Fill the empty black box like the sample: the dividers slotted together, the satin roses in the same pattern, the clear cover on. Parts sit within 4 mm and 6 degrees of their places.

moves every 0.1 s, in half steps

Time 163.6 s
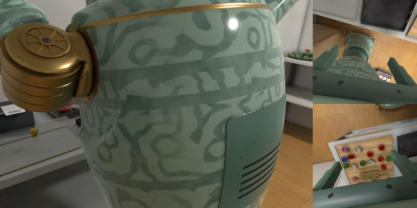C522 R549534500500600499425499434110e605483453 L468534430500600500576500565110e412482385

hold
R500506500e493492493 L500506500
R499520501e480486483 L499520501e493522507
R497536500499500499500e473494479 L497536503499500499500e489540514
R496548502e474508481 L496548502e486550517
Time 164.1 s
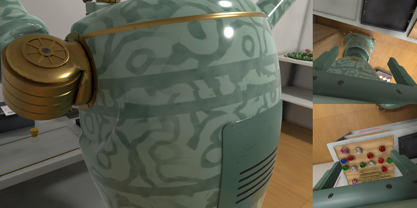C522 R549540500500600499425499434110e601482451 L468540430501600499576500565110e410486386

R499554501e480520483 L500554500e485552519
R501546499e486528486 L501548499e488548519
R503538497e496540493 L503540497e489544517
R503534497e504550496 L503536497e492540514
R503526497e506552494 L503524497501500501500e495534511
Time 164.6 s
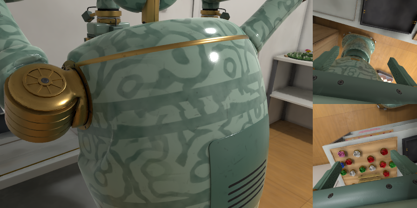C522 R549551500500600499425499434110e599491448 L468551430501600499576500565110e407499391

R503510497501500501500 L504508496
R503498497
hold
hold
hold
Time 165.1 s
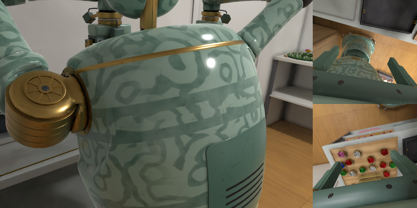C522 R549552500499600499425499434110e599494447 L468552430500600500576500565110e407501391

R475502532500510500460e488508544
R453502563500522500460e462502577
R437512589500530500460e443504597
R429518598501534499460e429502598
R427526599503536500460e423510595
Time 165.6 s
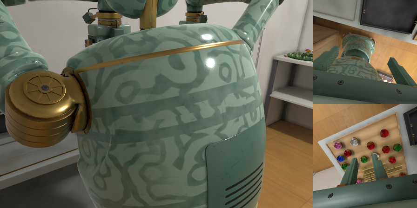C522 R535555519501600499412500453019e588495466 L468552430500600500576500565110e407501392

R429534598503540500483e421522591
R430546596501546501500e424538588
R431554595503552503500e421544580
R431558589503550503500e420552573
R427558582504548501500e417560567
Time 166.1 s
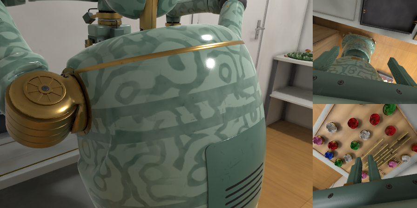C522 R519567542500600498400500490014e566504488 L468552430500600500576500565110e407501392

R417554567504556501500e411556556
R409548546503564503500e413552542
R415542516503570503500e434542528
R428548492501572501500e458536518
R434568479501570501500e472542518
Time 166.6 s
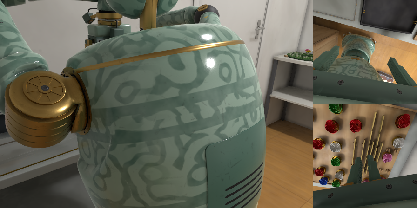C522 R498580551500600499412501547014e546516498 L468552430500600500576500565110e407501392

R439588477501564501500e476556519 Le500500500
R452586484501550501500e479552516
R469566489501534501500e483536509
R486536492501518501500
R494512497
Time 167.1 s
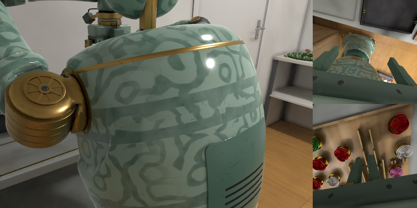C522 R487598547500600499437501578014e541527501 L468552430500600500576500565110e407501392

hold
hold
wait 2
R501496499
hold
hold
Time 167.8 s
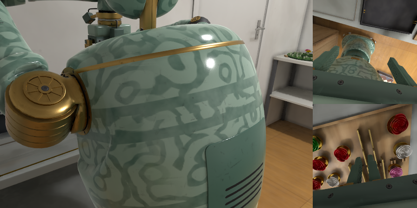C522 R487598547500600500437500578014e541527501 L468552430500600500576500565110e407501392

hold
R508514500
R514528503501500499500
R511534503
R504530501
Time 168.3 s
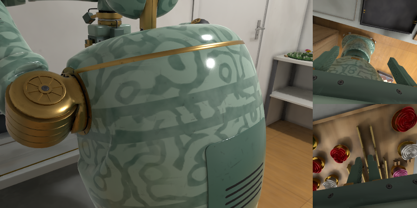C522 R489604547500600500437500578014e541529502 L468552430500600500576500565110e407501392

R501524499
R500518497
R501512499
hold
R500500500
R500500500500500500486
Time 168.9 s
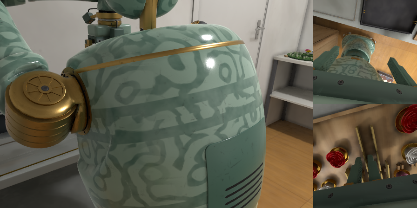C522 R489608547500600500437500578014e541531502 L468552430500600500576500565110e407501392

hold
hold
hold
hold
hold
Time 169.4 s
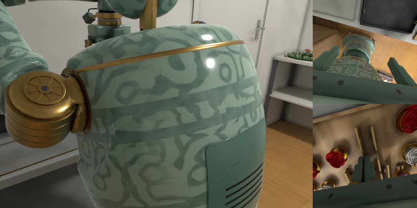C522 R489608547500600500437500578002e541531502 L468552430500600500576500565110e407501392

hold
hold
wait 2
R501468499
R501438493501496501500
R504416470501476501500
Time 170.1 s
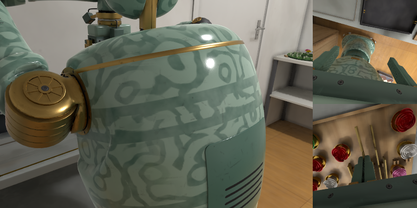C522 R489600546500600501435499576002e542528501 L468552430500600500576500565110e407501392

R507414443500452500500e549460489
R510420426499434499500
R511432419499426499500
R510446418499424499500
R508456419497422497500e539494491
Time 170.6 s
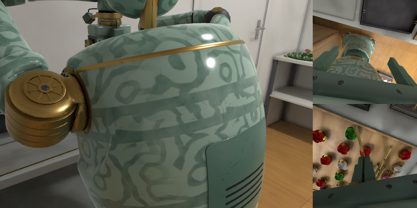C522 R491583529499600501405499530002e556519498 L468552430500600499576500565110e407501392

R510468423497422497500
R510478426499422499500
R508486422499422499500
R507494418499422499500e523506497
R504498418499422499500e514510500
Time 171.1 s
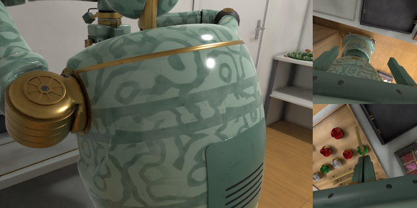C522 R493577509499600501408500461002e565519496 L468552430500600500576500565110e407501392

R498500421499422499500e503510503
R491502428499422499500e493506504
R486500437499422499500e483504506
R482502449499424499500e478508509
R479506461499424499500e475508509
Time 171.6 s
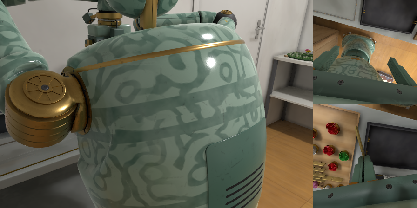C522 R491578491500600500457500410002e562521497 L468552430500600500576500565110e407501392

R478514465499422499500e475514512
R479524467500422500500e473522513
R479536467499424501500e475526512
R479548467499424501500e469518509
R478558465500424500500e465510508
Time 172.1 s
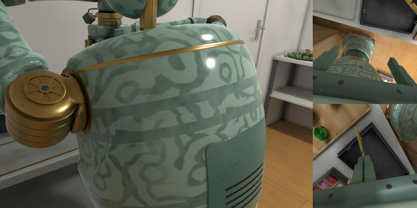C522 R484587482500600499533499406002e555526500 L468552430500600499576500565110e407501392

R479562467500426500500e461510507
R484558471500438500500e466514506
R487546479500456500500e475516506
R494526489500476500500
R498508496
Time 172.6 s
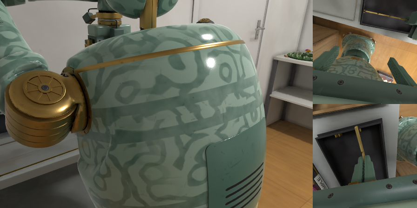C522 R481599476501600499569499427002e546529502 L468552430500600500576500565110e407501392

hold
hold
R497496497503500500500
R496498496
R494500494504500498500
R494504494506502497500
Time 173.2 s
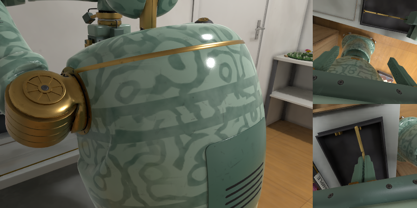C522 R480599475501600501569500427002e544528502 L468552430500600500576500565110e407501392

R496504496
R500506497
R501508499
R501512499
R497514497
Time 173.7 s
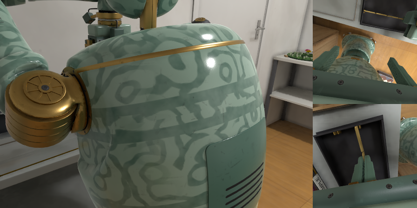C522 R479601475502600503568501427002e542529502 L468552430500600500576500565110e407501392

R496514496
R498516496499500501500
R501518499
R503518500497500503500e503502500
R500516500496500504500e506500500
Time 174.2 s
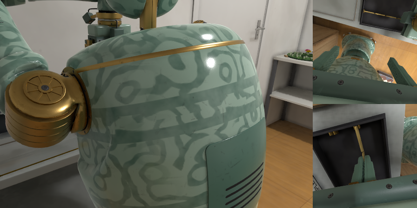C522 R479606474501600502568501427002e541530502 L468552430500600500576500565110e407501392

R500514500
R501512501499500501500
R503506500499500501500
hold
hold
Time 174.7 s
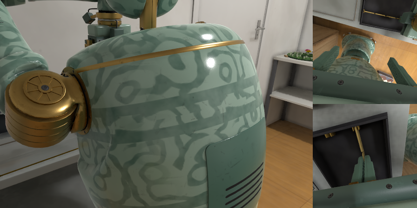C522 R479609475499600500568500427002e543532502 L468552430500600500576500565110e407501392

hold
R499500499500500500512
hold
hold
R501498499
R501482499 L490502502500512500460
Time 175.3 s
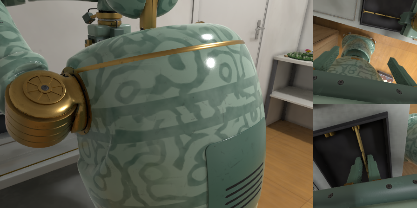C522 R479609475499600500568500427014e543532502 L468552430500600500576500565110e407501392

R501456499 L469506506500530500460
R504424501e514456488 L446510510500550500460
R510398504e528444485 L434512511500566500460
R523384511e545442479 L427512513501574501460
R541386520e562450476 L423514514501576501474
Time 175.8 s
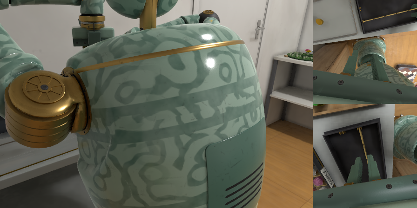C522 R480591475499600500568501427014e549520499 L456555432501600500596500529031e399504386

R562398531e582470476 L430512513501566501500e465520472
R579414539e594490477 L459506508501540501500e479522488
R570442534 L487502505e491510497
R539474518
hold
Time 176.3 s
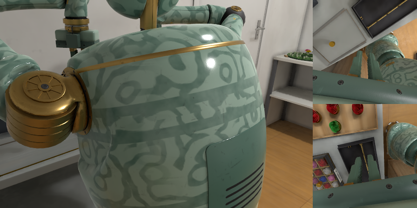C522 R496569484498600500568501427014e569517494 L445557435500600500600500491014e394507382

hold
R500500500501500499500
hold
L501498499
L503498497
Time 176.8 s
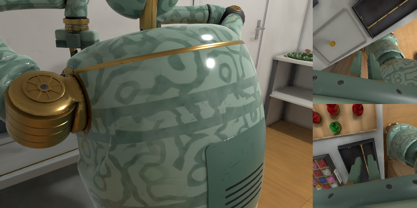C522 R496569484499600500568501427014e568517494 L445557435500600500600500491014e395507382

hold
hold
hold
L491504495499478499500
L483510489499454499500
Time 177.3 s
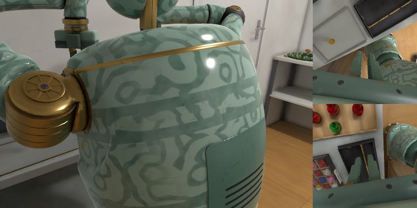C522 R496569484499600500568501427014e568517494 L444557434501600500600499502014e394508382

R500498497 L477514486500436500500
L473516485500428500500
L473516485500424500500
L471518484500424500500
L471518484500424500500
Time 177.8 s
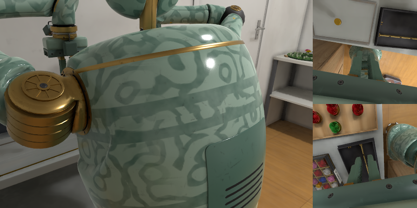C522 R496569484499600500568501427014e568517494 L437562431500600500581500558014e389512377

L473518485500424500500
L474518484500424500500
L474518484500424500500
L471516484500422500500
L471516484500422500500
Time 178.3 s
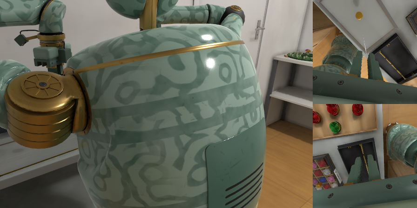C522 R496569484499600500568501427014e568517494 L429567426500600500517499599014e384517370

L473518485500424500500
L473518485500424500500
L471518484500424500500
L471518484500424500500
L473516485500424500500
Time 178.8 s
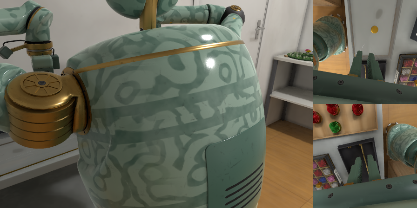C522 R496569483499600500568501427014e568517494 L421572422500600501449500586014e380523364

L473516485499424501500
L476516485499432501500
L480514486500442500500
L487508490500460500500
L493504496500480500500
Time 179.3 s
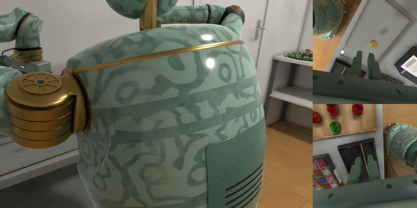C522 R496569483499600500568501427014e568517494 L416576419500600500413500550014e377527359

L499500499501492501500
hold
hold
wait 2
B500497500
B501491500
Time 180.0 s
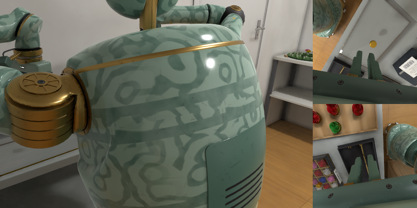C522 R496569484499600500568501427014e568517494 L416576420500600501412499548014e378527358

B501485501
B502479501
B502472501
B503466502
B503461502
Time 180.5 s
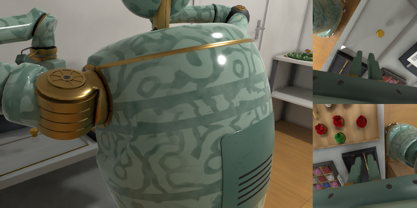C522 R505569492499600500569501427014e577517503 L425576428500600501412499548014e386527367

B504456502
B504452502
B505447503
B505442503
B505439503
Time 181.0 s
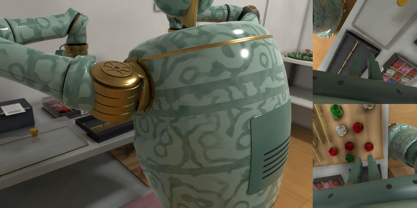C522 R520569509499600500569501428014e594517523 L440576444500600501412499547014e405527385

B505436503
B506433503
B506431503
B506429503
B506428503
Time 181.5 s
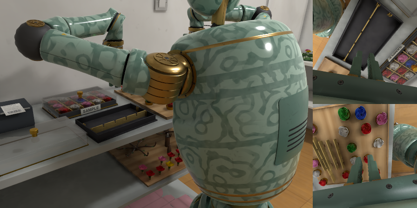C522 R543569535499600500570501429014e617517550 L464576469500600501411499546014e430527409

B506428503
B506429503
B506429504
B506431504
B506432503
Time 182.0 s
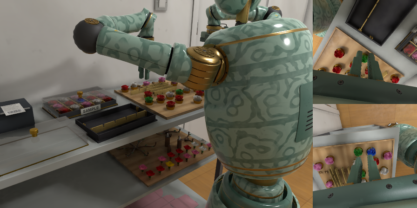C522 R568569563499600500571501430014e642517578 L490576496500600501411499545014e456527436

B506435502
B506438503
B505441503
B505445503
B504449502
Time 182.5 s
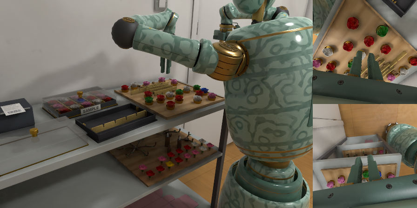C522 R591569590499600500572501430014e662517603 L514576522499600501410499544014e478527459

B504454502
B503460502
B503465502
B503470501
B502476501
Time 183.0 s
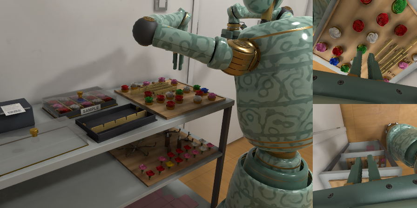C522 R604569605499600500572501431014e675517619 L527576537499600501410499543014e492527473

B501483501
B501489501
hold
hold
hold
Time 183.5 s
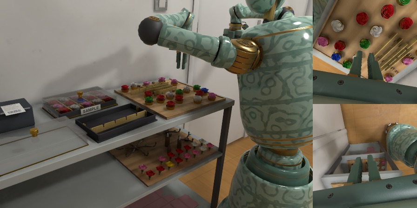C522 R607569609499600500572501431014e678517623 L531576541499600500410499543014e495527477

hold
hold
L492502503500486500500
L480506503500468500500
L468510508500448500500
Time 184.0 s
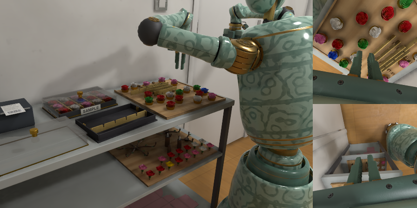C522 R607569609499600500572501431014e678517623 L528576541500600500406500533014e495528477

L459512511500432500500
L454514511500426500500
L452516512501424501500
L452516512501424501500
L454514511500422500500
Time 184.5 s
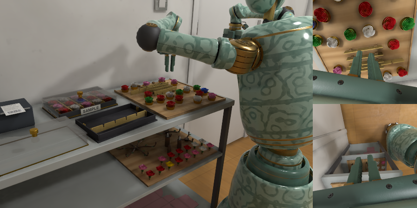C522 R607569609499600500572501431014e678517623 L516580544500600500406500467014e494533475

L456512511500422500500
L461512509501424501500
L465512508501424501500
L468510508500424500500
L469510509500424500500
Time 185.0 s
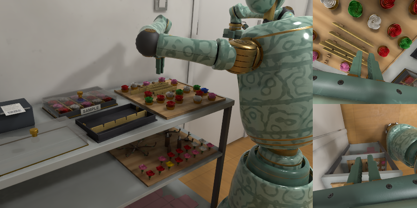C522 R607569609499600500572501431014e678517623 L506584547500600500451500413014e494537476

L470510508500424503500
L472512506500422500500
L472510506500422500500
L475510506500424500500
L473512508501426501500
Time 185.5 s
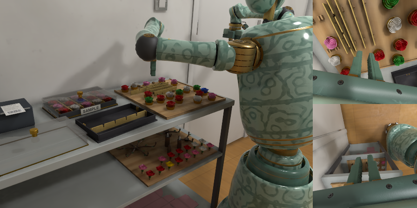C522 R607569609499600500572501431014e678517623 L498587549500600500520500402014e493542477

L456522511501432501500
L441534515500442500500
L444546515500456500500
L459550511499468501500
L479532505500484503500
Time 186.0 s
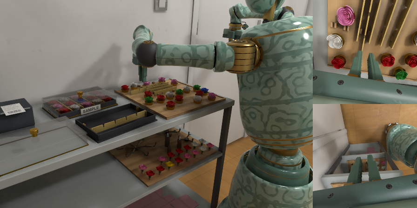C522 R607569609499600500572501431014e678517623 L485597553501600499563499423014e494548481

L493510502
L499498499501500501500
hold
L501502499
L504512501
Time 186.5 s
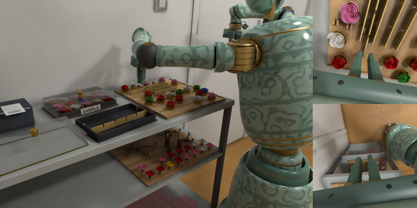C522 R607569609499600500572501431014e678517623 L484598553500600500565500424014e494549481

L503524503501502499500
L503528503
L501530499
L501524499
L501518499
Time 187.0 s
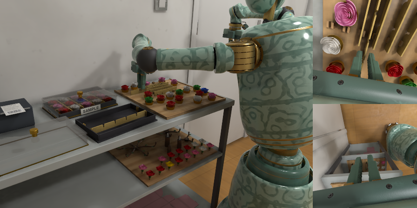C522 R607569609499600500572501431014e678517623 L485606553501600500565500424014e494553481

L500510500
L500506500
hold
hold
L501498499500500500486
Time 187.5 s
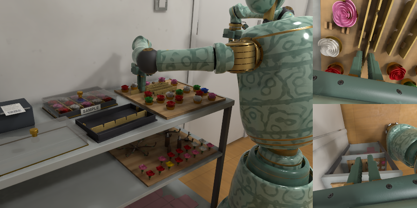C522 R607569609499600500572501431014e678517623 L485607553501600500565500424014e494554481

hold
hold
hold
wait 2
L501470499499500501500
L498438493
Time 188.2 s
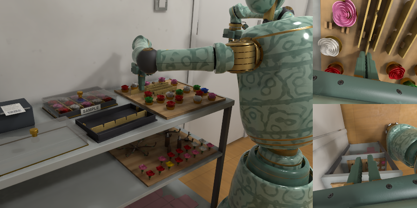C522 R607569609499600500572501431014e678517623 L485607553501600500565500424002e494553481

L488420466
L476420435
L464436407500498500500
L457456389
L455470379499498499500
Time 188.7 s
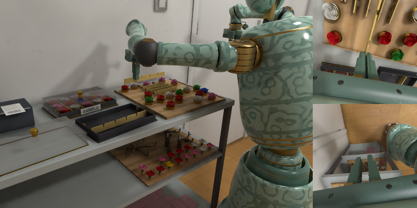C522 R607569609499600500572501431014e678517623 L478588535499600500565501424002e493544465

L455476377499498499500
L455486377500498500500
L452492377500498500500
L452500377
L452506377499496499500
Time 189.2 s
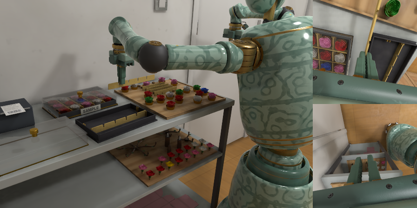C522 R607569609499600500572501431014e678517623 L465585503500600500566501425002e499543439

L455514377
L453520378
L454530381499498501500
L458538388
L470548416499498501500
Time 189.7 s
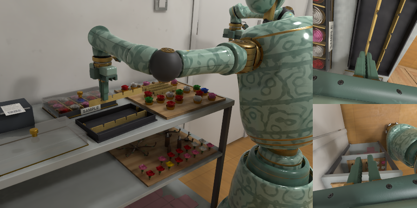C522 R607569609499600500572501431014e678517623 L453591471500600500568500427002e507545424

L480548448
L491530478
L498510493
hold
hold
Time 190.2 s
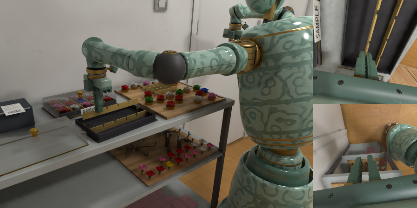C522 R607569609499600500572501431014e678517623 L450598464500600500568500427002e509546422

hold
hold
L500498500
L499498501
hold
L500500500
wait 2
L500500503
L500500506499502501500
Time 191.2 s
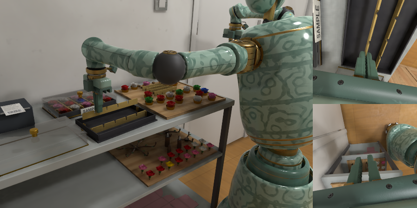C522 R607569609499600500572501431014e678517623 L450598465500600500568500427002e509546422

L502502504497502503500
L503504503496500504500
L503506500
L501506499
L500508500
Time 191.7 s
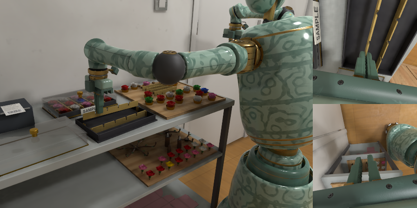C522 R607569609499600500572501431014e678517623 L450600465498600497568500427002e509546422

L500512500
L501514501
L504514501
L504514501501500499500
L503516500503500497500
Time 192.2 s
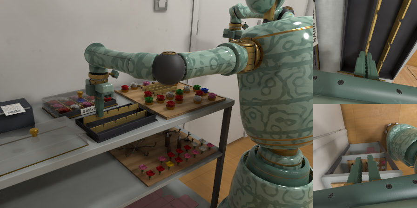C522 R607569609499600500572501431014e678517623 L450603466498600498568500427002e509546422

L500518500
L500518500503500497500
L499516499
L500512497503500497500
L501506499
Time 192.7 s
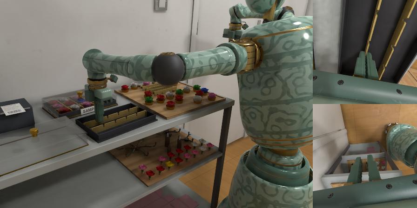C522 R607569609499600500572501431014e678517623 L450608466501600500568500427002e508547423

hold
hold
L500500500500500500512
hold
hold
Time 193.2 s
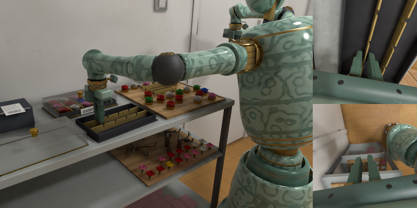C522 R607569609499600500572501431014e678517623 L450608466500600500568500427014e508547423

hold
L501482499
L501454499
L510438521
L527438559500500500497
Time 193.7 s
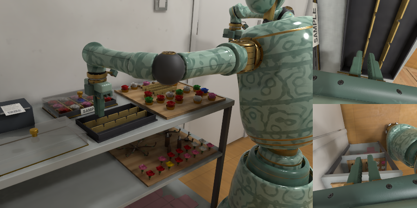C522 R607569609499600500572501431014e678517623 L450602466500600500568500427014e508546423

L542452592500502500497
L551472609
L552486616500502500500e469494550
L554494618500502500500e469492556
L555494619
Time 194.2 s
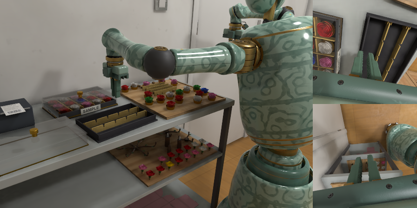C522 R607569609499600500572501431014e678517623 L463594495500600500567500425011e501545434

L555496619501502499500
L554496618501504499500
L555496619
L555494619
L554494618501502501500
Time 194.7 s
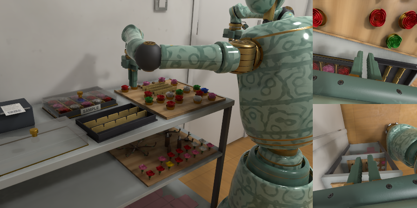C522 R607569609499600500572501431014e678517623 L476593524500600500565500424011e494545457

L554496618
L555498619501504499500
L554502618501504499500
L555508616
L546520599
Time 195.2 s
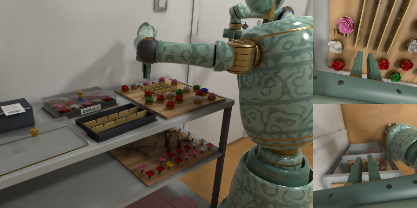C522 R607569609499600500572501431014e678517623 L491593555501600500563499423011e495545487

L533534570
L516532538
L506516514
hold
hold
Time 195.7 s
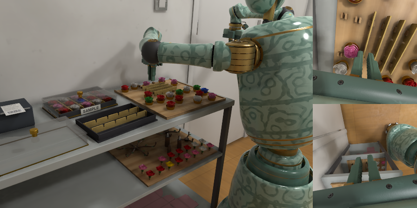C522 R607569609499600500572501431014e678517623 L497599569501600500563500423011e498549496

hold
hold
hold
L500498497
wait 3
L516502512499502501500
L530506523499504501500
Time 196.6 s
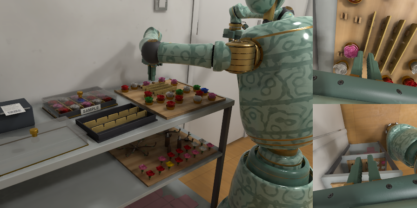C522 R607569609499600500572501431014e678517623 L497599569501600500563500423011e498549497

L526512519
L510518507
L500522500
L501526499
L501524499
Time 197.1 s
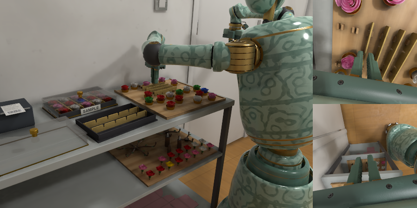C522 R607569609499600500572501431014e678517623 L501604572500600500562500422011e499552500

L501518499
L500512500
L500506500
hold
hold
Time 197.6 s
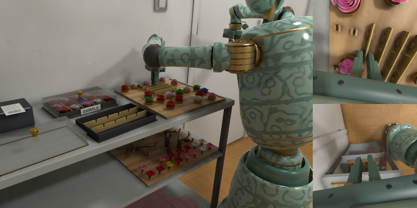C522 R607569609499600500572501431014e678517623 L501607572500600500562500422011e499553500

L501498499500500500489
hold
hold
hold
hold
hold
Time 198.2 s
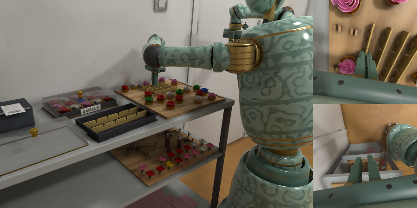C522 R607569609499600500572501431014e678517623 L501607572500600500562500422002e499553500

L500468500
L500436494501502501500
L494418469501510501500
L487422438500520500500
L478444410499538499500
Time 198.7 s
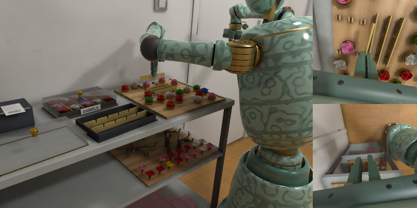C522 R607569609499600500572501431014e678517623 L499591564499600501553501415002e497545493

L474468389499554499500
L470484375499558499500
L470492369499556499500
L470498366499560499500
L470502366499566499500
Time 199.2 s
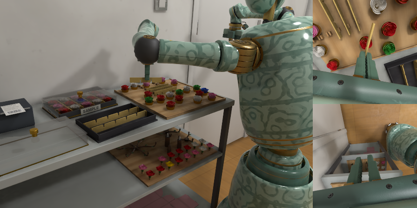C522 R607569609499600500572501431014e678517623 L491588531500600501502501400002e493541461

L469506368497568500500
L470508369497568500500
L472510379499572499500
L475512390499576499500
L475516393497564500500
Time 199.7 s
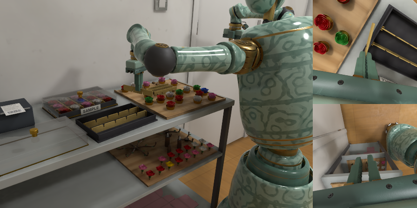C522 R607569609499600500572501431014e678517623 L483590499500600501441501419002e503543432

L476524394499546501500
L481536413500530500500
L487542438499516499500
L494528469497506500500
L498510490499502501500
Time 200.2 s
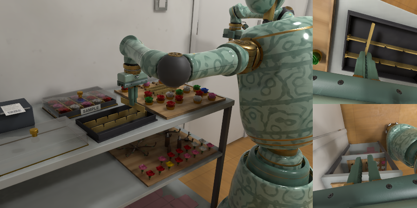C522 R607569609499600500572501431014e678517623 L480598483500600500427500432002e512546418

hold
hold
L500506500
L501514499
L501516499501500501500
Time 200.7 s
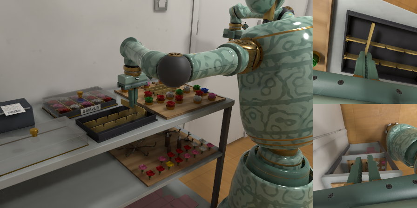C522 R607569609499600500572501431014e678517623 L480600483500600500427500432002e512546418

L501514499
L501514499
L501516499
L501516499
L500516500
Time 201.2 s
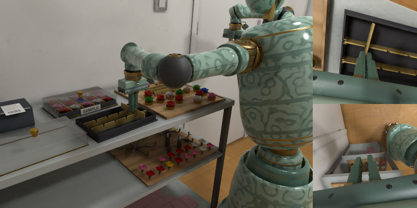C522 R607569609499600500572501431014e678517623 L480605483500600501426500432002e513547417

L500516500
L500516500
L501512499
L501508499
hold
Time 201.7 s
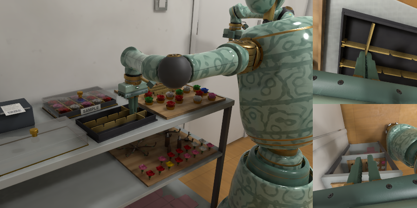C522 R607569609499600500572501431014e678517623 L480608483500600501426500432002e512547418

hold
L500500500500500500512
hold
hold
hold
L501494499
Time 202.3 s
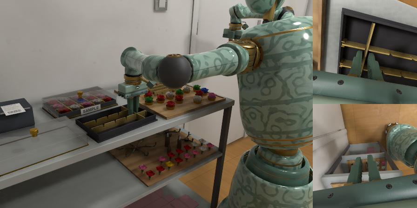C522 R607569609499600500572501431014e678517623 L480608483500600501426500432014e512547418

L503468500
L504442507
L511434544500494500500
L522444582499486499500
L526464597499468499500e448480572
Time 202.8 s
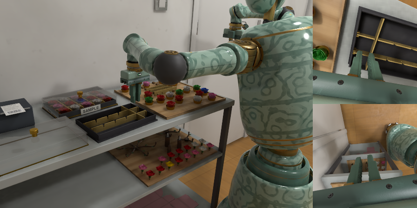C522 R607569609499600500572501431014e678517623 L482596491500600500430500429014e508545423

L526480594500450500500e455478573
L525488587501436501500
L524494584500428500500
L529496600501428499500
L532494617503434500500
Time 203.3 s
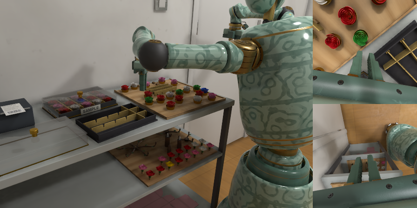C522 R607569609499600500572501431014e678517623 L488593513500600499473499404014e497541444

L532494620501434501500
L531494612500432500500
L528496596500428500500
L524500584501426501500
L526506591501440501500
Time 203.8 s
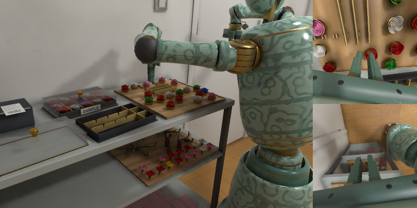C522 R607569609499600500572501431014e678517623 L497592544500600499542499409014e493542472

L528512601501458501500
L523526586501472501500
L517536558501482501500
L506526528503492500500
hold
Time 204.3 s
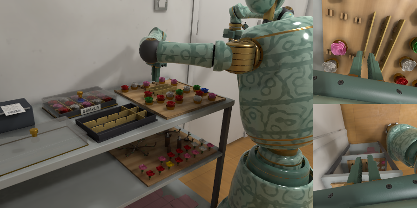C522 R607569609499600500572501431014e678517623 L502599563500600499563499422014e496547491

L499498499501500501500
hold
L501500499
L507510501
L511522503
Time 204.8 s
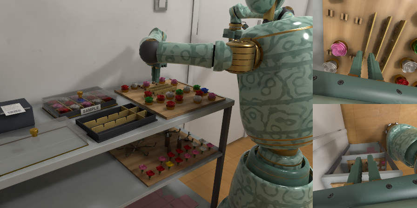C522 R607569609499600500572501431014e678517623 L502600563500600500563500422014e496548491

L507528501
L503528500
L501524499
L501520499
L500512500
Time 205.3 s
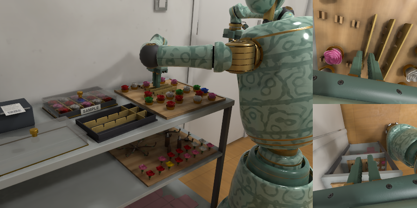C522 R607569609499600500572501431014e678517623 L504607564500600500563500422014e496552491

L500506500
hold
hold
L501498499500502500486
hold
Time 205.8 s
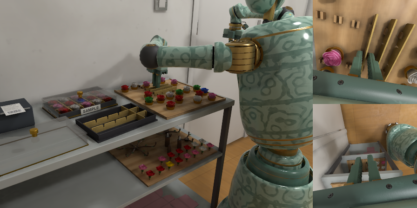C522 R607569609499600500572501431014e678517623 L503607564500600500562500422003e496552491

hold
hold
hold
hold
L501468499
L498436493501500499500
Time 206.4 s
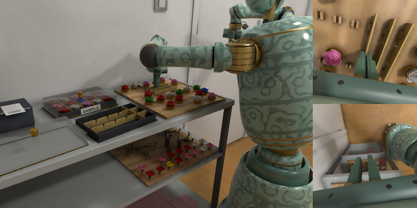C522 R607569609499600500572501431014e678517623 L503605564500600500562500422002e496551491

L486422462501502499500
L472428428501510499500
L464448410500536500500
L464470405499564499500
L459484395497572500500
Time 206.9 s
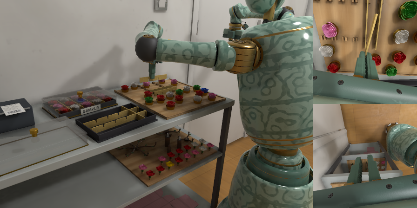C522 R607569609499600500572501431014e678517623 L496590546500600501541501409002e493541473

L455488382497568500500
L451492372499564499500
L449494371499562499500
L449498371500560500500
L451504372499560501500
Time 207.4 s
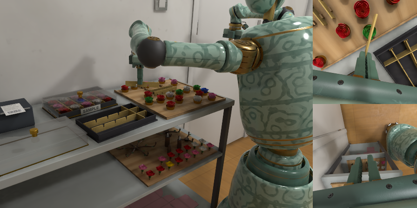C522 R607569609499600500572501431014e678517623 L485588518501600501489501401002e498540443

L451508372497564500500
L453512378497568500500
L455518385500564500500
L459526395500556500500
L470540419499538501500
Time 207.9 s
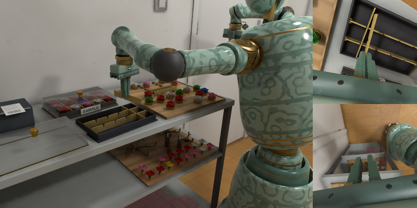C522 R607569609499600500572501431014e678517623 L471592484501600501433501426002e509545422

L480546445499518501500
L491530472499506501500
L496510490
hold
hold
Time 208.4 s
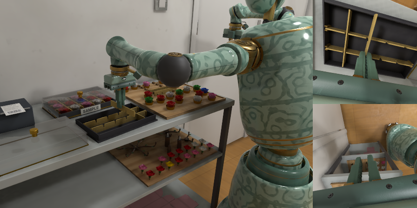C522 R607569609499600500572501431014e678517623 L468598476500600500427500432002e512546418

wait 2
L501506501500502500500
L500514503
L500518503
L501516501
L501514499
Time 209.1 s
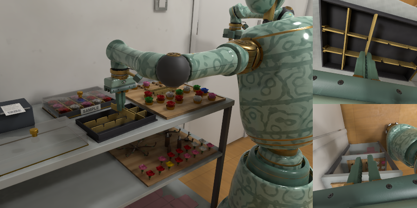C522 R607569609499600500572501431014e678517623 L468602477500600500426500432002e511546419

L501514499
L500514500
L500516500
L500516500
L501516499
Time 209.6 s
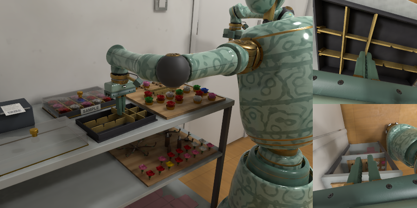C522 R607569609499600500572501431014e678517623 L468606477500600500426500432002e511547419

L501512499
L501508499
L500504500
hold
hold
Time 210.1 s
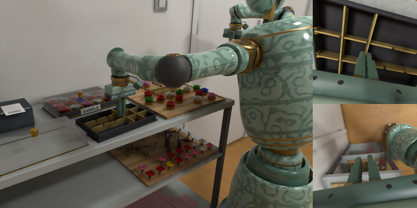C522 R607569609499600500572501431014e678517623 L468608477500600500426500432002e512547419

L500500500500500500500
hold
hold
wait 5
L500500500500500500512
hold
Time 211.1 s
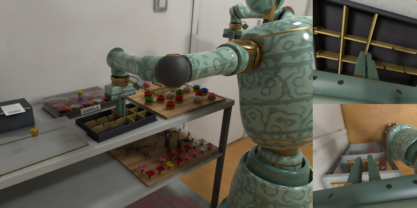C522 R607569609499600500572501431014e678517623 L468608477500600500426500432002e512547419

hold
L501478499
L501448499499500499500
L515434525499496499500
L534440569500490500500
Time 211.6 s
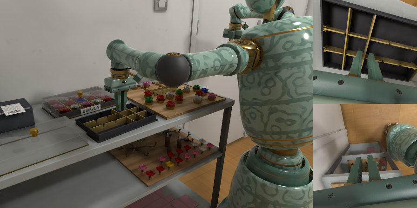C522 R607569609499600500572501431014e678517623 L469600479500600500427500431014e511546419

L546456594500476500500
L544476592500456500500
L542490587500440500500
L543494585500430500500
L549494597501428499500
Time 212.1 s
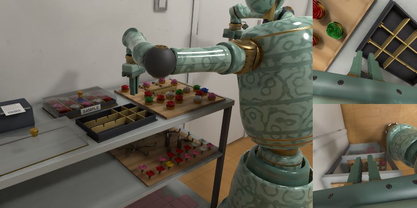C522 R607569609499600500572501431014e678517623 L481593502500600499462499407014e502544433

L555494611501434499500e464486587
L556494618500436500500e465490600
L556494618501436501500e471500608
L553496606501430501500e481504601
L544496590501424499500e489508589
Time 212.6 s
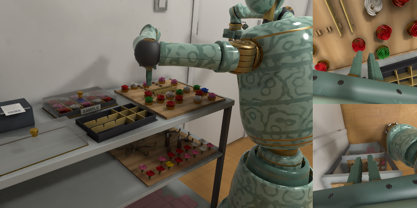C522 R607569609499600500572501431014e678517623 L495592532500600499522499403014e493542460

L542500587503432500500
L546510597501450501500
L543520591500466500500
L534534569500478500500
L519532538503488500500
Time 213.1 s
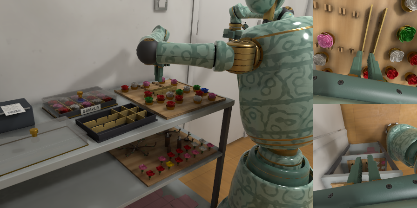C522 R607569609499600500572501431014e678517623 L506595554501600499560499420014e494547484

L507516515
L501502501
L500498497500500500500
hold
L503506500
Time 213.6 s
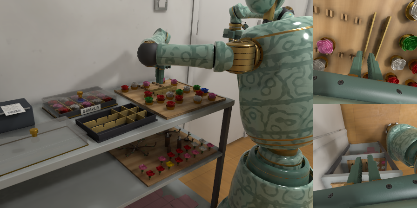C522 R607569609499600500572501431014e678517623 L507599557501600500563500422014e494548485

L507518501
L509526503499500501500
L504528501
L501526499
L500522497
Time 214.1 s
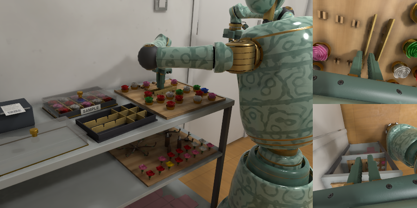C522 R607569609499600500572501431014e678517623 L508605557500600499563499422014e495552486

L501514499
L500506500
L500502500
hold
hold
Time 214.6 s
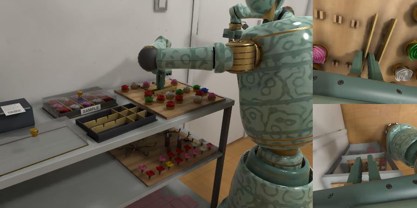C522 R607569609499600500572501431014e678517623 L508607557500600500563500422014e495553486

L501498499500500500486
hold
hold
L500500500
hold
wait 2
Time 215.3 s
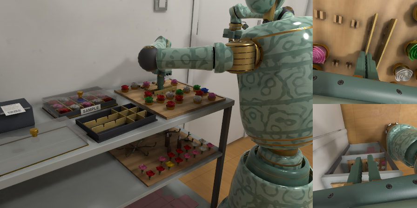C522 R607569609499600500572501431014e678517623 L508607557500600499563499422002e495553486

L501494499
L501470499501500501500
L497442494
L485424472501504499500
L470422444501510499500
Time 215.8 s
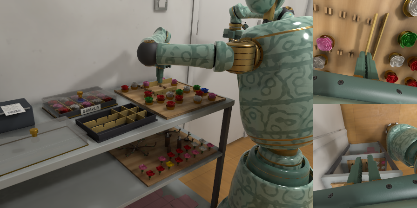C522 R607569609499600500572501431014e678517623 L506595553500600501561501421002e494548483

L459440422500528500500
L454460412497548500500
L448472404497560500500
L443476395500562500500
L441482388500560500500
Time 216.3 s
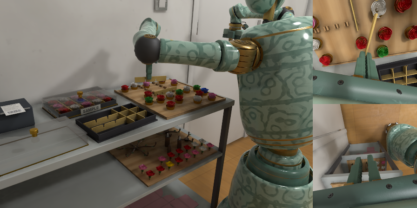C522 R607569609499600500572501431014e678517623 L494586531500600501524501403002e494540459

L440486387499556499500
L440492387497552500500
L438500385499552501500
L438506385499552501500
L438512385499552501500
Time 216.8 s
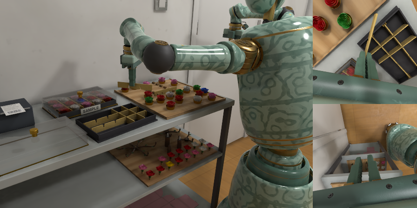C522 R607569609499600500572501431014e678517623 L476585499500600501470501404002e502541433

L440518390499558501500
L441524391499564501500
L444530397497558500500
L448538404497546500500
L462546427499528501500
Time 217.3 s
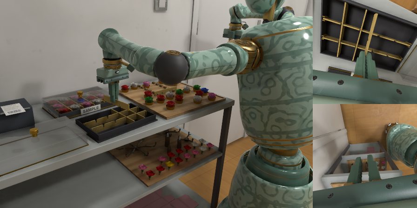C522 R607569609499600500572501431014e678517623 L461593472501600500429501429002e510545420

L475546454499514501500
L488530478499506501500
L496510493
hold
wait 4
L501500501
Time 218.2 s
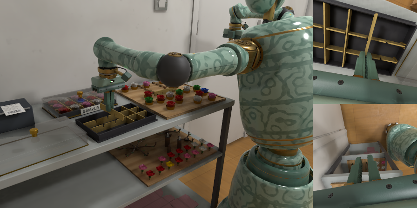C522 R607569609499600500572501431014e678517623 L459598468500600500427500432002e512546418

hold
hold
hold
L500506500
L500514500501500501500
L500516500
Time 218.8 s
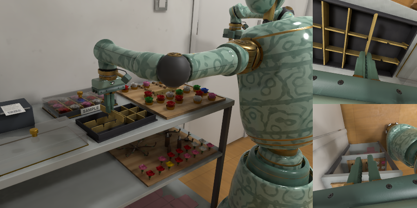C522 R607569609499600500572501431014e678517623 L459600468500600500426500432002e512546418

L500514500
L500514500
L501514499
L501516499
L501516499
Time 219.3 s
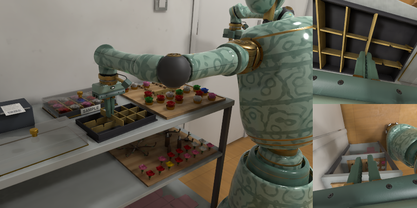C522 R607569609499600500572501431014e678517623 L459605468500600500427500432002e512547418

L500516500
L500516500
L500512500
L501508499
hold
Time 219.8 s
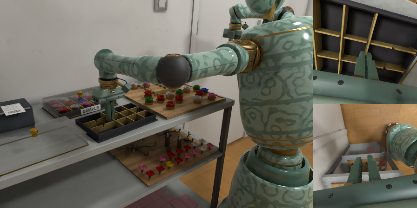C522 R607569609499600500572501431014e678517623 L459608468500600500427500432002e512547418

hold
hold
L500500500500500500512
hold
hold
hold
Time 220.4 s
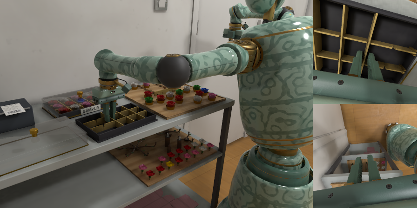C522 R607569609499600500572501431014e678517623 L459608468500600500427500432014e512547418

L501494499
L503470500
L504444507500498500500
L522434535500494500500
L544442567499488499500
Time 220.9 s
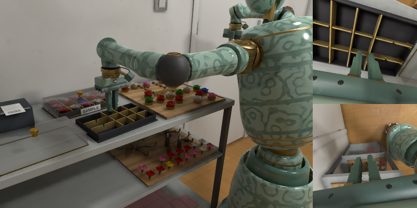C522 R607569609499600500572501431014e678517623 L461599471500600501428500431014e511546419

L554462585499474499500
L556480586500460500500
L553490581500444500500
L553494578501434499500e474486539
L559496589501436499500e469480550
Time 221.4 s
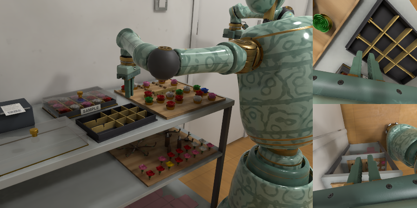C522 R607569609499600500572501431014e678517623 L476593495500600500467500406014e505544427

L564494600501442501500
L569494607500446500500
L570494609501446499500
L567494603501444499500
L564496598503440500500
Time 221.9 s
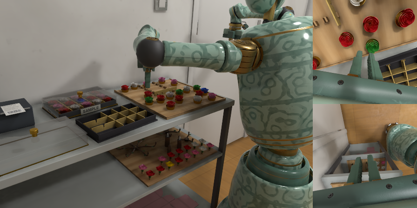C522 R607569609499600500572501431014e678517623 L494592523500600500517500401014e496540448

L557498585501434501500
L551500577500430500500
L553506584501446499500e494502591
L557514591503468500500e499506599
L548526574503482500500
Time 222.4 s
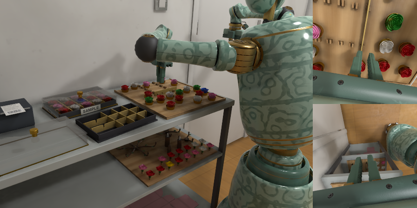C522 R607569609499600500572501431014e678517623 L509594546499600500559500419014e493541473

L534536549501486499500
L516526524
hold
L500498500501500501500
L500498497
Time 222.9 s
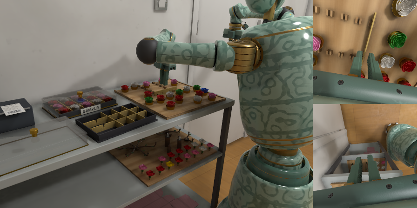C522 R607569609499600500572501431014e678517623 L512599550500600500563500422014e494545480

hold
L501502499
L504512501
L509522503
L509528503
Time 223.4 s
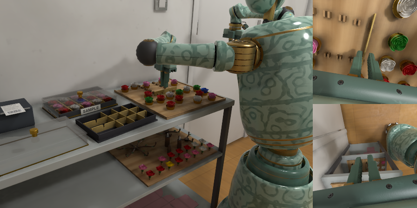C522 R607569609499600500572501431014e678517623 L513602551500600500563500422014e494546481

L503528500
L500524500
L500520500
L501512499
L500504497499500499500
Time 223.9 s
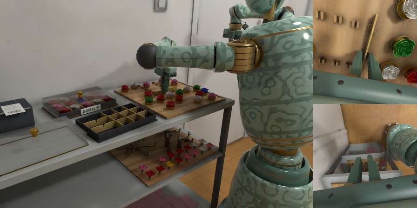C522 R607569609499600500572501431014e678517623 L513607551500600500563500422014e494550481

hold
L500500500
hold
L501500499500500500486
hold
hold
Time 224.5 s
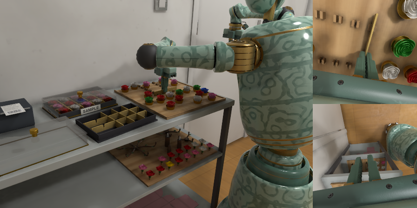C522 R607569609499600500572501431014e678517623 L513608551500600500563499422002e494550481

hold
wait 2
L500468500
L497438494503500500500
L481428468503496500500
L462436436500488500500
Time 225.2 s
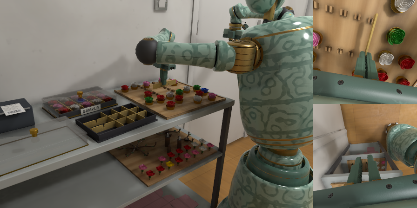C522 R607569609499600500572501431014e678517623 L510596546500600501564500423002e493545477

L450458416500478500500
L446480409500468500500
L449492415500450500500
L453496422497434500500
L446498412497434500500
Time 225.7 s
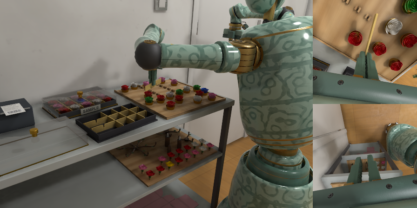C522 R607569609499600500572501431014e678517623 L497592524500600501590500457002e494544454

L435498397500444500500
L431498387500450500500
L431498387499450501500
L430498388497450500500
L431498390499450501500
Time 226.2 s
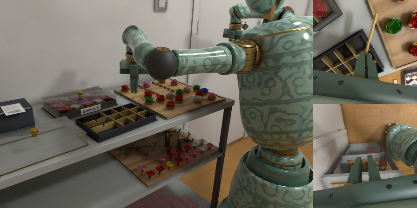C522 R607569609499600500572501431014e678517623 L478591495500600501600500504002e504545430

L434500393500448500500
L438500397500444500500
L446500412499434501500
L452502423499430501500
L446508415499448501500
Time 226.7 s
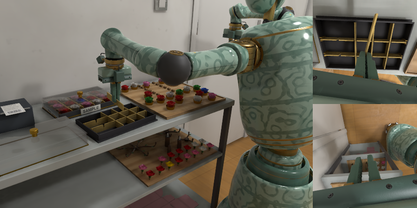C522 R607569609499600500572501431014e678517623 L464591473500600501585500553002e512545418

L440516404500470500500
L452528418499482501500
L469538446499486501500
L485526475
hold
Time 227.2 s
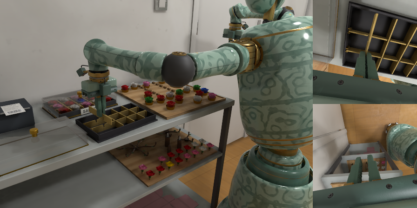C522 R607569609499600500572501431014e678517623 L453598456500600500574500568002e514545415

L500500500
hold
L500502500
L499508504499500499500
L499516507500498497500
L497518506
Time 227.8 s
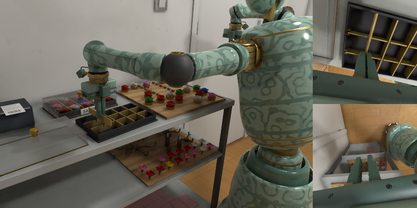C522 R607569609499600500572501431014e678517623 L453600456501600500573500568002e513545416

L499514501
L500512500
L503514500
L501516499
L500516500
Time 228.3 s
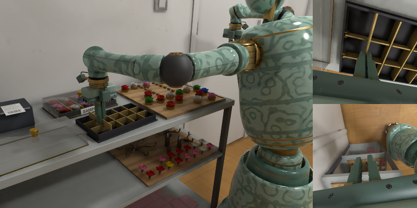C522 R607569609499600500572501431014e678517623 L453605457501600500573499568002e513546417

L500516500
L500516500
L501512499
L501508499
L501504499
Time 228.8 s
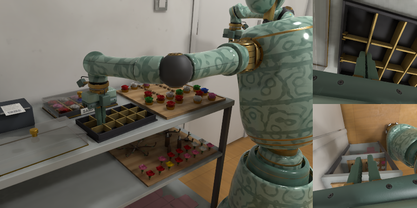C522 R607569609499600500572501431014e678517623 L453608457501600500573499568002e513546417

hold
hold
L500500500500500500512
hold
hold
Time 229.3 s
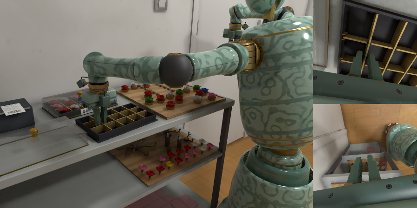C522 R607569609499600500572501431014e678517623 L453609457501600500573499568014e513546417

hold
L500482500
L500454500
L506434522499500501532
L514428561
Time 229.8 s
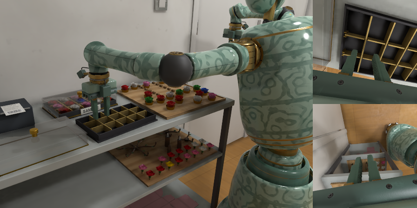C522 R607569609499600500572501431014e678517623 L453599460500600500573500568046e513545417

L521438597500506500500
L524456617500514500500
L524468625500518500500
L527476628500516500500
L527480628500514500500e458494579
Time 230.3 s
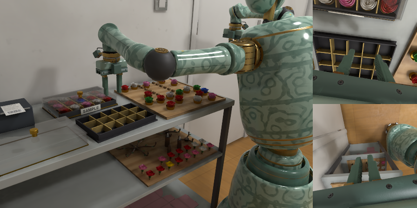C522 R607569609499600500572501431014e678517623 L460589492500600499581501559046e503546431

L527484628500514500500
L525488630503512500500
L527494631503512500500
L527498628500512500500
L527502628500512500500
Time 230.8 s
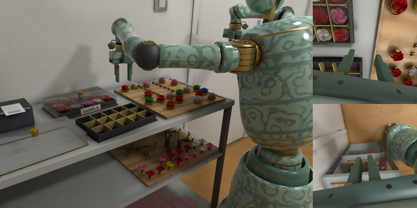C522 R607569609499600500572501431014e678517623 L466587523500600499587500550046e494545457

L527508628501514501500
L527514628501516501500
L525520627501516501500
L524528625501514501500
L521538606501510501500
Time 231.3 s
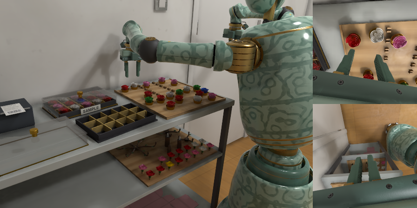C522 R607569609499600500572501431014e678517623 L474592560500600499593500537046e495546489

L516546573503506500500
L507540539
L500520514
hold
hold
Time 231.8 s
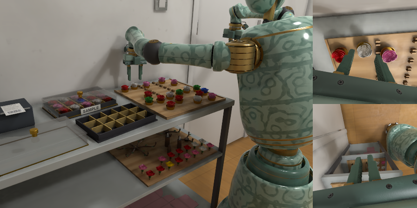C522 R607569609499600500572501431014e678517623 L476599568500600500593500536046e499550499

hold
hold
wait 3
L499512499499500501500
L497526500
L497532500
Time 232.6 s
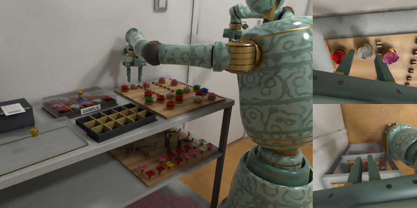C522 R607569609499600500572501431014e678517623 L475602568500600500593501536046e499551500

L499528499
L501518499
L500506500500500500500
L500500500
hold
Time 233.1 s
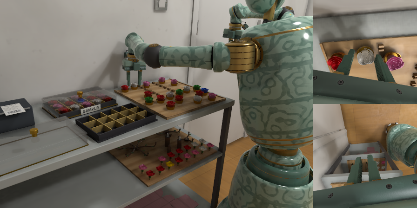C522 R607569609499600500572501431014e678517623 L475606568500600500593500536046e499553500

L501498499500500500488
hold
hold
hold
hold
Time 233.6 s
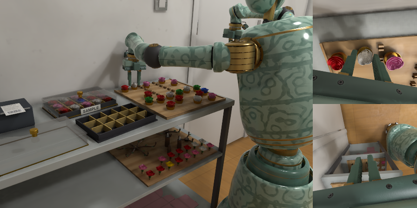C522 R607569609499600500572501431014e678517623 L475606568500600500593500536035e499553500

hold
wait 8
L501468499
L500436494501500499500
L491418463
L480422425500504500500
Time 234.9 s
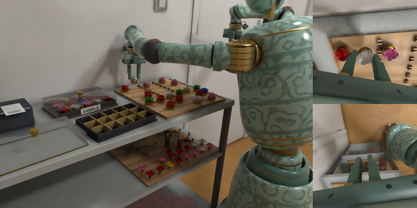C522 R607569609499600500572501431014e678517623 L475597567500600500593500535034e498548497

L471438395500512500500
L466456379500518497500
L465470372499520499500
L465478369499518499500
L466484368499516499500
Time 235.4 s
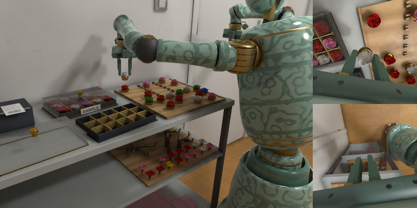C522 R607569609499600500572501431014e678517623 L465584535500600501598500522034e493542468

L465490366499516499500
L463498365499516499500
L463504365500516500500
L463510368500516500500
L465516369499516499500
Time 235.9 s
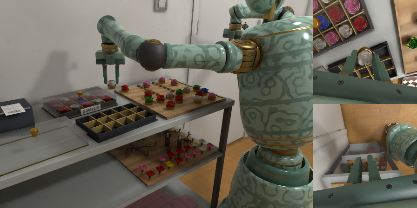C522 R607569609499600500572501431014e678517623 L456583503500600501600500509034e498542442

L465526372499516499500
L466536379499516501500
L475544407499510501500
L485546441499506501500
L492530473
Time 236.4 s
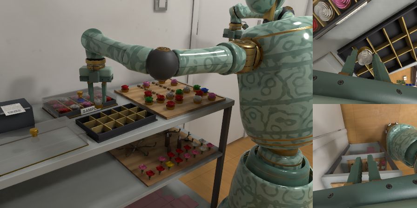C522 R607569609499600500572501431014e678517623 L448592474501600501600500496034e504545428

hold
L501500499
hold
L501500501
L502510504
L502520504
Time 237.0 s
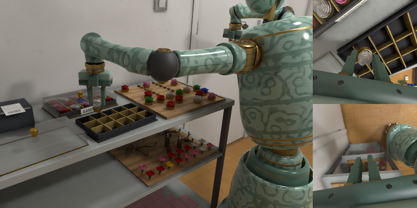C522 R607569609499600500572501431014e678517623 L447596472500600500600500496034e505545428

L501524501
L501526501
L500524500
L501520499
L501516499
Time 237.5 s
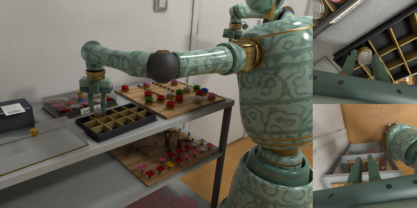C522 R607569609499600500572501431014e678517623 L447602472500600500600500496034e505546428

L501512499
L500508500
L500504500500500500511
hold
hold
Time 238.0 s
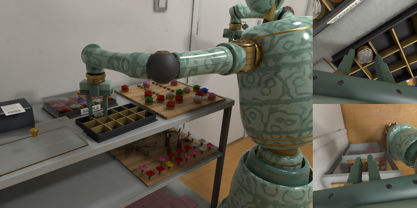C522 R607569609499600500572501431014e678517623 L447605472500600500600500496045e505547428

hold
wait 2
L507474507
L519452518
L545456549
L570472578
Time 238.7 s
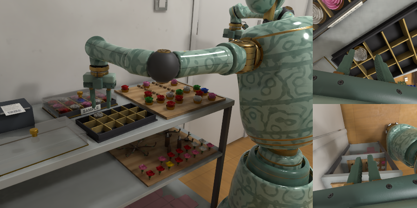C522 R607569609499600500572501431014e678517623 L450599475500600500600500496045e505546428

L581486592499498499500
L584492594e485494524
L586498596501498499500
L587498597
L584500600501498499500
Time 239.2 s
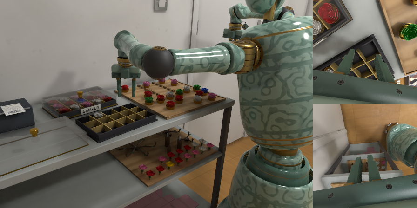C522 R607569609499600500572501431014e678517623 L474596502500600500600500497045e501545435

L579498603
L573498606501498499500
L569496610e474498594
L560494613e478496607
L555494616500498500500e486498613
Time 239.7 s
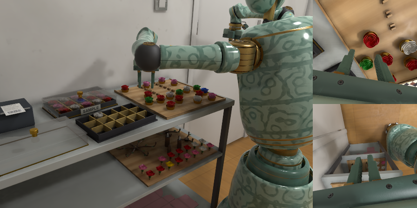C522 R607569609499600500572501431014e678517623 L492595531500600500600500499045e494545458

L548494618
L542492621
L535490622
L531490624503498500500
L531492624
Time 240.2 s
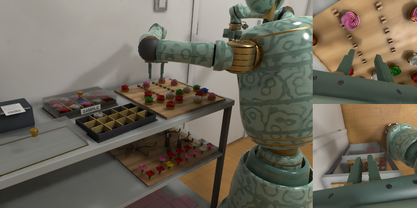C522 R607569609499600500572501431014e678517623 L503594563501600499600499500045e496544491

L531494624503498500500
L531500624
L528508618
L522524590
L514534558
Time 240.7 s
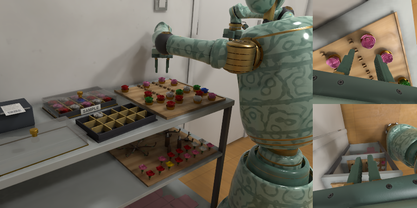C522 R607569609499600500572501431014e678517623 L511595593501600499600499501045e512544520

L503524525
L497508509
L499500501501500501500
hold
L501502499
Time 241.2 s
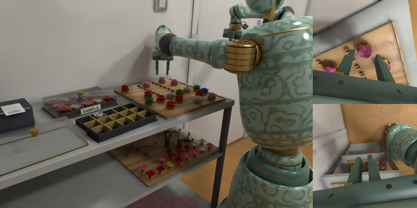C522 R607569609499600500572501431014e678517623 L512599596501600500600499501045e515546524

L500514497
L500524497500500503500
L500530497
L501528499
L501518499
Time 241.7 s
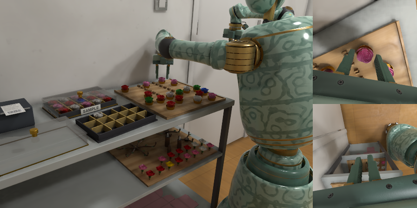C522 R607569609499600500572501431014e678517623 L512605596500600500600500501045e515549523

L500506500
hold
hold
L501500499500500500489
hold
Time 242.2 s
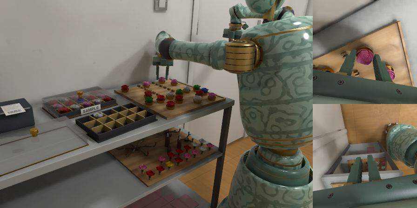C522 R607569609499600500572501431014e678517623 L512606596499600500600501501039e515550524

hold
L501500499500500500496
hold
hold
hold
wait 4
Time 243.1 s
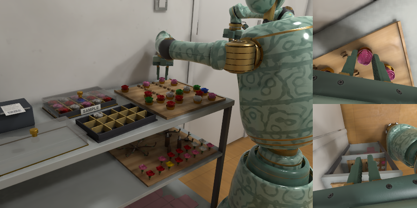C522 R607569609499600500572501431014e678517623 L512606596499600500600501501034e515550523

L501468499
L498438493
L484426465501500499500
L467436430
L453456402
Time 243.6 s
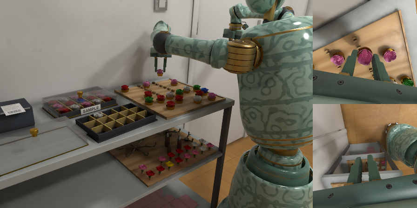C522 R607569609499600500572501431014e678517623 L507592586500600501600500501034e508543516

L447478385499502499500
L444490380
L444494377499502499500
L444496377
L444498377499502499500
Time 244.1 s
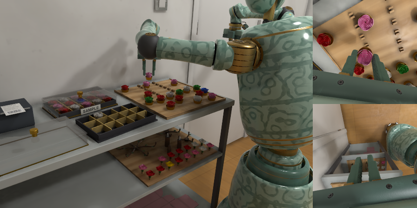C522 R607569609499600500572501431014e678517623 L494589558500600501600500500034e495541485

L444498377
L444496377
L442496375497502500500
L441496377
L442498378
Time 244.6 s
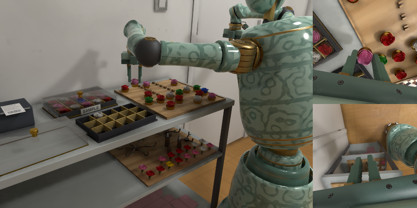C522 R607569609499600500572501431014e678517623 L478588526500600500600500498034e494541455

L444498377500502500500
L444498377
L444500377500502500500
L444506380
L447516385497502500500
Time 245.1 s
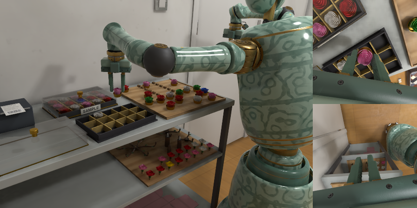C522 R607569609499600500572501431014e678517623 L463589494500600501600500497034e502543433

L458530410
L473538441
L488526472
L497508489
hold
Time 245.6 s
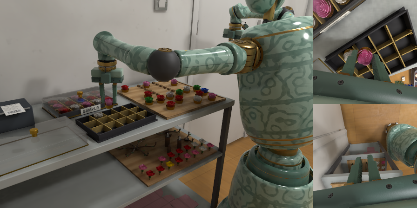C522 R607569609499600500572501431014e678517623 L457595480500600500600500496034e505545427

hold
hold
hold
L501498501
hold
L501498501
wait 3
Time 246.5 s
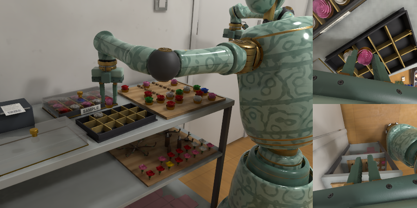C522 R607569609499600500572501431014e678517623 L457595481500600500600500496034e505545427

L500512500
L499526501
L499530501
L500526500
L503522500501500501500
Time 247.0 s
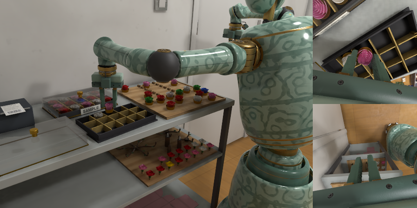C522 R607569609499600500572501431014e678517623 L456601481500600500600500496034e505546427

L501520499
L499516499
L500512500
L503508500
L501504499500500500512
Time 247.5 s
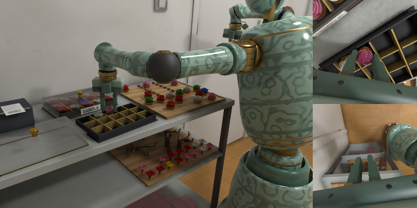C522 R607569609499600500572501431014e678517623 L457605481500600500600500496034e505546427

hold
L500500500
hold
hold
hold
L502468507
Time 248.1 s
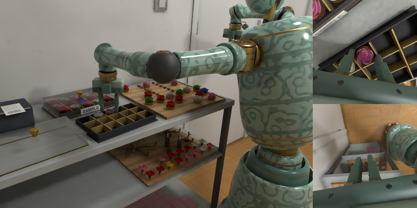C522 R607569609499600500572501431014e678517623 L457605481500600500600500496046e505546427

L503434520
L507416554500498500500
L510418587e467472560
L512436614
L514456627500498500500
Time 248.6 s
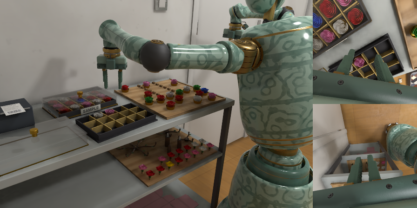C522 R607569609499600500572501431014e678517623 L458587498500600500600500497046e499541439

L514482633500496500500
L514500635
L514512635500498500500
L514522633501496501500
L516532631501496501500
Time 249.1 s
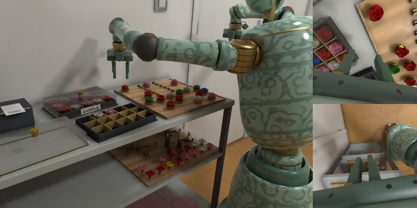C522 R607569609499600500572501431014e678517623 L462587534500600499600500500046e493540469

L514542624
L509550595
L507552559
L502536527
hold
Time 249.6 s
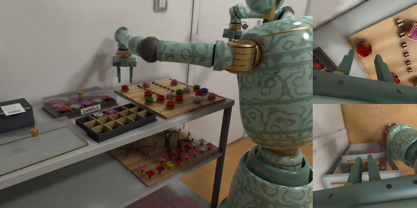C522 R607569609499600500572501431014e678517623 L465599556500600500600500501046e496545490

hold
hold
hold
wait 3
L500512500
L499526501
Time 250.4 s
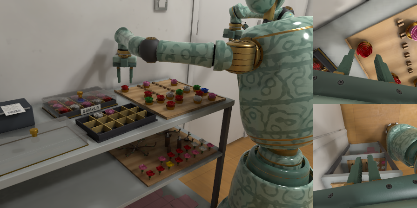C522 R607569609499600500572501431014e678517623 L464600556500600500600500501046e496546490

L499532501
L500528500
L500518500
hold
L501500499
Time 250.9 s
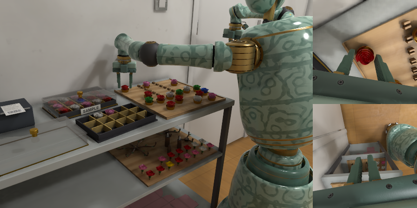C522 R607569609499600500572501431014e678517623 L464606556500600500600500501046e496550491

L501500499500498500489
hold
hold
L501498499500500500494
hold
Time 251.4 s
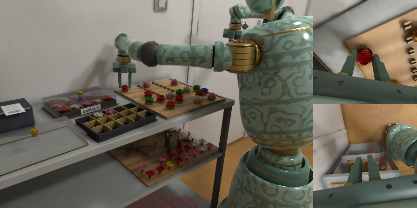C522 R607569609499600500572501431014e678517623 L464606556500600500600500502035e496550491

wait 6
L501498499500502500500
hold
hold
hold
L500500500
L500500500501500501500
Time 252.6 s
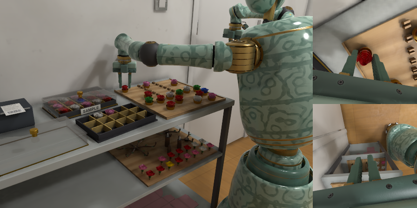C522 R607569609499600500572501431014e678517623 L464606556500600500600500501033e496550491

hold
hold
hold
L501468499
L500438494
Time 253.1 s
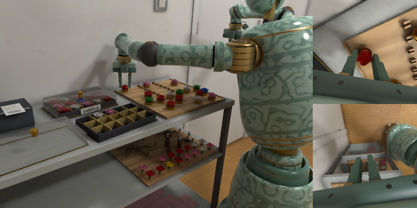C522 R607569609499600500572501431014e678517623 L464604556500600500600500501033e496549490

L492420468
L483422434499500499500
L472436402499502499500
L468456383
L468468375
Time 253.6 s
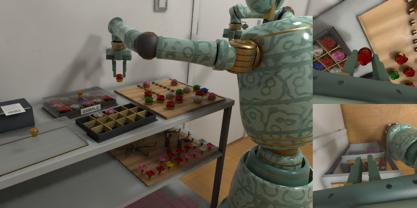C522 R607569609499600500572501431014e678517623 L459586537500600500600500500033e493539473

L466476373500502500500
L467484372
L466490371499502499500
L465496372499502499500
L465504372
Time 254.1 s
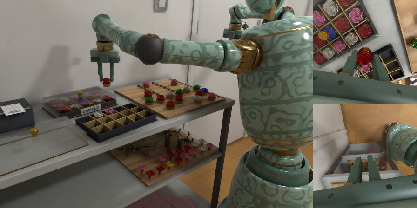C522 R607569609499600500572501431014e678517623 L450582507500600500600500498033e496539449

L466510373499502499500
L466516373
L466526376499502501500
L469536385499502501500
L477546411
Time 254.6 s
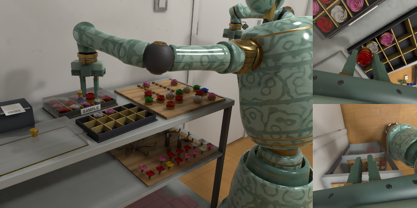C522 R607569609499600500572501431014e678517623 L441587474500600500600500496033e502542433

L486546445
L494530475
hold
hold
hold
hold
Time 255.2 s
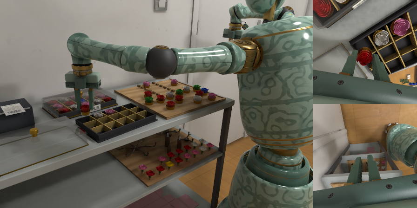C522 R607569609499600500572501431014e678517623 L438595463500600500600500496033e503544431

hold
L501498501
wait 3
L500510503
L499520504503500500500
L500526503
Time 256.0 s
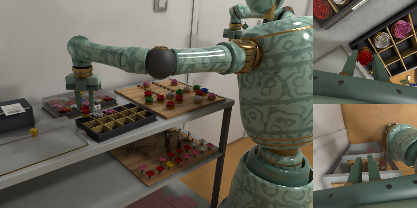C522 R607569609499600500572501431014e678517623 L438598464500600501600500496033e503544431

L500526500500500500500
L501524499
L501520499
L501516499
L500512500
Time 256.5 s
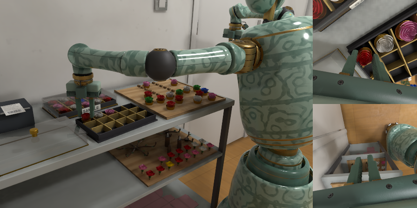C522 R607569609499600500572501431014e678517623 L438604464500600500600500496033e503546431

L500508500
L501504499500500500512
hold
L500500500
L500500500
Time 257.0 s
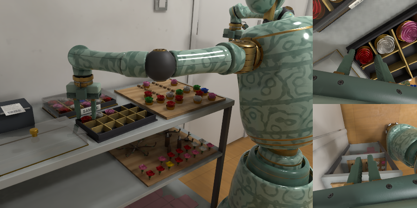C522 R607569609499600500572501431014e678517623 L438605464500600500600500496045e503546431

hold
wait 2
L509472508
L522450524
L549454555
L575472586
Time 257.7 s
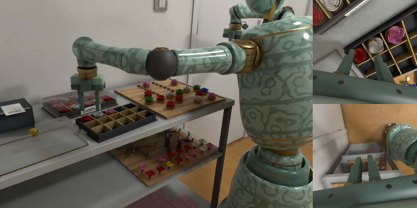C522 R607569609499600500572501431014e678517623 L443598470500600500600500496045e504545430

L589486601500498500500
L590494603
L590498606501498499500e486492523
L587498608
L580496613501498499500
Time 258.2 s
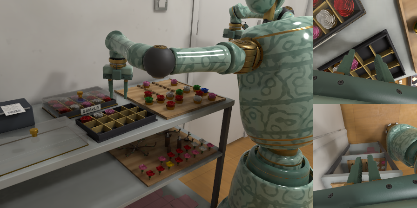C522 R607569609499600500572501431014e678517623 L466596497499600500600501498045e501544434

L573496617
L564496622
L555494628501498499500
L547492631e476490618
L537490632
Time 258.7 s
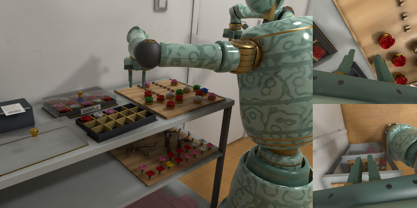C522 R607569609499600500572501431014e678517623 L482595530500600500600500499045e494542458

L530490634501498499500
L526492635
L523498635501498501500
L523506630
L516522601
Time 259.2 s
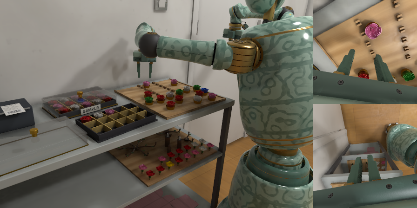C522 R607569609499600500572501431014e678517623 L489594565500600499600500501045e497541493

L510532568
L505526532
hold
hold
hold
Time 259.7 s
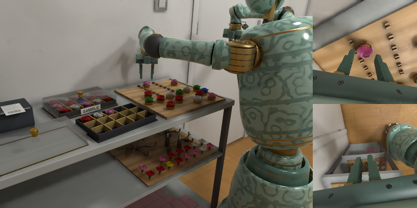C522 R607569609499600500572501431014e678517623 L491598574500600500600500501045e500544502

hold
hold
hold
L499498499
hold
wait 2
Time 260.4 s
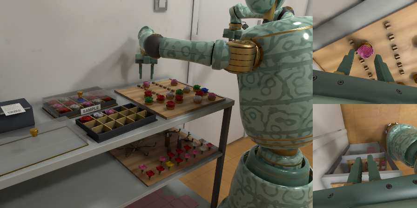C522 R607569609499600500572501431014e678517623 L490599574500600500600500501045e500544502

L501514499
L503528500
L503532500
L501528499
L501518499
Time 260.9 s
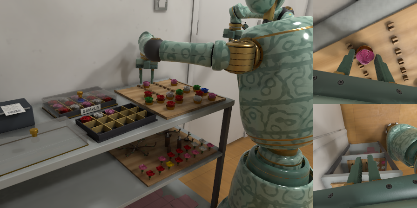C522 R607569609499600500572501431014e678517623 L490605574500600500600500501045e500548502

hold
L500500500
L501500499500500500489
L501500499
hold
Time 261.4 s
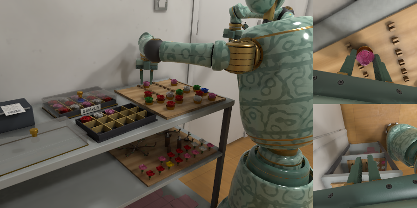C522 R607569609499600500572501431014e678517623 L490606574500600500600500501037e500548502

hold
hold
hold
hold
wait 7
L501468499
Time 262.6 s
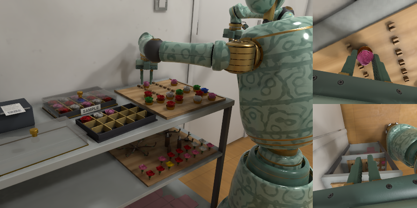C522 R607569609499600500572501431014e678517623 L491606574500600500600500501034e500548502

L498438493
L488424463
L476430430499500499500
L464450399
L458470382
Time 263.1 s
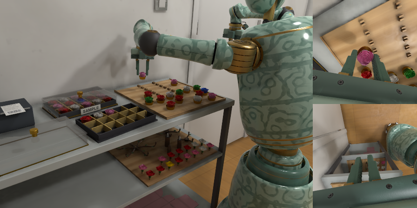C522 R607569609499600500572501431014e678517623 L485589558500600500600500501034e496539489

L455484374
L455488371499502499500
L456490372
L456492372499502499500
L456494372
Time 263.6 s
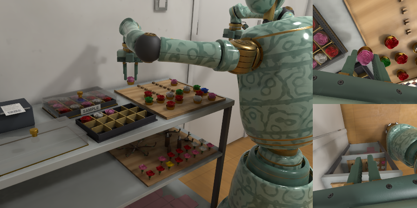C522 R607569609499600500572501431014e678517623 L472587525500600500600500499034e494539459

L455496371500502500500
L453498372
L455498374
L456500372
L455502371497502500500
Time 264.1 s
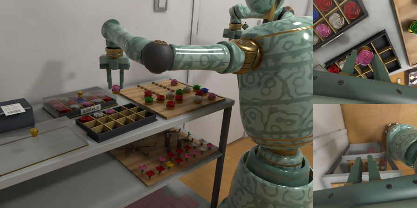C522 R607569609499600500572501431014e678517623 L460586492500600501600500498034e501541435

L455504371
L455508374
L456516375500502500500
L459524381
L468534406
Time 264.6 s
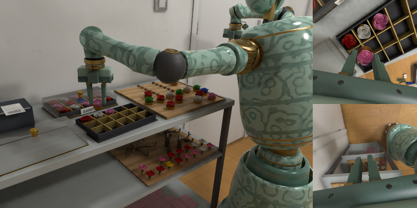C522 R607569609499600500572501431014e678517623 L449590460501600501600499496034e509545422

L477540440
L488528469
hold
hold
hold
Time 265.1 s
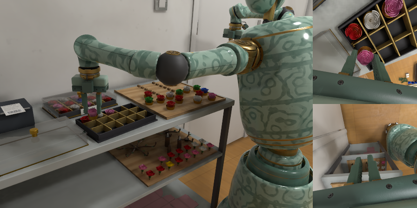C522 R607569609499600500572501431014e678517623 L447595454500600500600500496034e510545420

hold
L500510500
L501522501499500501500
L503528500
L501526499
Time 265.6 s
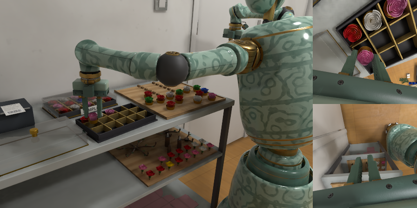C522 R607569609499600500572501431014e678517623 L447599455500600500600500496034e510546420

L501524499
L500520500
L500516500
L500512500
L500508500
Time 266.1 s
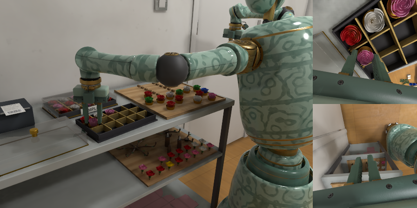C522 R607569609499600500572501431014e678517623 L447605455500600500600500496034e510546420

L501502499500500500511
L501500499
hold
hold
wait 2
L506474508
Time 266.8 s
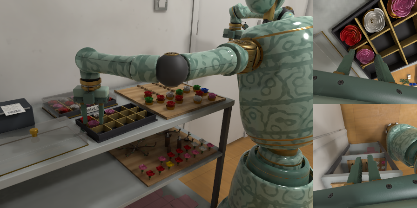C522 R607569609499600500572501431014e678517623 L447605455500600500600500497045e510546420

L515452522
L535454556
L554472588501502499500
L563486605501504499500
L566492610501504499500
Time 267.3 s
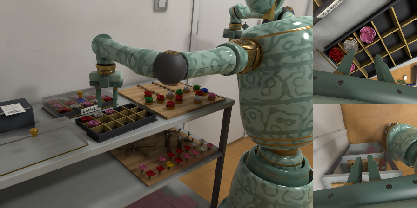C522 R607569609499600500572501431014e678517623 L458596474500600500600500495045e509545421

L569498610500504500500
L569498610500504500500
L567500609
L566500610501504499500e466490559
L568498612e466488567
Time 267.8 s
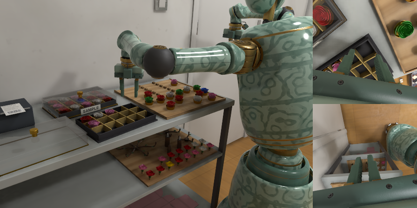C522 R607569609499600500572501431014e678517623 L474596500499600499600501492045e502544433

L569496610501502499500e466490579
L567498609501502499500e468494588
L568498612501504499500
L568496612
L569492610501502499500
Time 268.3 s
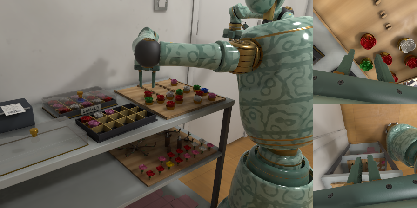C522 R607569609499600500572501431014e678517623 L494595532500600499599500489045e494542457

L569492607501504499500
L567492609
L567492609501502501500
L567492609501504501500
L567492609
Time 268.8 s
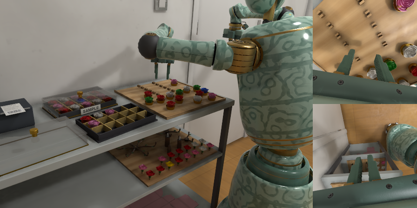C522 R607569609499600500572501431014e678517623 L512593561500600499599500486045e495542487

L567496609501504499500e539492612
L566502610
L563510605503502500500
L548526580501502501500
L529534550
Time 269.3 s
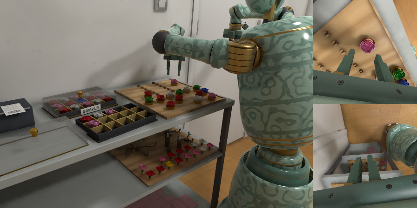C522 R607569609499600500572501431014e678517623 L527595584500600499599500484045e507542515

L513524524
L504508507503500500500
hold
hold
L500514497
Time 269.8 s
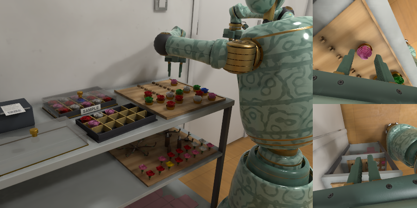C522 R607569609499600500572501431014e678517623 L528599588500600500599500484045e509544518

L500526494
L500532494
L500528497
L500518500
L500506500
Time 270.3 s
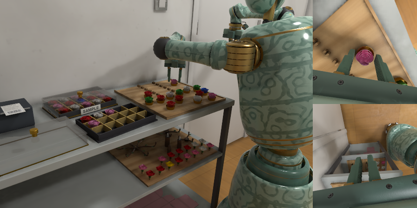C522 R607569609499600500572501431014e678517623 L528606587500600500599500484045e509548517

hold
L501500499500500500489
hold
hold
hold
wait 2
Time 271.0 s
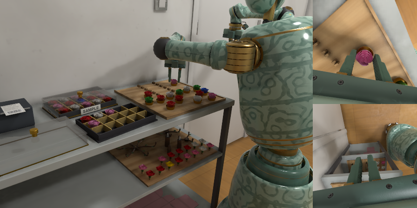C522 R607569609499600500572501431014e678517623 L528606587500600500599500484038e509549517

L500498500501500501493
hold
hold
hold
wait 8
L501498499499500499500
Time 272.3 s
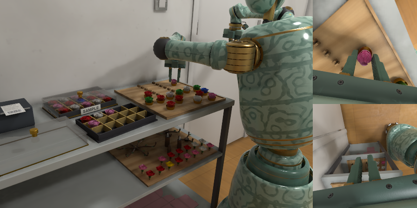C522 R607569609499600500572501431014e678517623 L528606587500600500599500484032e509549517

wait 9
L500500500
hold
L501500499501500501500
hold
hold
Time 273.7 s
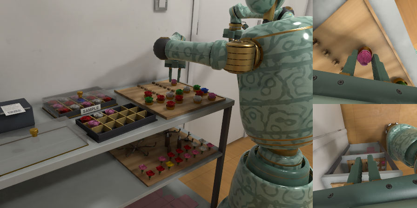C522 R607569609499600500572501431014e678517623 L528606587500600500599500484032e509549517

hold
hold
L500498500499500499500
hold
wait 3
L501500499503500500500
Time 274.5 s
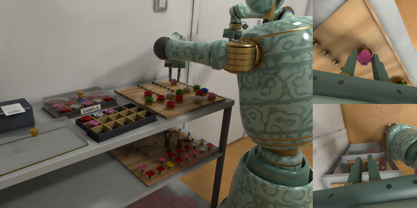C522 R607569609499600500572501431014e678517623 L528606587500600500599500484032e509548517

hold
hold
hold
L500500500499500501500
hold
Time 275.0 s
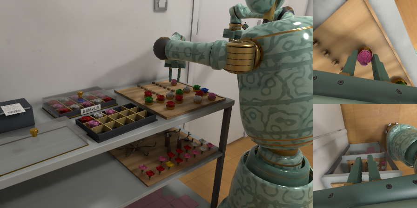C522 R607569609499600500572501431014e678517623 L528606587500600500599500484032e509549517

hold
hold
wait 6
L500474497
L497446494
L480430478499500499500
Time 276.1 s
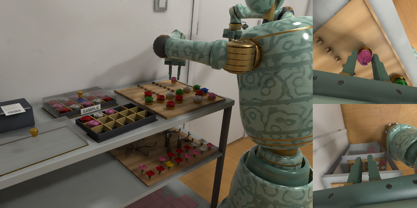C522 R607569609499600500572501431014e678517623 L528603587500600500599500484033e508545516

L461432457
L439454433500498500500
L425478417500494500500
L417492410500494500500
L417496410499494499500
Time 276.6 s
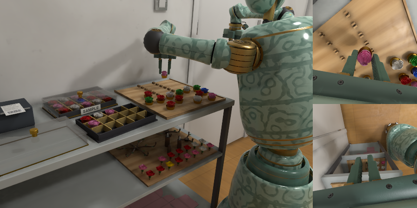C522 R607569609499600500572501431014e678517623 L511591569500600501599500487032e498539498

L420498413497494500500
L425500420
L442500436499496501500
L461498457
L481498479
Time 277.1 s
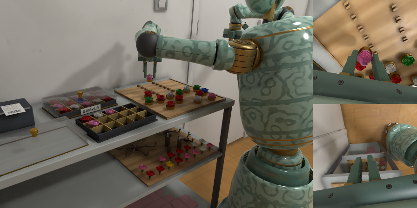C522 R607569609499600500572501431014e678517623 L495591552500600500600500491032e494539479

hold
hold
L501500499500500500500
hold
B499500500
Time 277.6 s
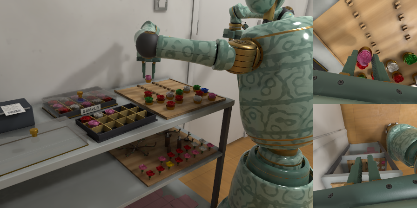C522 R607569609499600500572501431014e678517623 L493591550500600500600500491032e494539478

B498500500
B496500500
B495501499
B493501499
B492501499
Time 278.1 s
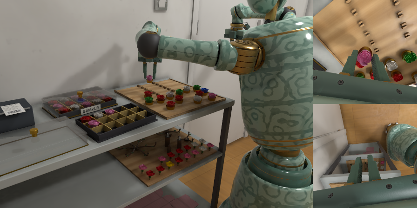C522 R608569607499600500572501431014e680517621 L495591549500600500600500491032e495539477

B491501499
B490501499
B490501499
B490501499
B490501499
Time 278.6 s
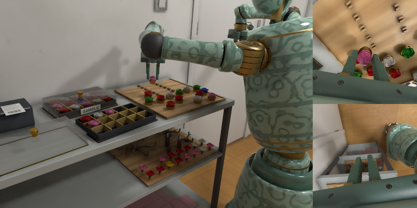C522 R613569603499600500572501431014e683517617 L499591545500600500600500490032e498539473

B490501499
B490501499
B491500499
B492500500
B494501500
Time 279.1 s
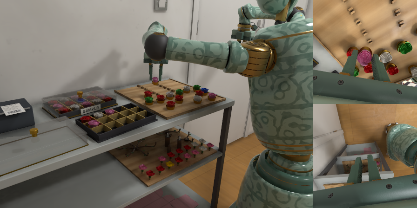C522 R616569599499600500572501430014e687517613 L502591542500600500600500490032e501539470

B496501499
B497500499
hold
hold
B498500500
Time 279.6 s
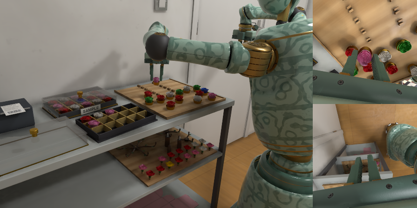C522 R617569598499600500572501430014e688517612 L503591541500600500599500490032e502539469

B496501500
B495501500
B494501499
B492500499
B491500499
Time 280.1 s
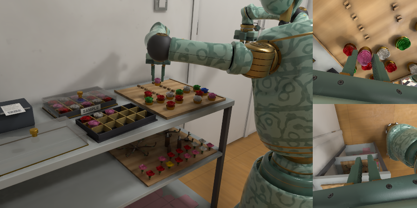C522 R619569596499600500572501430014e690517610 L505591539500600500599500490032e504539467

B491501499
B490501499
L500500500 B490501499
B490501499
B490501499
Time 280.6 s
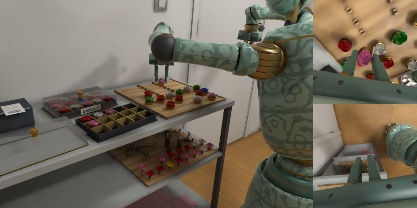C522 R623569592499600500571501430014e694517605 L509591535500600500599500489032e507539463

B490501499
B491501499
B492501499
B494501500
B495500500
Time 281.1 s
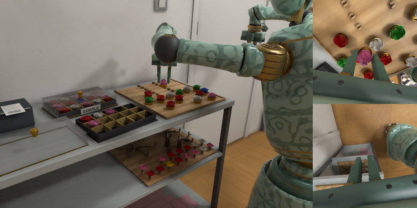C522 R626569588499600500571501430014e697517602 L511591532500600500599500489032e510539460

B496500500
hold
hold
B499500500
B497500499
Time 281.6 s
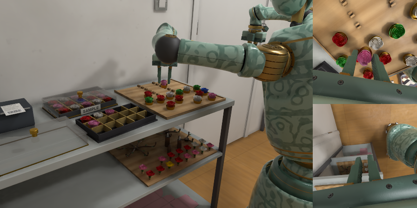C522 R626570588499600500571501430014e698517601 L512591531500600500599500489032e511539459

B495501499
B493501499
B492501500
B491501499
B490501499
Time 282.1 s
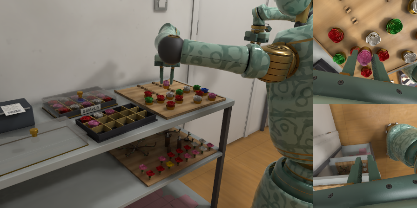C522 R629569584499600500571501429014e700517598 L515591529500600500599500489032e513539457

B489501499
B490501499
B490501499
B491500499
B491500499
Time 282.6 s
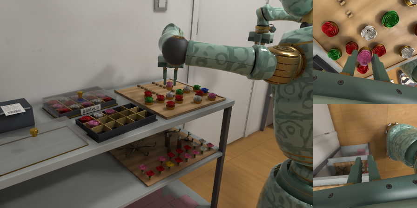C522 R633569580499600500571501429014e704517593 L518591525500600500599500488032e516539453

B493501499
B494501500
B496500500
B497500500
hold
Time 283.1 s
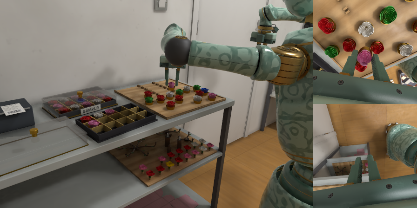C522 R635569578499600500571501429014e706517591 L520591523500600500599500488032e518539451

hold
hold
hold
hold
hold
L483498481
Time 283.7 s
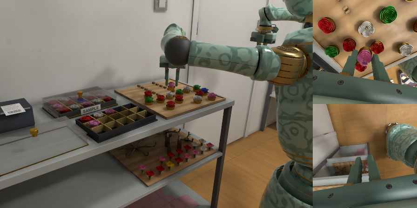C522 R635569578499600500571501429014e706517591 L520591523500600500599500488032e518539451

L459496458500498500500
L436492436500496500500
L422492423500494500500
L413492417500494500500
L410496414500494500500
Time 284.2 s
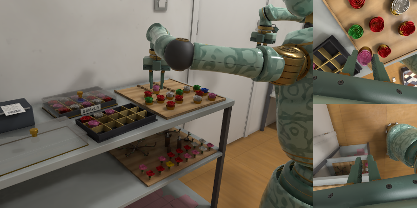C522 R635569578499600500571501429014e706517591 L503589507500600500600500492032e517539436

L413502414500494500500
L418510418500494500500
L438524438
L461534460499498501500
L483524483
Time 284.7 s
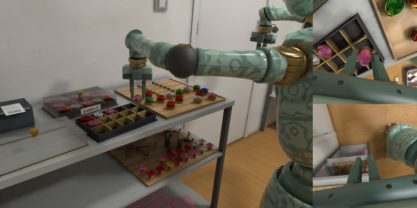C522 R635569578499600500571501429014e706517591 L484595488501600500600499496032e518541425

L496506496
L501498499
hold
hold
hold
L501512501
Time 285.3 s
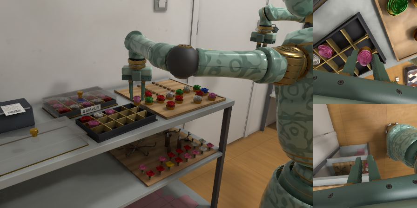C522 R635569578499600500571501429014e706517591 L483595488500600500600500496032e518542425

L503526500501500501500
L503530500
L501526499
L500522500
L500520500
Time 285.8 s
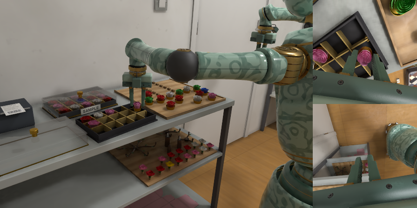C522 R635569578499600500571501429014e706517591 L484602488500600500600500496032e518545424

L500516500
L501512499
L501508499
L501504499500500500513
hold
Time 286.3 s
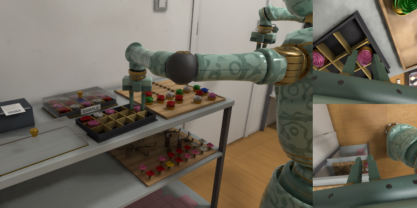C522 R635569578499600500571501429014e706517591 L484605488500600500600500496034e518546424

hold
hold
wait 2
L503472508
L506448522
L514446561500498500500
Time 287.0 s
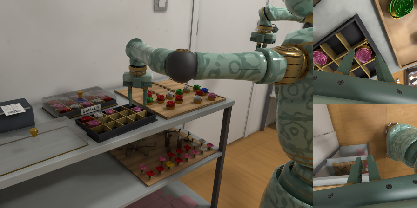C522 R635569578499600500571501429014e706517591 L484600490500600500600500496045e518544426

L522460599e492476586
L527472620500496500500
L528480624500494500500
L528492624500494500500
L528502618501496501500
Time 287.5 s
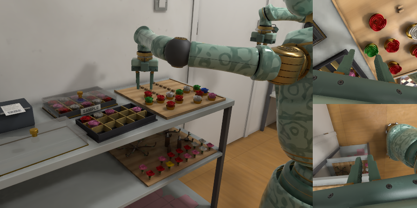C522 R635569578499600500571501429014e706517591 L491593520501600500600499500045e518540454

L522520590
L513532556
L505526524
hold
L500500500
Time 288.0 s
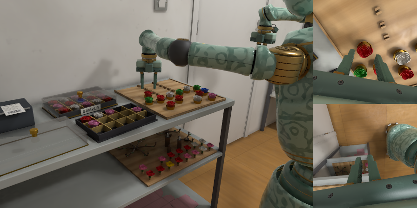C522 R635569578499600500571501429014e706517591 L494599534500600500600500501045e522543467

hold
hold
L500512500
L499526501
L499532501
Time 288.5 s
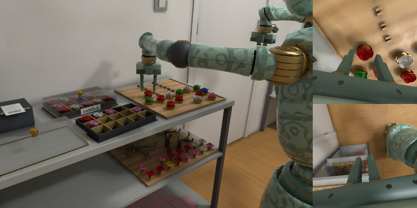C522 R635569578499600500571501429014e706517591 L494601535500600500600500501045e522545468

L500530500
L501518499
hold
L500500500499500501500
L500498500499500501489
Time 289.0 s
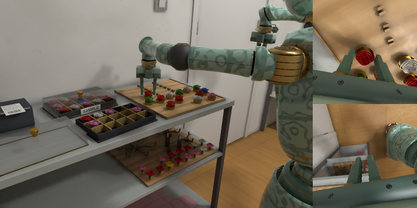C522 R635569578499600500571501429014e706517591 L494606535500600500600500501045e522547468

hold
hold
L500498497500500500494
hold
hold
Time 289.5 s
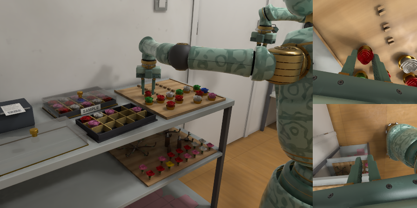C522 R635569578499600500571501429014e706517591 L494606535500600500600500501034e522547468

L501500499500500500490
hold
L500498500500500500504
hold
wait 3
L501498499501500499497
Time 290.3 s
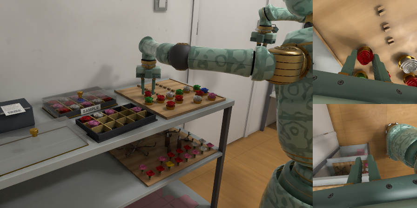C522 R635569578499600500571501429014e706517591 L493606535500600500600500501035e522547468

L501498499501500499509
L500500500500500500490
hold
hold
L501498499500500500503
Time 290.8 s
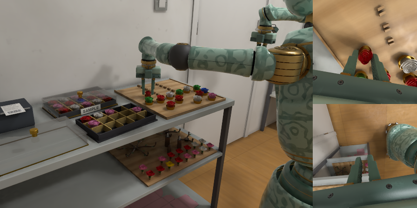C522 R635569578499600500571501429014e706517591 L493606535500600500600500501030e522547468

hold
hold
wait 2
L500500500503500500500
hold
hold
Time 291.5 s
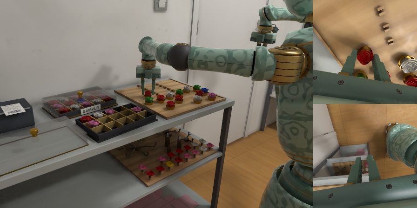C522 R635569578499600500571501429014e706517591 L494606535500600501600500501035e522547468

hold
L501470499499500501500
L498440493
L485424466
L470428436499500499500
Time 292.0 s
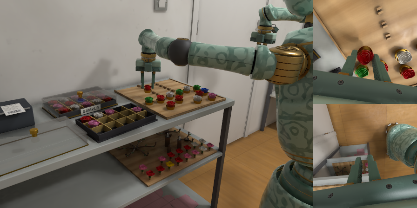C522 R635569578499600500571501429014e706517591 L493598534499600500600501501035e521541465

L457450406499504499500
L448476389499506499500
L444496382500506500500
L447508388500506500500
L460526415
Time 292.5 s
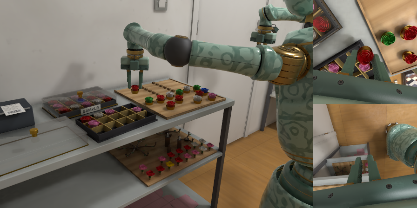C522 R635569578499600500571501429014e706517591 L479590504500600500600500496035e517538443

L476538447
L488528475
hold
hold
hold
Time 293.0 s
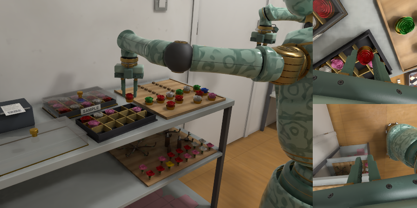C522 R635569578499600500571501429014e706517591 L475595497500600500600500496035e517541438

hold
hold
L501508499
L501520499
L501526499
L500526500
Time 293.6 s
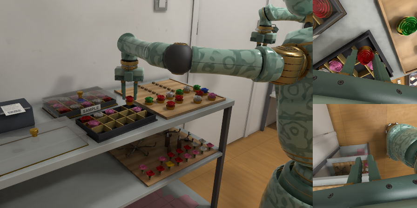C522 R635569578499600500571501429014e706517591 L475599497500600500600500496035e517543438

L500524500
L501522499
L501518499
L501512499
L500508500
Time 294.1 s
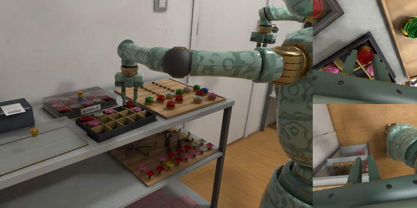C522 R635569578499600500571501429014e706517591 L475605497500600500600500496035e517545438

L500504500501500499511
hold
L501500499500500500500
hold
hold
hold
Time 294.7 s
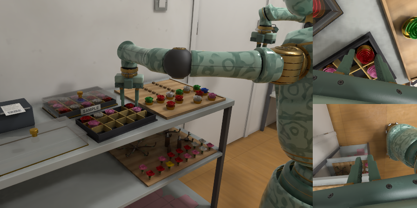C522 R635569578499600500571501429014e706517591 L475606497500600500600500496046e517546438

L509472505
L522448518500502500500
L551450546
L578466572500504500500
L592478586500510500500
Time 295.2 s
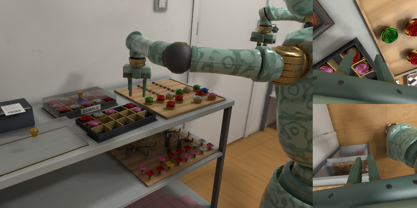C522 R635569578499600500571501429014e706517591 L485597506500600500600500494046e517542441

L597484590500518500500
L597488587499518499500
L597492587499514499500
L595492588501512499500
L595492588501512499500
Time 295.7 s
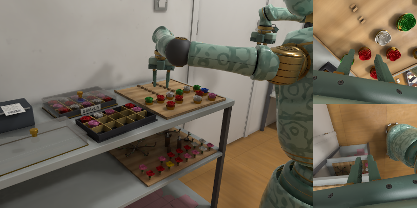C522 R635569578499600500571501429014e706517591 L508594528500600499598500482046e519541458

L597492587501514499500
L597494587500518500500
L597500587501516501500
L591508584501510501500
L571524565501506499500
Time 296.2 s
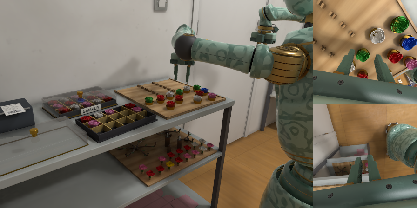C522 R635569578499600500571501429014e706517591 L536594553500600499595500468046e529541481

L546534541
L522526518
hold
hold
hold
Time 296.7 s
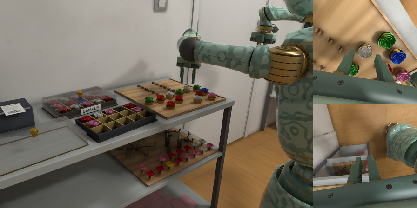C522 R635569578499600500571501429014e706517591 L542598559501600500594499467046e533544487

L498514496501500501500
L498526496
L498532496
L500528497
L501518499
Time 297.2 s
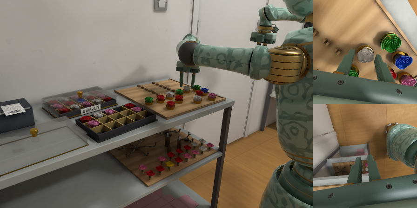C522 R635569578499600500571501429014e706517591 L542604558500600500594500467046e532548486

L501506499
hold
L501500499500500500489
hold
hold
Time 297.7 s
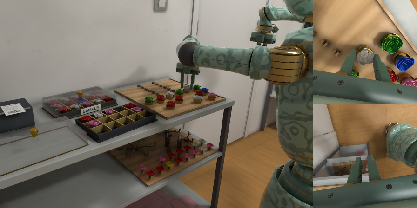C522 R635569578499600500571501429014e706517591 L542606558500600500594500467037e532548486

L500498500500500500495
hold
hold
hold
hold
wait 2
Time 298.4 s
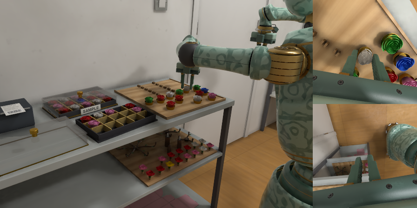C522 R635569578499600500571501429014e706517591 L542606558500600500594500467033e532548486

L501466499
L497436494
L471426472
L441436443500498500500
L415458421500492500500
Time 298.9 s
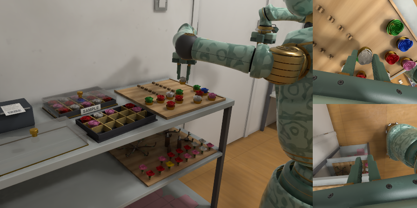C522 R635569578499600500571501429014e706517591 L533591551500600501595500468033e528540480

L405478412499488499500
L400490407499486499500
L400494407500486500500
L402496406500488500500
L402496406500488500500
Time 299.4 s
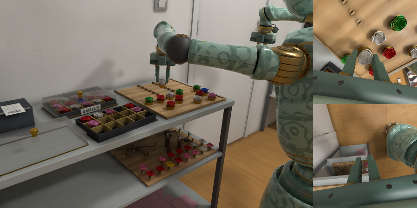C522 R635569578499600500571501429014e706517591 L510589529500600501598500479033e519538456

L400496407499488501500
L402496409499490501500
L402496409499486501500
L400500407500484500500
L400506407500486500500
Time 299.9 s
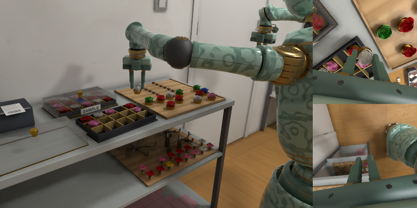C522 R635569578499600500571501429014e706517591 L480589502501600501600499492033e517538440

L406514413499490501500
L428528431
L454536456499498501500
L475526479
hold
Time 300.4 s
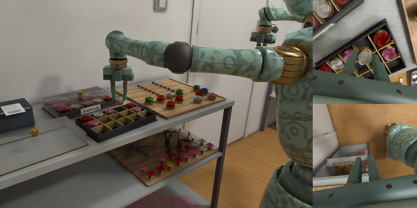C522 R635569578499600500571501429014e706517591 L466595489501600500600499496033e517541437

hold
hold
hold
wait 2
L503498500
hold
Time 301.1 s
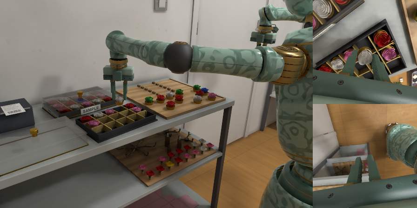C522 R635569578499600500571501429014e706517591 L466595489500600500600500496033e517541437

hold
hold
L500510500
L500520503
L501526501
L500526500
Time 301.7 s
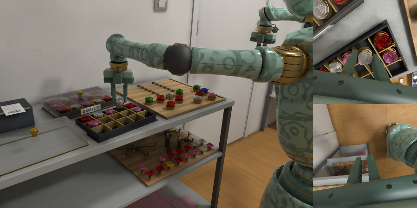C522 R635569578499600500571501429014e706517591 L466599489500600500600500496033e517543438

L501524499
L501522499
L500516500
L500512500
L500506500
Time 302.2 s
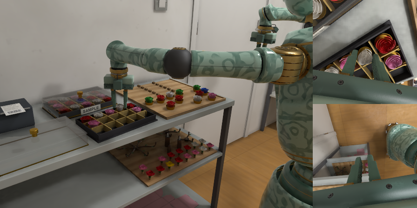C522 R635569578499600500571501429014e706517591 L466605489500600500600500496033e517546438

L501504499500500500512
hold
hold
hold
hold
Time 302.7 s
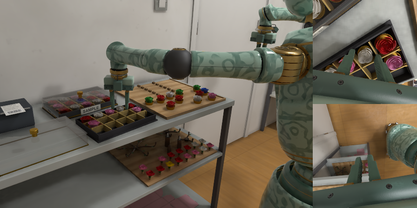C522 R635569578499600500571501429014e706517591 L466605489500600500600500496045e517546438

hold
L500500500
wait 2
L501498499
hold
L503494500
L510470507
L526448519500502500500
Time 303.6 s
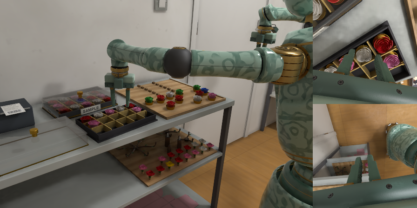C522 R635569578499600500571501429014e706517591 L467602491500600500600500496045e517545438

L559446545501508501500
L592460569500514500500
L608474581500522500500
L611482587500528500500
L614492587500528497500
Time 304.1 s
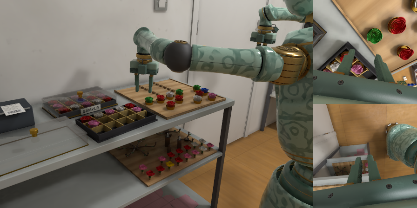C522 R635569578499600500571501429014e706517591 L492593510499600500597501478045e517541440

L608502581500526497500e503494549
L585520565501518499500
L559534543
L530526521
hold
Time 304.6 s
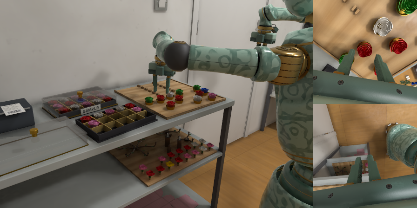C522 R635569578499600500571501429014e706517591 L509598522500600500595500468045e517543449

hold
hold
L500500500
L500502500
L500514500
L499526501497502500500
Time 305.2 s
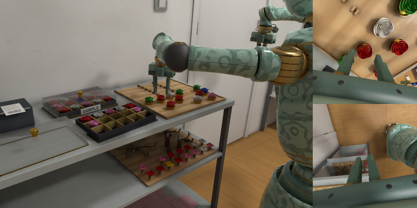C522 R635569578499600500571501429014e706517591 L508601522500600500595500468045e517544450

L499532501
L500528500500500500500
L501518499
L499506499
hold
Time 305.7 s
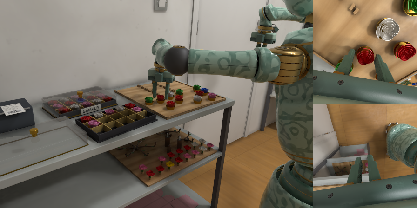C522 R635569578499600500571501429014e706517591 L508606522500600500595500467045e518546451

hold
L503500500500500500489
hold
L501498499
hold
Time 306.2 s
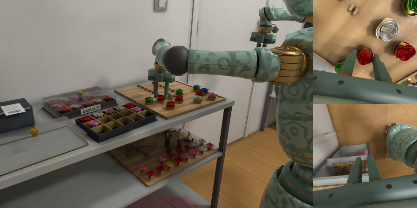C522 R635569578499600500571501429014e706517591 L508606522500600500595500467036e518547451

hold
hold
hold
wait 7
L500472500
L498444496
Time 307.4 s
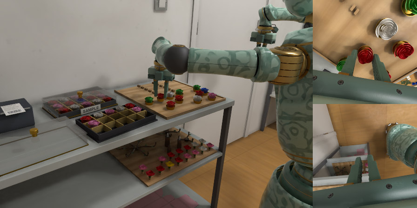C522 R635569578499600500571501429014e706517591 L508602522500600500595500468035e518546451

L480428475
L459432450501498501500
L438454426500492500500
L426476413500488500500
L419488406500484500500
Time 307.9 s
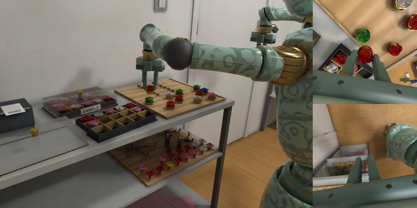C522 R635569578499600500571501429014e706517591 L494590506500600501596500473035e517539439

L417492404500482500500
L420496404500484500500
L419496406499486501500
L419496406499484501500
L420498407499482501500
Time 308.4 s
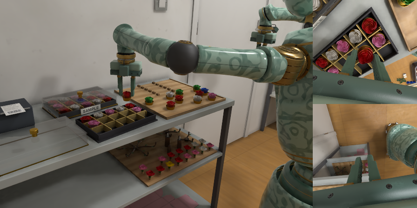C522 R635569578499600500571501429014e706517591 L474589483500600501599500487035e518539426

L422506406499484501500
L424514411499490501500
L441528432499494501500
L462536458
L483524481
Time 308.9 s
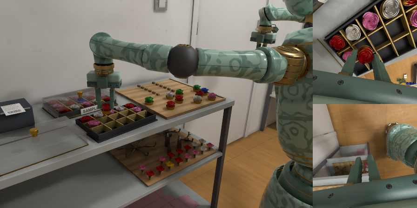C522 R635569578499600500571501429014e706517591 L456595463500600500600500496035e518541425

hold
L500500500
hold
L500502500
L501510499
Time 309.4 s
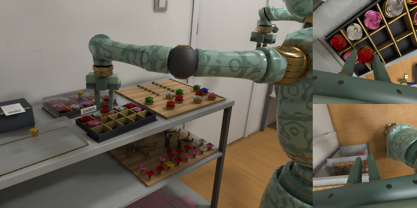C522 R635569578499600500571501429014e706517591 L456596463499600500600500495035e518542425

L503520500501500499500
L503526500
L500528500
L500522500
L500518500
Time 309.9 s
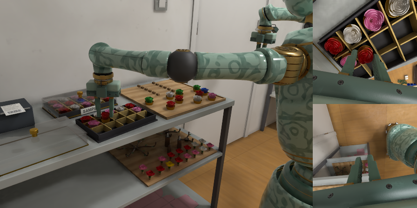C522 R635569578499600500571501429014e706517591 L456603463500600500600500495035e518545425

L500514500
L501512499
L501508499
L501504499500500500511
hold
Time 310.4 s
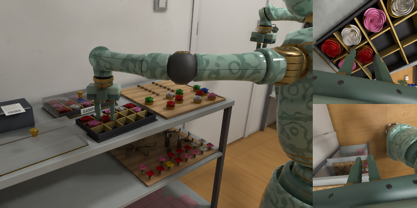C522 R635569578499600500571501429014e706517591 L456605463500600500600500496045e518546426

hold
hold
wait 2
L509472508
L522448524499500501500
L549450555
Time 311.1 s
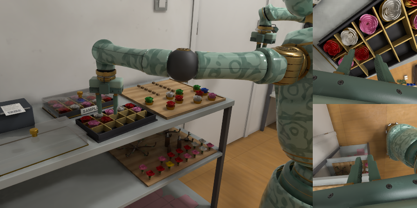C522 R635569578499600500571501429014e706517591 L458600465500600500600500495046e518544425

L574466585e501480499
L587480600500504500500
L593486603501508499500
L593490603500508497500
L591490604
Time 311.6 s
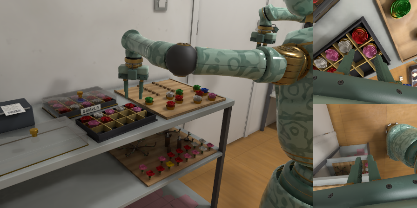C522 R635569578499600500571501429014e706517591 L482594493499600499600500491046e518541428

L593492605501504499500
L594492604501506499500
L593492603501506499500
L591494604500506500500
L591502604500506500500
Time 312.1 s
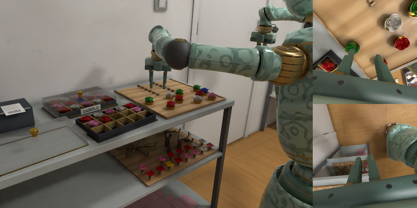C522 R635569578499600500571501429014e706517591 L507592520499600499599501486046e517541447

L587510597e515502586
L567524575501502499500
L545534549501502499500
L522526524
L507508507
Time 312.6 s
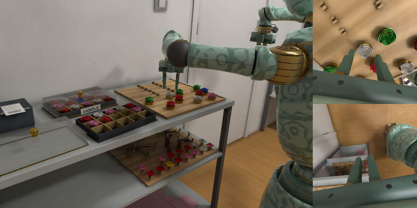C522 R635569578499600500571501429014e706517591 L520599535500600499599500485046e520543463

hold
hold
L500500500
hold
L500506500
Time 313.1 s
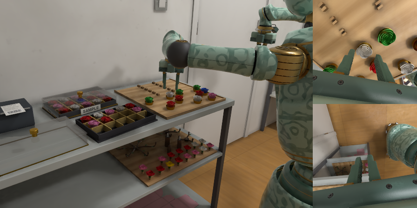C522 R635569578499600500571501429014e706517591 L520599535500600499599500485046e520544463

L499520499501500501500
L499530499
L499530499
L501524499
L501512499
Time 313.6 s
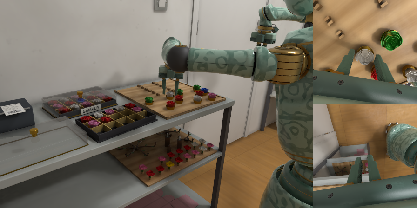C522 R635569578499600500571501429014e706517591 L520606535500600500599500485046e520548462

hold
hold
L500498500501500499489
hold
L501500499
L501500499500500500494
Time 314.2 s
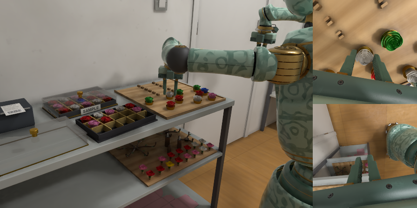C522 R635569578499600500571501429014e706517591 L519606535500600501599500485037e520548462

hold
hold
hold
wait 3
L500494500
L501470499
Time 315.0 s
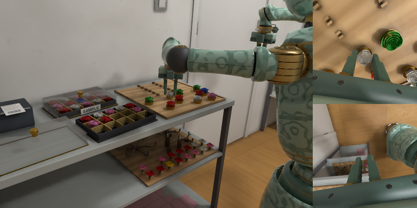C522 R635569578499600500571501429014e706517591 L519606535500600500599500485033e520548462

L497442494
L481428468
L460434437
L441456411500498500500
L431476398499496499500
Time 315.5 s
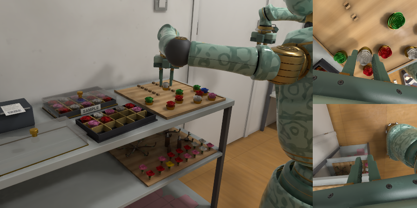C522 R635569578499600500571501429014e706517591 L512591523500600501599500485033e518540451

L428490393499494499500
L428494390499494501500
L428496390499494501500
L428496390
L427496391499496499500
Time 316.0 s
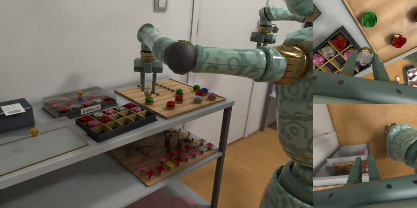C522 R635569578499600500571501429014e706517591 L492589495500600501599500490033e518540427

L428496390500496500500
L428496390499494501500
L428498393499492501500
L430506394
L433516397499496501500
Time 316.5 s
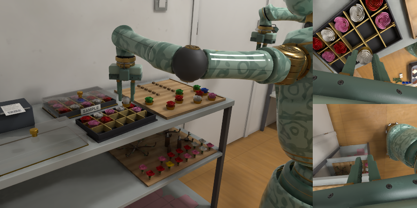C522 R635569578499600500571501429014e706517591 L473589466500600501600500495033e522541413

L447528419
L465536447
L484524476
L496508493
hold
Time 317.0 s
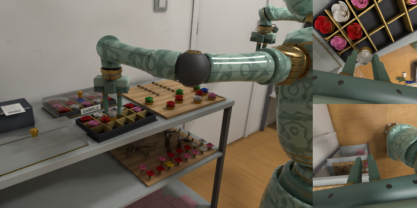C522 R635569578499600500571501429014e706517591 L464595454500600500600500496033e523543410

hold
L500510503
L500522506
L502526504
L501526501
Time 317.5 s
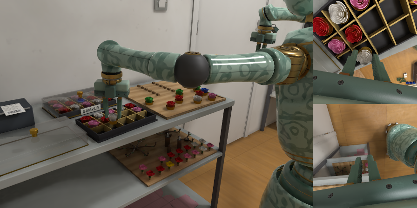C522 R635569578499600500571501429014e706517591 L464600454500600500600500496033e523544411

L501524499
L501520499
L500514500
L500510500
L500508500
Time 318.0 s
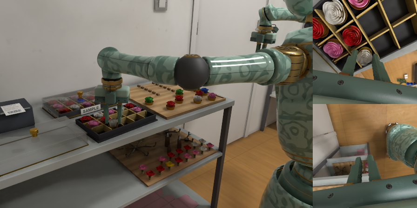C522 R635569578499600500571501429014e706517591 L464605454500600500600500496033e522545411

L501504499499500499512
L501502499
hold
hold
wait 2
L510472510501500501500e503484494
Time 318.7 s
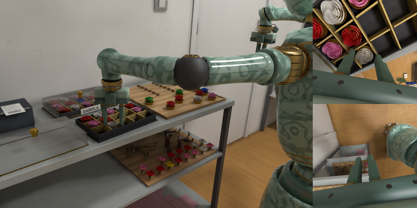C522 R635569578499600500571501429014e706517591 L464605454500600499600499496045e522546411

L525450524
L552452553503502500500
L580472579501504499500
L593486594500508500500
L597494595500512500500
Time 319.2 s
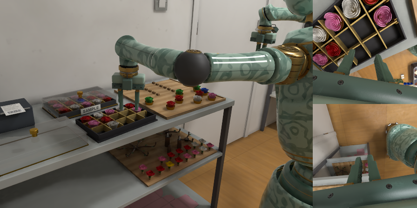C522 R635569578499600500571501429014e706516591 L480596470499600500600501493045e523543411

L600498598501512499500
L600500598501510499500
L600498598501508499500e483494558
L598498597500508497500e483492570
L598496597500508497500e485494580
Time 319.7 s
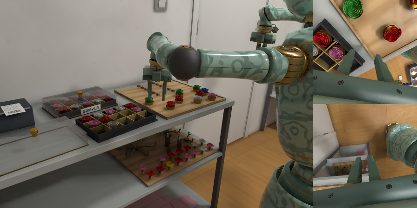C522 R635569578499600500571501429014e706517591 L505596495500600500599501484045e519542424

L600494598501508499500
L598492597501508499500
L598492597501508499500
L598492597500508500500
L598492597500508500500
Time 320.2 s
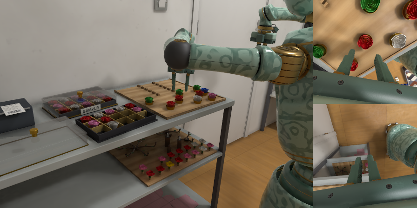C522 R635569578499600500571501429014e706517591 L531594521500600500597500477045e518541450

L598490597501510499500
L597492595503510500500
L597498595503510500500
L594506593501508499500
L574522573501506499500
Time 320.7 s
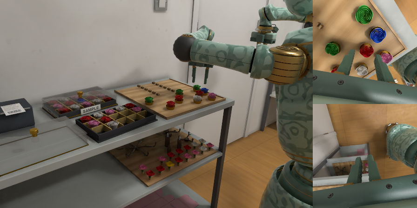C522 R635569578499600500571501429014e706517591 L557594546500600500595500469045e528541480

L548534548
L522526524
L507510507
hold
hold
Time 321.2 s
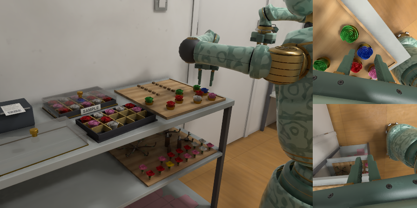C522 R635569578499600500571501429014e706517591 L564598553500600500595500468045e532544487

hold
L500500500
hold
L499500499
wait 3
L503512497
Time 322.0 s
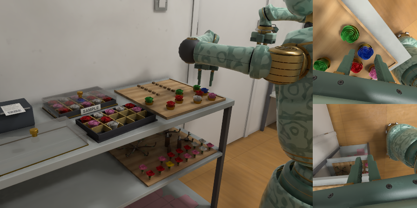C522 R635569578499600500571501429014e706517591 L563599553500600501595500468045e532545486

L503524494499500501500
L503532494
L500530497
L499518499
L500506500
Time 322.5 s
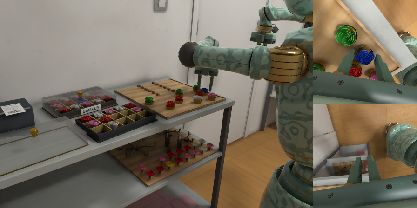C522 R635569578499600500571501429014e706517591 L563605552500600500595500468045e532549486

L501500499
L501500499500500500489
hold
hold
hold
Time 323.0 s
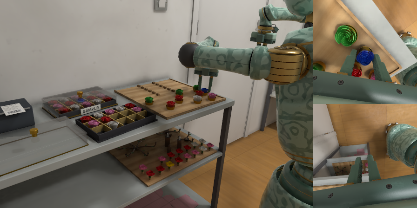C522 R635569578499600500571501429014e706517591 L563606552500600500595500468037e532549486

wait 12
L501498499
hold
hold
L501468499
L497438494
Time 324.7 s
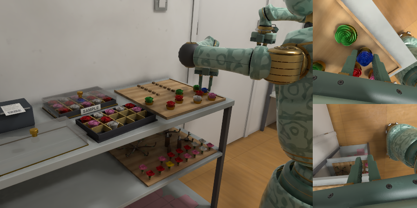C522 R635569578499600500571501429014e706517591 L564604552500600500595500468034e532547486

L471428475
L442436450
L416458431501494499500
L405480420500490500500
L401494416499488499500
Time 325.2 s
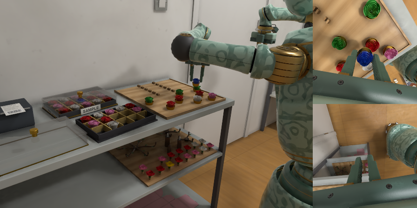C522 R635569578499600500571501429014e706517591 L547590539500600501596500471034e523539470

L399496415499490499500e468490397
L398498413499490501500
L398498413499490501500
L398498416500492500500
L398498416500492500500
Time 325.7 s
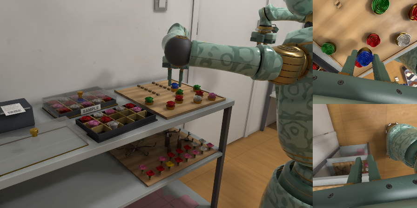C522 R635569578499600500571501429014e706517591 L520590516501600501598500480034e517538443

L399498415499492501500
L399496415499492501500
L401496416499492501500
L399494415499490501500
L398494416499490501500
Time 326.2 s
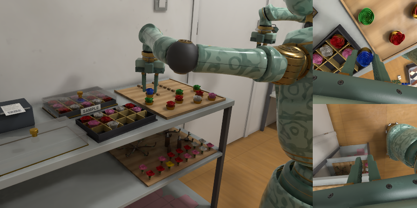C522 R635569578499600500571501429014e706517591 L493589494500600501599500487034e518539426

L398496416499488501500
L399504417499490501500
L405512420499492501500
L426526438499494501500
L451536459
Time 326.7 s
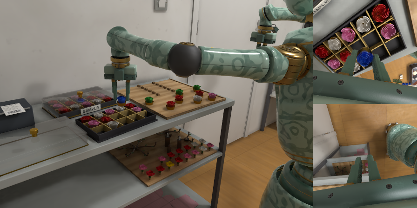C522 R635569578499600500571501429014e706517591 L468591474501600501600499495034e519540422

L477526481
hold
L500498500
hold
L500500500
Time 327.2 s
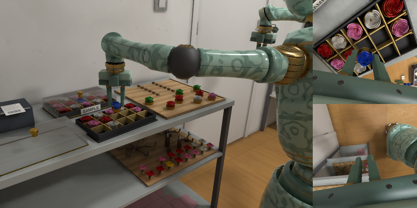C522 R635569578499600500571501429014e706517591 L465595471500600500600500496034e519541422

L502506504
L502514507
L502516507
L500514503
L500518500e500502500
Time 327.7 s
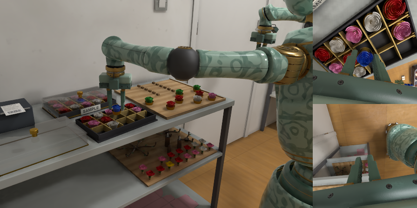C522 R635569578499600500571501429014e706517591 L465599472500600500600500496034e519542423

L501522499e500502500
L501522499
L501518499
L500516500
L500512500
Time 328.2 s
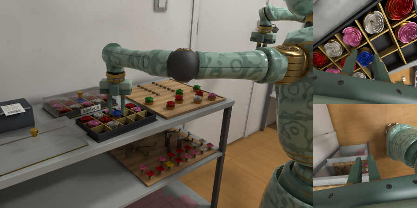C522 R635569578499600500571501429014e706516591 L465604472500600500600500496034e519544423

L501508499
L501504499500500500511
hold
hold
hold
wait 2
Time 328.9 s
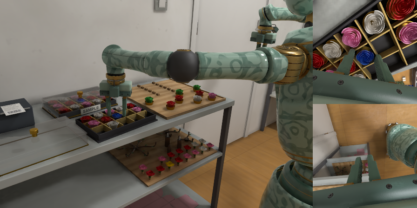C522 R635569578499600500571501429014e706516591 L465605472500600500600500496045e519544423

L510472507
L526448519
L559450545
L591466570500502500500
L604478583500506500500
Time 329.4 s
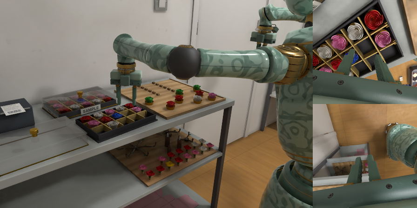C522 R635569578499600500571501429014e706516591 L474597479500600500600500495045e519541422

L608484584501508499500
L609490585501508499500
L609492585500506497500e493492548
L609492585500506497500e493490560
L611492587500508500500
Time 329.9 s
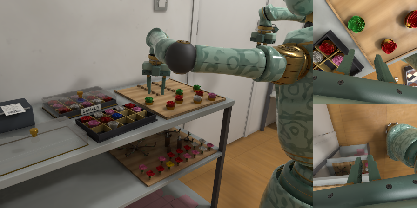C522 R635569578499600500571501429014e706516591 L502593501500600500599500489045e518540432

L611500587500508500500
L606510583501506499500
L583526563
L555534541501502499500
L527526521
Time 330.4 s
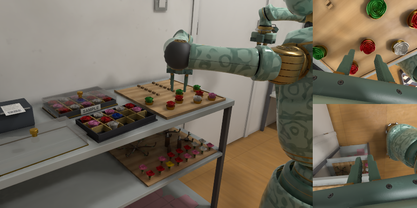C522 R635569578499600500571501429014e706516591 L528597522499600500599501484045e518542450

L510510507
hold
hold
L499514499
L499526499
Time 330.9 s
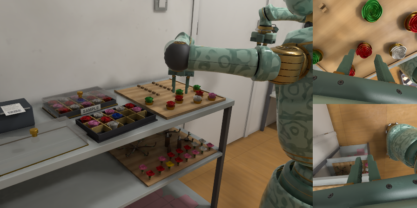C522 R635569578499600500571501429014e706516591 L530599523500600500599500484045e518544451

L499532499
L499528499
L500518500
L500508500
hold
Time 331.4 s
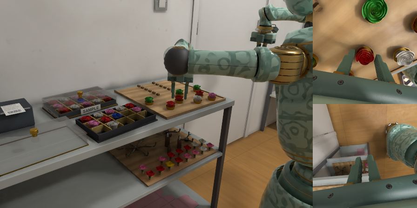C522 R635569578499600500571501429014e706517591 L529606523500600500599500484045e518547451

L501498499
L501498499499500499489
hold
L501500499500500500500
L501500499501500501495
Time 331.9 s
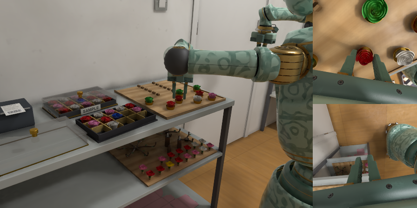C522 R635569578499600500571501429014e706517591 L529606523501600500599499484037e518547451

hold
hold
hold
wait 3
L500494500
L501470499
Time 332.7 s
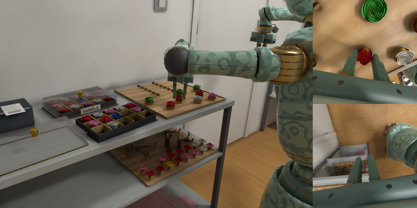C522 R635569578499600500571501429014e706517591 L529605523500600500599500484033e518547451

L496442496
L473428477
L445432456500498500500
L421454435500496500500
L405476423499494499500
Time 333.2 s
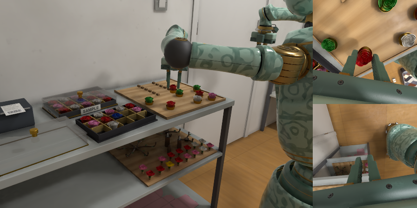C522 R635569578499600500571501429014e706517591 L521591516500600501599500485033e517539442

L398488419499492499500
L398492419500492500500
L399496420500492503500
L399500417499490501500
L399506417499492501500
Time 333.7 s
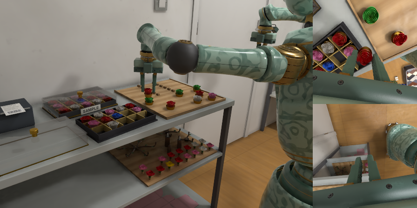C522 R635569578499600500571501429014e706517591 L492589493501600500600499493033e518539426

L403512421499494501500
L425526439
L451536461
L476526482
hold
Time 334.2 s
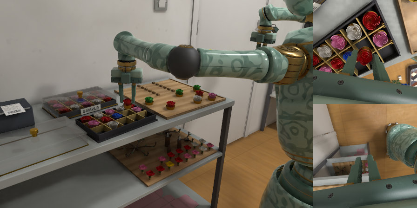C522 R635569578499600500571501429014e706517591 L474595480501600500600499495033e519541422

hold
hold
L500500500500498500500
L501504501
L501514501
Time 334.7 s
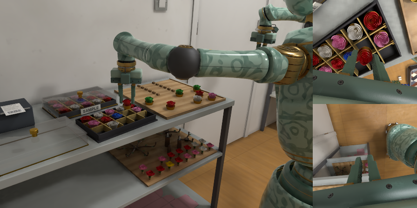C522 R635569578499600500571501429014e706517591 L474595480500600500600500496033e519542423

L501524501
L501526501
L501526501
L500522500
L501520499e500500500
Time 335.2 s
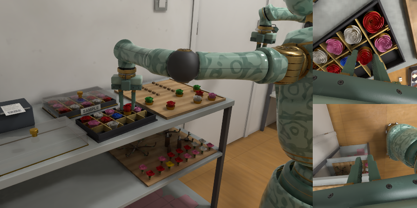C522 R635569578499600500571501429014e706517591 L474602480500600500600500496033e519544423

L501516499
L500510500
L501508499
L500504500501500501512
hold
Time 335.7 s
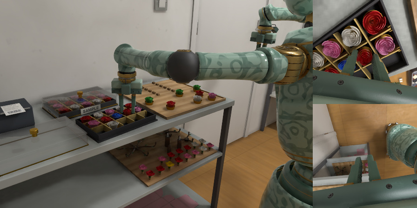C522 R635569578499600500571501429014e706516591 L474606480500600500600500496038e519545423

hold
hold
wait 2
L509474503
L520450514499502499500
L552452538499504499500
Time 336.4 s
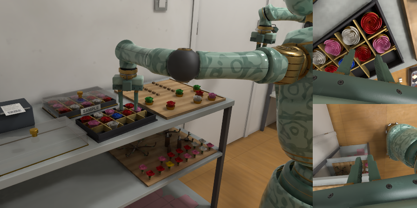C522 R635569578499600500571501429014e706516591 L476601481500600500600500496045e519543423

L583470563500506500500
L599486576500510500500
L602494578500514500500
L604498577501514499500
L604496577501512499500
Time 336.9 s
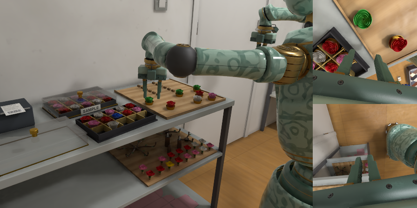C522 R635569578499600500571501429014e706516591 L498596498499600500599501487045e518542429

L604494577501510499500e496492562
L602494578499510499500
L602492578499510499500
L604490577501510499500
L604488577501512499500
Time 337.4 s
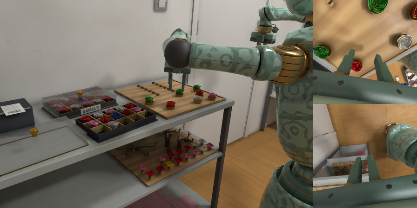C522 R635569578499600500571501429014e706516591 L525595519500600499598500478045e518540449

L602488576501514499500
L601496577501512499500
L596504573501510499500
L573520554500508500500
L547532534
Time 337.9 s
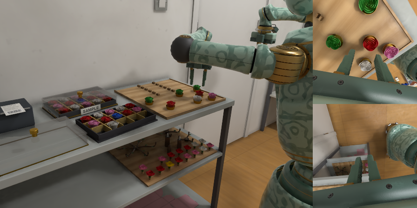C522 R635569578499600500571501429014e706516591 L553595539500600499594500467045e524541473

L520526517
hold
hold
L501498499
L501500499
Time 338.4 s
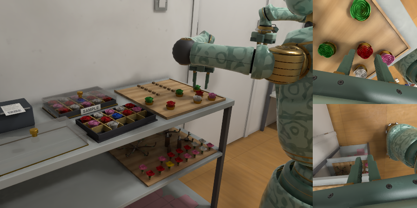C522 R635569578499600500571501429014e706516591 L556599542500600499594499467045e526544476

L500512497503500500500
L500524497
L500530497
L499528499
L499518499
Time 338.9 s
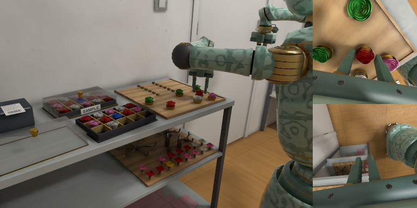C522 R635569578499600500571501429014e706516591 L555605541500600500594500467045e525548475

hold
L501500499
L501498499501500501489
hold
hold
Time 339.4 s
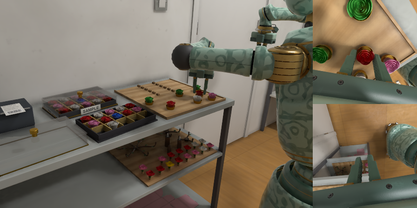C522 R635569578499600500571501429014e706516591 L555605541500600501594500467037e525548475

hold
hold
hold
hold
hold
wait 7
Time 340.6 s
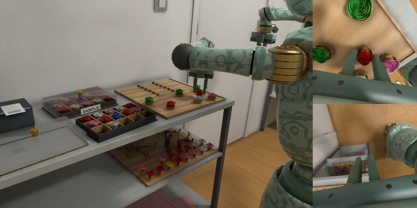C522 R635569578499600500571501429014e706516591 L555605541500600501594500467034e525548475

L501466499
L497436494499500499500
L471426470
L442436442499496499500
L420458418500490500500
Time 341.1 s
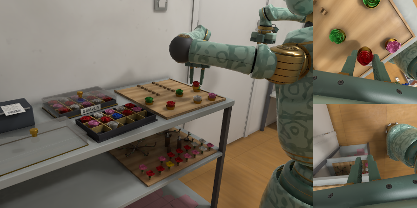C522 R635569578499600500571501429014e706516591 L547591533500600501595500469034e522540467

L409478407500486500500
L405490403497484500500
L403496402497484500500
L403498402500486500500
L403496402500488500500
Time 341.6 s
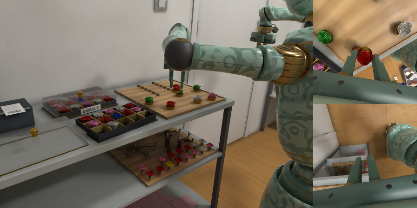C522 R635569578499600500571501429014e706516591 L521589508501600501598500482034e517539438

L403496402499484501500
L402500403499482501500
L403508405499484501500
L407516406497488500500
L429528427
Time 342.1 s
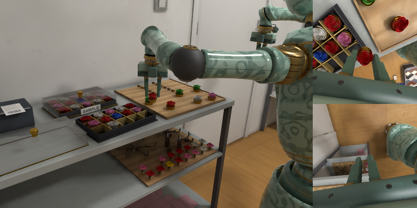C522 R635569578499600500571501429014e706516591 L499590485501600501600499494034e521541416

L452536452499496501500
L475528476
hold
hold
L501498499
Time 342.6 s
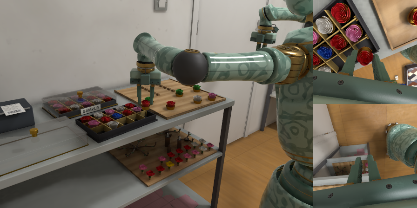C522 R635569578499600500571501429014e706516591 L492595479500600500600500496034e522543413

hold
L500502500
L500512503
L502522504
L501526501e500500500
L503524500
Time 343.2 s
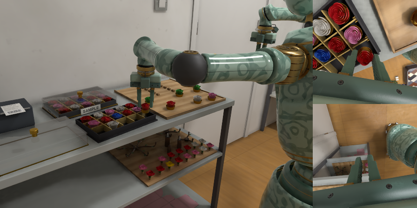C522 R635569578499600500571501429014e706516591 L492600479500600500600500496034e522543413

L501522499
L500520500
L500516500
L500512500
L501508499
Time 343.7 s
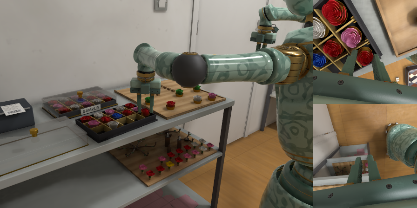C522 R635569578499600500571501429014e706516591 L492605480500600500600500496034e522545413

L501502499500500500511
hold
L500500500
hold
hold
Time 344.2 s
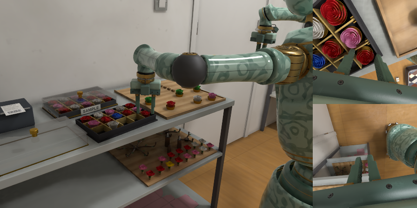C522 R635569578499600500571501429014e706516591 L492605480500600500600500496045e521545413

hold
L509468505
L522442518501502501500
L552442547501506501500
L581458575500510500500
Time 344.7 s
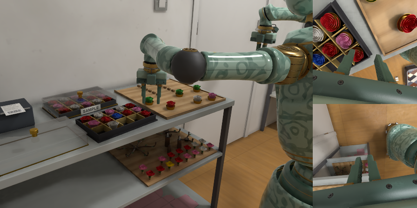C522 R635569578499600500571501429014e706516591 L497597484499600501600501494045e521542415

L597474587499514499500
L595490586500516500500
L575516566500510500500e490500554
L548534543501504499500
L523528519
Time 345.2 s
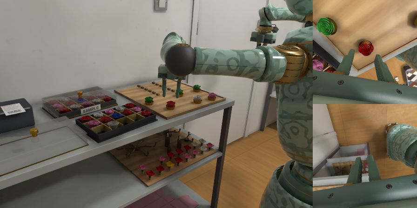C522 R635569578499600500571501429014e706516591 L518597503499600500599501484045e518542430

hold
hold
L501498499
L500502500
L499514501
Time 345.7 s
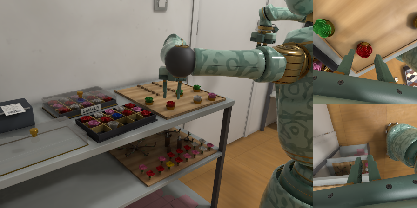C522 R635569578499600500571501429014e706516591 L519599504500600501599500484045e518543431

L497526500
L497530500
L500528500
L501518499
hold
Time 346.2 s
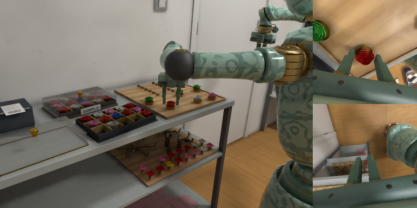C522 R635569578499600500571501429014e706516591 L518606504500600501599500484045e517546431

hold
L500498500499500499489
hold
L500500500500500500492
L501500499
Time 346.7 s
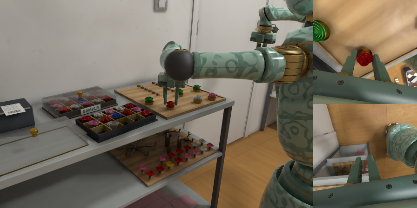C522 R635569578499600500571501429014e706516591 L518606504500600500599500484035e517546432

hold
L501500499500500500490
hold
L501500499500500500503
hold
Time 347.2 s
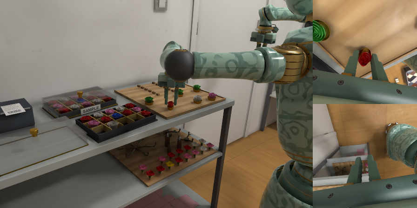C522 R635569578499600500571501429014e706516591 L518606504500600500599500484027e517546431

hold
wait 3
L500498500
hold
hold
hold
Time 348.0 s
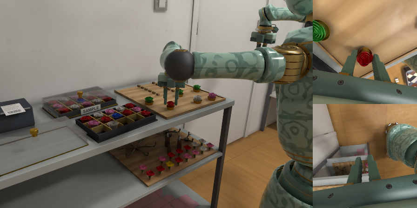C522 R635569578499600500571501429014e706516591 L518606504500600500599500484034e517546431

L501468499
L497438494
L473426474
L445434447500498500500
L422456425500496500500
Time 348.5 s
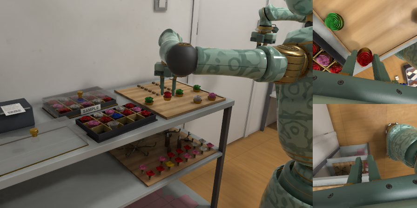C522 R635569578499600500571501429014e706516591 L512592499500600500599500485034e518540426

L409478413500494500500
L403490407499494501500
L403496407499494501500
L405496406499494501500
L403496407499494501500
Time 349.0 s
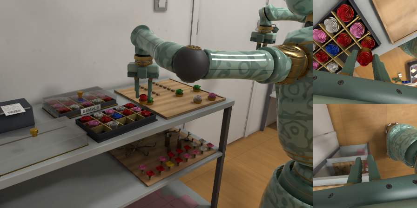C522 R635569578499600500571501429014e706516591 L487589475500600501599500490034e522540412

L403498407499494501500
L403500407499492501500
L402506406e500492506
L408514412499496501500
L428526431
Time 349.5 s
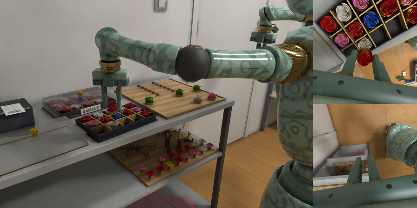C522 R635569578499600500571501429014e706516591 L462590451501600501600499495034e522539412

L452538454497498503500
L475526479
L493510493
hold
hold
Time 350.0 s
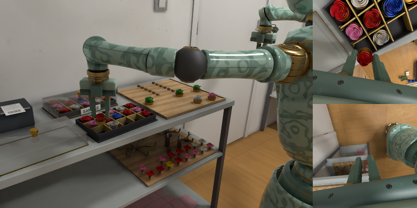C522 R635569578499600500571501429014e706516591 L455595445500600500600500496034e521541415

hold
hold
L502504504
L500510508501500499500
L499512507
L500512503
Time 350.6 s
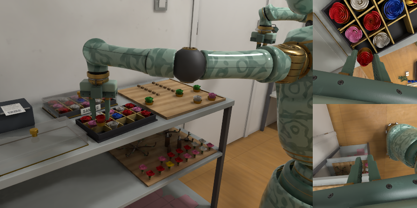C522 R635569578499600500571501429014e706516591 L455597446500600500600500496034e521542416

L501518501
L501524499
L501524499
L500520500
L500514500
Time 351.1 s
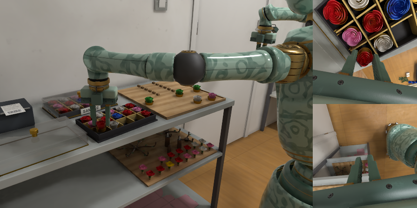C522 R635569578499600500571501429014e706516591 L455603446501600500600499496034e521544416

L500512500
L501508499
L501502499500500500511
L501500499
L500500500
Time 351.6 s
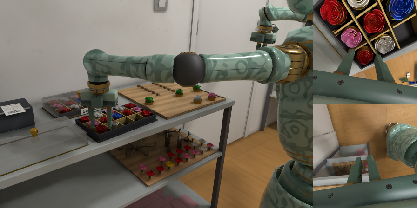C522 R635569578499600500571501429014e706516591 L455605446501600500600499496045e521545416

hold
hold
hold
L510474507
L526450519
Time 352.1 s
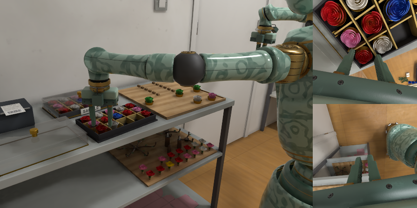C522 R635569578499600500571501429014e706516591 L456603447501600500600499496045e521544415

L556452545500502503500
L586472569501506501500
L602486581500510500500
L605494584500512497500
L605498587500512497500
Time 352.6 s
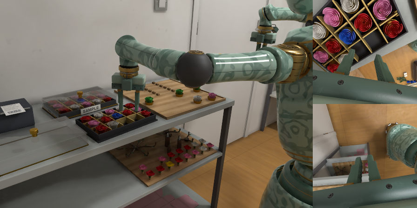C522 R635569578499600500571501429014e706516591 L477596464499600500599501489045e524543408

L607498585501510499500
L607496585501510499500e491492521
L607496585500508497500
L605494587500508497500
L607494585501510499500
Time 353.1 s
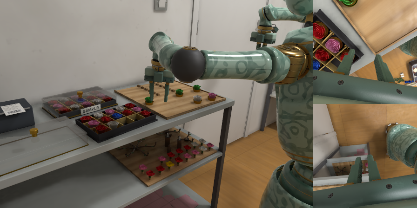C522 R635569578499600500571501429014e706516591 L505595487499600500598501481045e521542416

L607492585501510499500
L605492587501508499500
L608492587500510497500e488490594
L608492587500512497500
L607496585501512499500
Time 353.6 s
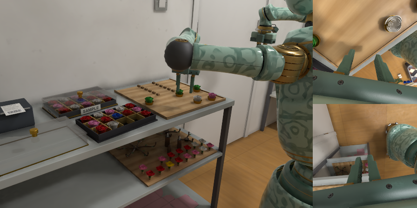C522 R635569578499600500571501429014e706516591 L535593511499600500596501471045e517540438

L602508581501510499500
L581524563
L555534544
L529526522501502499500
hold
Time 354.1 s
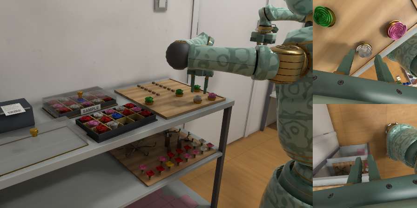C522 R635569578499600500571501429014e706516591 L551598523500600500594500467045e519544458

hold
hold
L499512499
L499526499
L499532499
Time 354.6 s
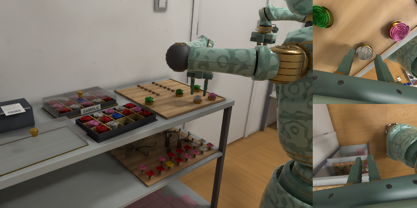C522 R635569578499600500571501429014e706516591 L550602523500600500594500467045e519545458

L500530500
L501518499
L501506499
hold
L500498500500500500489
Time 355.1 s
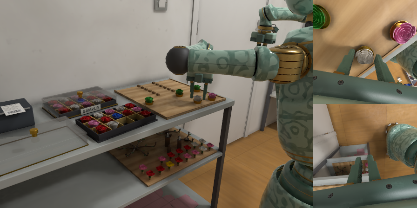C522 R635569578499600500571501429014e706516591 L550605523500600501594500467045e519548458

hold
hold
L501500499500500500494
hold
hold
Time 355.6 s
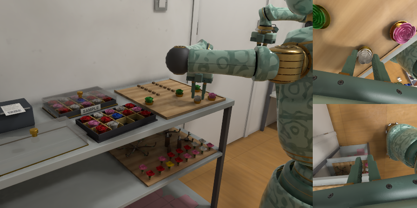C522 R635569578499600500571501429014e706516591 L550605523500600500594500467033e519548458

hold
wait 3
L501468499
L496438496
L470426477
L441436452500496500500
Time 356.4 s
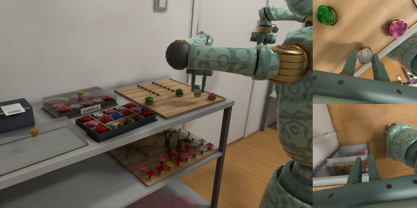C522 R635569578499600500571501429014e706516591 L548595522500600500594500467033e519542455

L416456431500492500500
L403478421499488499500
L396490417499484499500
L395494416499482501500
L395496416499484501500
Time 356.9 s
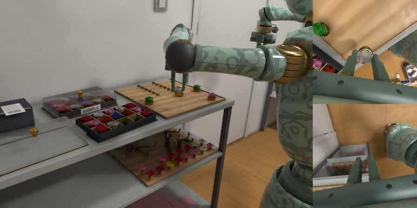C522 R635569578499600500571501429014e706516591 L523589502501600501598500478033e518539429

L396498417499486501500
L395498416499484501500
L395500416499482501500
L395506416499484501500
L401514422499488501500
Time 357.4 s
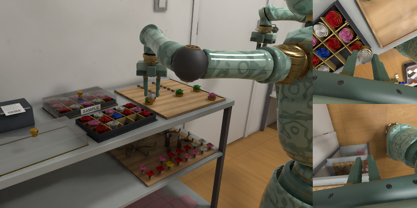C522 R635569578499600500571501429014e706516591 L495589480501600501600499492033e522541413

L422530439e507502481
L448538459499496501500
L473526479
hold
hold
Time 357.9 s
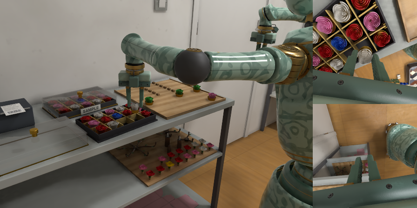C522 R635569578499600500571501429014e706516591 L483595471501600500600499496033e523542410

hold
hold
L503510500
L503522500
L503528500
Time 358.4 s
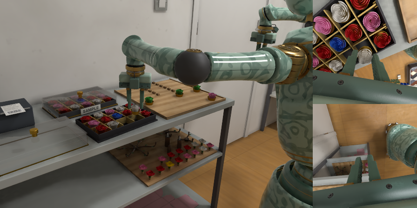C522 R635569578499600500571501429014e706516591 L483597471500600500600500496033e523542410

L501526499
L501524499
L500522500
L500518500
L500512500
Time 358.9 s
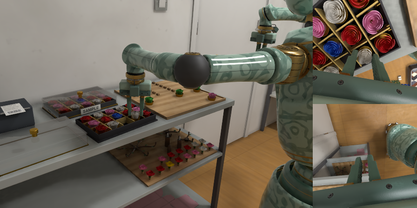C522 R635569578499600500571501429014e706516591 L483604471500600500600500496033e523544410

L501508499
L501504499501500501512
hold
hold
hold
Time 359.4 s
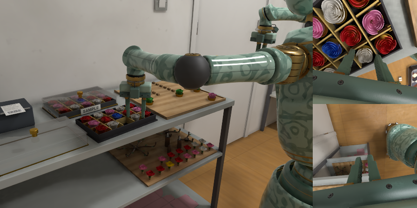C522 R635569578499600500571501429014e706516591 L483605471500600501600500496045e523545410

L509474505499500499500
L524450515499502499500
L559454543500506500500
L589472566500512500500
L604486577500518500500
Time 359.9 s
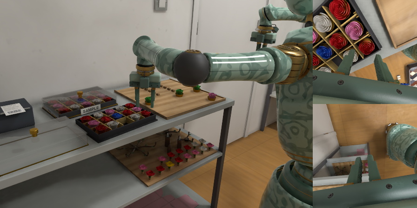C522 R635569578499600500571501429014e706516591 L494597479500600500600500492045e522543412

L608494581499520499500
L608496581499520499500e483490561
L609496580500518500500
L609494580501518499500
L609494580501516499500
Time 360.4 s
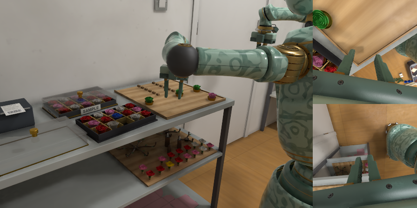C522 R635569578499600500571501429014e706516591 L522596500499600499597501475045e518541428

L609494580501516499500
L611492581501516499500
L611490581501518499500e510490614
L609490580501520499500
L609494580501520499500
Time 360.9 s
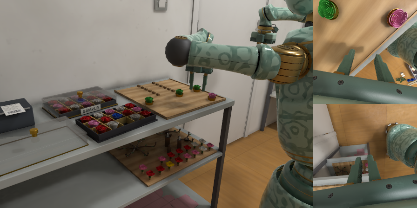C522 R635569578499600500571501429014e706516591 L551594521499600500592501460045e519539456

L604504577501518499500
L582520559500512500500
L556534540501506499500
L527526521501502499500
hold
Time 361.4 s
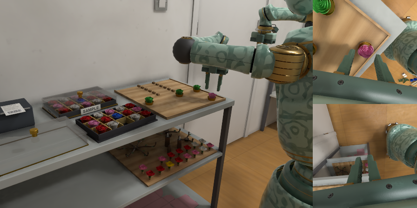C522 R635569578499600500571501429014e706516591 L569598534500600499587500451045e526543476

hold
hold
L501514496501500499500
L501526496
L500532497
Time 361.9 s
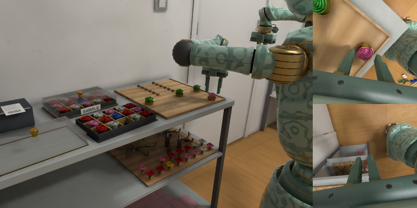C522 R635569578499600500571501429014e706516591 L569602534500600500587500451045e526545476

L501528499
L501518499
hold
L500502500
L500500500500500500489
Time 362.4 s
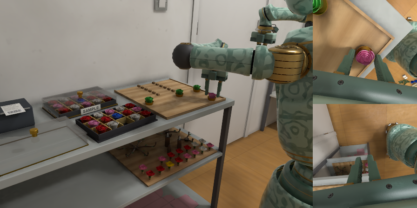C522 R635569578499600500571501429014e706516591 L569606534500600500587500451045e526548476

hold
hold
hold
hold
hold
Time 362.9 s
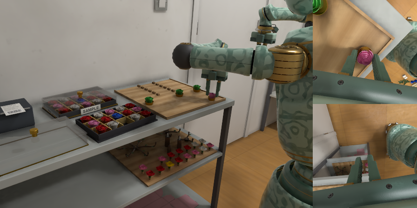C522 R635569578499600500571501429014e706516591 L569606534500600500587500451035e526548476

hold
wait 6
L501470499
L497440494
L477428475500498500500
L449436452500494500500
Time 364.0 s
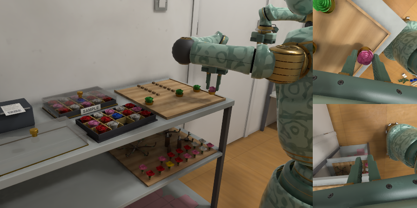C522 R635569578499600500571501429014e706516591 L567596532500600500588500452034e525542473

L426458429500486500500
L418480418500478500500
L426492427500480500500
L444496443499486499500
L470500468
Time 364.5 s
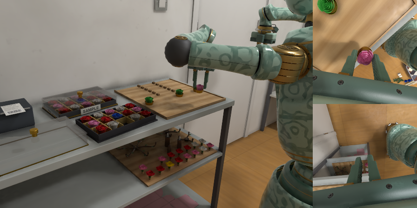C522 R635569578499600500571501429014e706516591 L549590514501600501594500465034e518539448

L490500487499498501500
hold
hold
hold
hold
B501502501
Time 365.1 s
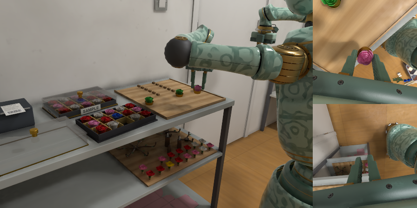C522 R635569578499600500571501429014e706516591 L547590513500600500594500466034e518539447

B503504502
L500500500 B504505502
B504505503
B504506503
B505507503
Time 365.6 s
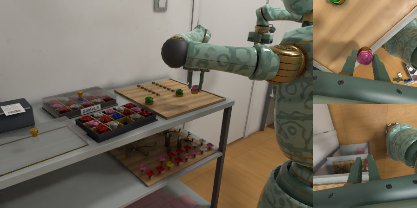C522 R631569578499600500571501430014e702516591 L544590512500600500594500467034e515539445

B506508504
B506508504
B506509504
B506509504
B506508504
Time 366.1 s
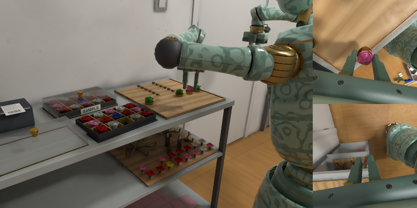C522 R623569576499600500572501431014e695516591 L538590509500600500595500468034e509539442

B505507504
B505507504
B505506503
B504505503
B503504502
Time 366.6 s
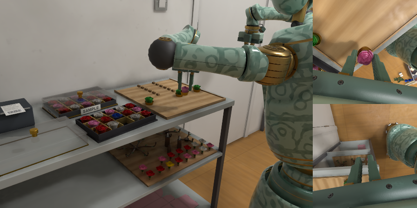C522 R617569575499600500573501432014e688516591 L532590507500600500595500469034e505539440

B502503501
hold
B500501501
B501502501
B502503501
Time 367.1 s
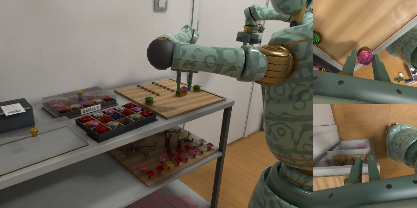C522 R616569575499600500573501432014e687516590 L531590506500600500595500470034e504539439

B503504502
B503505503
B504506503
B505507503
B506507504
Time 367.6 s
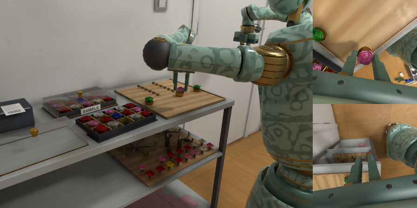C522 R611569574499600500574501433014e682516590 L527590505500600500596500470034e501539437

B506508504
B506509504
B506509504
B506508504
B506507504
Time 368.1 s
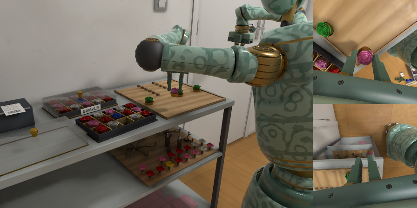C522 R604569573499600500575501434014e675516590 L522590502500600500596500472034e496539434

B505507504
B504506503
B504505503
B503504502
B502503501
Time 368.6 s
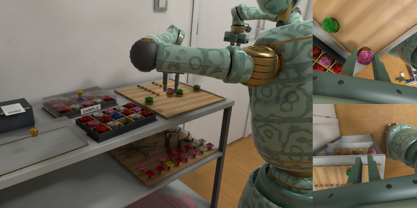C522 R599569572499600500576501435014e669516590 L517590500500600500596500473034e492539432

hold
hold
B501501501
B502503502
B503505502
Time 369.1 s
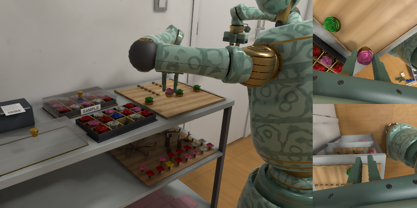C522 R598569571499600500576501435014e668516589 L516590500500600500596500473034e491539431

B504506503
B505506503
B505507504
B505508504
B506508504
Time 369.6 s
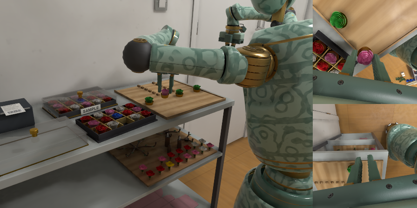C522 R592569570499600500577501436014e662516589 L511590497500600500597500475034e487539428

B506508504
B506508504
B506508504
B506508504
B505507503
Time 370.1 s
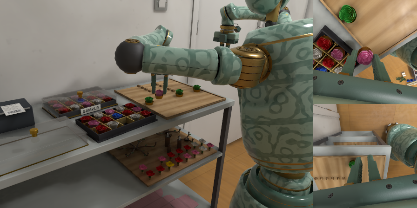C522 R585569568499600500578501437014e654516588 L505590494500600500597500476034e482539425

B504506503
B503505503
B503504502
hold
hold
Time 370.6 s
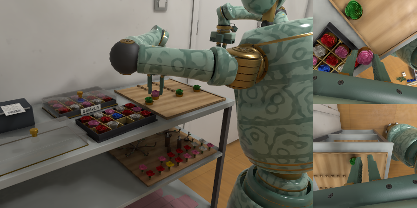C522 R581569567499600500578501438014e651516588 L502590493500600500597500477034e480539423

B501501501
B502503502
B503504502
B504506502
B505507503
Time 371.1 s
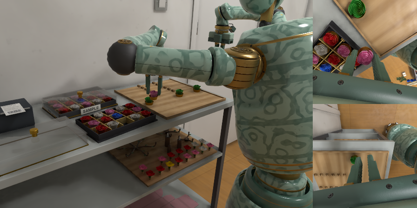C522 R578569567499600500579501438014e648516588 L499590492500600500597500477034e478539422

B505508504
B505508504
B506508504
B506507504
B504506503
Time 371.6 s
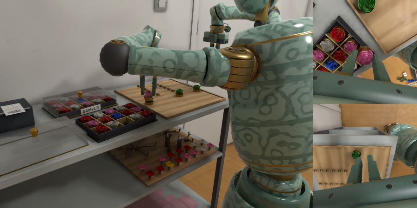C522 R571569565499600500579501439014e641516587 L494590488500600500598500479034e473539419

B503505502
B502503502
hold
hold
hold
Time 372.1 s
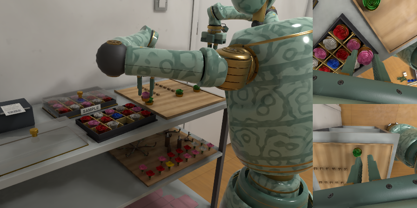C522 R569569564499600500580501440014e638516586 L492590487500600500598500479034e472539418

hold
hold
L477496467500494500500
L452496432500486500500
L433500405500480500500
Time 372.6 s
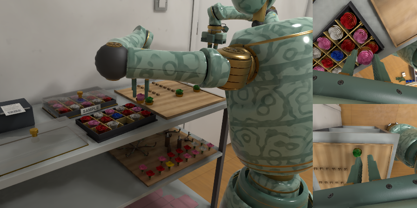C522 R569569564499600500580501440014e639516586 L485590478500600500599500486034e473539409

L428506398500478500500
L440522415499484501500
L461534443499492501500
L480526472
hold
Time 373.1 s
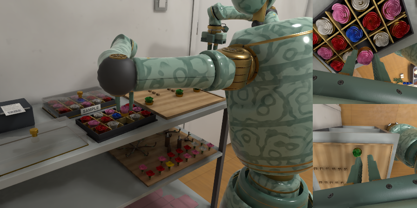C522 R569569564499600500580501440014e639516586 L474595462500600500600500496034e478543390

hold
L503498500
hold
L501502499
L501512499
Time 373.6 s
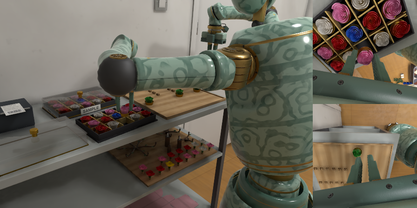C522 R569569564499600500580501440014e639516586 L474596462500600500600500496034e478543390

L501522499
L501528499
L501526499
L501522499
L500518500
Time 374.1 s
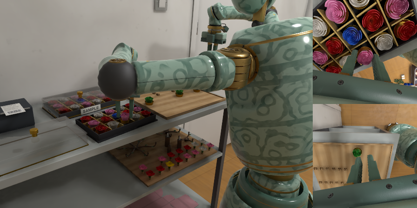C522 R569569564499600500580501440014e639516586 L474603462500600500600500496034e478545390

L500516500
L500512500
L501508499
L501504499499500499511
hold
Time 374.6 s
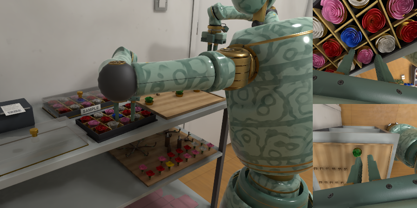C522 R569569564499600500580501440014e639516586 L474605462500600499600500496045e478546390

hold
hold
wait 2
L493474496503500500500
L480448486
L447444466
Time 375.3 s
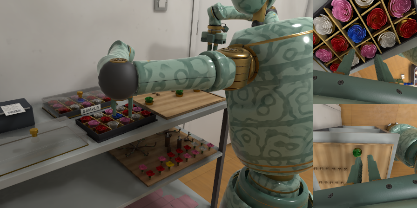C522 R569569564499600500580501440014e639516586 L471598460500600501600500495045e479545388

L415456447
L398466436e515480473
L392472433
L392476433500502503500
L392480433
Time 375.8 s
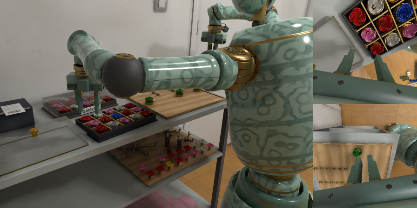C522 R569569564499600500580501440014e639516586 L443590444501600501600500495045e482541382

L391480432499502501500
L391482432
L391490432
L395498433
L418514447
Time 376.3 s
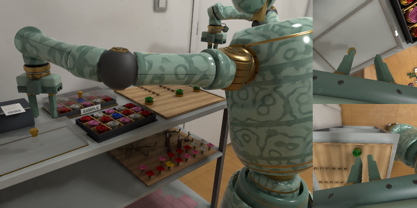C522 R569569564499600500580501440014e639516586 L417588428501600501600499494045e479539389

L447528466
L473522482
hold
L500500500499502501500
hold
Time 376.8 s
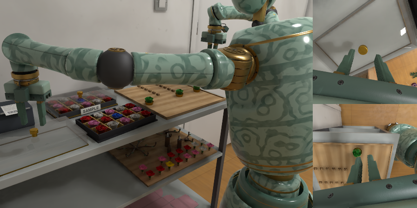C522 R569569564499600500580501440014e639516586 L410592423501600501600500493045e477540394

hold
L494504503
L492508506499500501500
L493514504
L497518500
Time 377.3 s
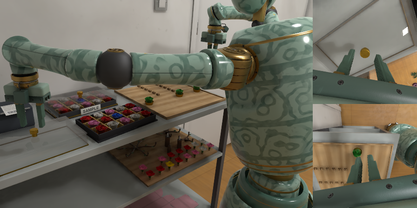C522 R569569564499600500580501440014e639516586 L409594424500600500600500493045e476541396

L501522499
L503524500
L500524500
L500520500
L501514499
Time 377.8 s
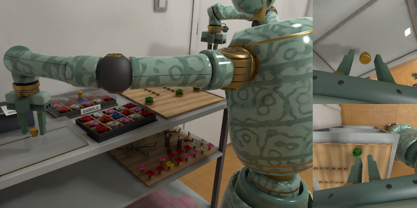C522 R569569564499600500580501440014e639516586 L409600424500600500600500493045e476543396

L501506499501500501474
L500502500
L500502500500500500500
hold
hold
L501500499500500500494
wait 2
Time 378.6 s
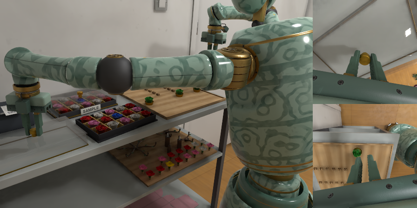C522 R569569564499600500580501440014e639516586 L409601424499600500600501493023e476544396

L501474499
L504446501
L516420512501500499500
L532412525
L558434547
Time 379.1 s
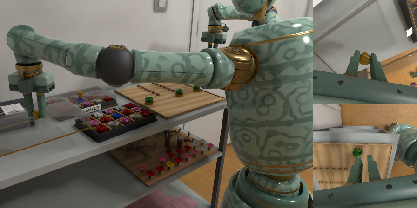C522 R569569564499600500580501440014e639516586 L413585428500600500600500494023e477538394

L581464569499498499500
L592484577e509492479
L595492580501498499500
L597494579501498499500
L598496580501498499500
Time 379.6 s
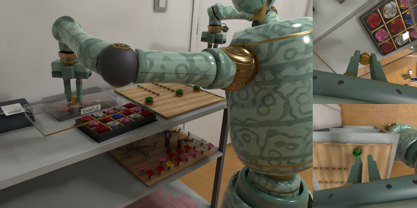C522 R569569564499600500580501440014e639516586 L435582446499600500600501495023e479537389

L598498580501498499500
L597500579501498499500
L597506579
L591514576500498497500
L569528558
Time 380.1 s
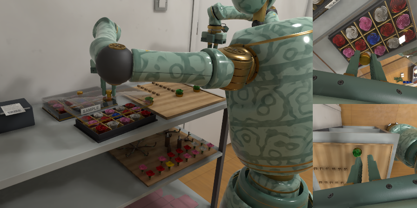C522 R569569564499600500580501440014e638516586 L462584468500600499600500498023e476538396

L543536536501500499500
L522524515
L509508505
hold
hold
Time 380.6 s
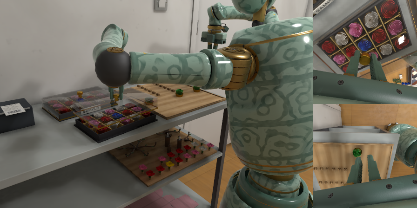C522 R569569564499600500580501440014e639516586 L466588471500600500600500498023e475541399

L496500502500500497500
L493504502498502496500
L494510500498502496500
L496516499498500496500
L499518499e499500504
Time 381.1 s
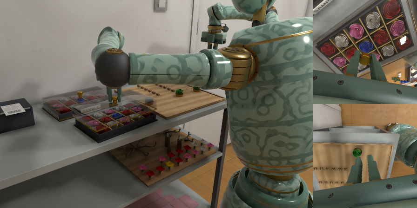C522 R569569564499600500580501440014e639516586 L464591471504600499600496497023e475542400

L500516500
L506510500
L508504497
L507504498
L503506500501500501500
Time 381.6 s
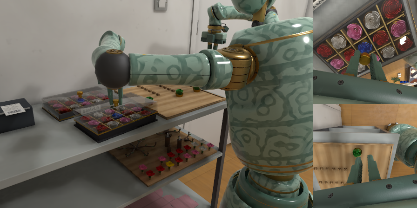C522 R569569564499600500580501440014e639516586 L465594471504600499600496497023e475542400

L503512500502500504500
L503516497503500506500
L503516497502500504500
L501516499502500504500
L500512500500500503500
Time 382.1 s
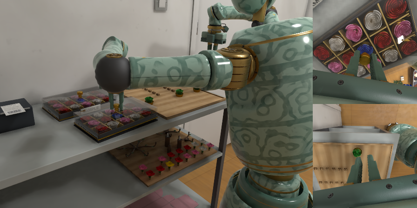C522 R569569564499600500580501440014e639516586 L465598471500600500600500497023e475544399

L500508500
L500504500
L500502500
L501500499
hold
hold
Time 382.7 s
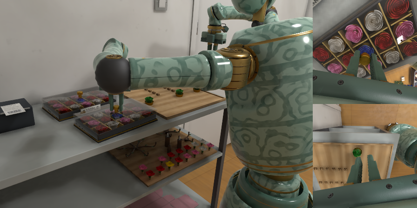C522 R569569564499600500580501440014e639516586 L465600471500600500600500497023e475545399

hold
L500500500500500500522
hold
hold
L501498499
L501482499
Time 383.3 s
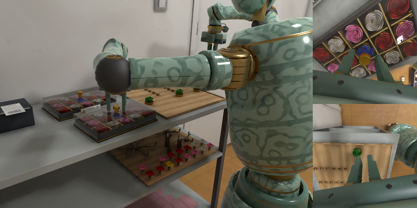C522 R569569564499600500580501440014e639516586 L465600471500600500600500497045e475545399

L503454500
L510424496
L525400485
L550402471
L580426454
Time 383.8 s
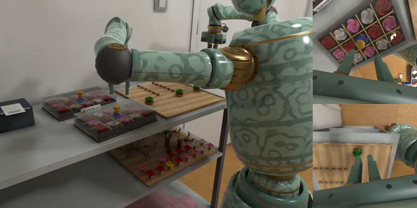C522 R569569564499600500580501440014e639516586 L471580468499600501600501497045e476537396

L582454452
L566474460
L540488475
L518496490
hold
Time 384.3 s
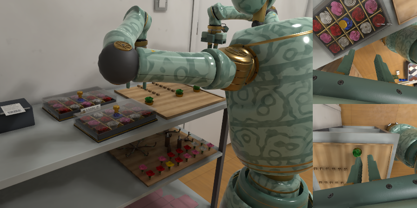C522 R569569564499600500580501440014e639516586 L485573460499600500600501497045e479536389

hold
hold
hold
hold
hold
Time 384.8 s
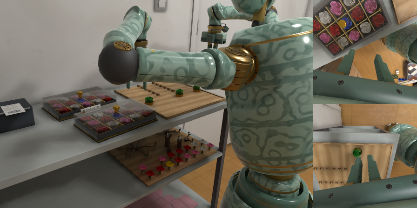C522 R569569564499600500580501440014e639516586 L485574460500600500600501497045e479536389

hold
hold
hold
hold
hold
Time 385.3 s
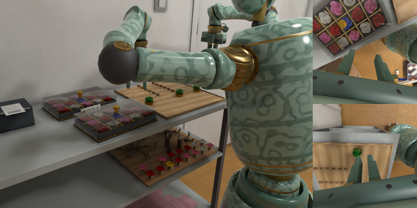C522 R569569564499600500580501440014e639516586 L485574460500600500600500497045e479536389

done
